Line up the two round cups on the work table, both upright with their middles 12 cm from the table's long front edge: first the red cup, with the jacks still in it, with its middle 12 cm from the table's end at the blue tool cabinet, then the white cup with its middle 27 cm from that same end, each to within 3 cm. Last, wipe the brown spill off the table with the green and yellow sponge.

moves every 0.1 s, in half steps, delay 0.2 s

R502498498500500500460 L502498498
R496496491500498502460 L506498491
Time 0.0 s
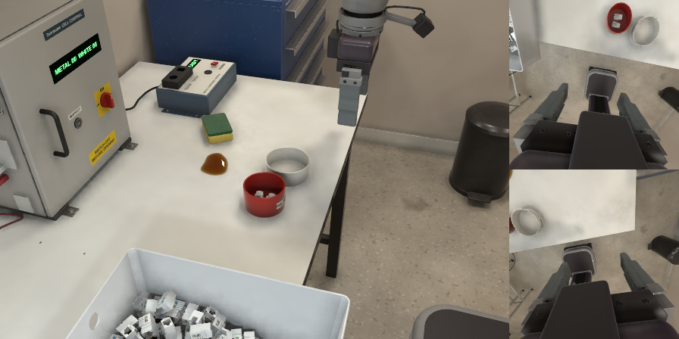C537 R557618540501600499532500595089e605517513 L537606433499600500532500595094e587505412

R488494477501496504464 L508498479
R477488454501494506500 L517498457
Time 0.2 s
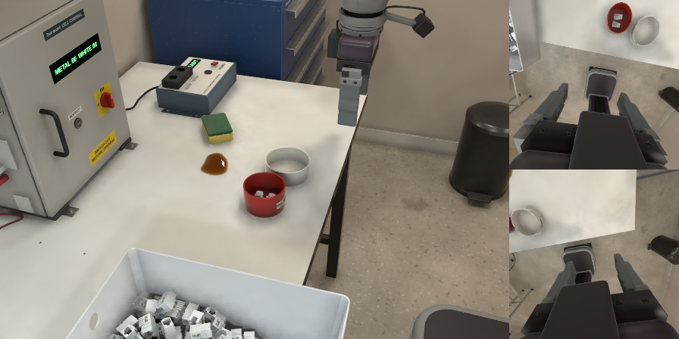C537 R557618539500600499531501595049e605517513 L538606432499600500532500595094e587505411

R465482430500490508500 L526498432
R455478411502486511500 L531498417
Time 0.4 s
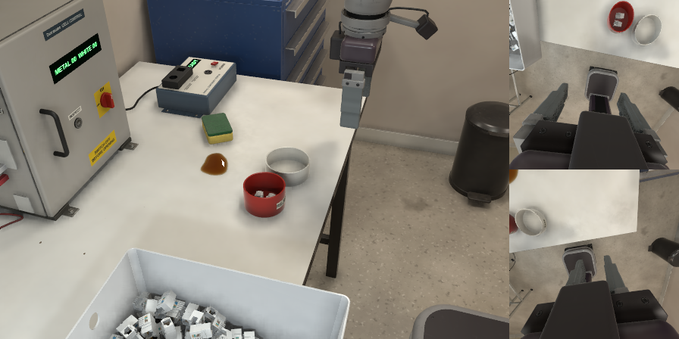C537 R553617534498600499529501596037e605516511 L540606426499600501532500595094e588504409

R448476404502484513500 L532498413
R445476401499482514500 L527498426
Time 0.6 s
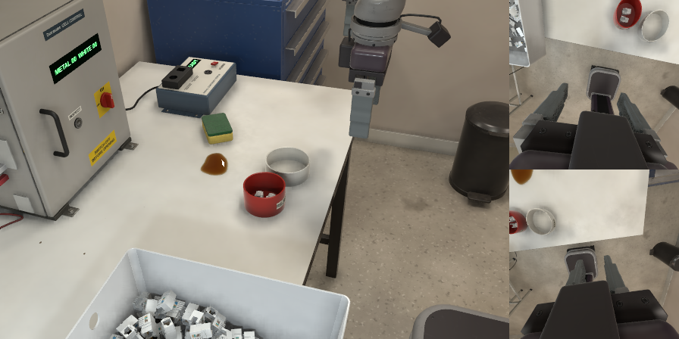C537 R548614524494600500523501597037e604515505 L543606417499600501532499595094e592502405

R445478401499482514500 L520498451
R445478401499484514500 L511498476
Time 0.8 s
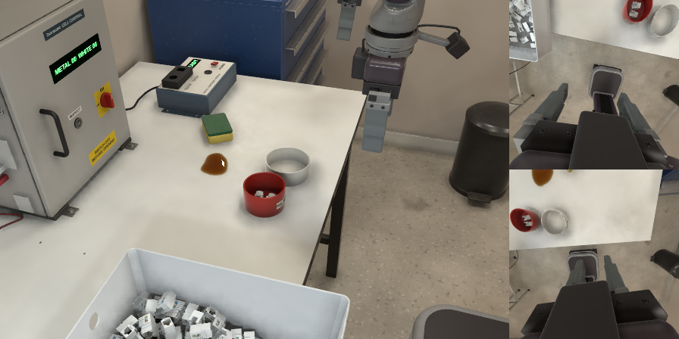C537 R544612516490599500518502598037e604514500 L545606411499600501532499595094e594500401

R445476401499484514500 L506500491
R445476401499482514500
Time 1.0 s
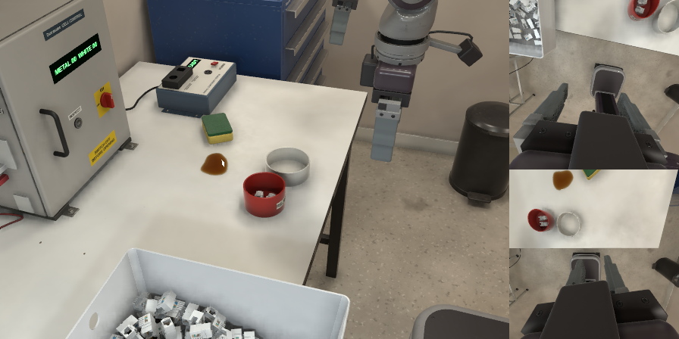C537 R538610505485599500513502599037e603513495 L546606408499600501532499595094e595500400

R447476401499482514500
R445474399499482514500
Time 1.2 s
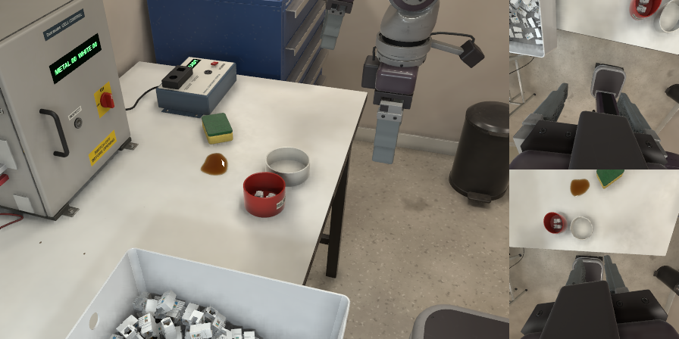C537 R532608495481598499506502600037e602513490 L546606408499600500532500595094e595500400

R445474399501484515500
R445476401501484515500
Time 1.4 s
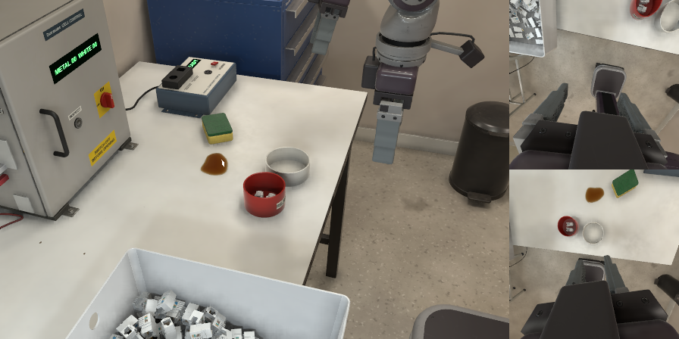C537 R526606484476597498499502600037e600514485 L546606408499600500532500595094e595500400

R445476401499482516500
R448476404499482514500 L502498500
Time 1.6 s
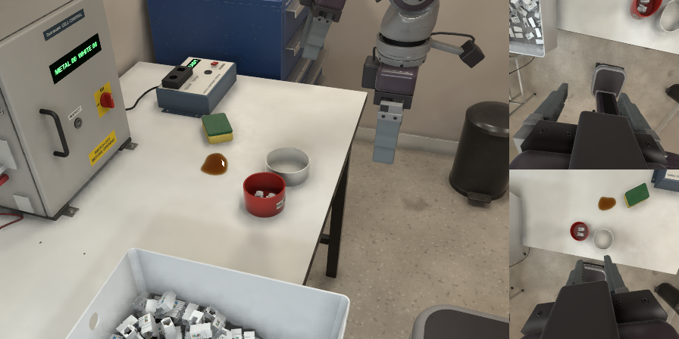C537 R520603473472596497494501600037e598516480 L546606408499600500532500595094e595500400

R451476410499484514500
R460480426500488512500
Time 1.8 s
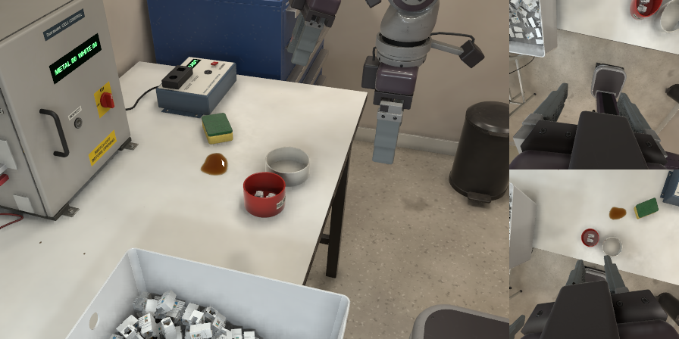C537 R513600460466594495486500599037e596518476 L546606408499600500532500595094e595500400

R474488450498492508500
R487492473
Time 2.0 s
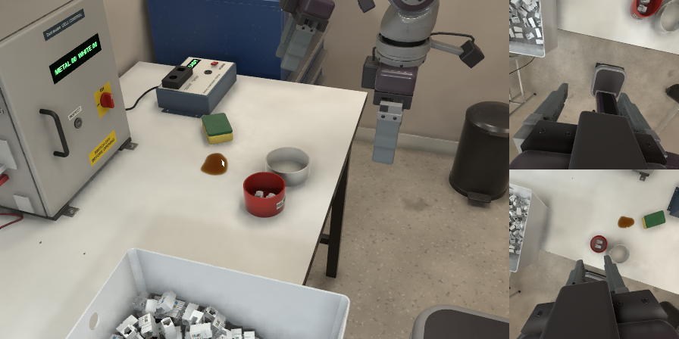C537 R510599455464593494482500598037e595521472 L546606408499600500532500595094e595500400

R495494493499498504500
hold
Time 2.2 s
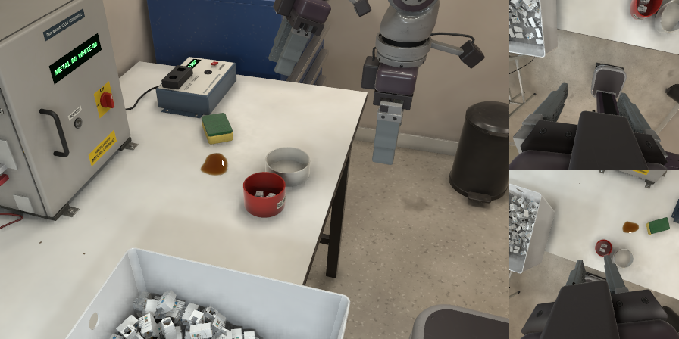C537 R508598451462592493481500598037e594522471 L546606408499600500532500595094e595500400

hold
R504498501
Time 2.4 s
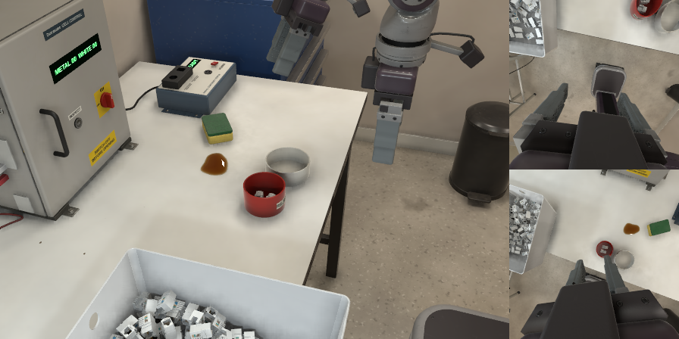C537 R507598451462592493480500598037e594522471 L546606408499600500532500595094e595500400

hold
hold
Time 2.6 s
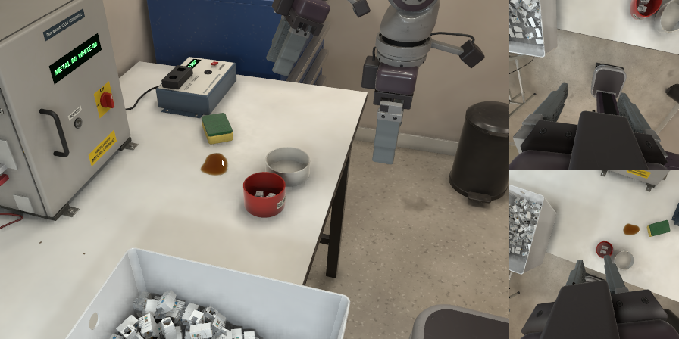C537 R507598451462592493480500598037e594522471 L546606408499600500532500595094e595500400

R506498501 L504496501
hold
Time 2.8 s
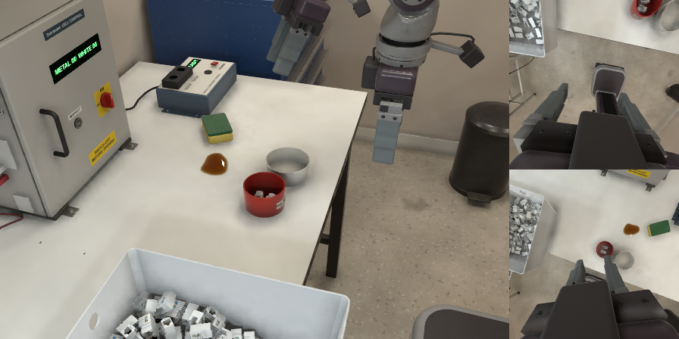C537 R508598451462592493480500598037e594522471 L546606408499600500532500595094e595500400

hold
R504496503
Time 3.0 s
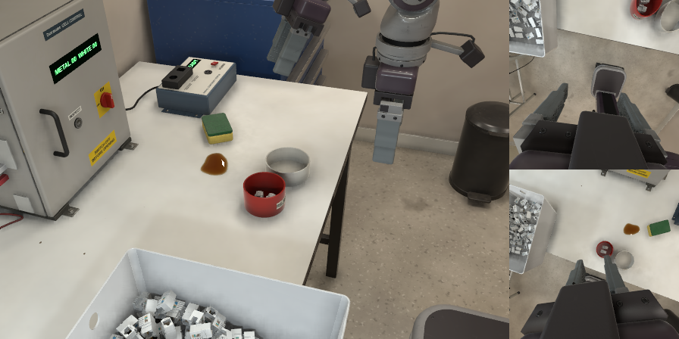C537 R508598451462592493480500598037e594522471 L547606408499600500532500595094e595500400

hold
hold
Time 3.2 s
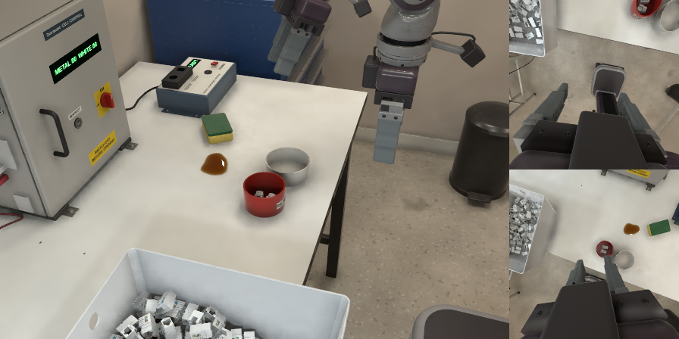C537 R508598451462592493480500598037e594521471 L547606408499600500532500595094e595500400

R502504500 L504502503
R502512500e498516500 L504512503e500514500
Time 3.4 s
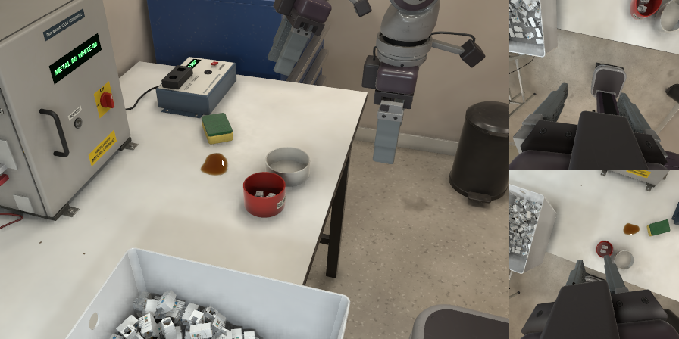C537 R508598451462592493480500598037e594521471 L546606408499600500532500595094e595500400

R502522500e498528500 L504522501e500526500
R504532501e500536500 L502532500e500536500
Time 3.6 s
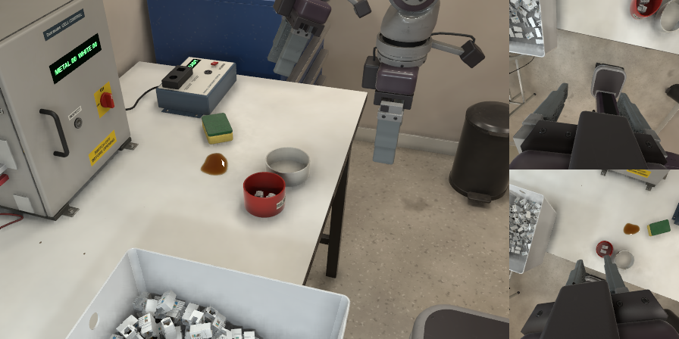C537 R508599451462592493480500598037e594523471 L547607408499600500532500595094e595501400

R504538501e498540500 L502538500e498540500
R504546501e496544501 L502546500e494544501
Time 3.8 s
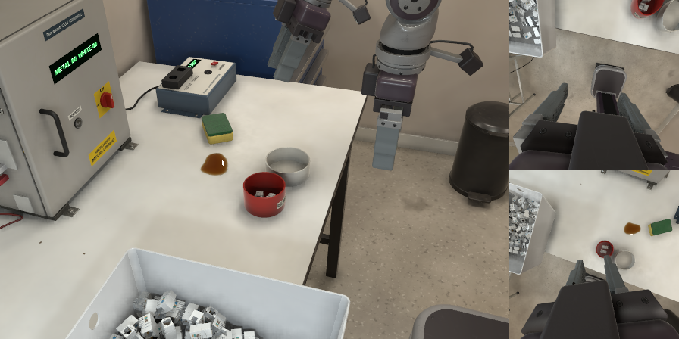C537 R508604451462592493480500598037e594526471 L547612408499600500532500595094e595505400

R502548502e496544501 L504548501e492544500
R502542502e496542501 L504544503e496542501
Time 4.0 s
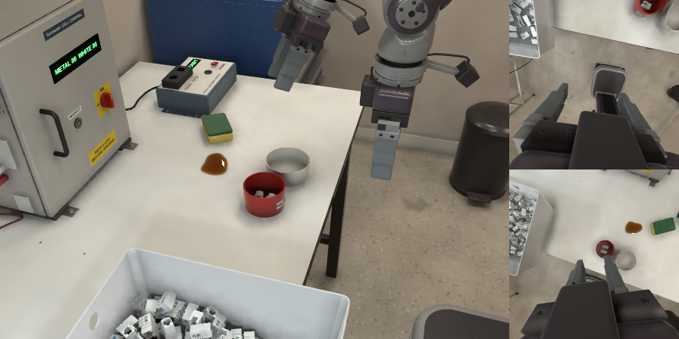C537 R508610451462592493480500598037e594531471 L547617408499600500532500595094e595509400

R502534500e498540500 L502536502e500540500
R504536501e500540500 L502534500e500540500
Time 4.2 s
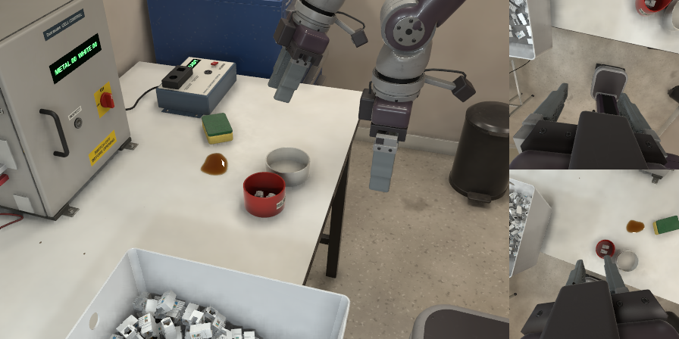C537 R508613451462592493480500598037e594535471 L547621408500600500532500595094e594514400

R504538501e498542500 L502538500e498540500
R504538501e498542502 L504538501e498540500
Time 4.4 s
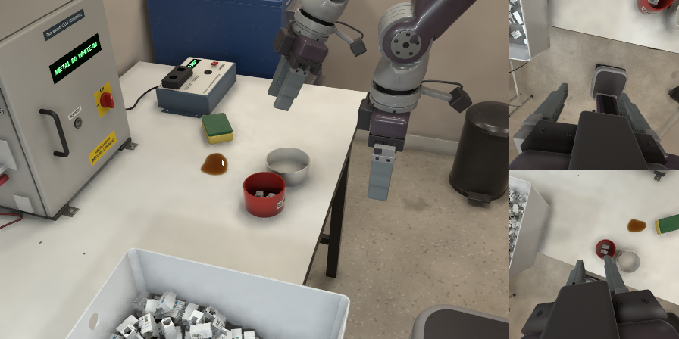C537 R508617451462592493480500598037e594540471 L547625408499600500532500595094e594518400

R502536500e498540502 L504536501e500540500
R502534502e498540502 L502536500e500538500
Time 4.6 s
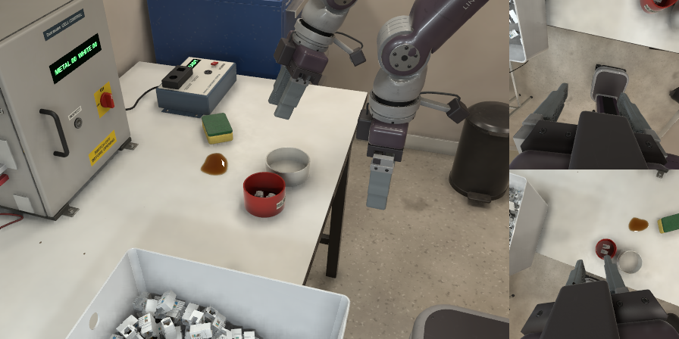C537 R508623451462592493480500598037e594544471 L547630408499600500532500595094e594522400

R502538502e498542502 L502538502e498540500
R502540500e498542500 L502538502e498542500
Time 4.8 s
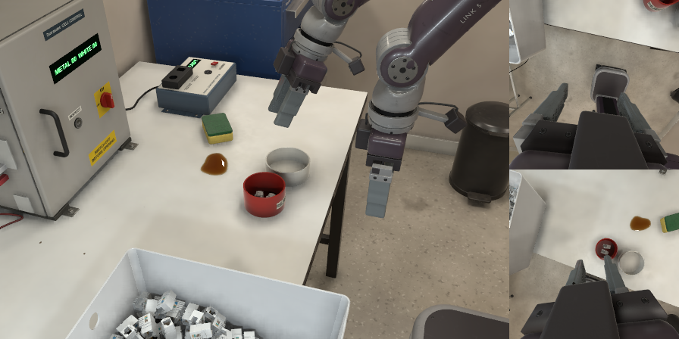C537 R508626451462592493480500598037e594548471 L547634408499600500532500595094e594526400

R502538500e498540500 L502538500e500540500
R504534501e500538500 L502536500e500538500
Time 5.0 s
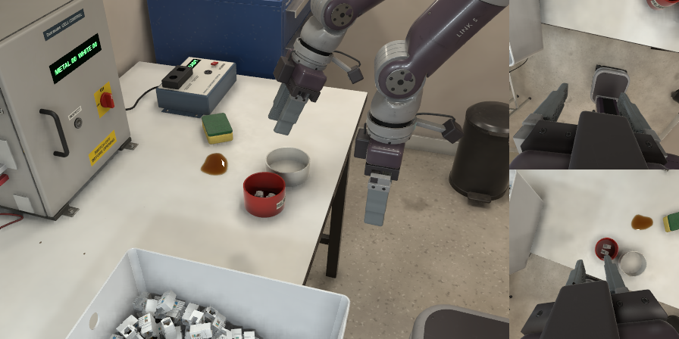C537 R508631451462592493480500598037e594553471 L547639408499600500532500595094e594531400

R504534501e500540502 L504534501e500538500
R504538501e498542500 L504538501e498540500
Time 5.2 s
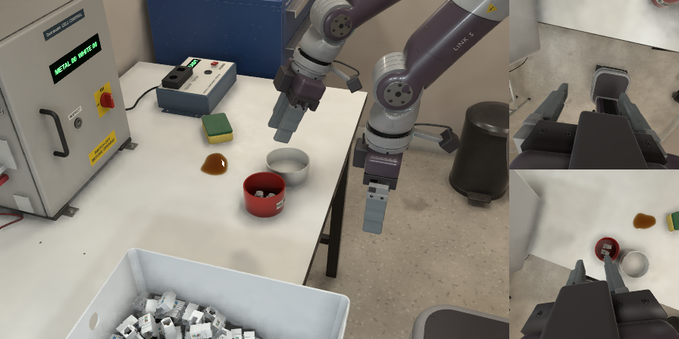C537 R508634451462592493480500598037e594557471 L546642408499600500532500595094e594535400

R502538500e498542502 L502538500e498540500
R502538502e498540502 L502538502e498540500
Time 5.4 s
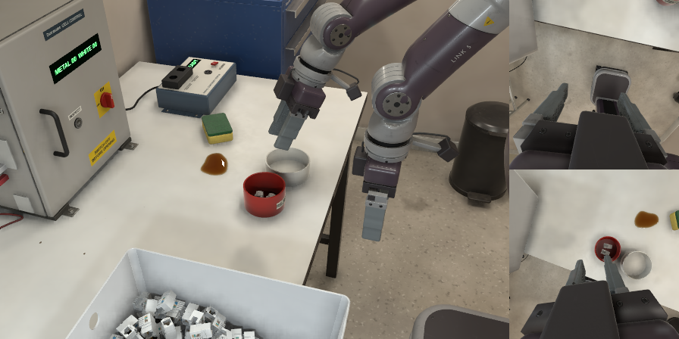C537 R508640451462592493480500598037e594561471 L547647408499600500532500595094e594539400

R502536502e498540502 L502538502e498540500
R502536500e498540500 L502536500e500540500
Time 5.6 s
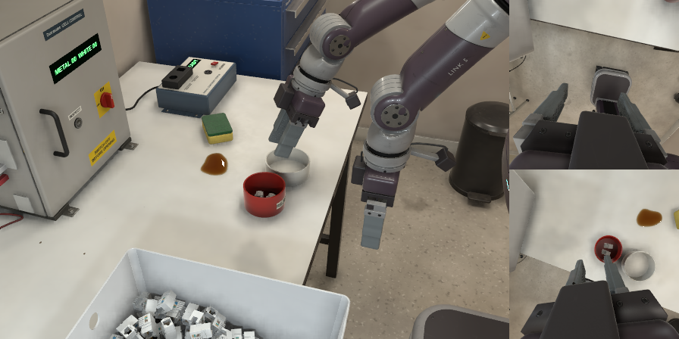C537 R508644451462592493480500598037e594565471 L547652408499600500532500595094e594543400

R502536500e498540500 L502534500e500538500
R504536501e498538500 L502536500e500538500
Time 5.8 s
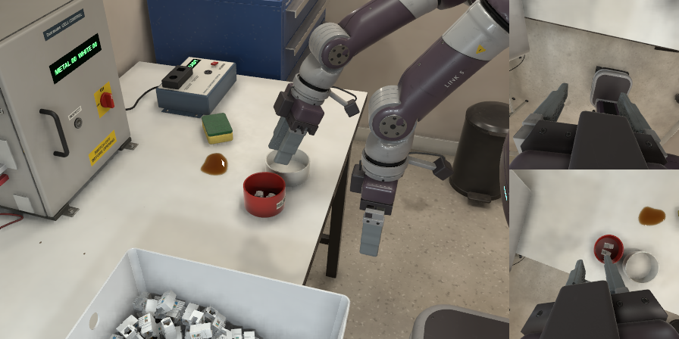C537 R508647451462592493480500598037e594569471 L547655408499600500532500595094e594548400

R504534501e500538500 L502536500e500538500
R502536500e500540500 L502534500e500538500
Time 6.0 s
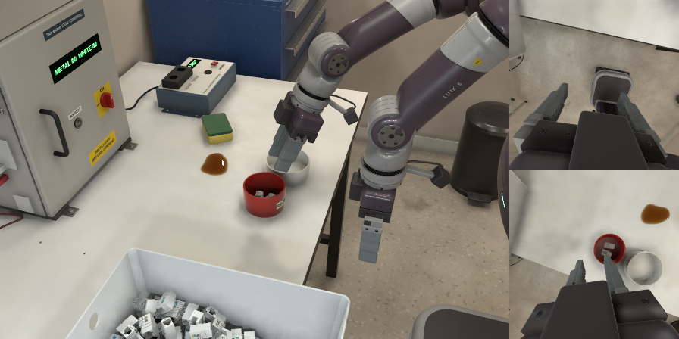C537 R508652451462592493480500598037e594573471 L547660408499600500532500595094e594552400

R502534500e498540502 L504534501e500538500
R502530502e500538502 L504530503e502536498
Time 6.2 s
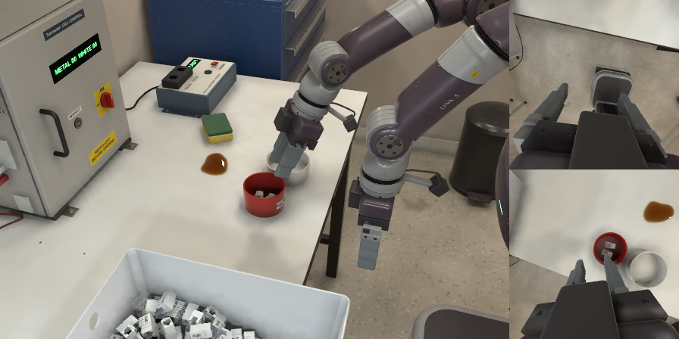C537 R508655451462592493480500598037e594577471 L547663408499600500532500595094e594556400

R502522502e502532502 L502522502e506532499
R504512501e500520500 L502512500e504520499
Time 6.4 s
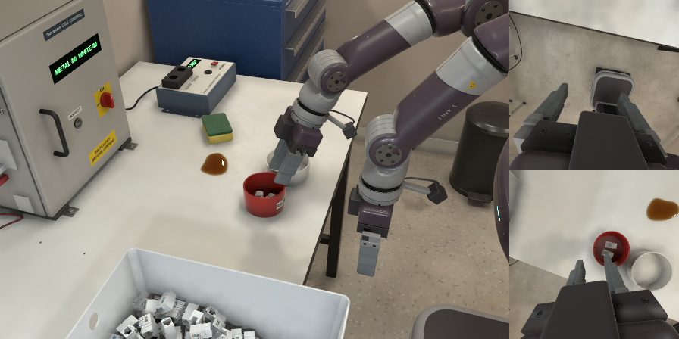C537 R508659451462592493480500598037e594581471 L547667408499600500532500595094e595560400

hold
R502498500
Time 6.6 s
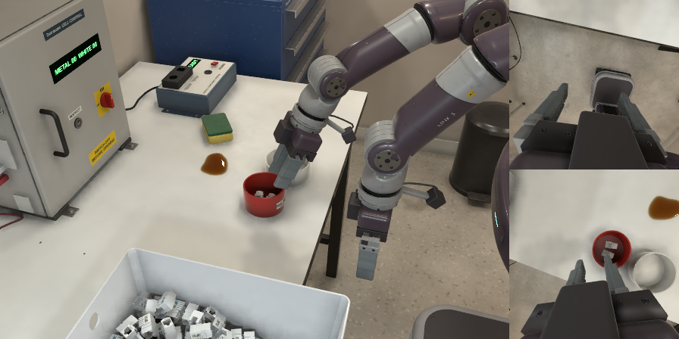C537 R508660451462592493480500598037e594584471 L547668408499600500532500595094e596562400

hold
hold
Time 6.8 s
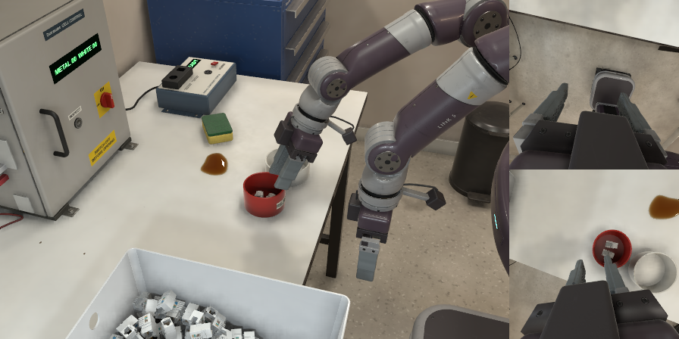C537 R508660451462592493480500598037e594584471 L547668408499600500532500595094e596562400

hold
R498512500
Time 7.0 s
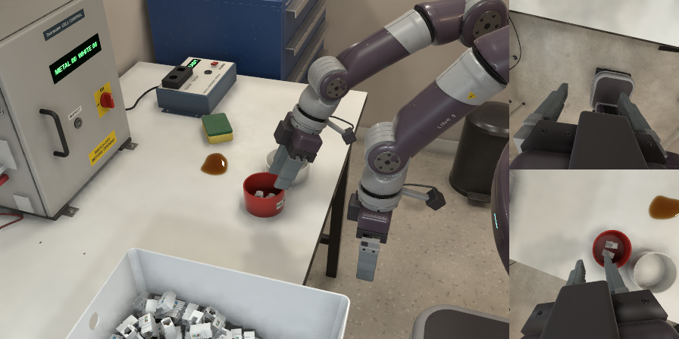C537 R508660451462592493480500598037e594584471 L547668408499600500532500595094e596562400

R492528498500500500489
R489542496
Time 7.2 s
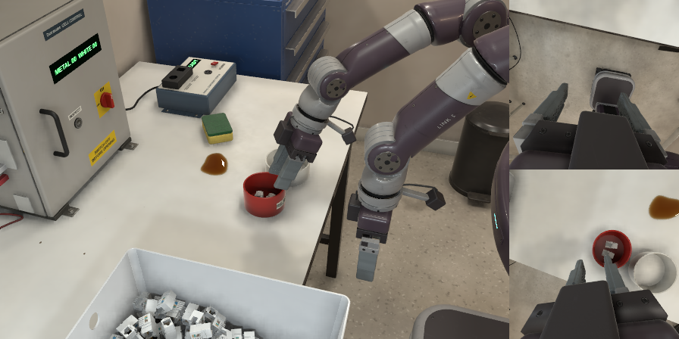C537 R507662451462592493480500598037e594584471 L547668408499600500532500595094e596562400

R485546495
R484544497
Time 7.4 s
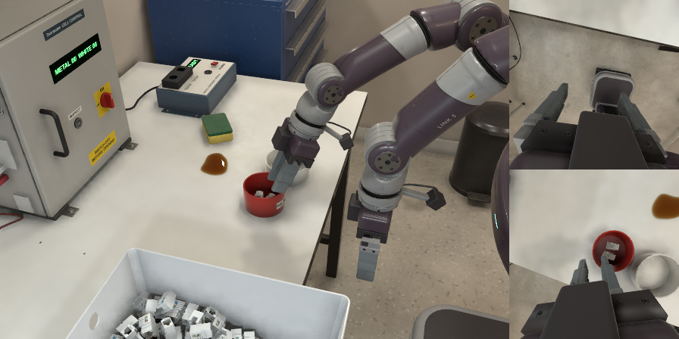C537 R506667450462592493480500598026e591587470 L547668408499600500532500595094e596562400

R488536498
R490528498
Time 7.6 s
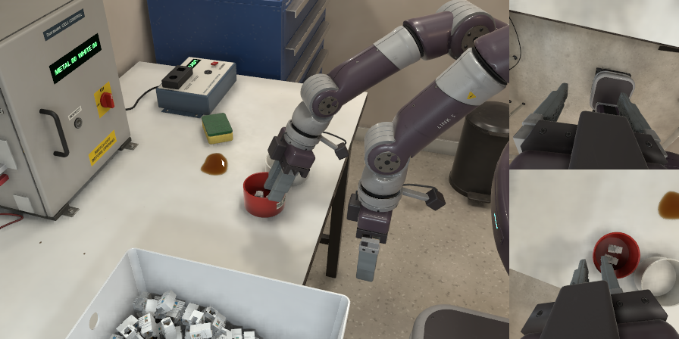C537 R504671450462592493480500598026e589591469 L547668408499600500532500595094e596562400

R492522498
R496512499
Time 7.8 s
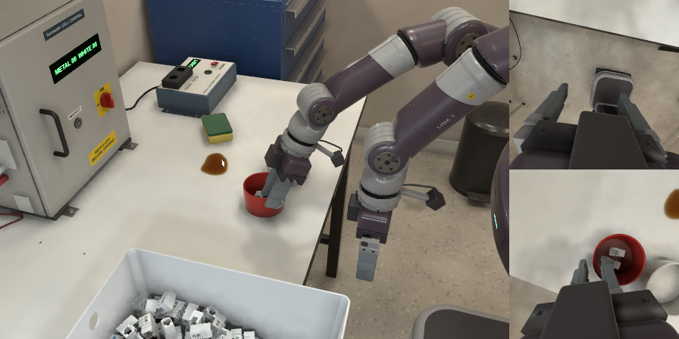C537 R503674450462592493480500598026e587594469 L547668408499600500532500595094e596562400

hold
hold
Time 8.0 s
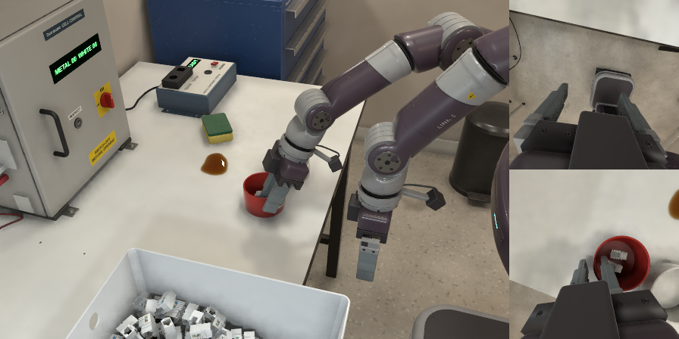C537 R502676450462592493480500598026e587595469 L547668408499600500532500595094e596562400

R502498502498500500485
hold
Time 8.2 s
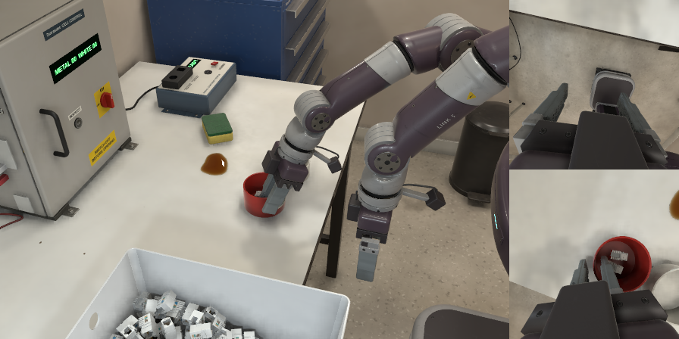C537 R502676449462592493480500598026e587595469 L547668408499600500532500595094e596562400

hold
hold
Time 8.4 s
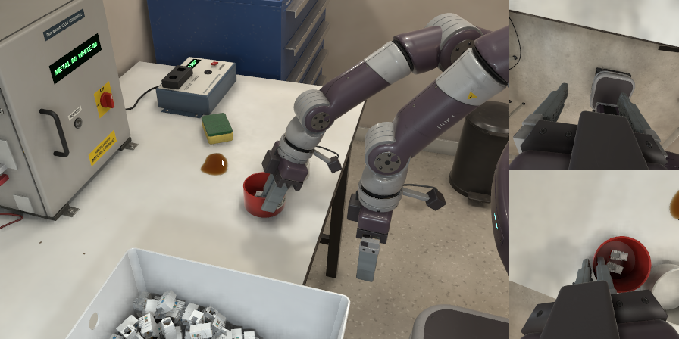C537 R502676450462592492480501598011e586596469 L547668408499600500532500595094e596562400

R504498501500500500489
hold
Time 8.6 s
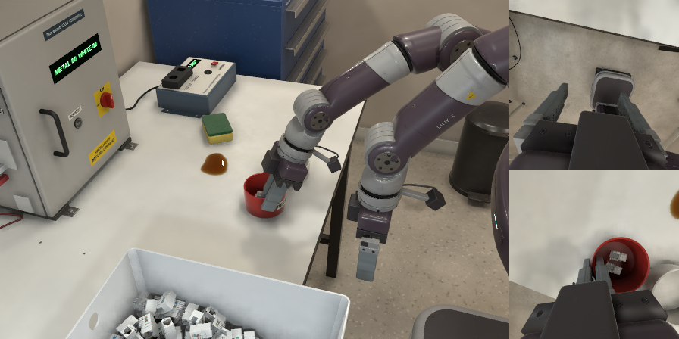C537 R502676450462592492480500598011e586596469 L547668408499600500532500595094e596562400

R502496500
R502484500
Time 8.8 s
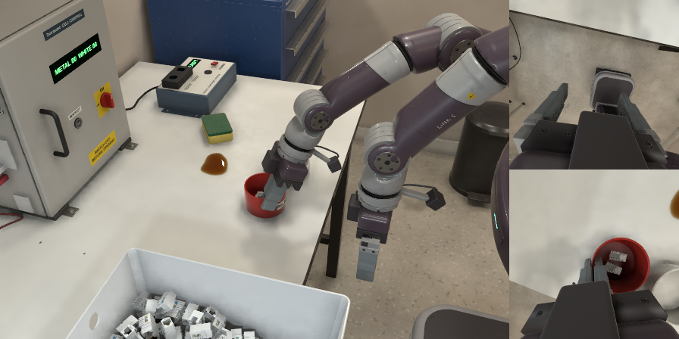C537 R502676450462592492480501598007e587595469 L547668408499600500532500595094e596562400

R502468500
R502446500
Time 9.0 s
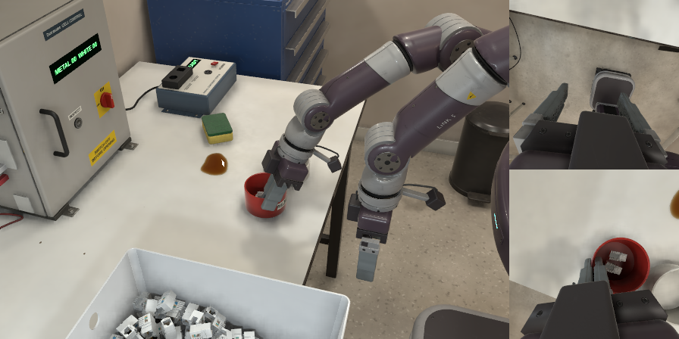C537 R502675450462592492480501598007e587595469 L547668408499600500532500595094e596562400

R502430502
R502436502
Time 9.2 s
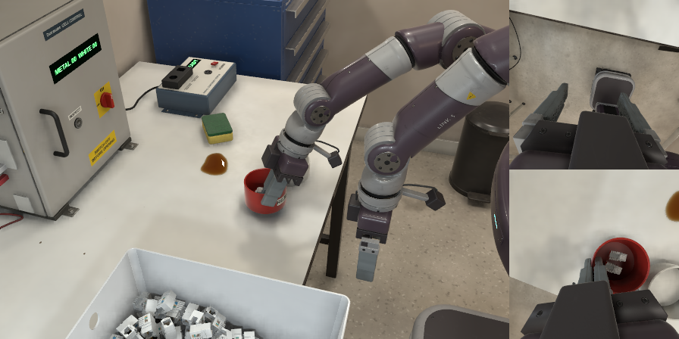C537 R502670449462592492480501598007e588593469 L547668408499600500532500595094e596562400

R504458501
R502480500
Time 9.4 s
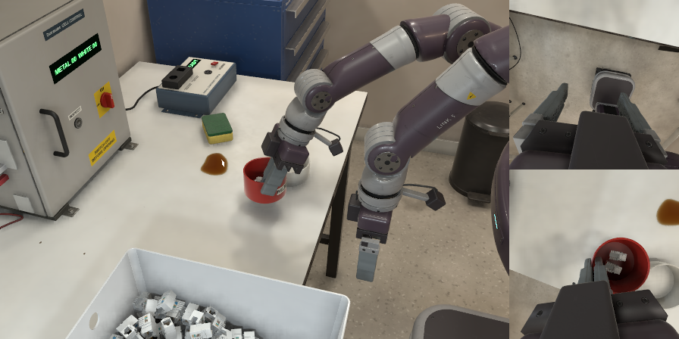C537 R502662450462592492480501598007e589590470 L547668408499600500532500595094e596562400

hold
hold
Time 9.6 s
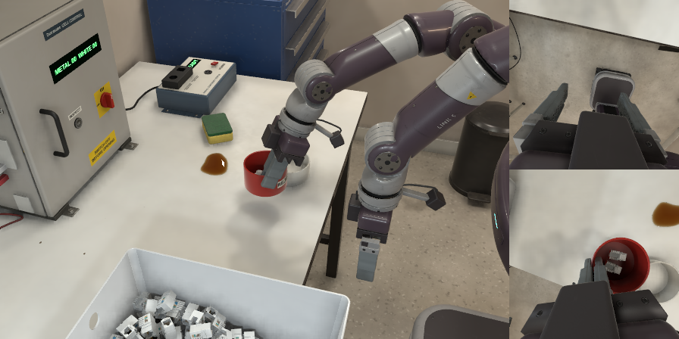C537 R502661449462592492480501598007e590590470 L547668408499600500532500595094e596562400

hold
R507498514
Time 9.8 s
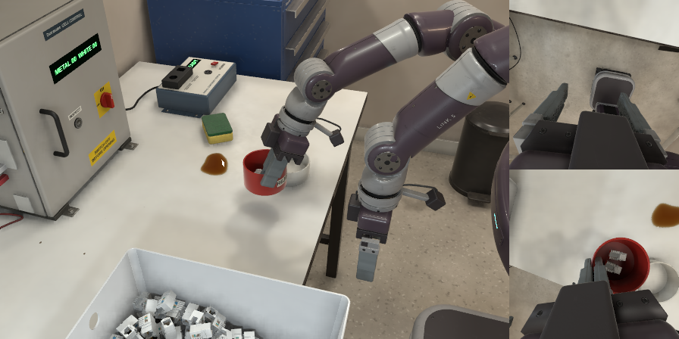C537 R502661449462592492480501598007e589590470 L547668408499600500532500595094e596562400

R514498531
R523498556
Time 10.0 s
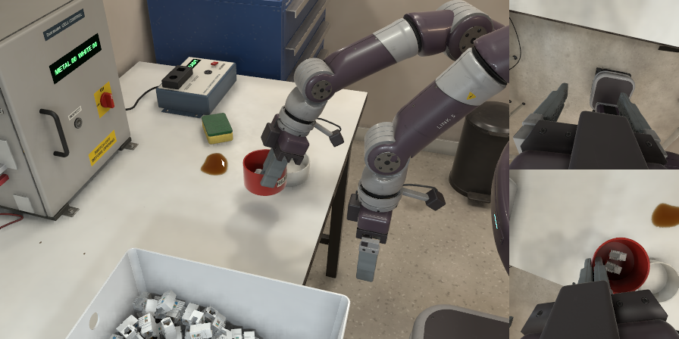C537 R502661450462592492480500598007e590589470 L547668408499600500532500595094e596562400

R531498578502500500500
R538498592
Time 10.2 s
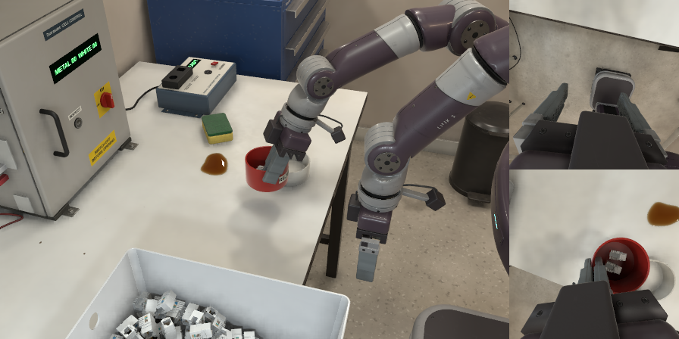C537 R505661458462592492480501598007e592586473 L547668408499600500532500595094e596562400

R541498598
R540498602
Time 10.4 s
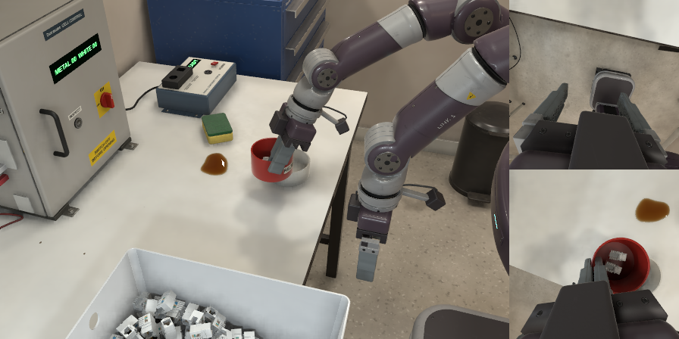C537 R508661465461592492480500598007e595582478 L547668408499600500532500595094e595562400

R540498604
R542500603
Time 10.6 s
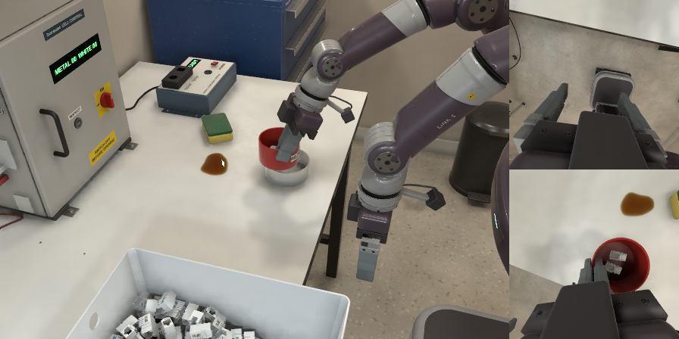C537 R513661479461592492480500598007e598578483 L547668408499600500532500595094e595562400

R542498603
R540498602
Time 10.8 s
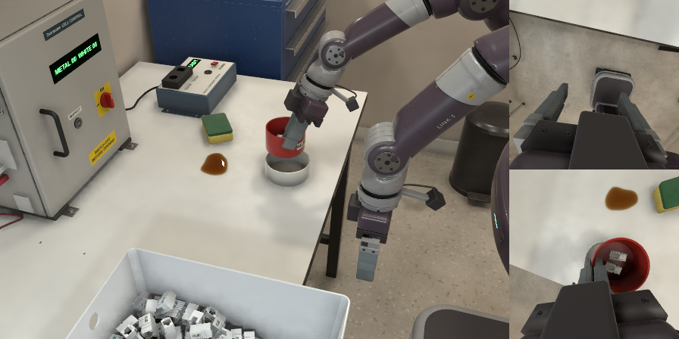C537 R517661490461592492480500598007e601576488 L547668408499600500532500595094e595562400

R540500602
R540500602
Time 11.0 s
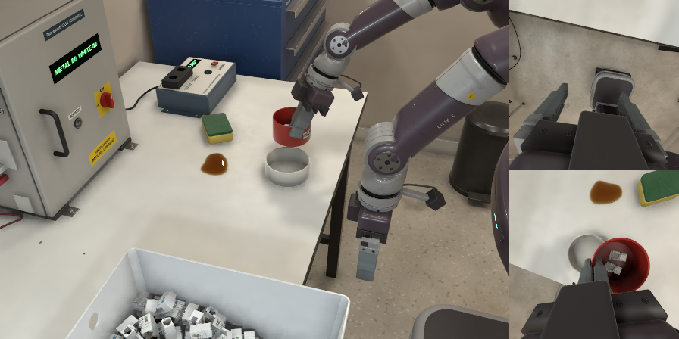C537 R520660498461592492480500598007e603574493 L547668408499600500532500595094e595562400

R540498602
R540498602
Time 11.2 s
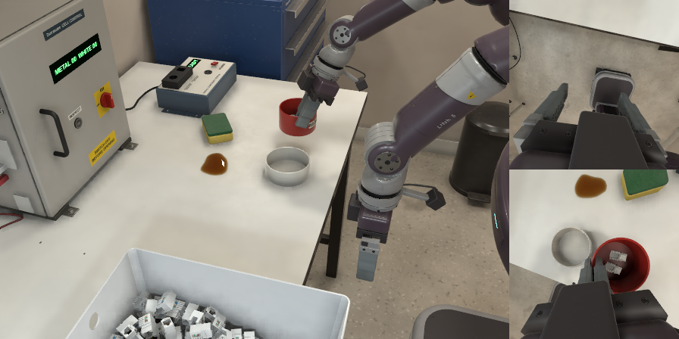C537 R524661509461592492480500598007e606574498 L547668408499600500532500595094e595562400

R541500600
R538500602502500500500
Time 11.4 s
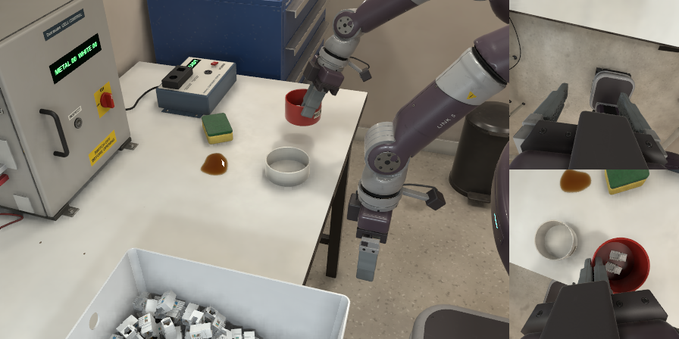C537 R529661523461592492480501598007e608573503 L547668408499600500532500595094e595562400

R540500602
R541502600
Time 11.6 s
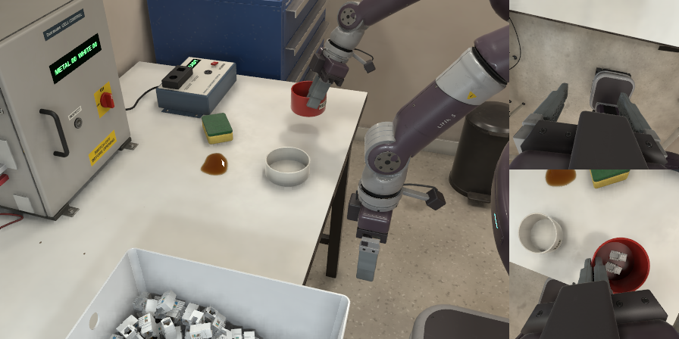C537 R533661534461592492480500598007e609574508 L547668408499600500532500595094e595562400

R538510595
R531534580
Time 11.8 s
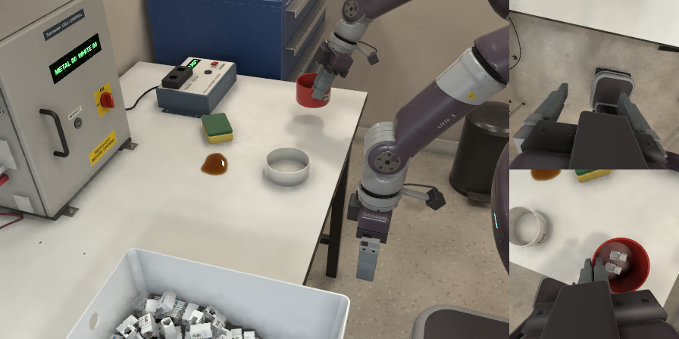C537 R537661542461592492480500598007e611575513 L547668408499600500532500595094e595562400

R521558557
R512558531
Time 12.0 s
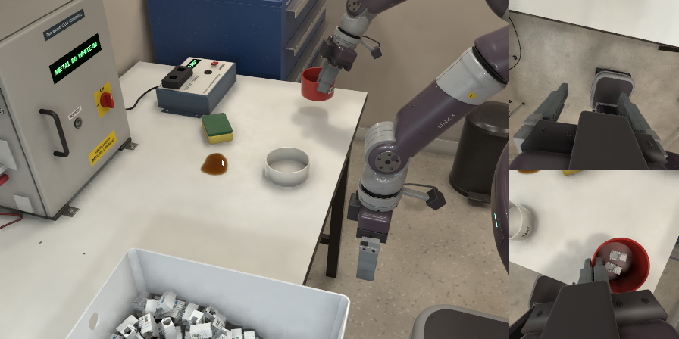C537 R540666552461592491480501598007e611578518 L547668408499600500532500595094e596562400

R504546511
R502532500
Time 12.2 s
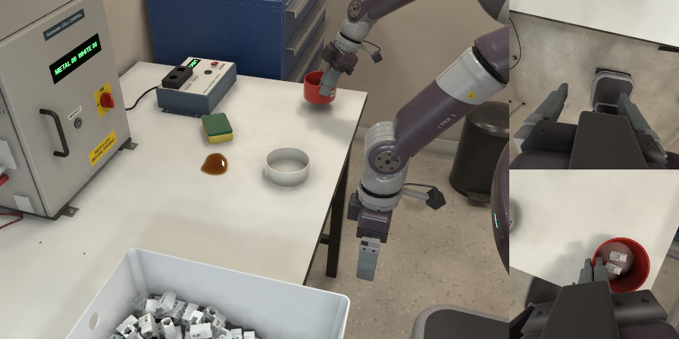C537 R541671555461592492480500598007e610581522 L547668408499600500532500595094e596562400

R500520498
R500508498
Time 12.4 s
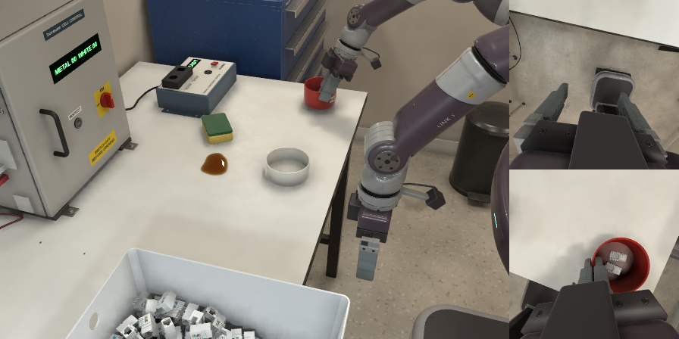C537 R541675555461592492480500598007e609583523 L547668408499600500532500595094e596562400

hold
hold
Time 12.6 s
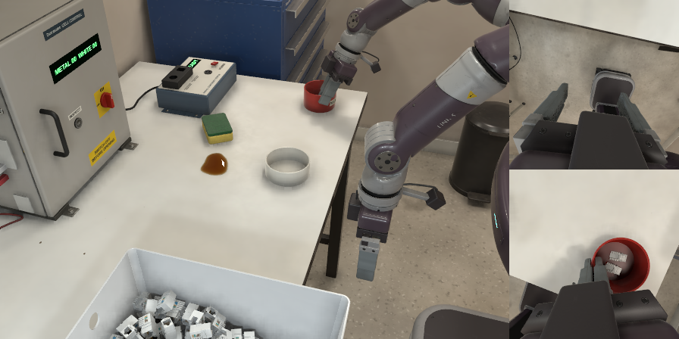C537 R541676555461592492480500598007e609584523 L547668408499600500532500595094e596562400

R502500498500500500525
hold
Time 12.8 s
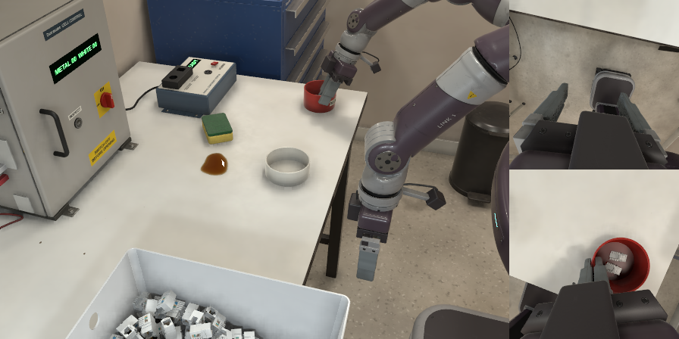C537 R541676555461592492480500598007e608584523 L547668408499600500532500595094e595562400

hold
R500498498
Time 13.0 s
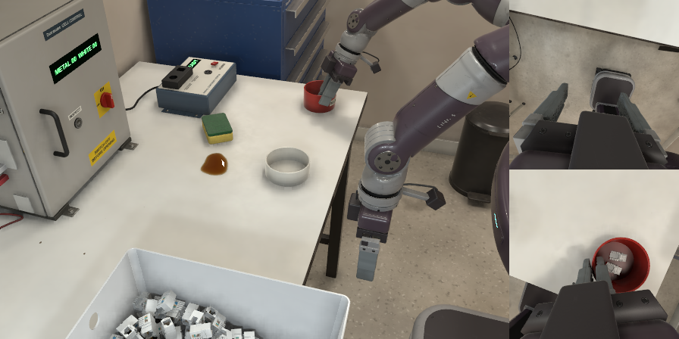C537 R541676555461592492480500598032e609584523 L547668408499600500532500595094e595562400

R504490499
R508478500
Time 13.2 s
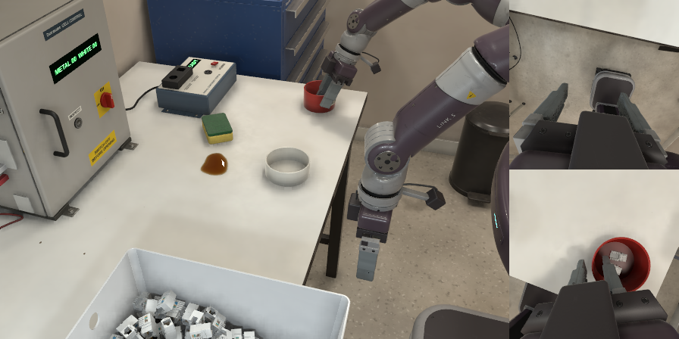C537 R541676555461592492480500598032e608584523 L547668408499600500532500595094e595562400

R515458495500500500506
R521436486500502500500
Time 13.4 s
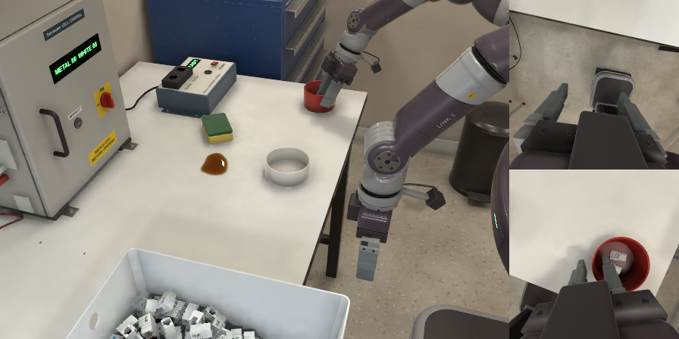C537 R542674555461592492480500598032e609583522 L547668408499600500532500595094e596562400

R512436462500508498500
R486464428499514496500
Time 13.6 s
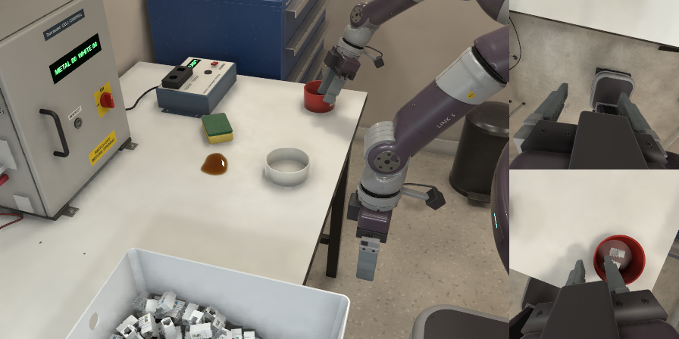C537 R544668554461592493481500598038e612578520 L547668408499600500532500595094e595562400

R467490403499518496500
R460500396498518498500
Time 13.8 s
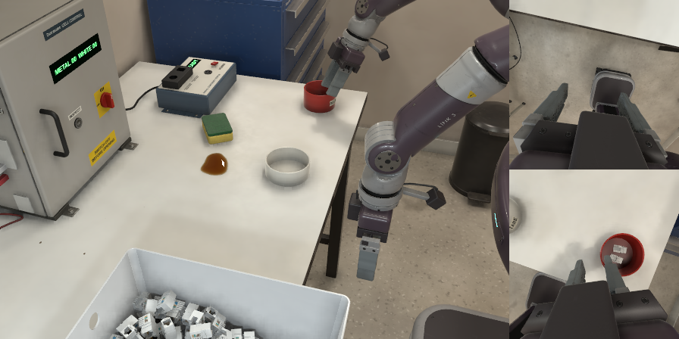C537 R543664547462592495486500599038e613575515 L547668408499600500532500595094e595562400

R460500398498518498500
R460500398498518498500
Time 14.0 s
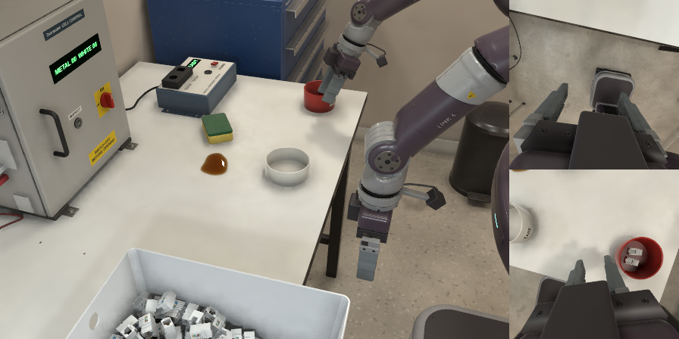C537 R539664536463593497493500600038e612573509 L547668408499600500532500595094e595562400

R460500398498518498500
R462502396498518498500
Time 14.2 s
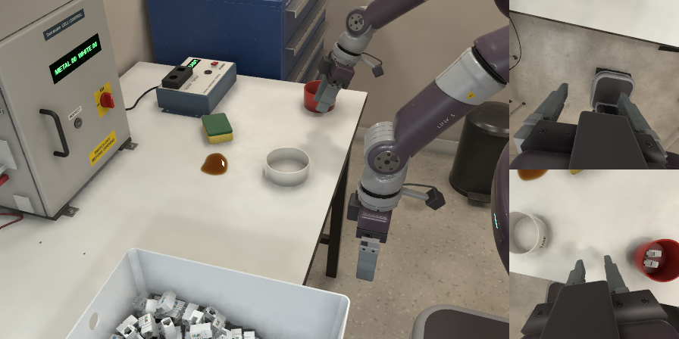C537 R534664525464593500500500600038e610573503 L547668408499600500532500595094e595562400

R462502398498518498500
R460502398498518498500
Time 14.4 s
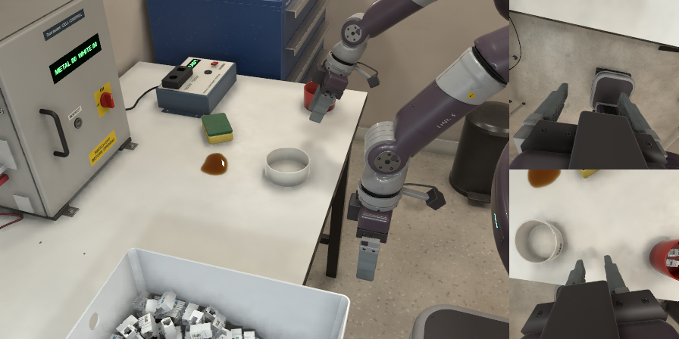C537 R529665511466594503508500600038e607573498 L547668408499600500532500595094e596562400

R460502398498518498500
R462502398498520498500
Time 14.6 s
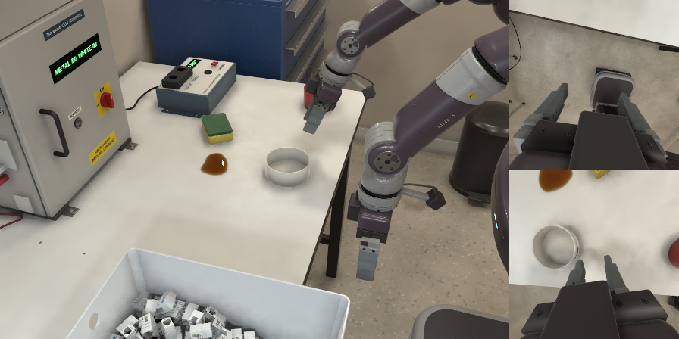C537 R526665503467594505514500599038e604574492 L547668408499600500532500595094e596562400

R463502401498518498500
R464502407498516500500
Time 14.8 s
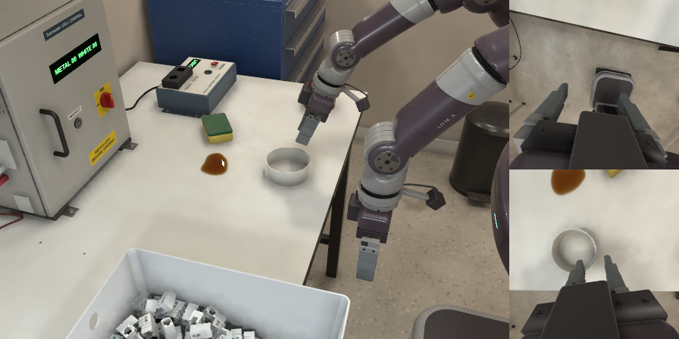C537 R522666492469595507521499598038e601577486 L547668408499600500532500595094e596562400

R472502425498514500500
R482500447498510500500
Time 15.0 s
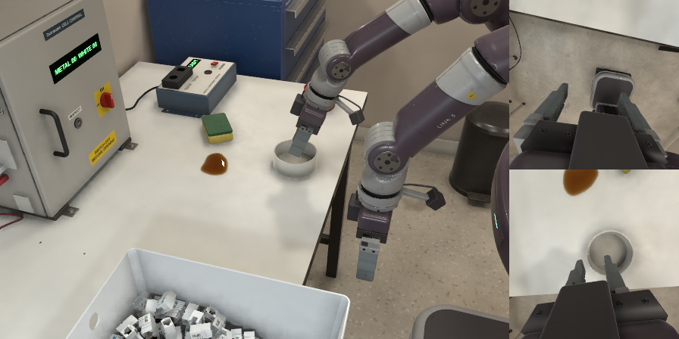C537 R518666482470595509527499596038e597580481 L547668408499600500532500595094e596562400

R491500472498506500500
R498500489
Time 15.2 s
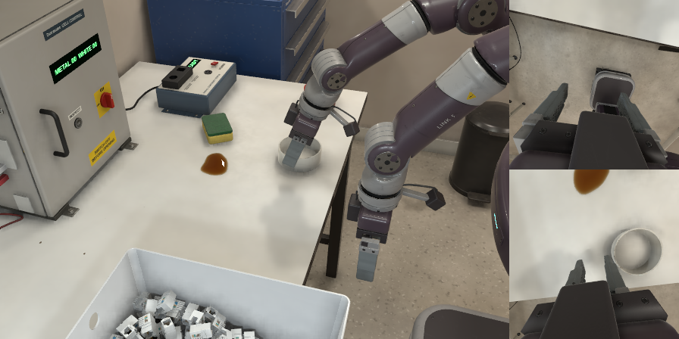C537 R515666476471595510531499595038e595582478 L547668408499600500532500595094e596562400

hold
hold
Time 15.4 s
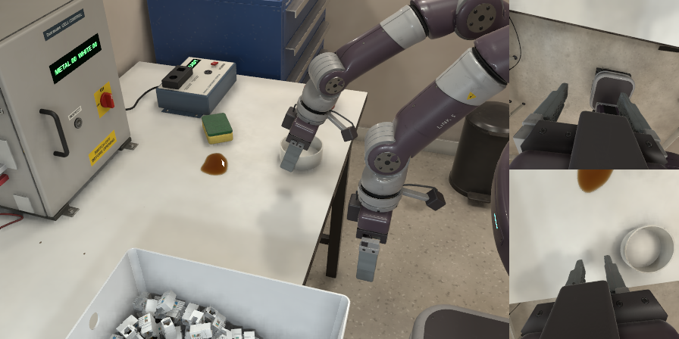C537 R515667474471595510532499595038e595583477 L547668408499600500532500595094e596562400

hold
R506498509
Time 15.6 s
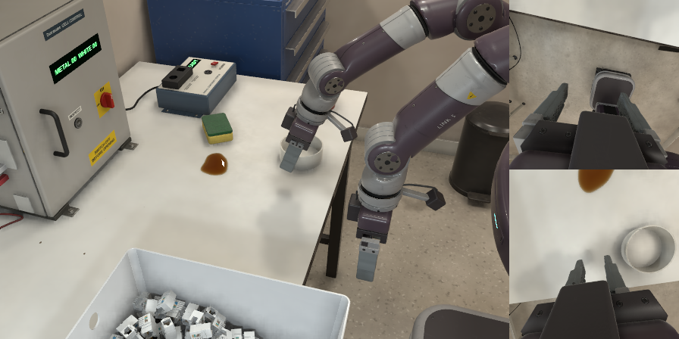C537 R515667474471595510532500595038e595583477 L547668408499600500532500595094e596562400

R510496520
R519496539
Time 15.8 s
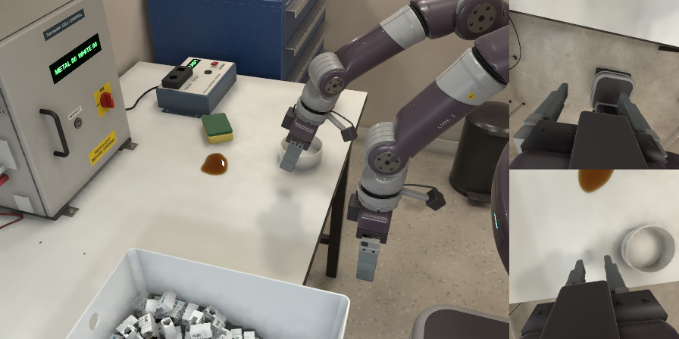C537 R515667475471595510532500595038e595582477 L547668408499600500532500595094e596562400

R528498553
R531496559
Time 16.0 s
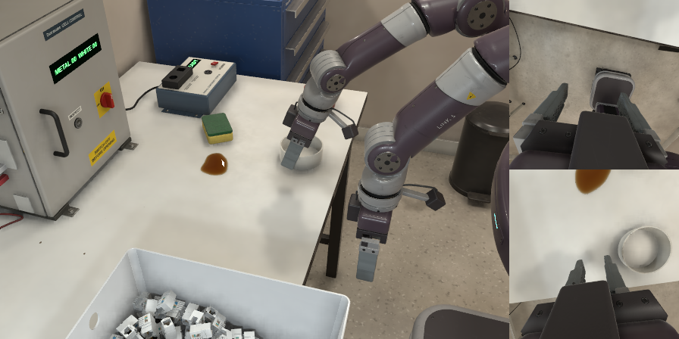C537 R517666480471595510532500595038e596581479 L547668408499600500532500595094e595562400

R529496557
R522498541500500500500
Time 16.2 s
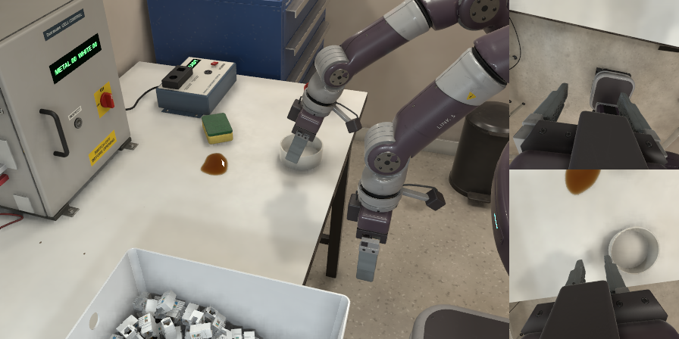C537 R520666486471595510532500595038e598579482 L547668408499600500532500595094e595562400

R515498526
R508498512
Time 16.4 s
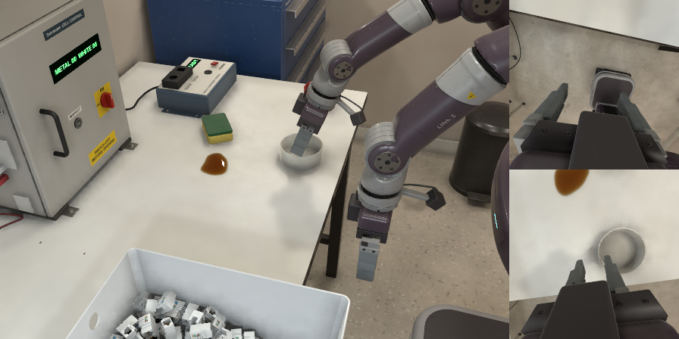C537 R522666490470595509532500595038e600577485 L547668408499600500532500595094e595562400

R503498505
hold
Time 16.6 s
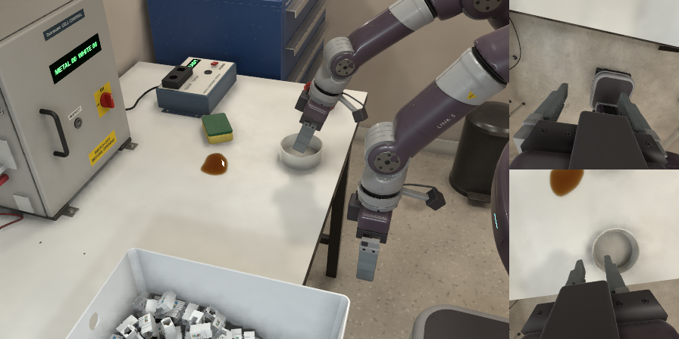C537 R523666491470595509532500595038e601577485 L547668408499600500532500595094e595562400

hold
hold
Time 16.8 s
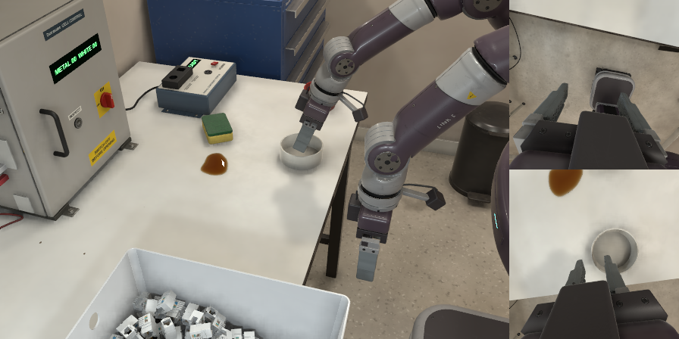C537 R523666491471595510532500595038e601577485 L547668408499600500532500595094e595562400

hold
hold
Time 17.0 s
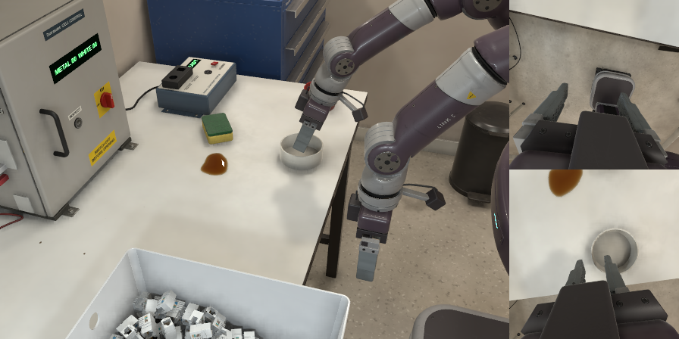C537 R523666491471595510532500595038e601577485 L547668408499600500532500595094e595562400

hold
hold
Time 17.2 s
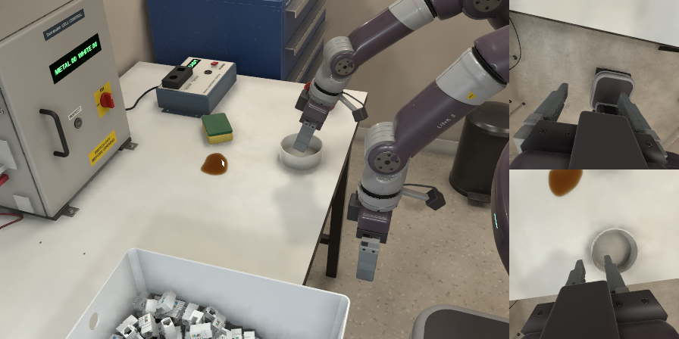C537 R523666491471595510532500595038e601577485 L547668408499600500532500595094e595562400

R498512498
R496524497500500500488
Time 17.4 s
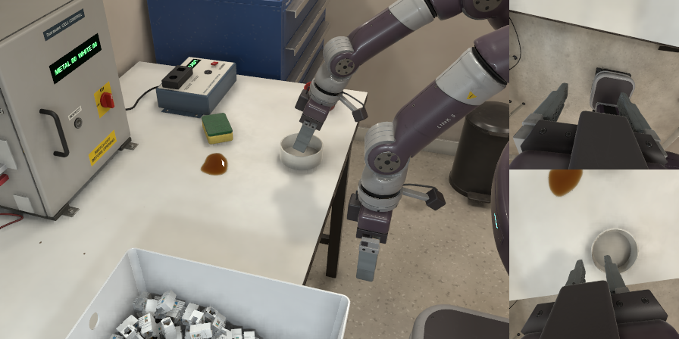C537 R523666491471595510532500595038e601577485 L547668408499600500532500595094e595562400

R492536498
R490540498
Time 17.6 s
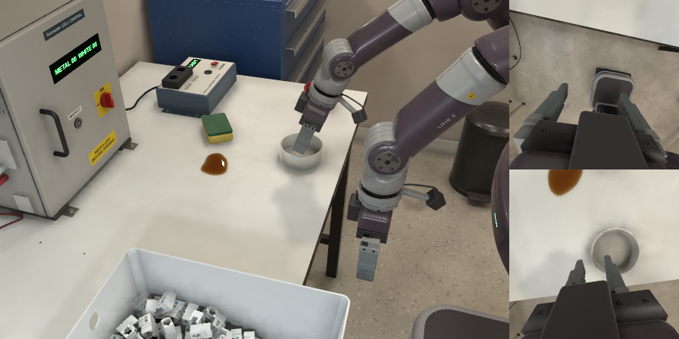C537 R522669491471595510532500595033e599578485 L547668408499600500532500595094e595562400

R492538500
R491532502
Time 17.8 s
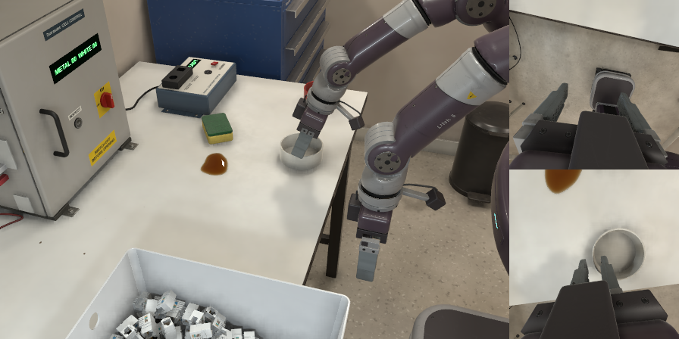C537 R521674491471595510532500595026e597581485 L547668408499600500532500595094e595562400

R493526503
R495522503
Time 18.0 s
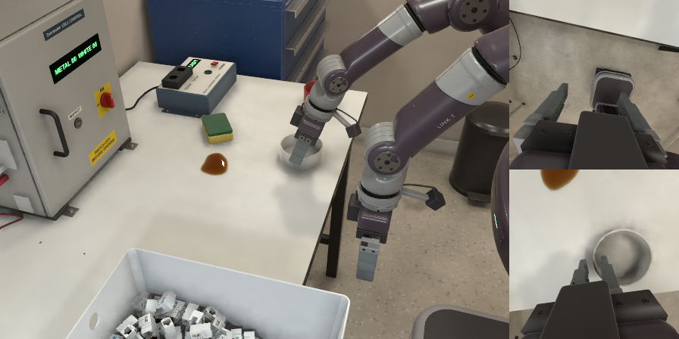C537 R520678491471595510532500595026e595583485 L547668408499600500532500595094e596562400

R498512502
hold
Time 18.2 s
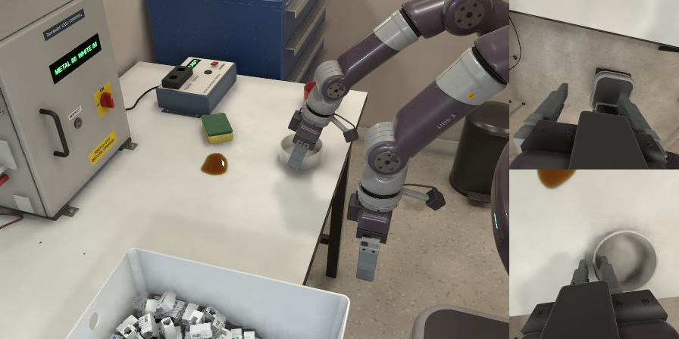C537 R519680491471595510532500595026e593585485 L547668408499600500532500595094e596562400

R502498500
R502498500500500500485
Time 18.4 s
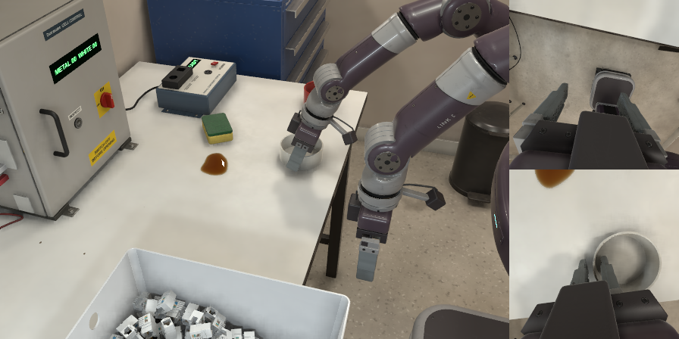C537 R519680491471595510532500595026e593585485 L547668408499600500532500595094e596562400

R502498500
hold
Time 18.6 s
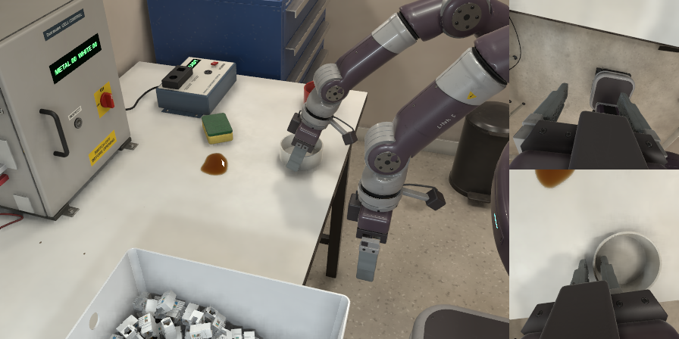C537 R519680491471595510532500595011e593585485 L547668408499600500532500595094e596562400

hold
R502498500500500500489
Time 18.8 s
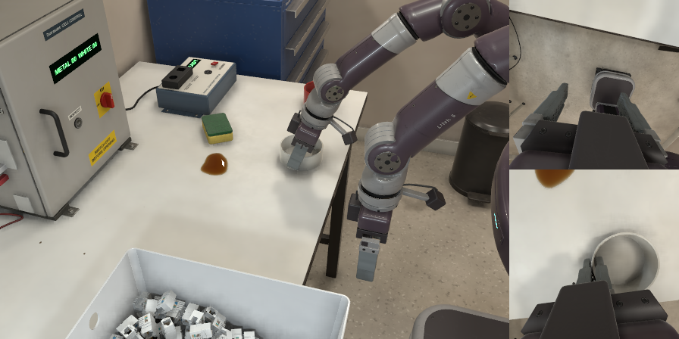C537 R519680491471595510532500595011e593585485 L547668408499600500532500595094e596562400

hold
R502496500
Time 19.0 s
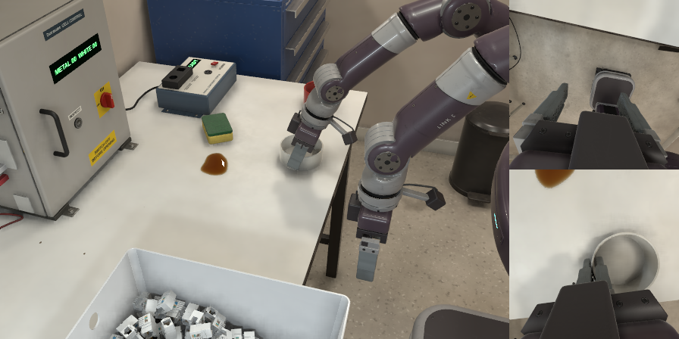C537 R519680491471595510532500595007e593585485 L547668408499600500532500595094e596562400

R502490500
R502484500
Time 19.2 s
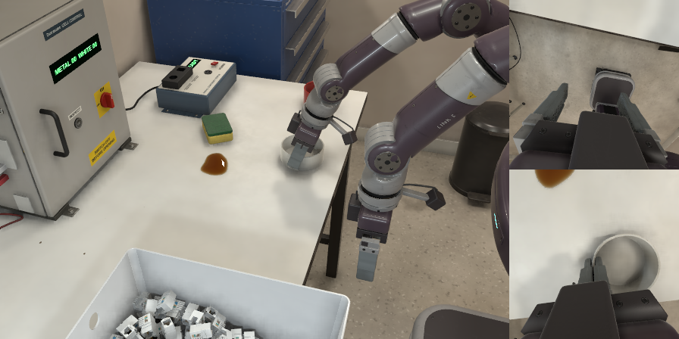C537 R519680491471595510532500595007e593585485 L547668408499600500532500595094e596562400

R502472500
R502462500
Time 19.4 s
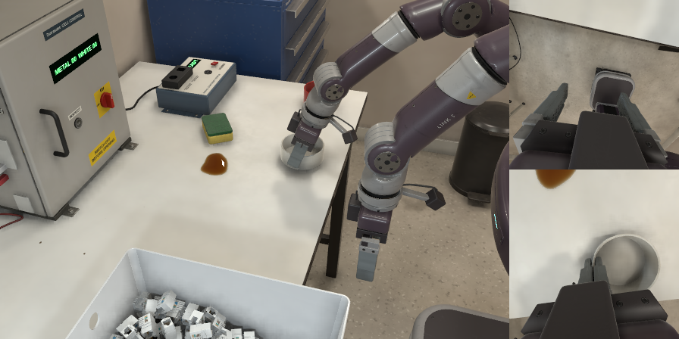C537 R519679491471595510532500595007e594585485 L547668408499600500532500595094e596562400

R502466500
R502478500
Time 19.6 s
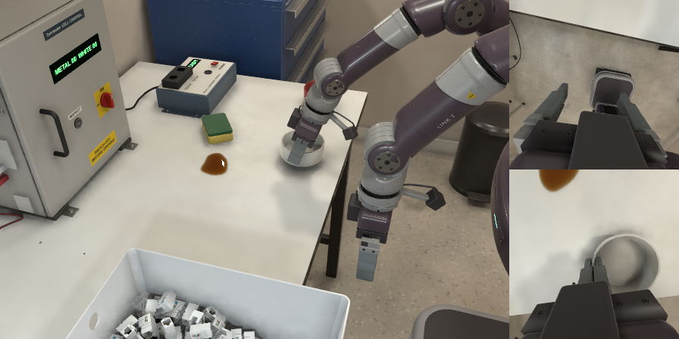C537 R519675491471595510532500595007e595583485 L547668408499600500532500595094e596562400

R502490500
hold
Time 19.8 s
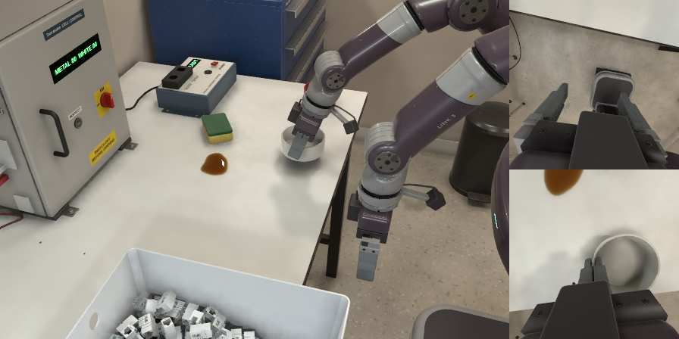C537 R519672491471595510532500595007e596582485 L547668408499600500532500595094e596562400

R502498500
hold
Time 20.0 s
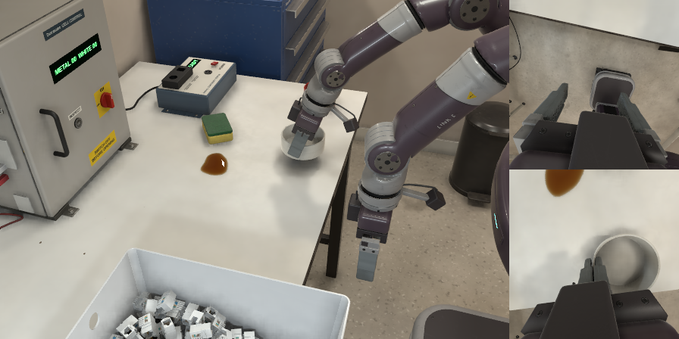C537 R519672491471595510532500595007e596582485 L547668408499600500532500595094e595562400

R502498502
R505498515
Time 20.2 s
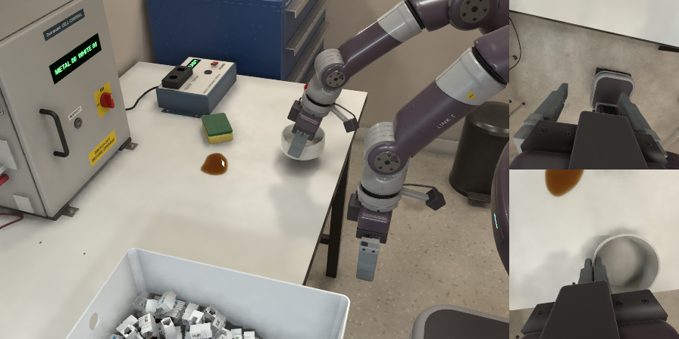C537 R519672491471595510532500595007e596582485 L547668408499600500532500595094e595562400

R508498532
R512498560
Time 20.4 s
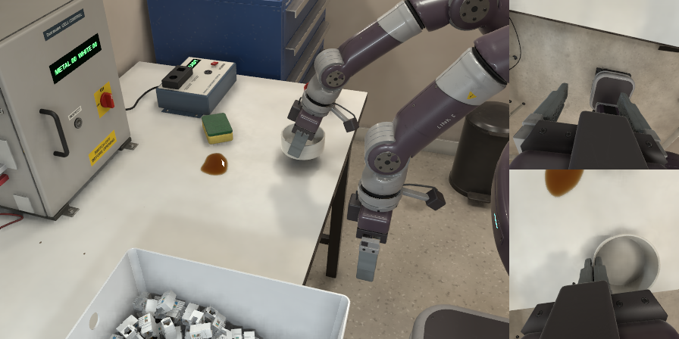C537 R519672493471595510532500595007e596582486 L547668408499600500532500595094e596562400

R517498585
R519502598502502502500
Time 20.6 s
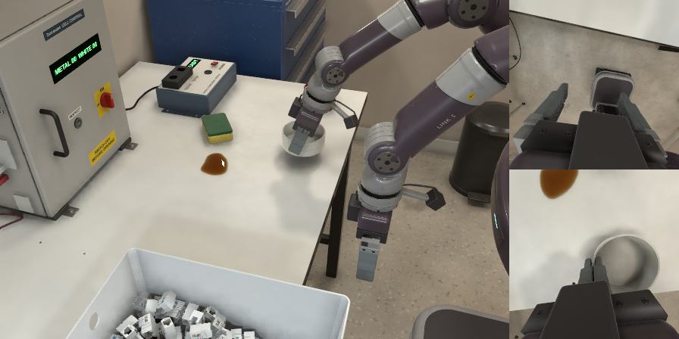C537 R520672501471595509532500595007e597581489 L547668408499600500532500595094e595562400

R518510593
R513524564
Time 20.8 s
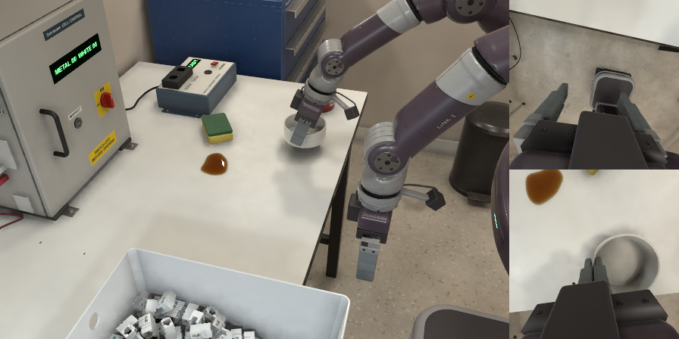C537 R522673511470595510532501595007e598581494 L547668408499600500532500595094e595562400

R506534532
R502530509
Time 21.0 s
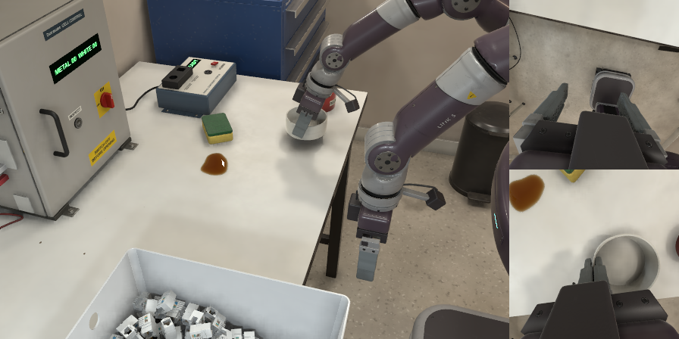C537 R523676517470595510532500595007e597582498 L547668408499600500532500595094e596562400

R502520500
R502510498
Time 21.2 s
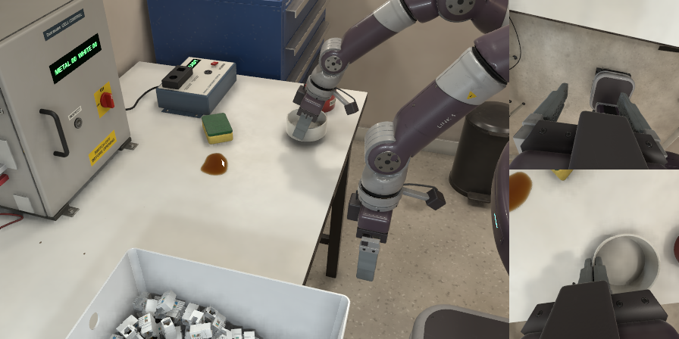C537 R523679518470595510532500595007e596584499 L547668408499600500532500595094e596562400

hold
hold
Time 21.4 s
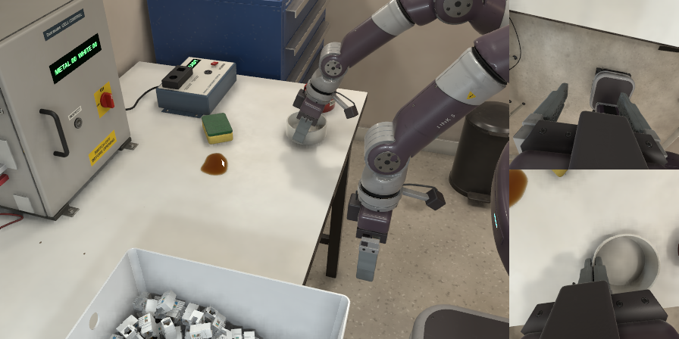C537 R523680518470595510533500595007e596584499 L547668408499600500532500595094e596562400

R500498500500500500525
hold
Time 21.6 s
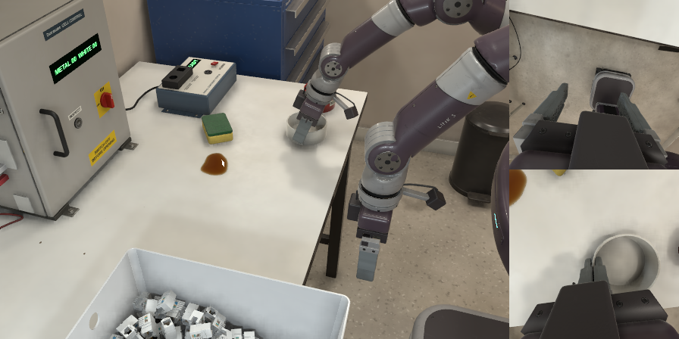C537 R523680518470595510532500595007e596584499 L547668408499600500532500595094e596562400

hold
hold
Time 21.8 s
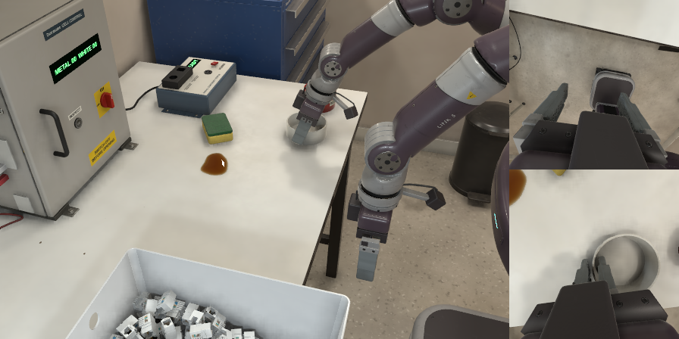C537 R523680518471595510532500595032e596585499 L547668408499600500532500595094e595562400

R504492499
R509480498
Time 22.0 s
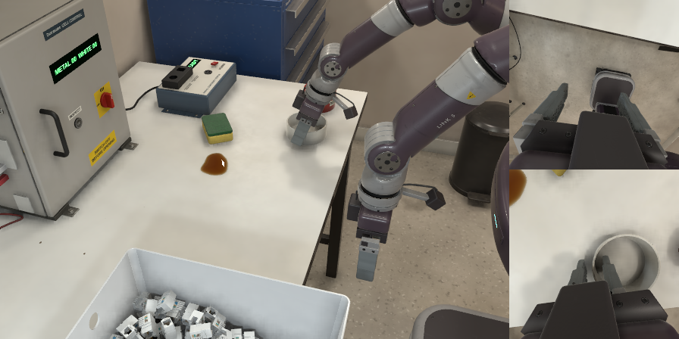C537 R523680518470595510532500595032e596585499 L547668408499600500532500595094e596562400

R509460496500500502500
R507436497501500504500
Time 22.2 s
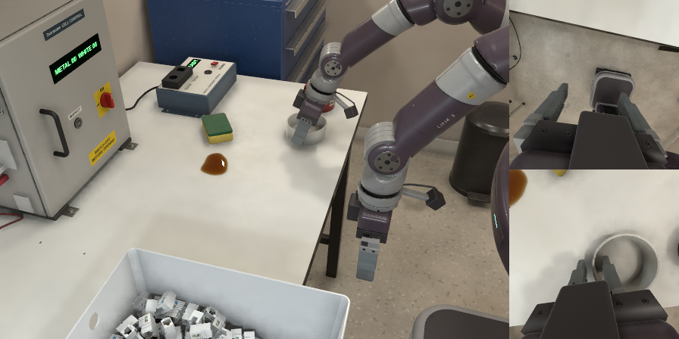C537 R524678517470595510532500595032e597583498 L547668408499600500532500595094e596562400

R481438504506500511500
R438462516510502522500
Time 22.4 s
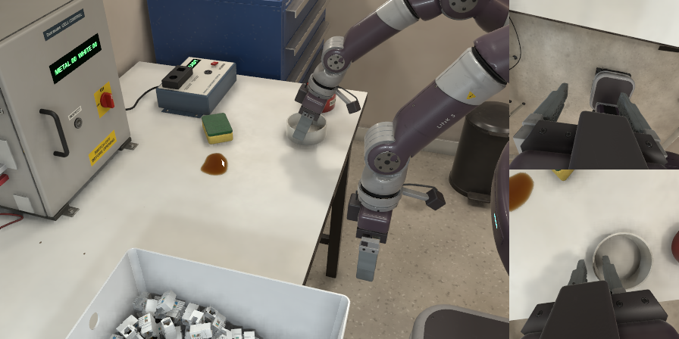C537 R524670517467594511532500595032e600580498 L547668408499600500532500595094e596562400

R405486526510504531500
R394496529512504533500
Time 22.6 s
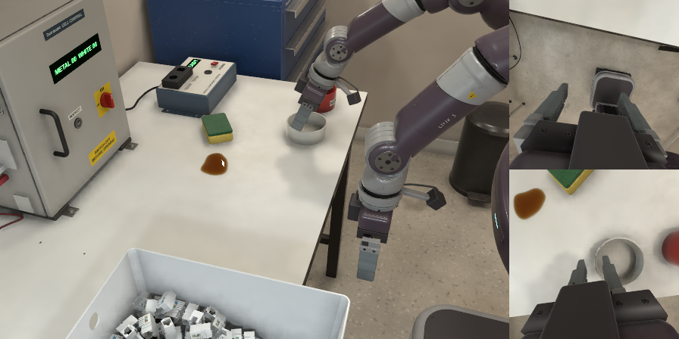C537 R518668518462591514533499594032e599580497 L547668408499600500532500595094e595562400

R394498529513504535500
R394498527513504535500
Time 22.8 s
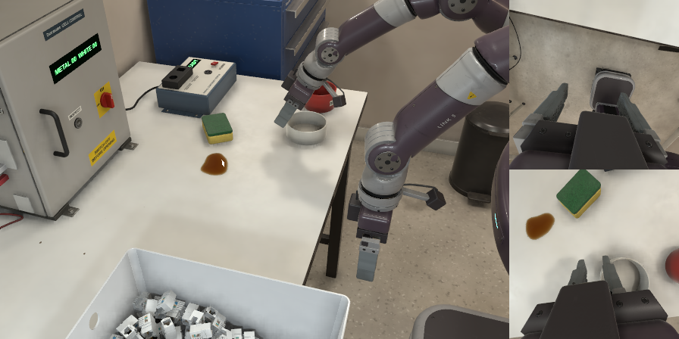C537 R507668522452586518535500594032e595585498 L547668408499600500532500595094e595562400

R399498526513504535500
R405498526512502533500
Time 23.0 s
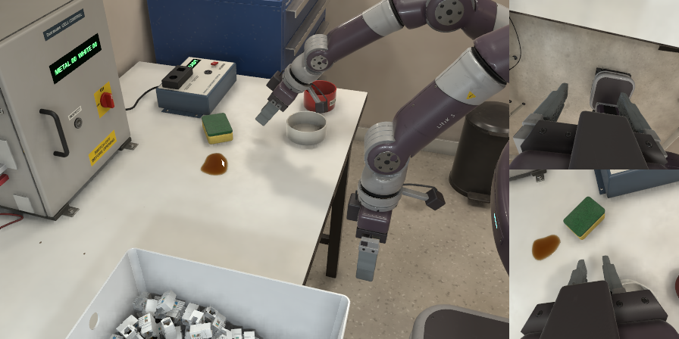C537 R495668525442579523536500593032e590591499 L547668408499600500532500595094e596562400

R424498521511502527500e466560505 Le498502500
R450496516508502520500
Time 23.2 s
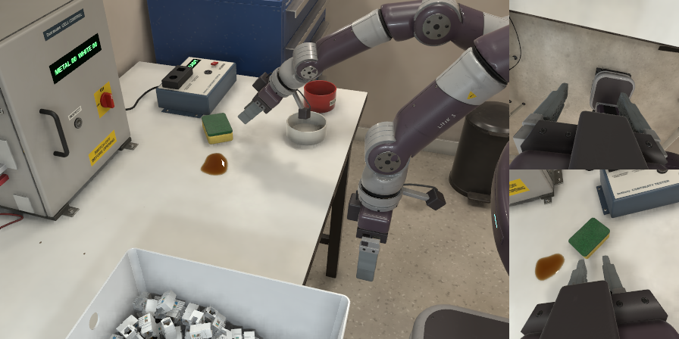C537 R483668528433569527537500593032e586599499 L547668408499600500532500595094e596562400

R472496509503502513500
R489496504
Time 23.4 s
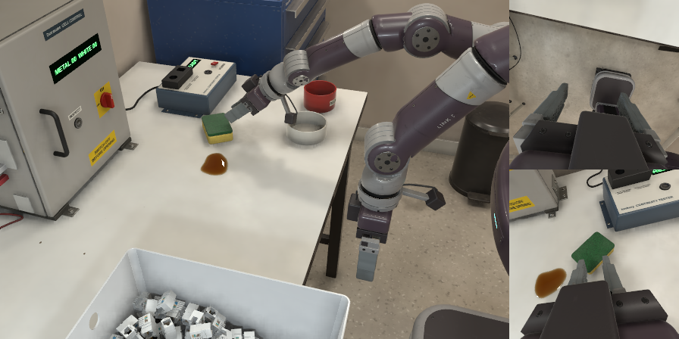C537 R479668529430565529538500593032e583603499 L547668408499600500532500595094e596562400

R498498502502500502500
hold
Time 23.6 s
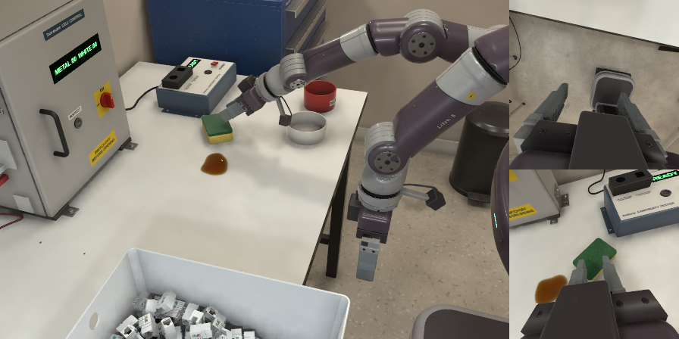C537 R477668529429564529538500592032e582605499 L547668408499600500532500595094e596562400

hold
R495502503
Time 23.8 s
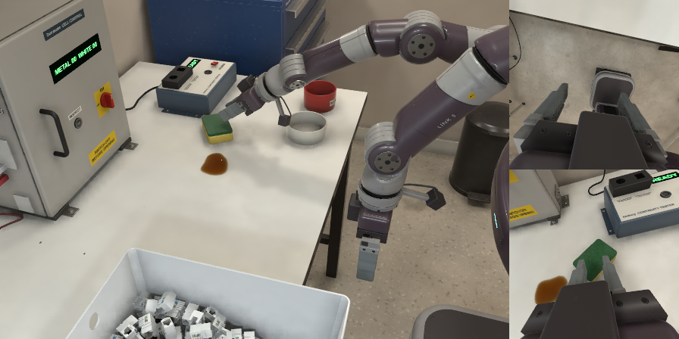C537 R477668529428563530538500592032e582605499 L547668408499600500532500595094e596562400

R484504507
R471510512
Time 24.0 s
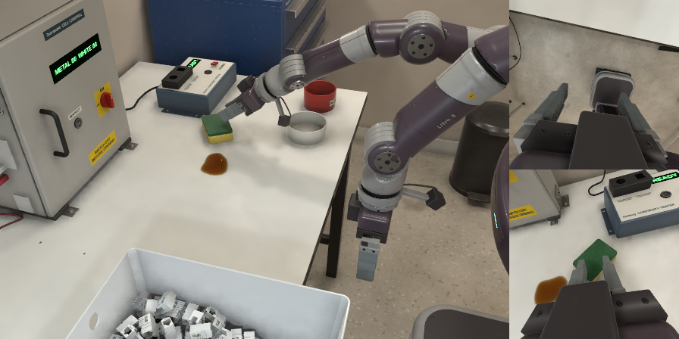C537 R477668530428563530538500592032e582606500 L547668408499600500532500595094e596562400

R462516515
R469522512
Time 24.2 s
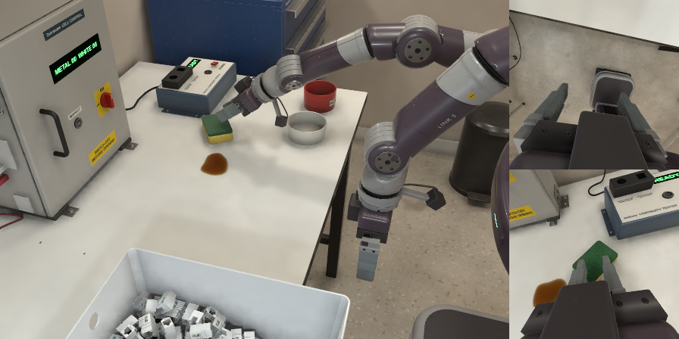C537 R473669531428563530538500592032e580610500 L547668408499600500532500595094e596562400

R482522509
R493518505
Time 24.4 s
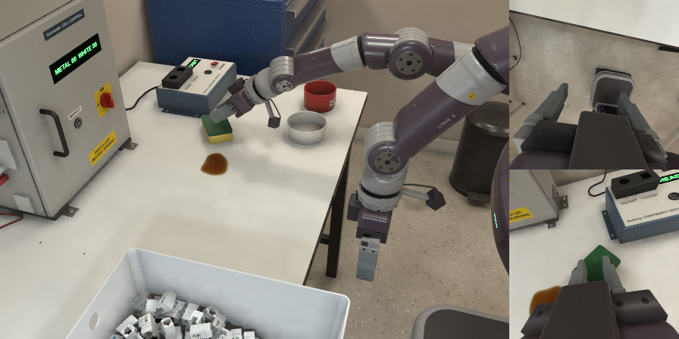C537 R470672532429564530538500592032e577619501 L547668408499600500532500595094e596562400

R500516500
R507510497500496500500
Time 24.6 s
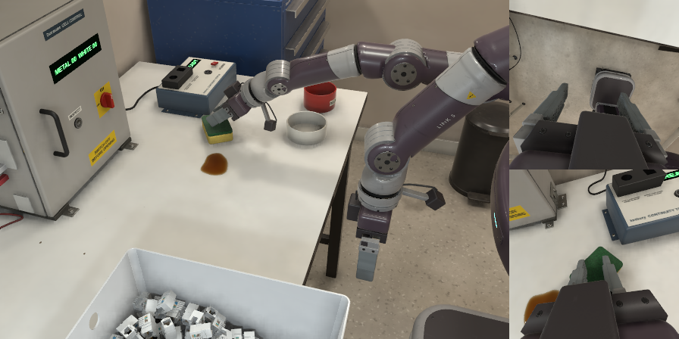C537 R468674533428563530538500592032e577623501 L547668408499600500532500595094e596562400

R511508496499490496500
R522506494498482489500
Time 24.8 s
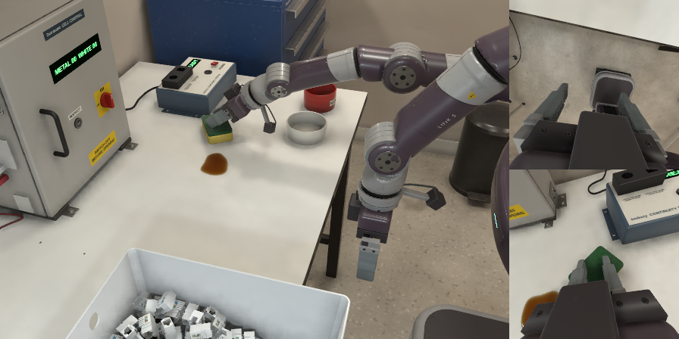C537 R469675532428563529537500593032e577622502 L547668408499600500532500595094e596562400

R532506492499474484500
R541506490498470481500
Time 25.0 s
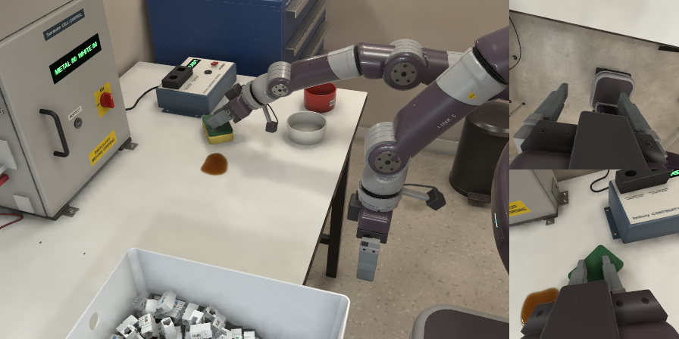C537 R471675532428566523529499596032e577620503 L547668408499600500532500595094e596562400

R543506488498466479500
R543506488498464479500
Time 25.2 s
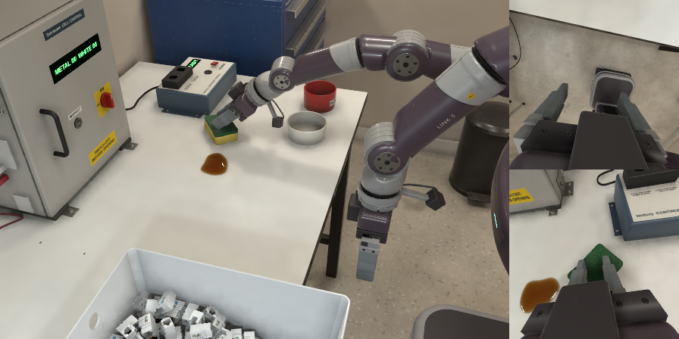C537 R474675531430569517521498598032e579615505 L547668408499600500532500595094e596562400

R544506486496464479500
R545506489496466479500
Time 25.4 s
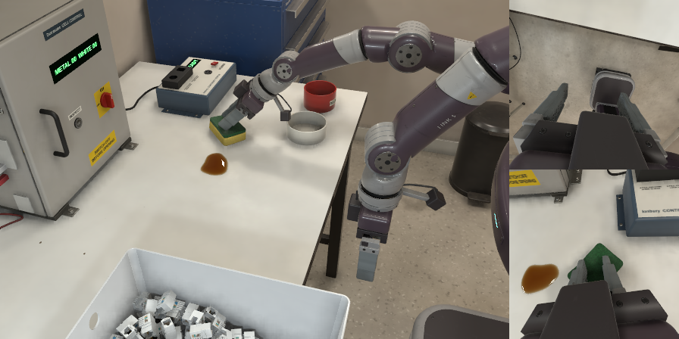C537 R479675530434575505505497600032e580612507 L547668408499600500532500595094e596562400

R545502489496468479540
R537478491497484485540
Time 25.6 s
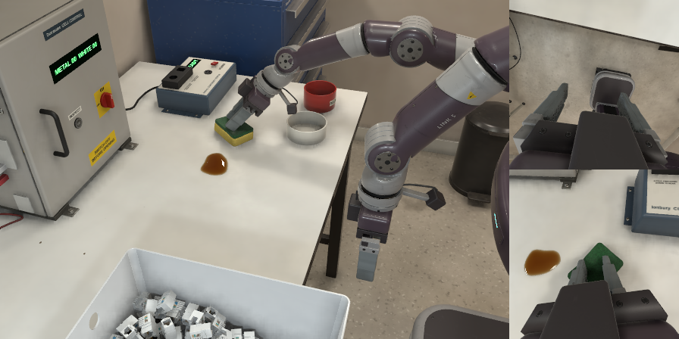C537 R482676529438578499496498600032e581610509 L547668408499600500532500595094e596562400

R528454491497502493540
R523456488500520500523
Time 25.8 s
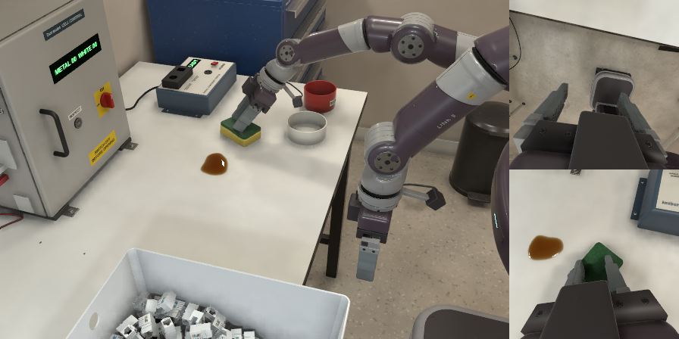C537 R485674528443582494488499599071e582608510 L547668408499600500532500595094e596562400

R523476488501532504500
R523492488501538504500
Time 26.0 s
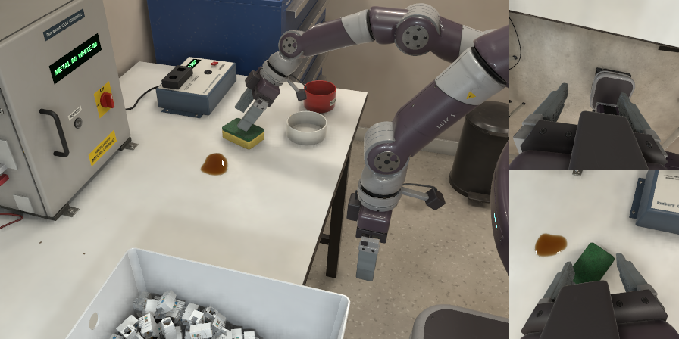C537 R488669527442581500498499600094e585601508 L547668408499600500532500595094e596562400

R522500490499538504500
R522502490499538504500
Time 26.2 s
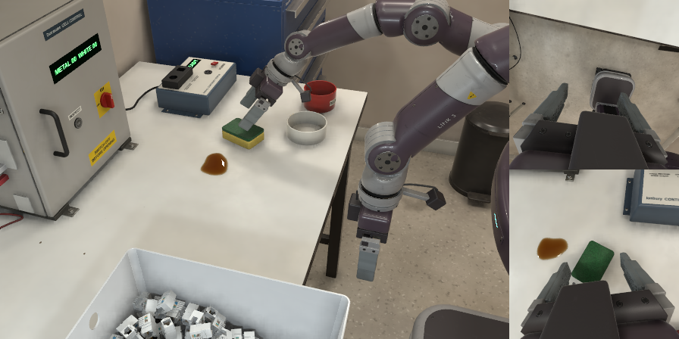C537 R490668526441580508513499599094e587596505 L547668408499600500532500595094e596562400

R523500488501538504500
R520500490501536504500
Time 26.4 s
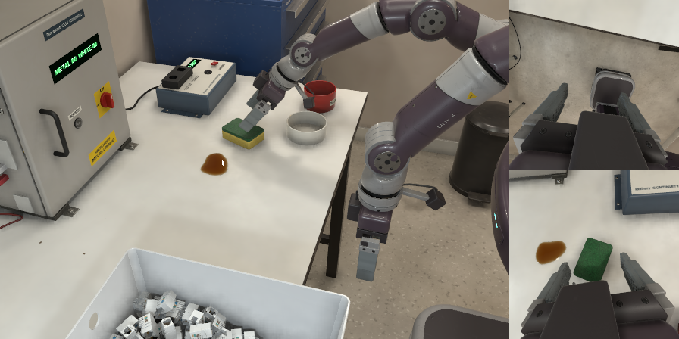C537 R492669525441580514523500597094e588593502 L547668408499600500532500595094e596562400

R518500489499532504500
R516500493499524504500
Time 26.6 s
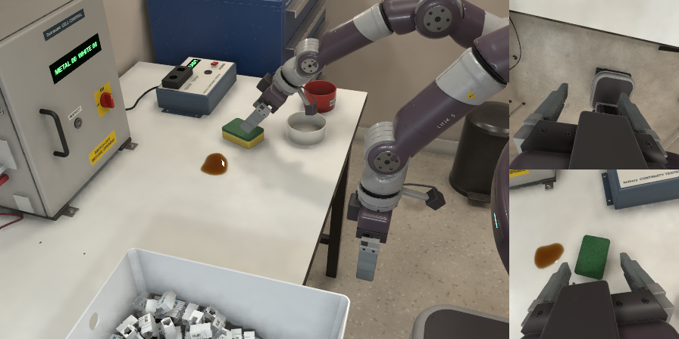C537 R495669524443578524538500592094e588591498 L547668408499600500532500595094e596562400

R511498498502516502500
hold
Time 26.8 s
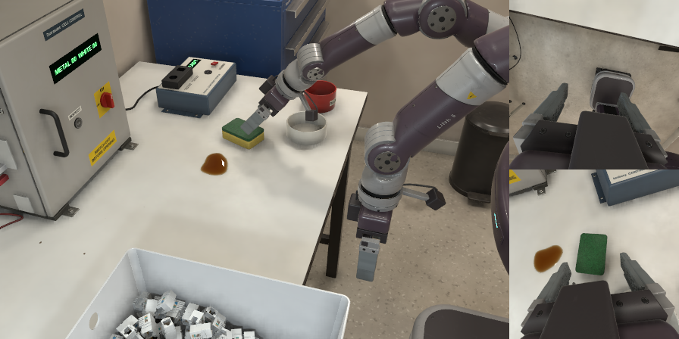C537 R496669523443578528544500590094e589590496 L547668408499600500532500595094e596562400

R502498498500504500500
hold
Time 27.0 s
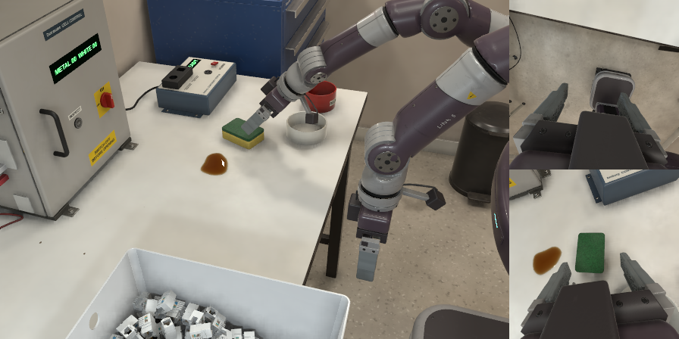C537 R496669523444577530547500588094e589591496 L547668408499600500532500595094e596562400

hold
R498510498
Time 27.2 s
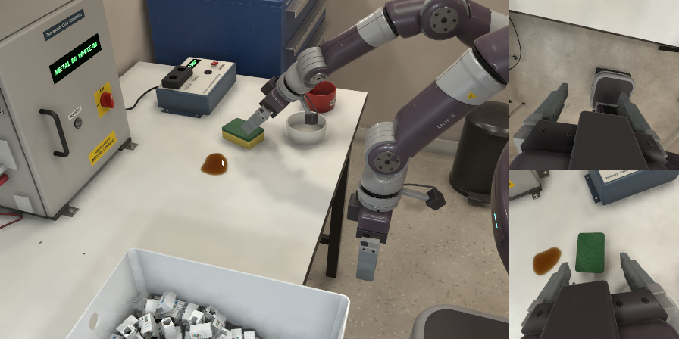C537 R496669523444577530548500588094e589591495 L547668408499600500532500595094e596562400

R493522494
R487530495
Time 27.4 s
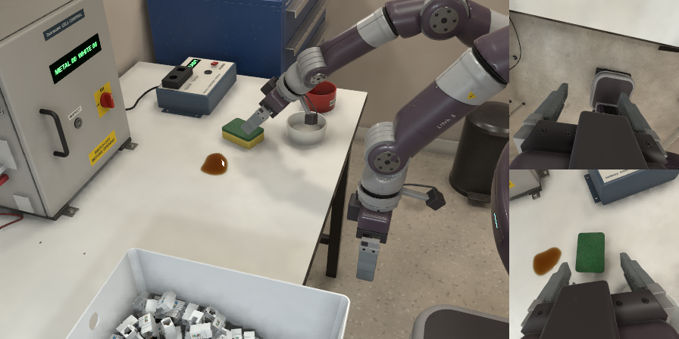C537 R496671522444577530548500588094e589591495 L547668408499600500532500595094e596562400

R482530498
R481530504
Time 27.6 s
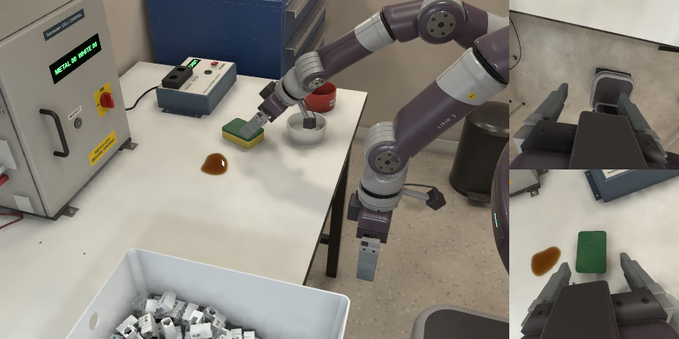C537 R494674522445578530548500588094e587594495 L547668408499600500532500595094e596562400

R482528511500500500500
R483524511
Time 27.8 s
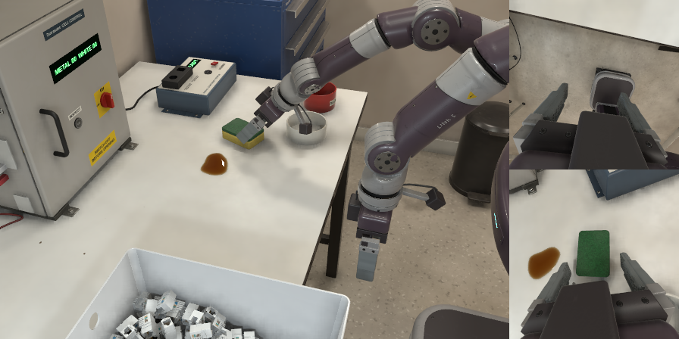C537 R492677522445578530548500588094e585598496 L547668408499600500532500595094e596562400

R488518508
R495508505
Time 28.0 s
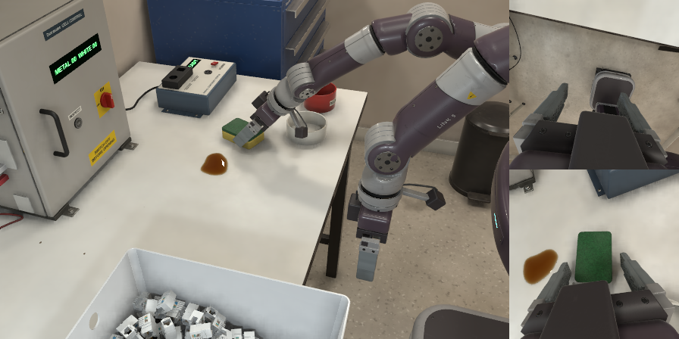C537 R490680524445578530548500588094e583602496 L547668408499600500532500595094e596562400

hold
hold
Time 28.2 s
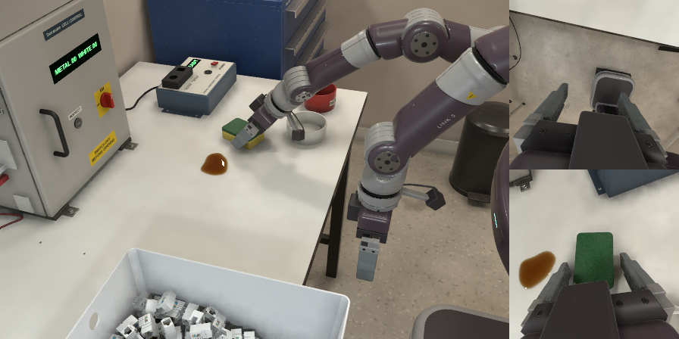C537 R489681524445578530548500588094e582603497 L547668408499600500532500595094e596562400

R502498500500498500460
R502498500500500500460
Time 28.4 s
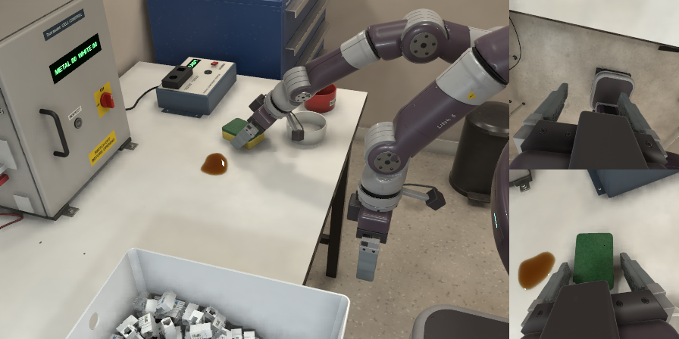C537 R489681524445578530548500588091e582603497 L547668408499600500532500595094e596562400

R502498500500500500460
hold
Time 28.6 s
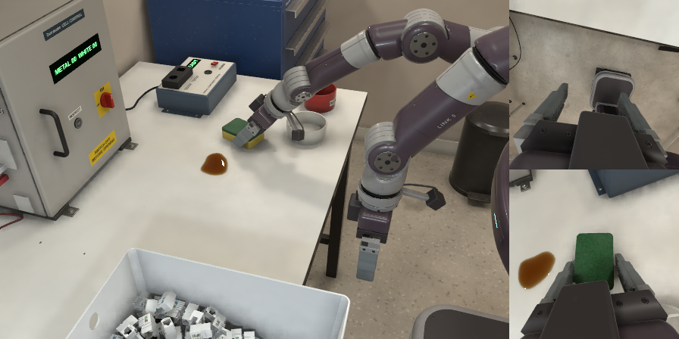C537 R489681524445578530548500588042e582603497 L547668408499600500532500595094e596562400

hold
R502502500500500500496
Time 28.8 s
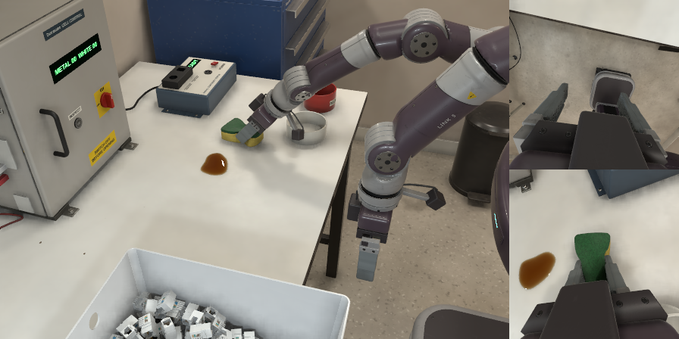C537 R489681524445578530548500588038e582603497 L547668408499600500532500595094e596562400

R502500498
R504494499
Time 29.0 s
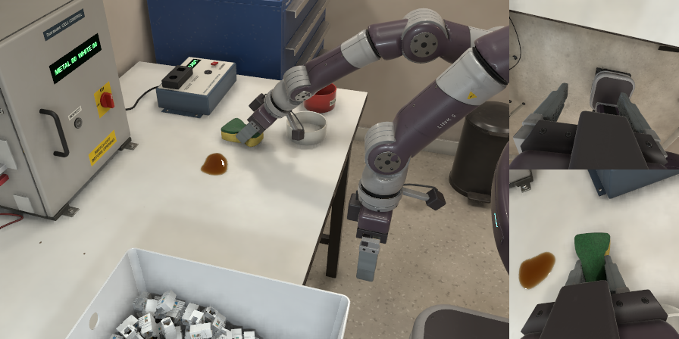C537 R489681524445578530548500588037e582603497 L547668408499600500532500595094e596562400

R507486497
R511474494
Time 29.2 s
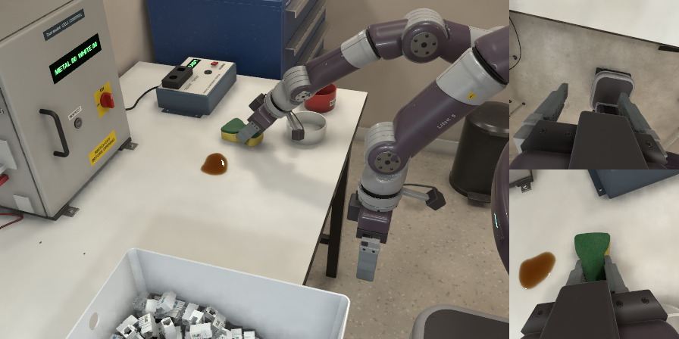C537 R489681524445578530548500588037e582603497 L547668408499600500532500595094e596562400

R514464493
R513468495
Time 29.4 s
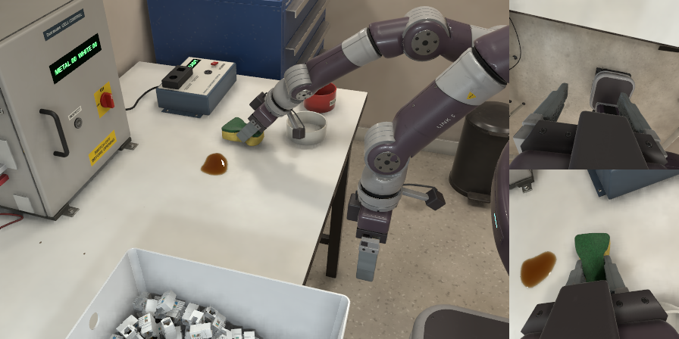C537 R490677523445578530548500588037e583601496 L547668408499600500532500595094e596562400

R509478496
hold
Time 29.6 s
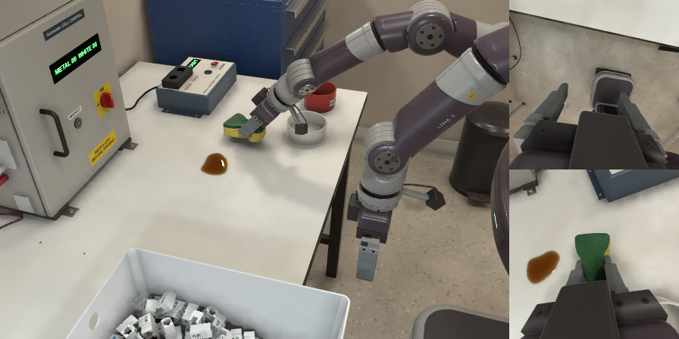C537 R492675523445578530548500588037e585598496 L547668408499600500532500595094e596562400

R502496498
hold
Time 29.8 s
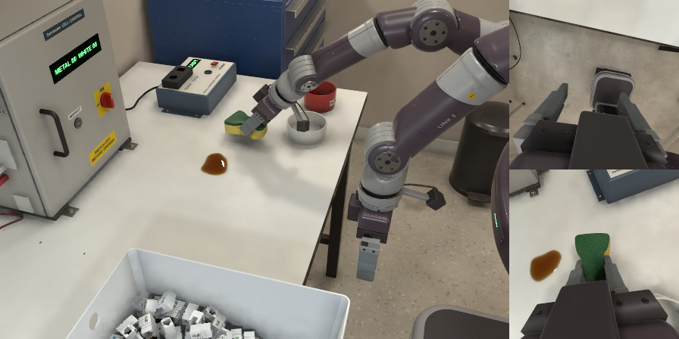C537 R492674523445578530548500588037e585597496 L547668408499600500532500595094e596562400

hold
R496498497500498500500
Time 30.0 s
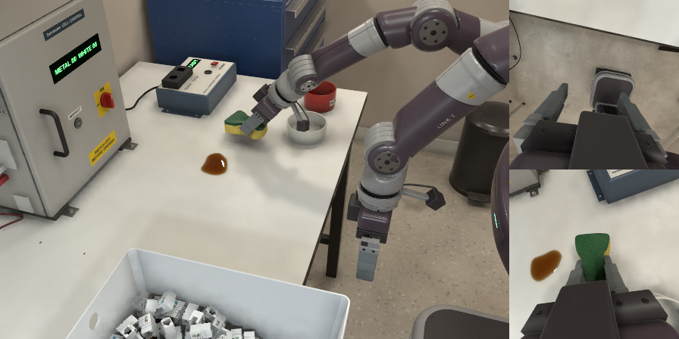C537 R492674523445578530548500588037e585597496 L547668408499600500532500595094e596562400

R489498494500492500500
R478498485500486500500
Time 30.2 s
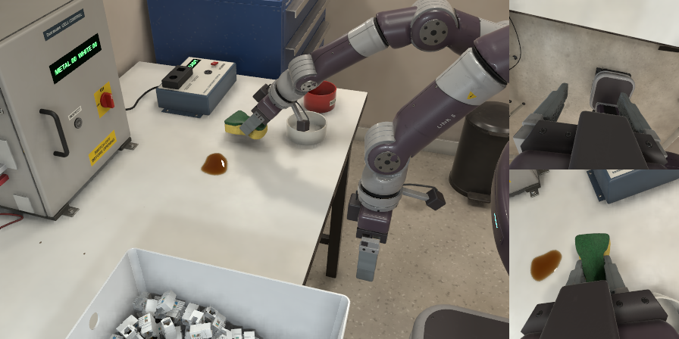C537 R491674522445578529546500589037e585597496 L547668408499600500532500595094e596562400

R468498479500480500500
R459502473500474500500
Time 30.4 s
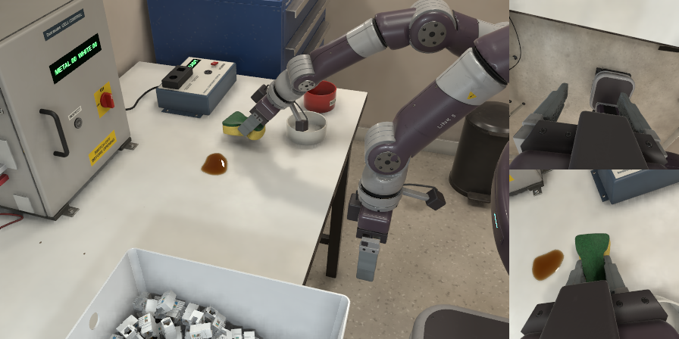C537 R488674520443578526541500591037e584598496 L547668408499600500532500595094e596562400

R456510475500472500500
R467522481500478502500
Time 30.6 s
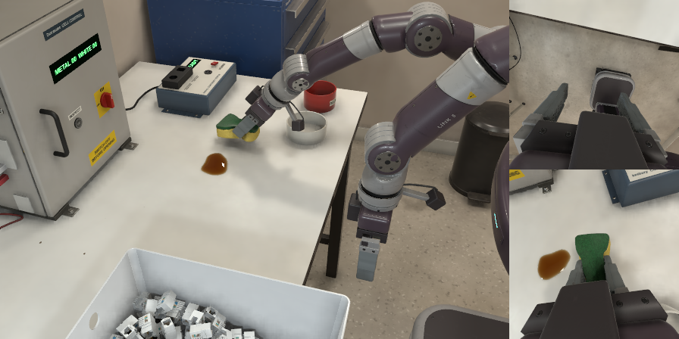C537 R484674518442578522534500594037e582602496 L547668408499600500532500595094e596562400

R482532488500488502500
R495528495
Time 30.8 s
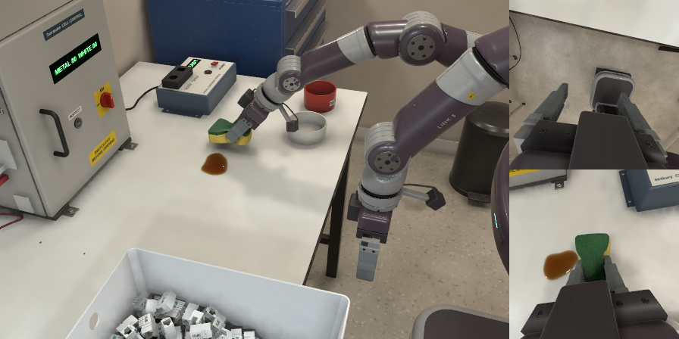C537 R480677516440578517526500597037e580607496 L547668408499600500532500595094e596562400

R498518498500498502500
R502510498
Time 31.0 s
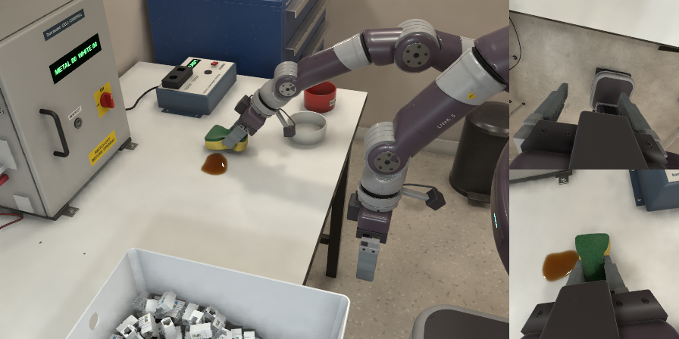C537 R479680515439578515524500597037e579609497 L547668408499600500532500595094e596562400

hold
hold
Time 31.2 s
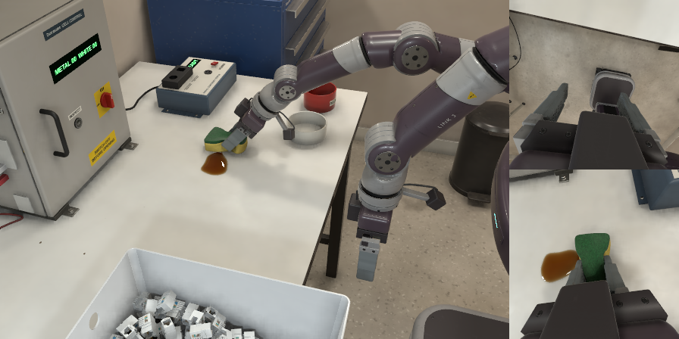C537 R479681515439578515524500597037e579610497 L547668408499600500532500595094e596562400

R502504500
R502504498
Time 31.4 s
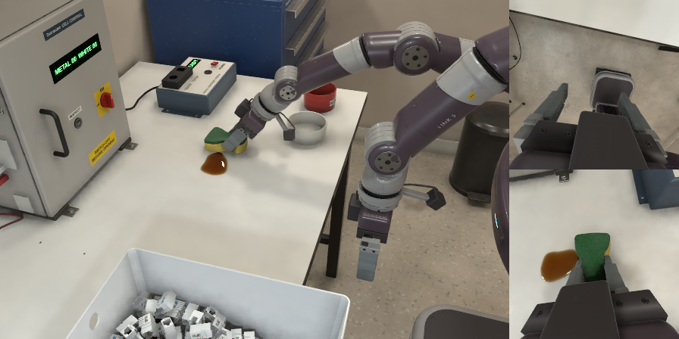C537 R479681515439578515524500597037e579610497 L547668408499600500532500595094e596562400

R500502490
R498504479
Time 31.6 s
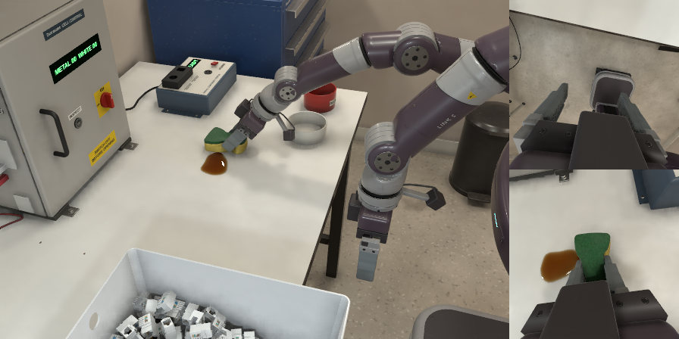C537 R479681515439577515524500597037e579610497 L547668408499600500532500595094e596562400

R495504466
R493502456
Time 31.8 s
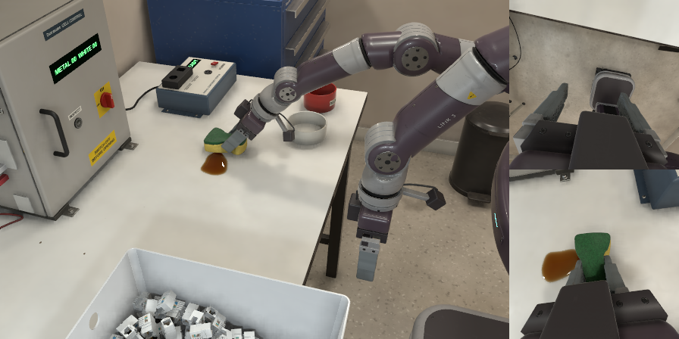C537 R478681512439577515524500597037e578611496 L547668408499600500532500595094e596562400

R492502451
R490504449
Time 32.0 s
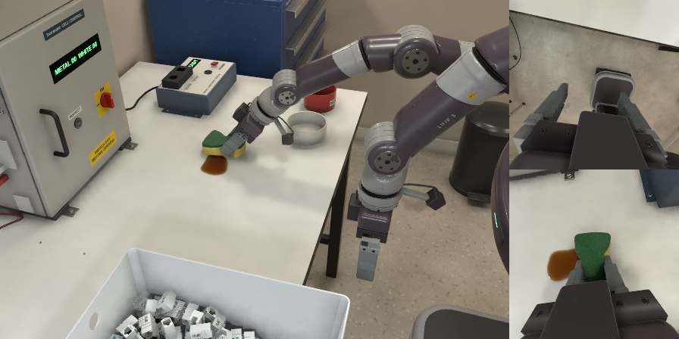C537 R477681508439578515524500597037e578611493 L547668408499600500532500595094e596562400

R490504451
R490502451
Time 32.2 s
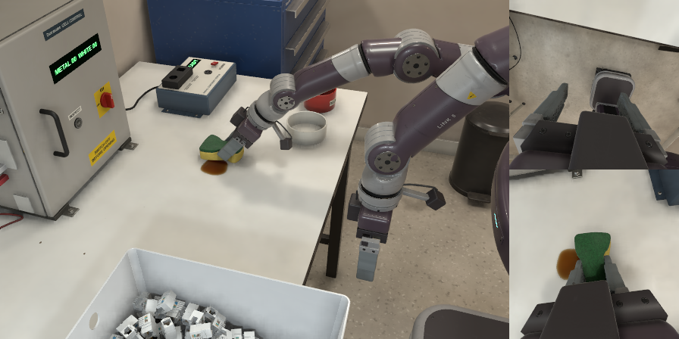C537 R476681504439578515524500597037e577613490 L547668408499600500532500595094e596562400

R492504451
R494504452
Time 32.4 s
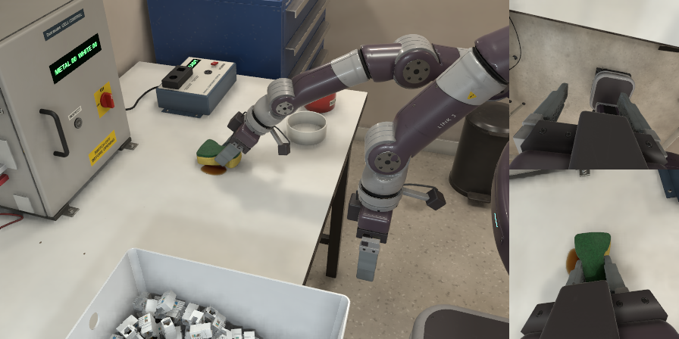C537 R475681497439578515524500597037e577614488 L547668408499600500532500595094e596562400

R496504458
R500504471498500500500
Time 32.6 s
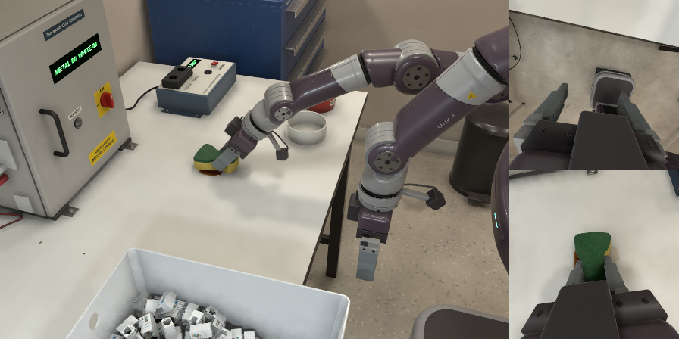C537 R474682494439578515524500597037e576616485 L547668408499600500532500595094e596562400

R505504495
R512504521
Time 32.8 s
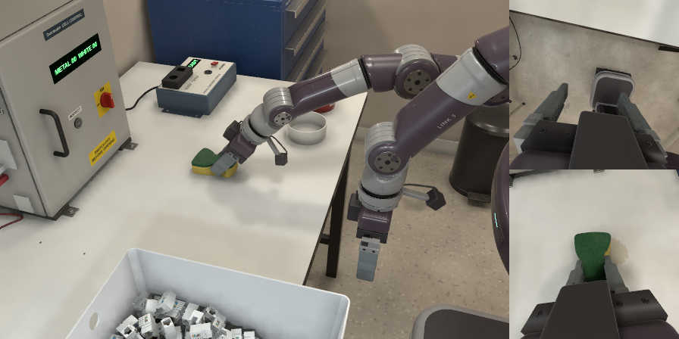C537 R474682491439578515524500597037e576617483 L547668408499600500532500595094e596562400

R517504544
R522504564
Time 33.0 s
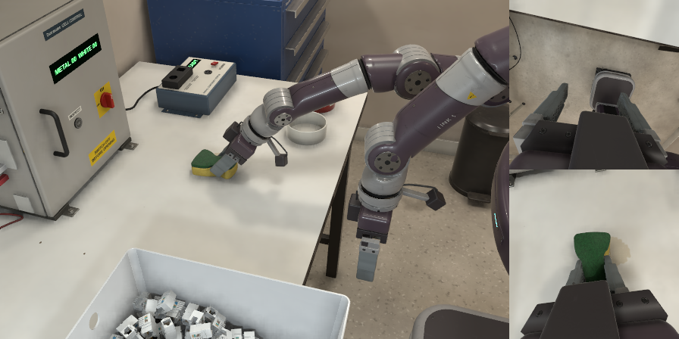C537 R475682493438577515524500597037e576616484 L547668408499600500532500595094e596562400

R522504572
R522506574
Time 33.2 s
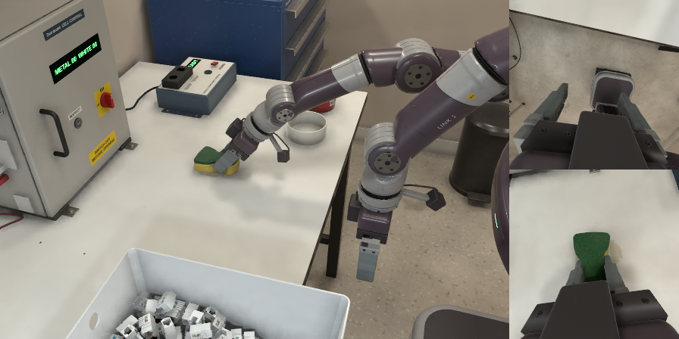C537 R476682500438577514524501597037e577613488 L547668408499600500532500595094e596562400

R522506572
R521504570
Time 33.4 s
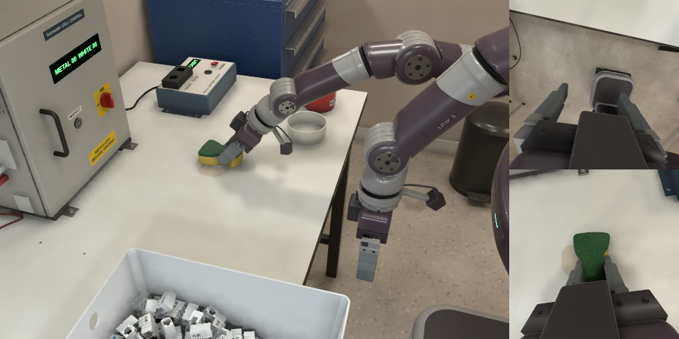C537 R478682506438577514523501597037e578611492 L547668408499600500532500595094e596562400

R519506559
R516506544
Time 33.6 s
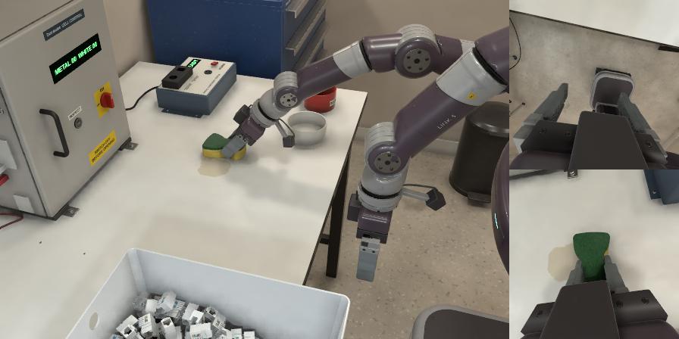C537 R480682514438577514524501597037e579610496 L547668408499600500532500595094e596562400

R509504524
hold
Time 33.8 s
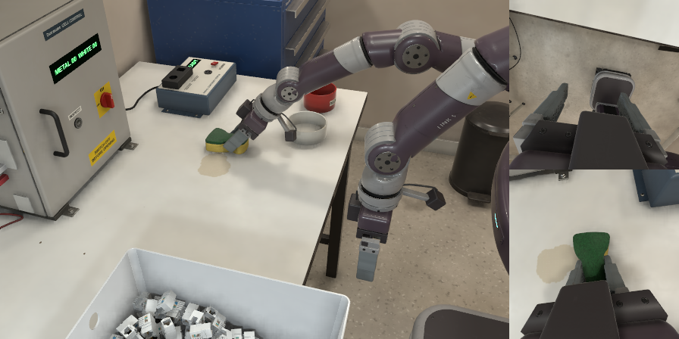C537 R481682518438577514524501597037e579609498 L547668408499600500532500595094e596562400

hold
hold
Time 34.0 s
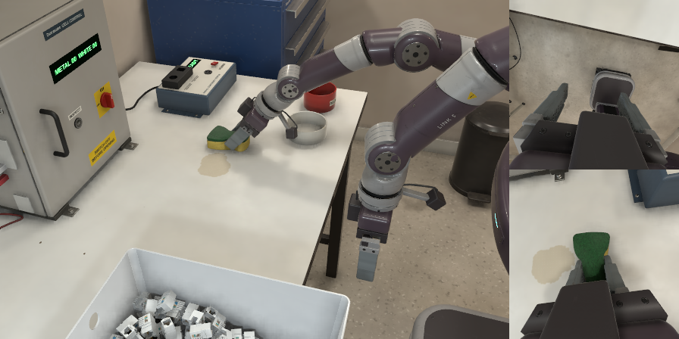C537 R481682518438577514524501597037e579609499 L547668408499600500532500595094e596562400

R504498503500504500500
R505496505500510498500
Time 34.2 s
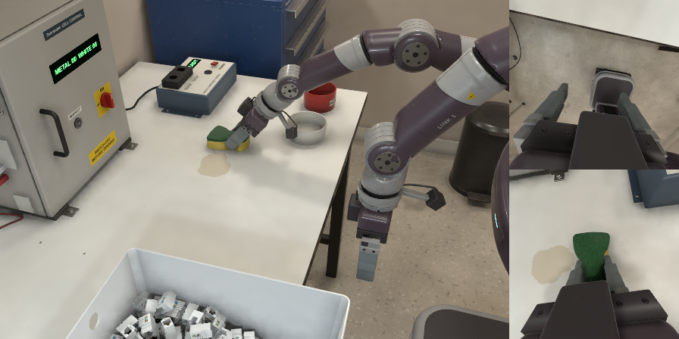C537 R481682518438577514524501597037e579609499 L547668408499600500532500595094e596562400

R507490507500518498500
R504480509502524498500
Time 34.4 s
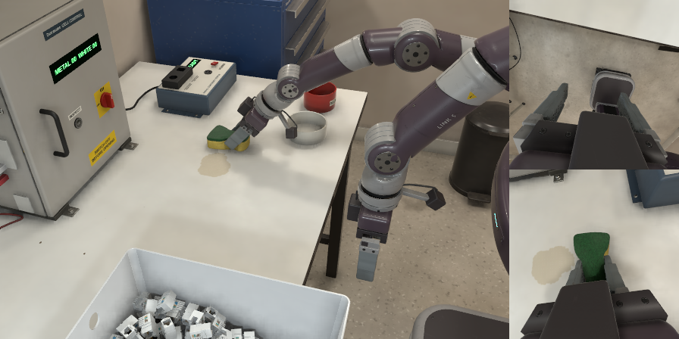C537 R481681518439578516527501596037e580609498 L547668408499600500532500595094e596562400

R504472511502530500500
R505472515500534500500
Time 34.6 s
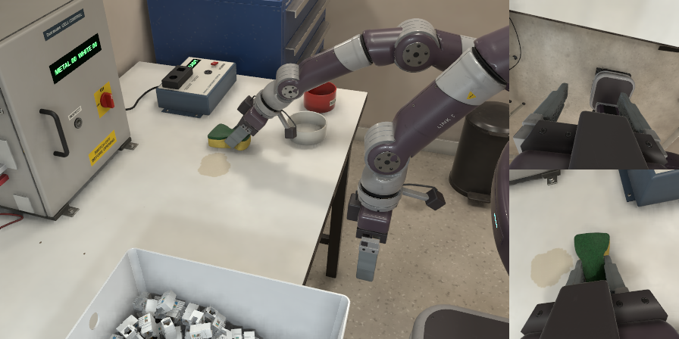C537 R481680519441578522535500594037e579609497 L547668408499600500532500595094e596562400

R507476518500534500500
R510482522502534500500
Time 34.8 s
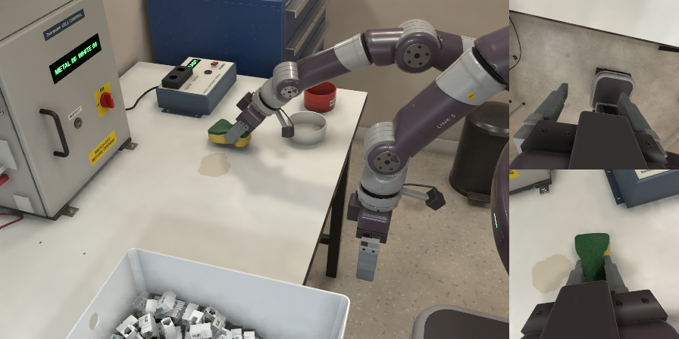C537 R482676521446578530549500587037e579609495 L547668408499600500532500595094e596562400

R510488529502534500500
R510500533502534500500
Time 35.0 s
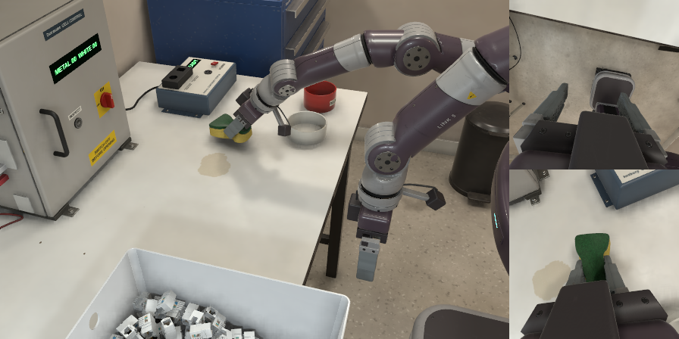C537 R483675524450578538560500580037e578610494 L547668408499600500532500595094e596562400

R506518530500526500500
R501532525500518500500
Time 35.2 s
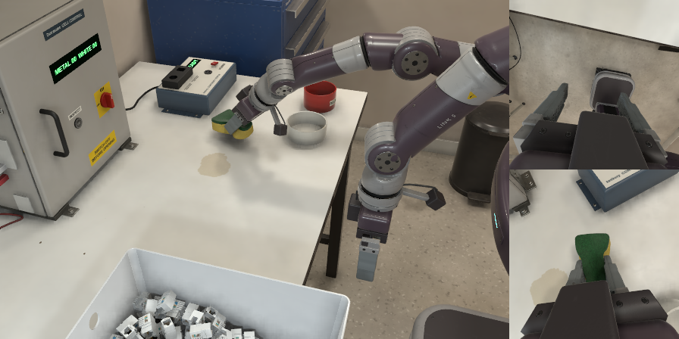C537 R483675527455578543569499573037e577614494 L547668408499600500532500595094e596562400

R501532516
R501522506502504500500
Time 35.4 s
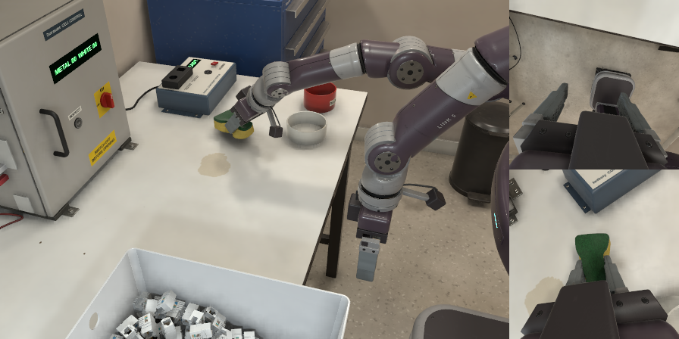C537 R483679530457578546573499569037e576620495 L547668408499600500532500595094e596562400

R502510500
hold
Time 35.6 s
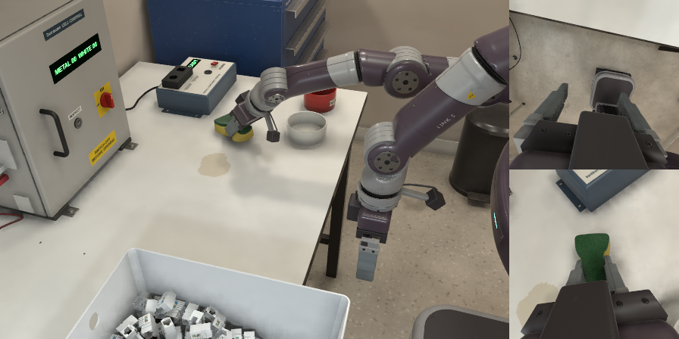C537 R483681530458578546573499568037e575623495 L547668408499600500532500595094e596562400

hold
hold
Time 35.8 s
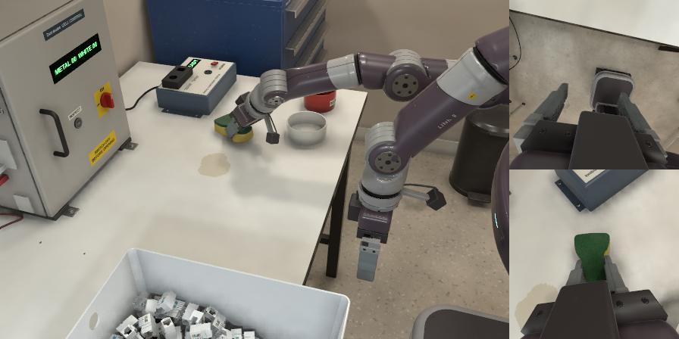C537 R483681530458578547573499568037e575624495 L547668408499600500532500595094e596562400

R502498500
hold
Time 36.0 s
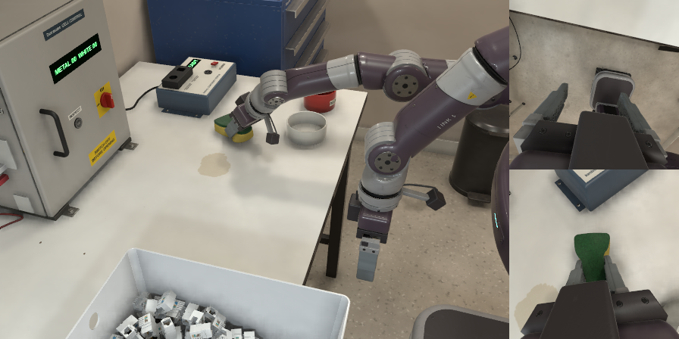C537 R483681530458578547573499568037e575624495 L547668408499600500532500595094e596562400

hold
hold
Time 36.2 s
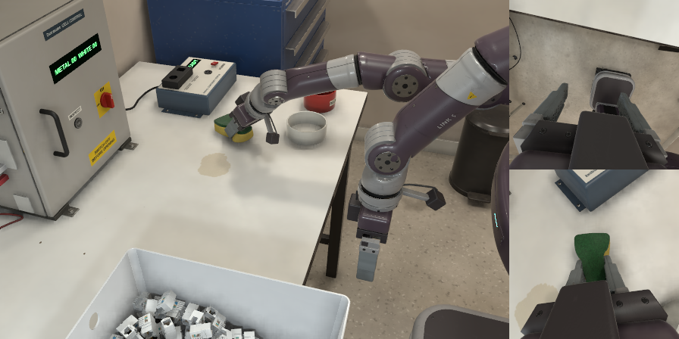C537 R483681530458578547573499568037e575624495 L547668408499600500532500595094e596562400

R502498500
hold
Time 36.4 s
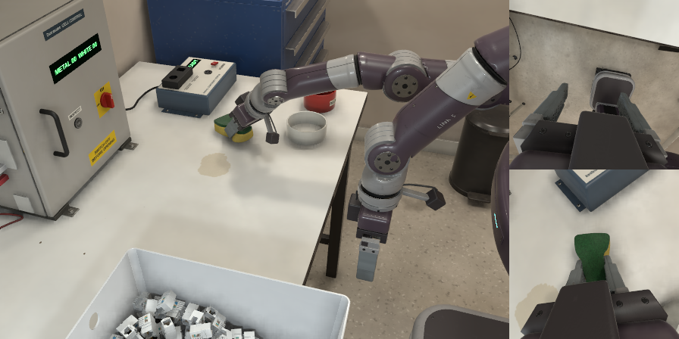C537 R483681530458578547573499568037e575624495 L547668408499600500532500595094e596562400

hold
hold
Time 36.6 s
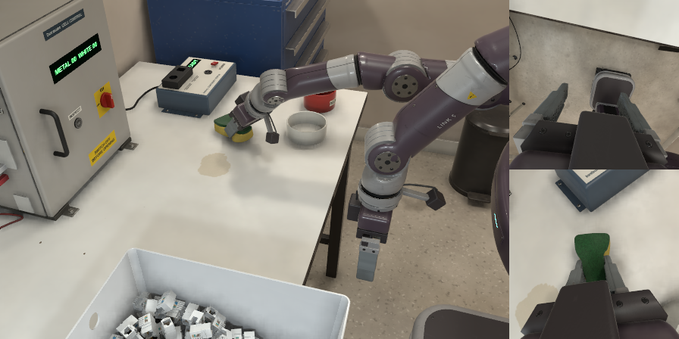C537 R483681530458578547573499568037e575625495 L547668408499600500532500595094e596562400

R504500501500500500540
R504500501500500500540
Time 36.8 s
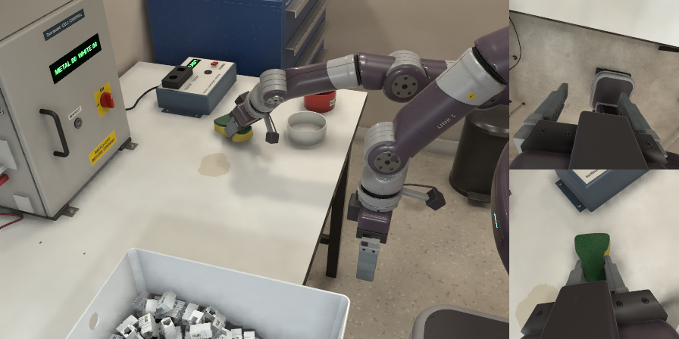C537 R483681530458578547573499568037e575625495 L547668408499600500532500595094e596562400

R502498500500500500535
hold
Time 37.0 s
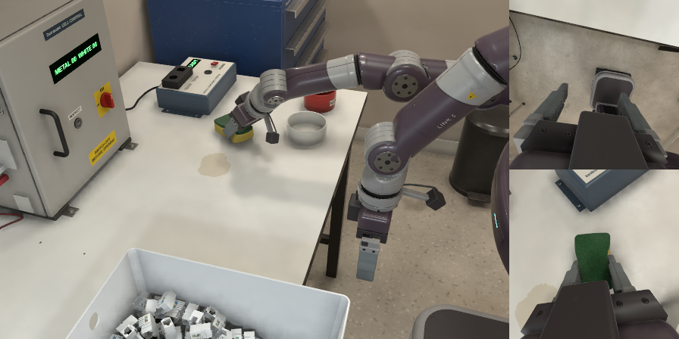C537 R483681530458578547573499568077e575625495 L547668408499600500532500595094e596562400

R504498499500500500509
R507496497
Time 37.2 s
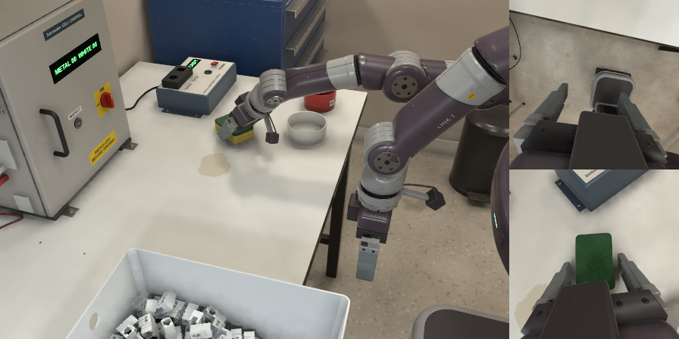C537 R483681530458578547573499568094e575625495 L547668408499600500532500595094e596562400

R509488494
R515468485
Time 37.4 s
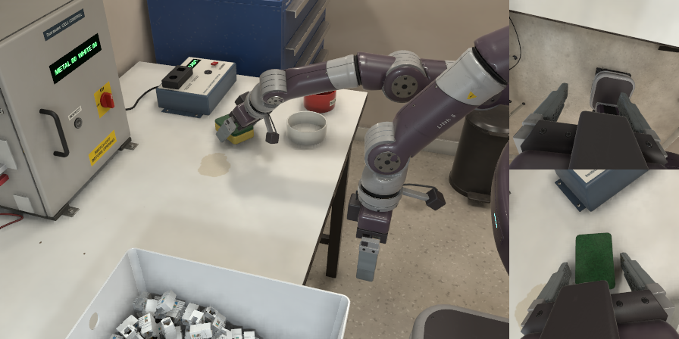C537 R483681530458578547573499568094e575624495 L547668408499600500532500595094e596562400

R525446477
R528424475
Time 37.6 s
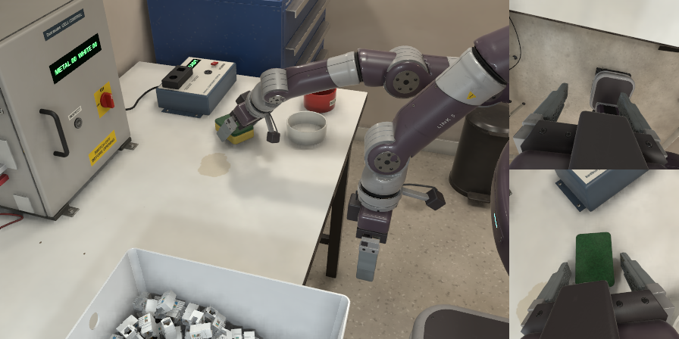C537 R484678529458578547573499568094e576619494 L547668408499600500532500595094e596562400

R528412475
R523412478
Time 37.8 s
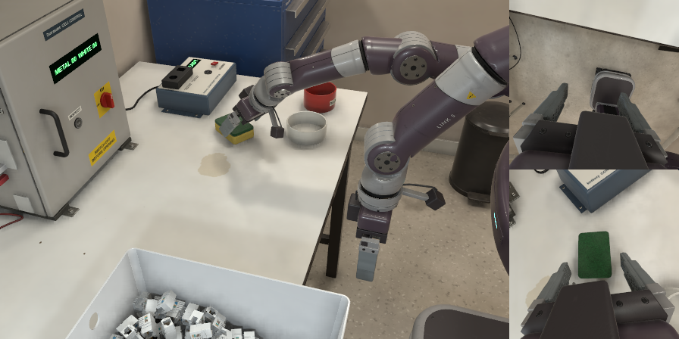C537 R487668525457577547573499568094e579609492 L547668408499600500532500595094e596562400

R520416482
R515434487
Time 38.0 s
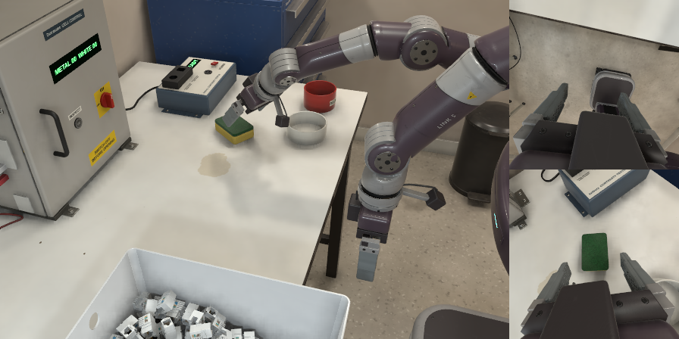C537 R489659523457577547573499568094e581601491 L547668408499600500532500595094e596562400

R510456492
R507476497
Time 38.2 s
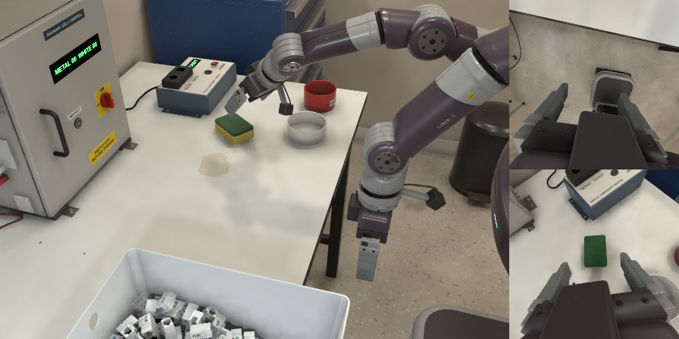C537 R491654522458578547573499568094e583597490 L547668408499600500532500595094e596562400

R504488499
hold
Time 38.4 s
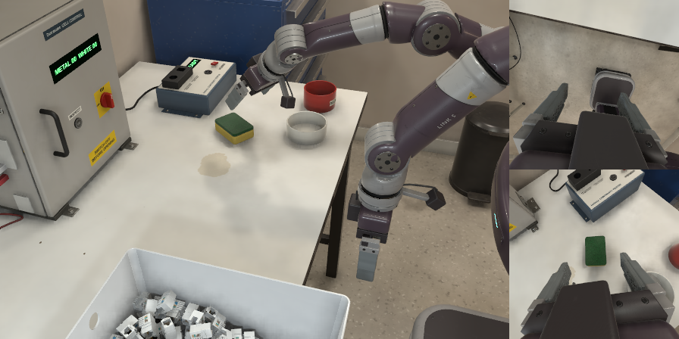C537 R491651522458578547573499568094e584596490 L547668408499600500532500595094e596562400

hold
hold
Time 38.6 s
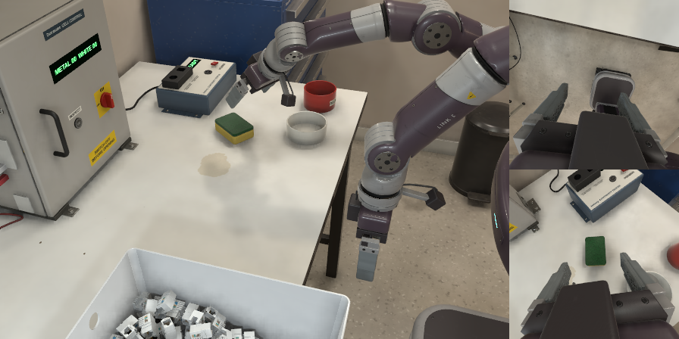C537 R491651521458578547573499568094e584596490 L547668408499600500532500595094e596562400

hold
hold
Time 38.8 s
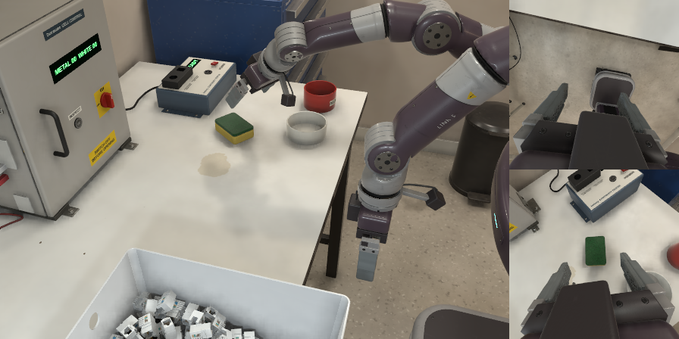C537 R491651521458578547573499568094e584596490 L547668408499600500532500595094e596562400

hold
hold
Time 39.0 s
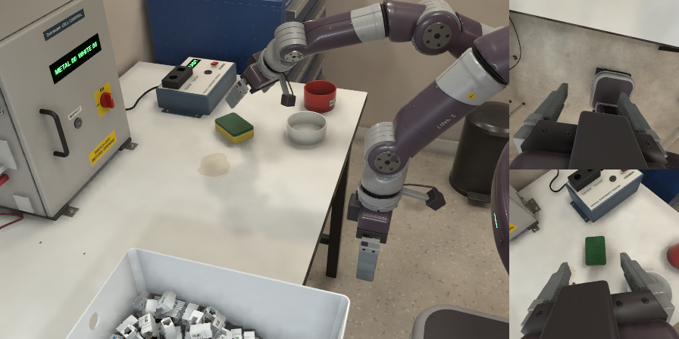C537 R491651521458578547573499568094e584596490 L547668408499600500532500595094e596562400

hold
hold
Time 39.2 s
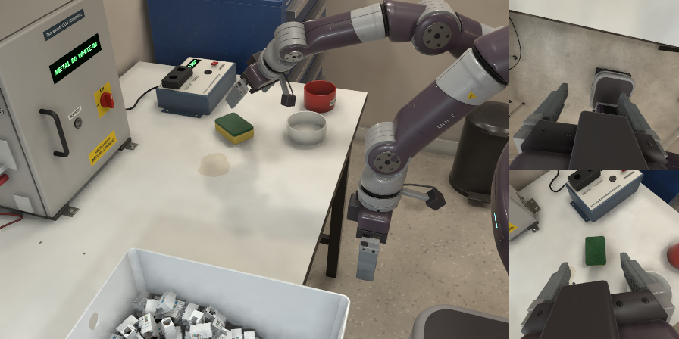C537 R491651521458578547573499568094e584596490 L547668408499600500532500595094e596562400

hold
hold
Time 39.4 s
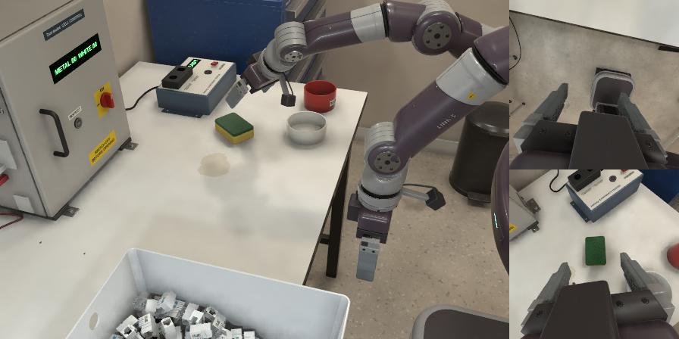C537 R491651521458578547573499568094e584596490 L547668408499600500532500595094e596562400

hold
hold
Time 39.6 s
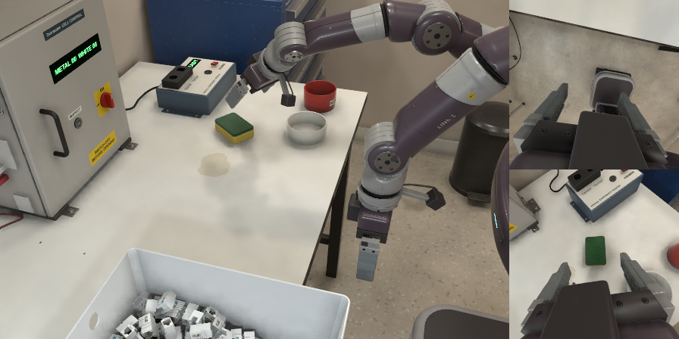C537 R491651521458578547573499568094e584596490 L547668408499600500532500595094e596562400

hold
hold
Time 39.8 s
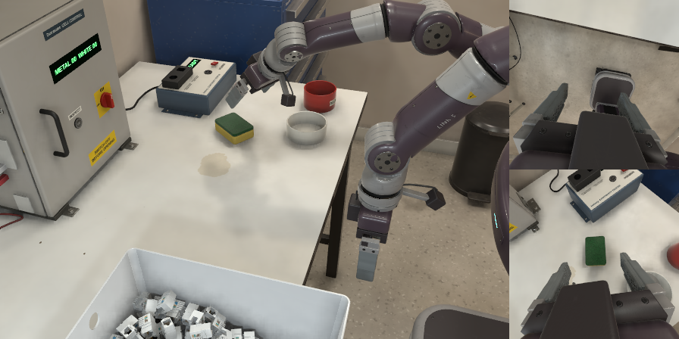C537 R491651521458578547573499568094e584596490 L547668408499600500532500595094e596562400

hold
hold
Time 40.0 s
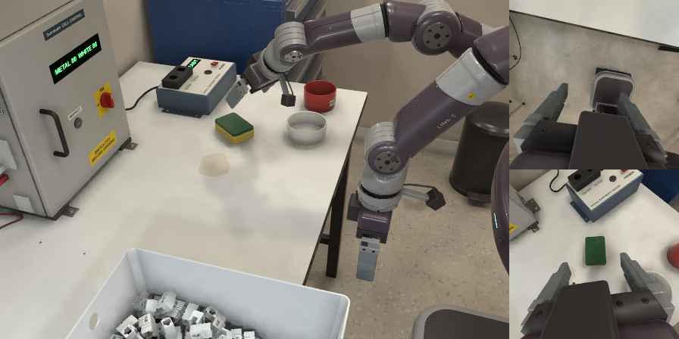C537 R491651521458578547573499568094e584596490 L547668408499600500532500595094e596562400

done
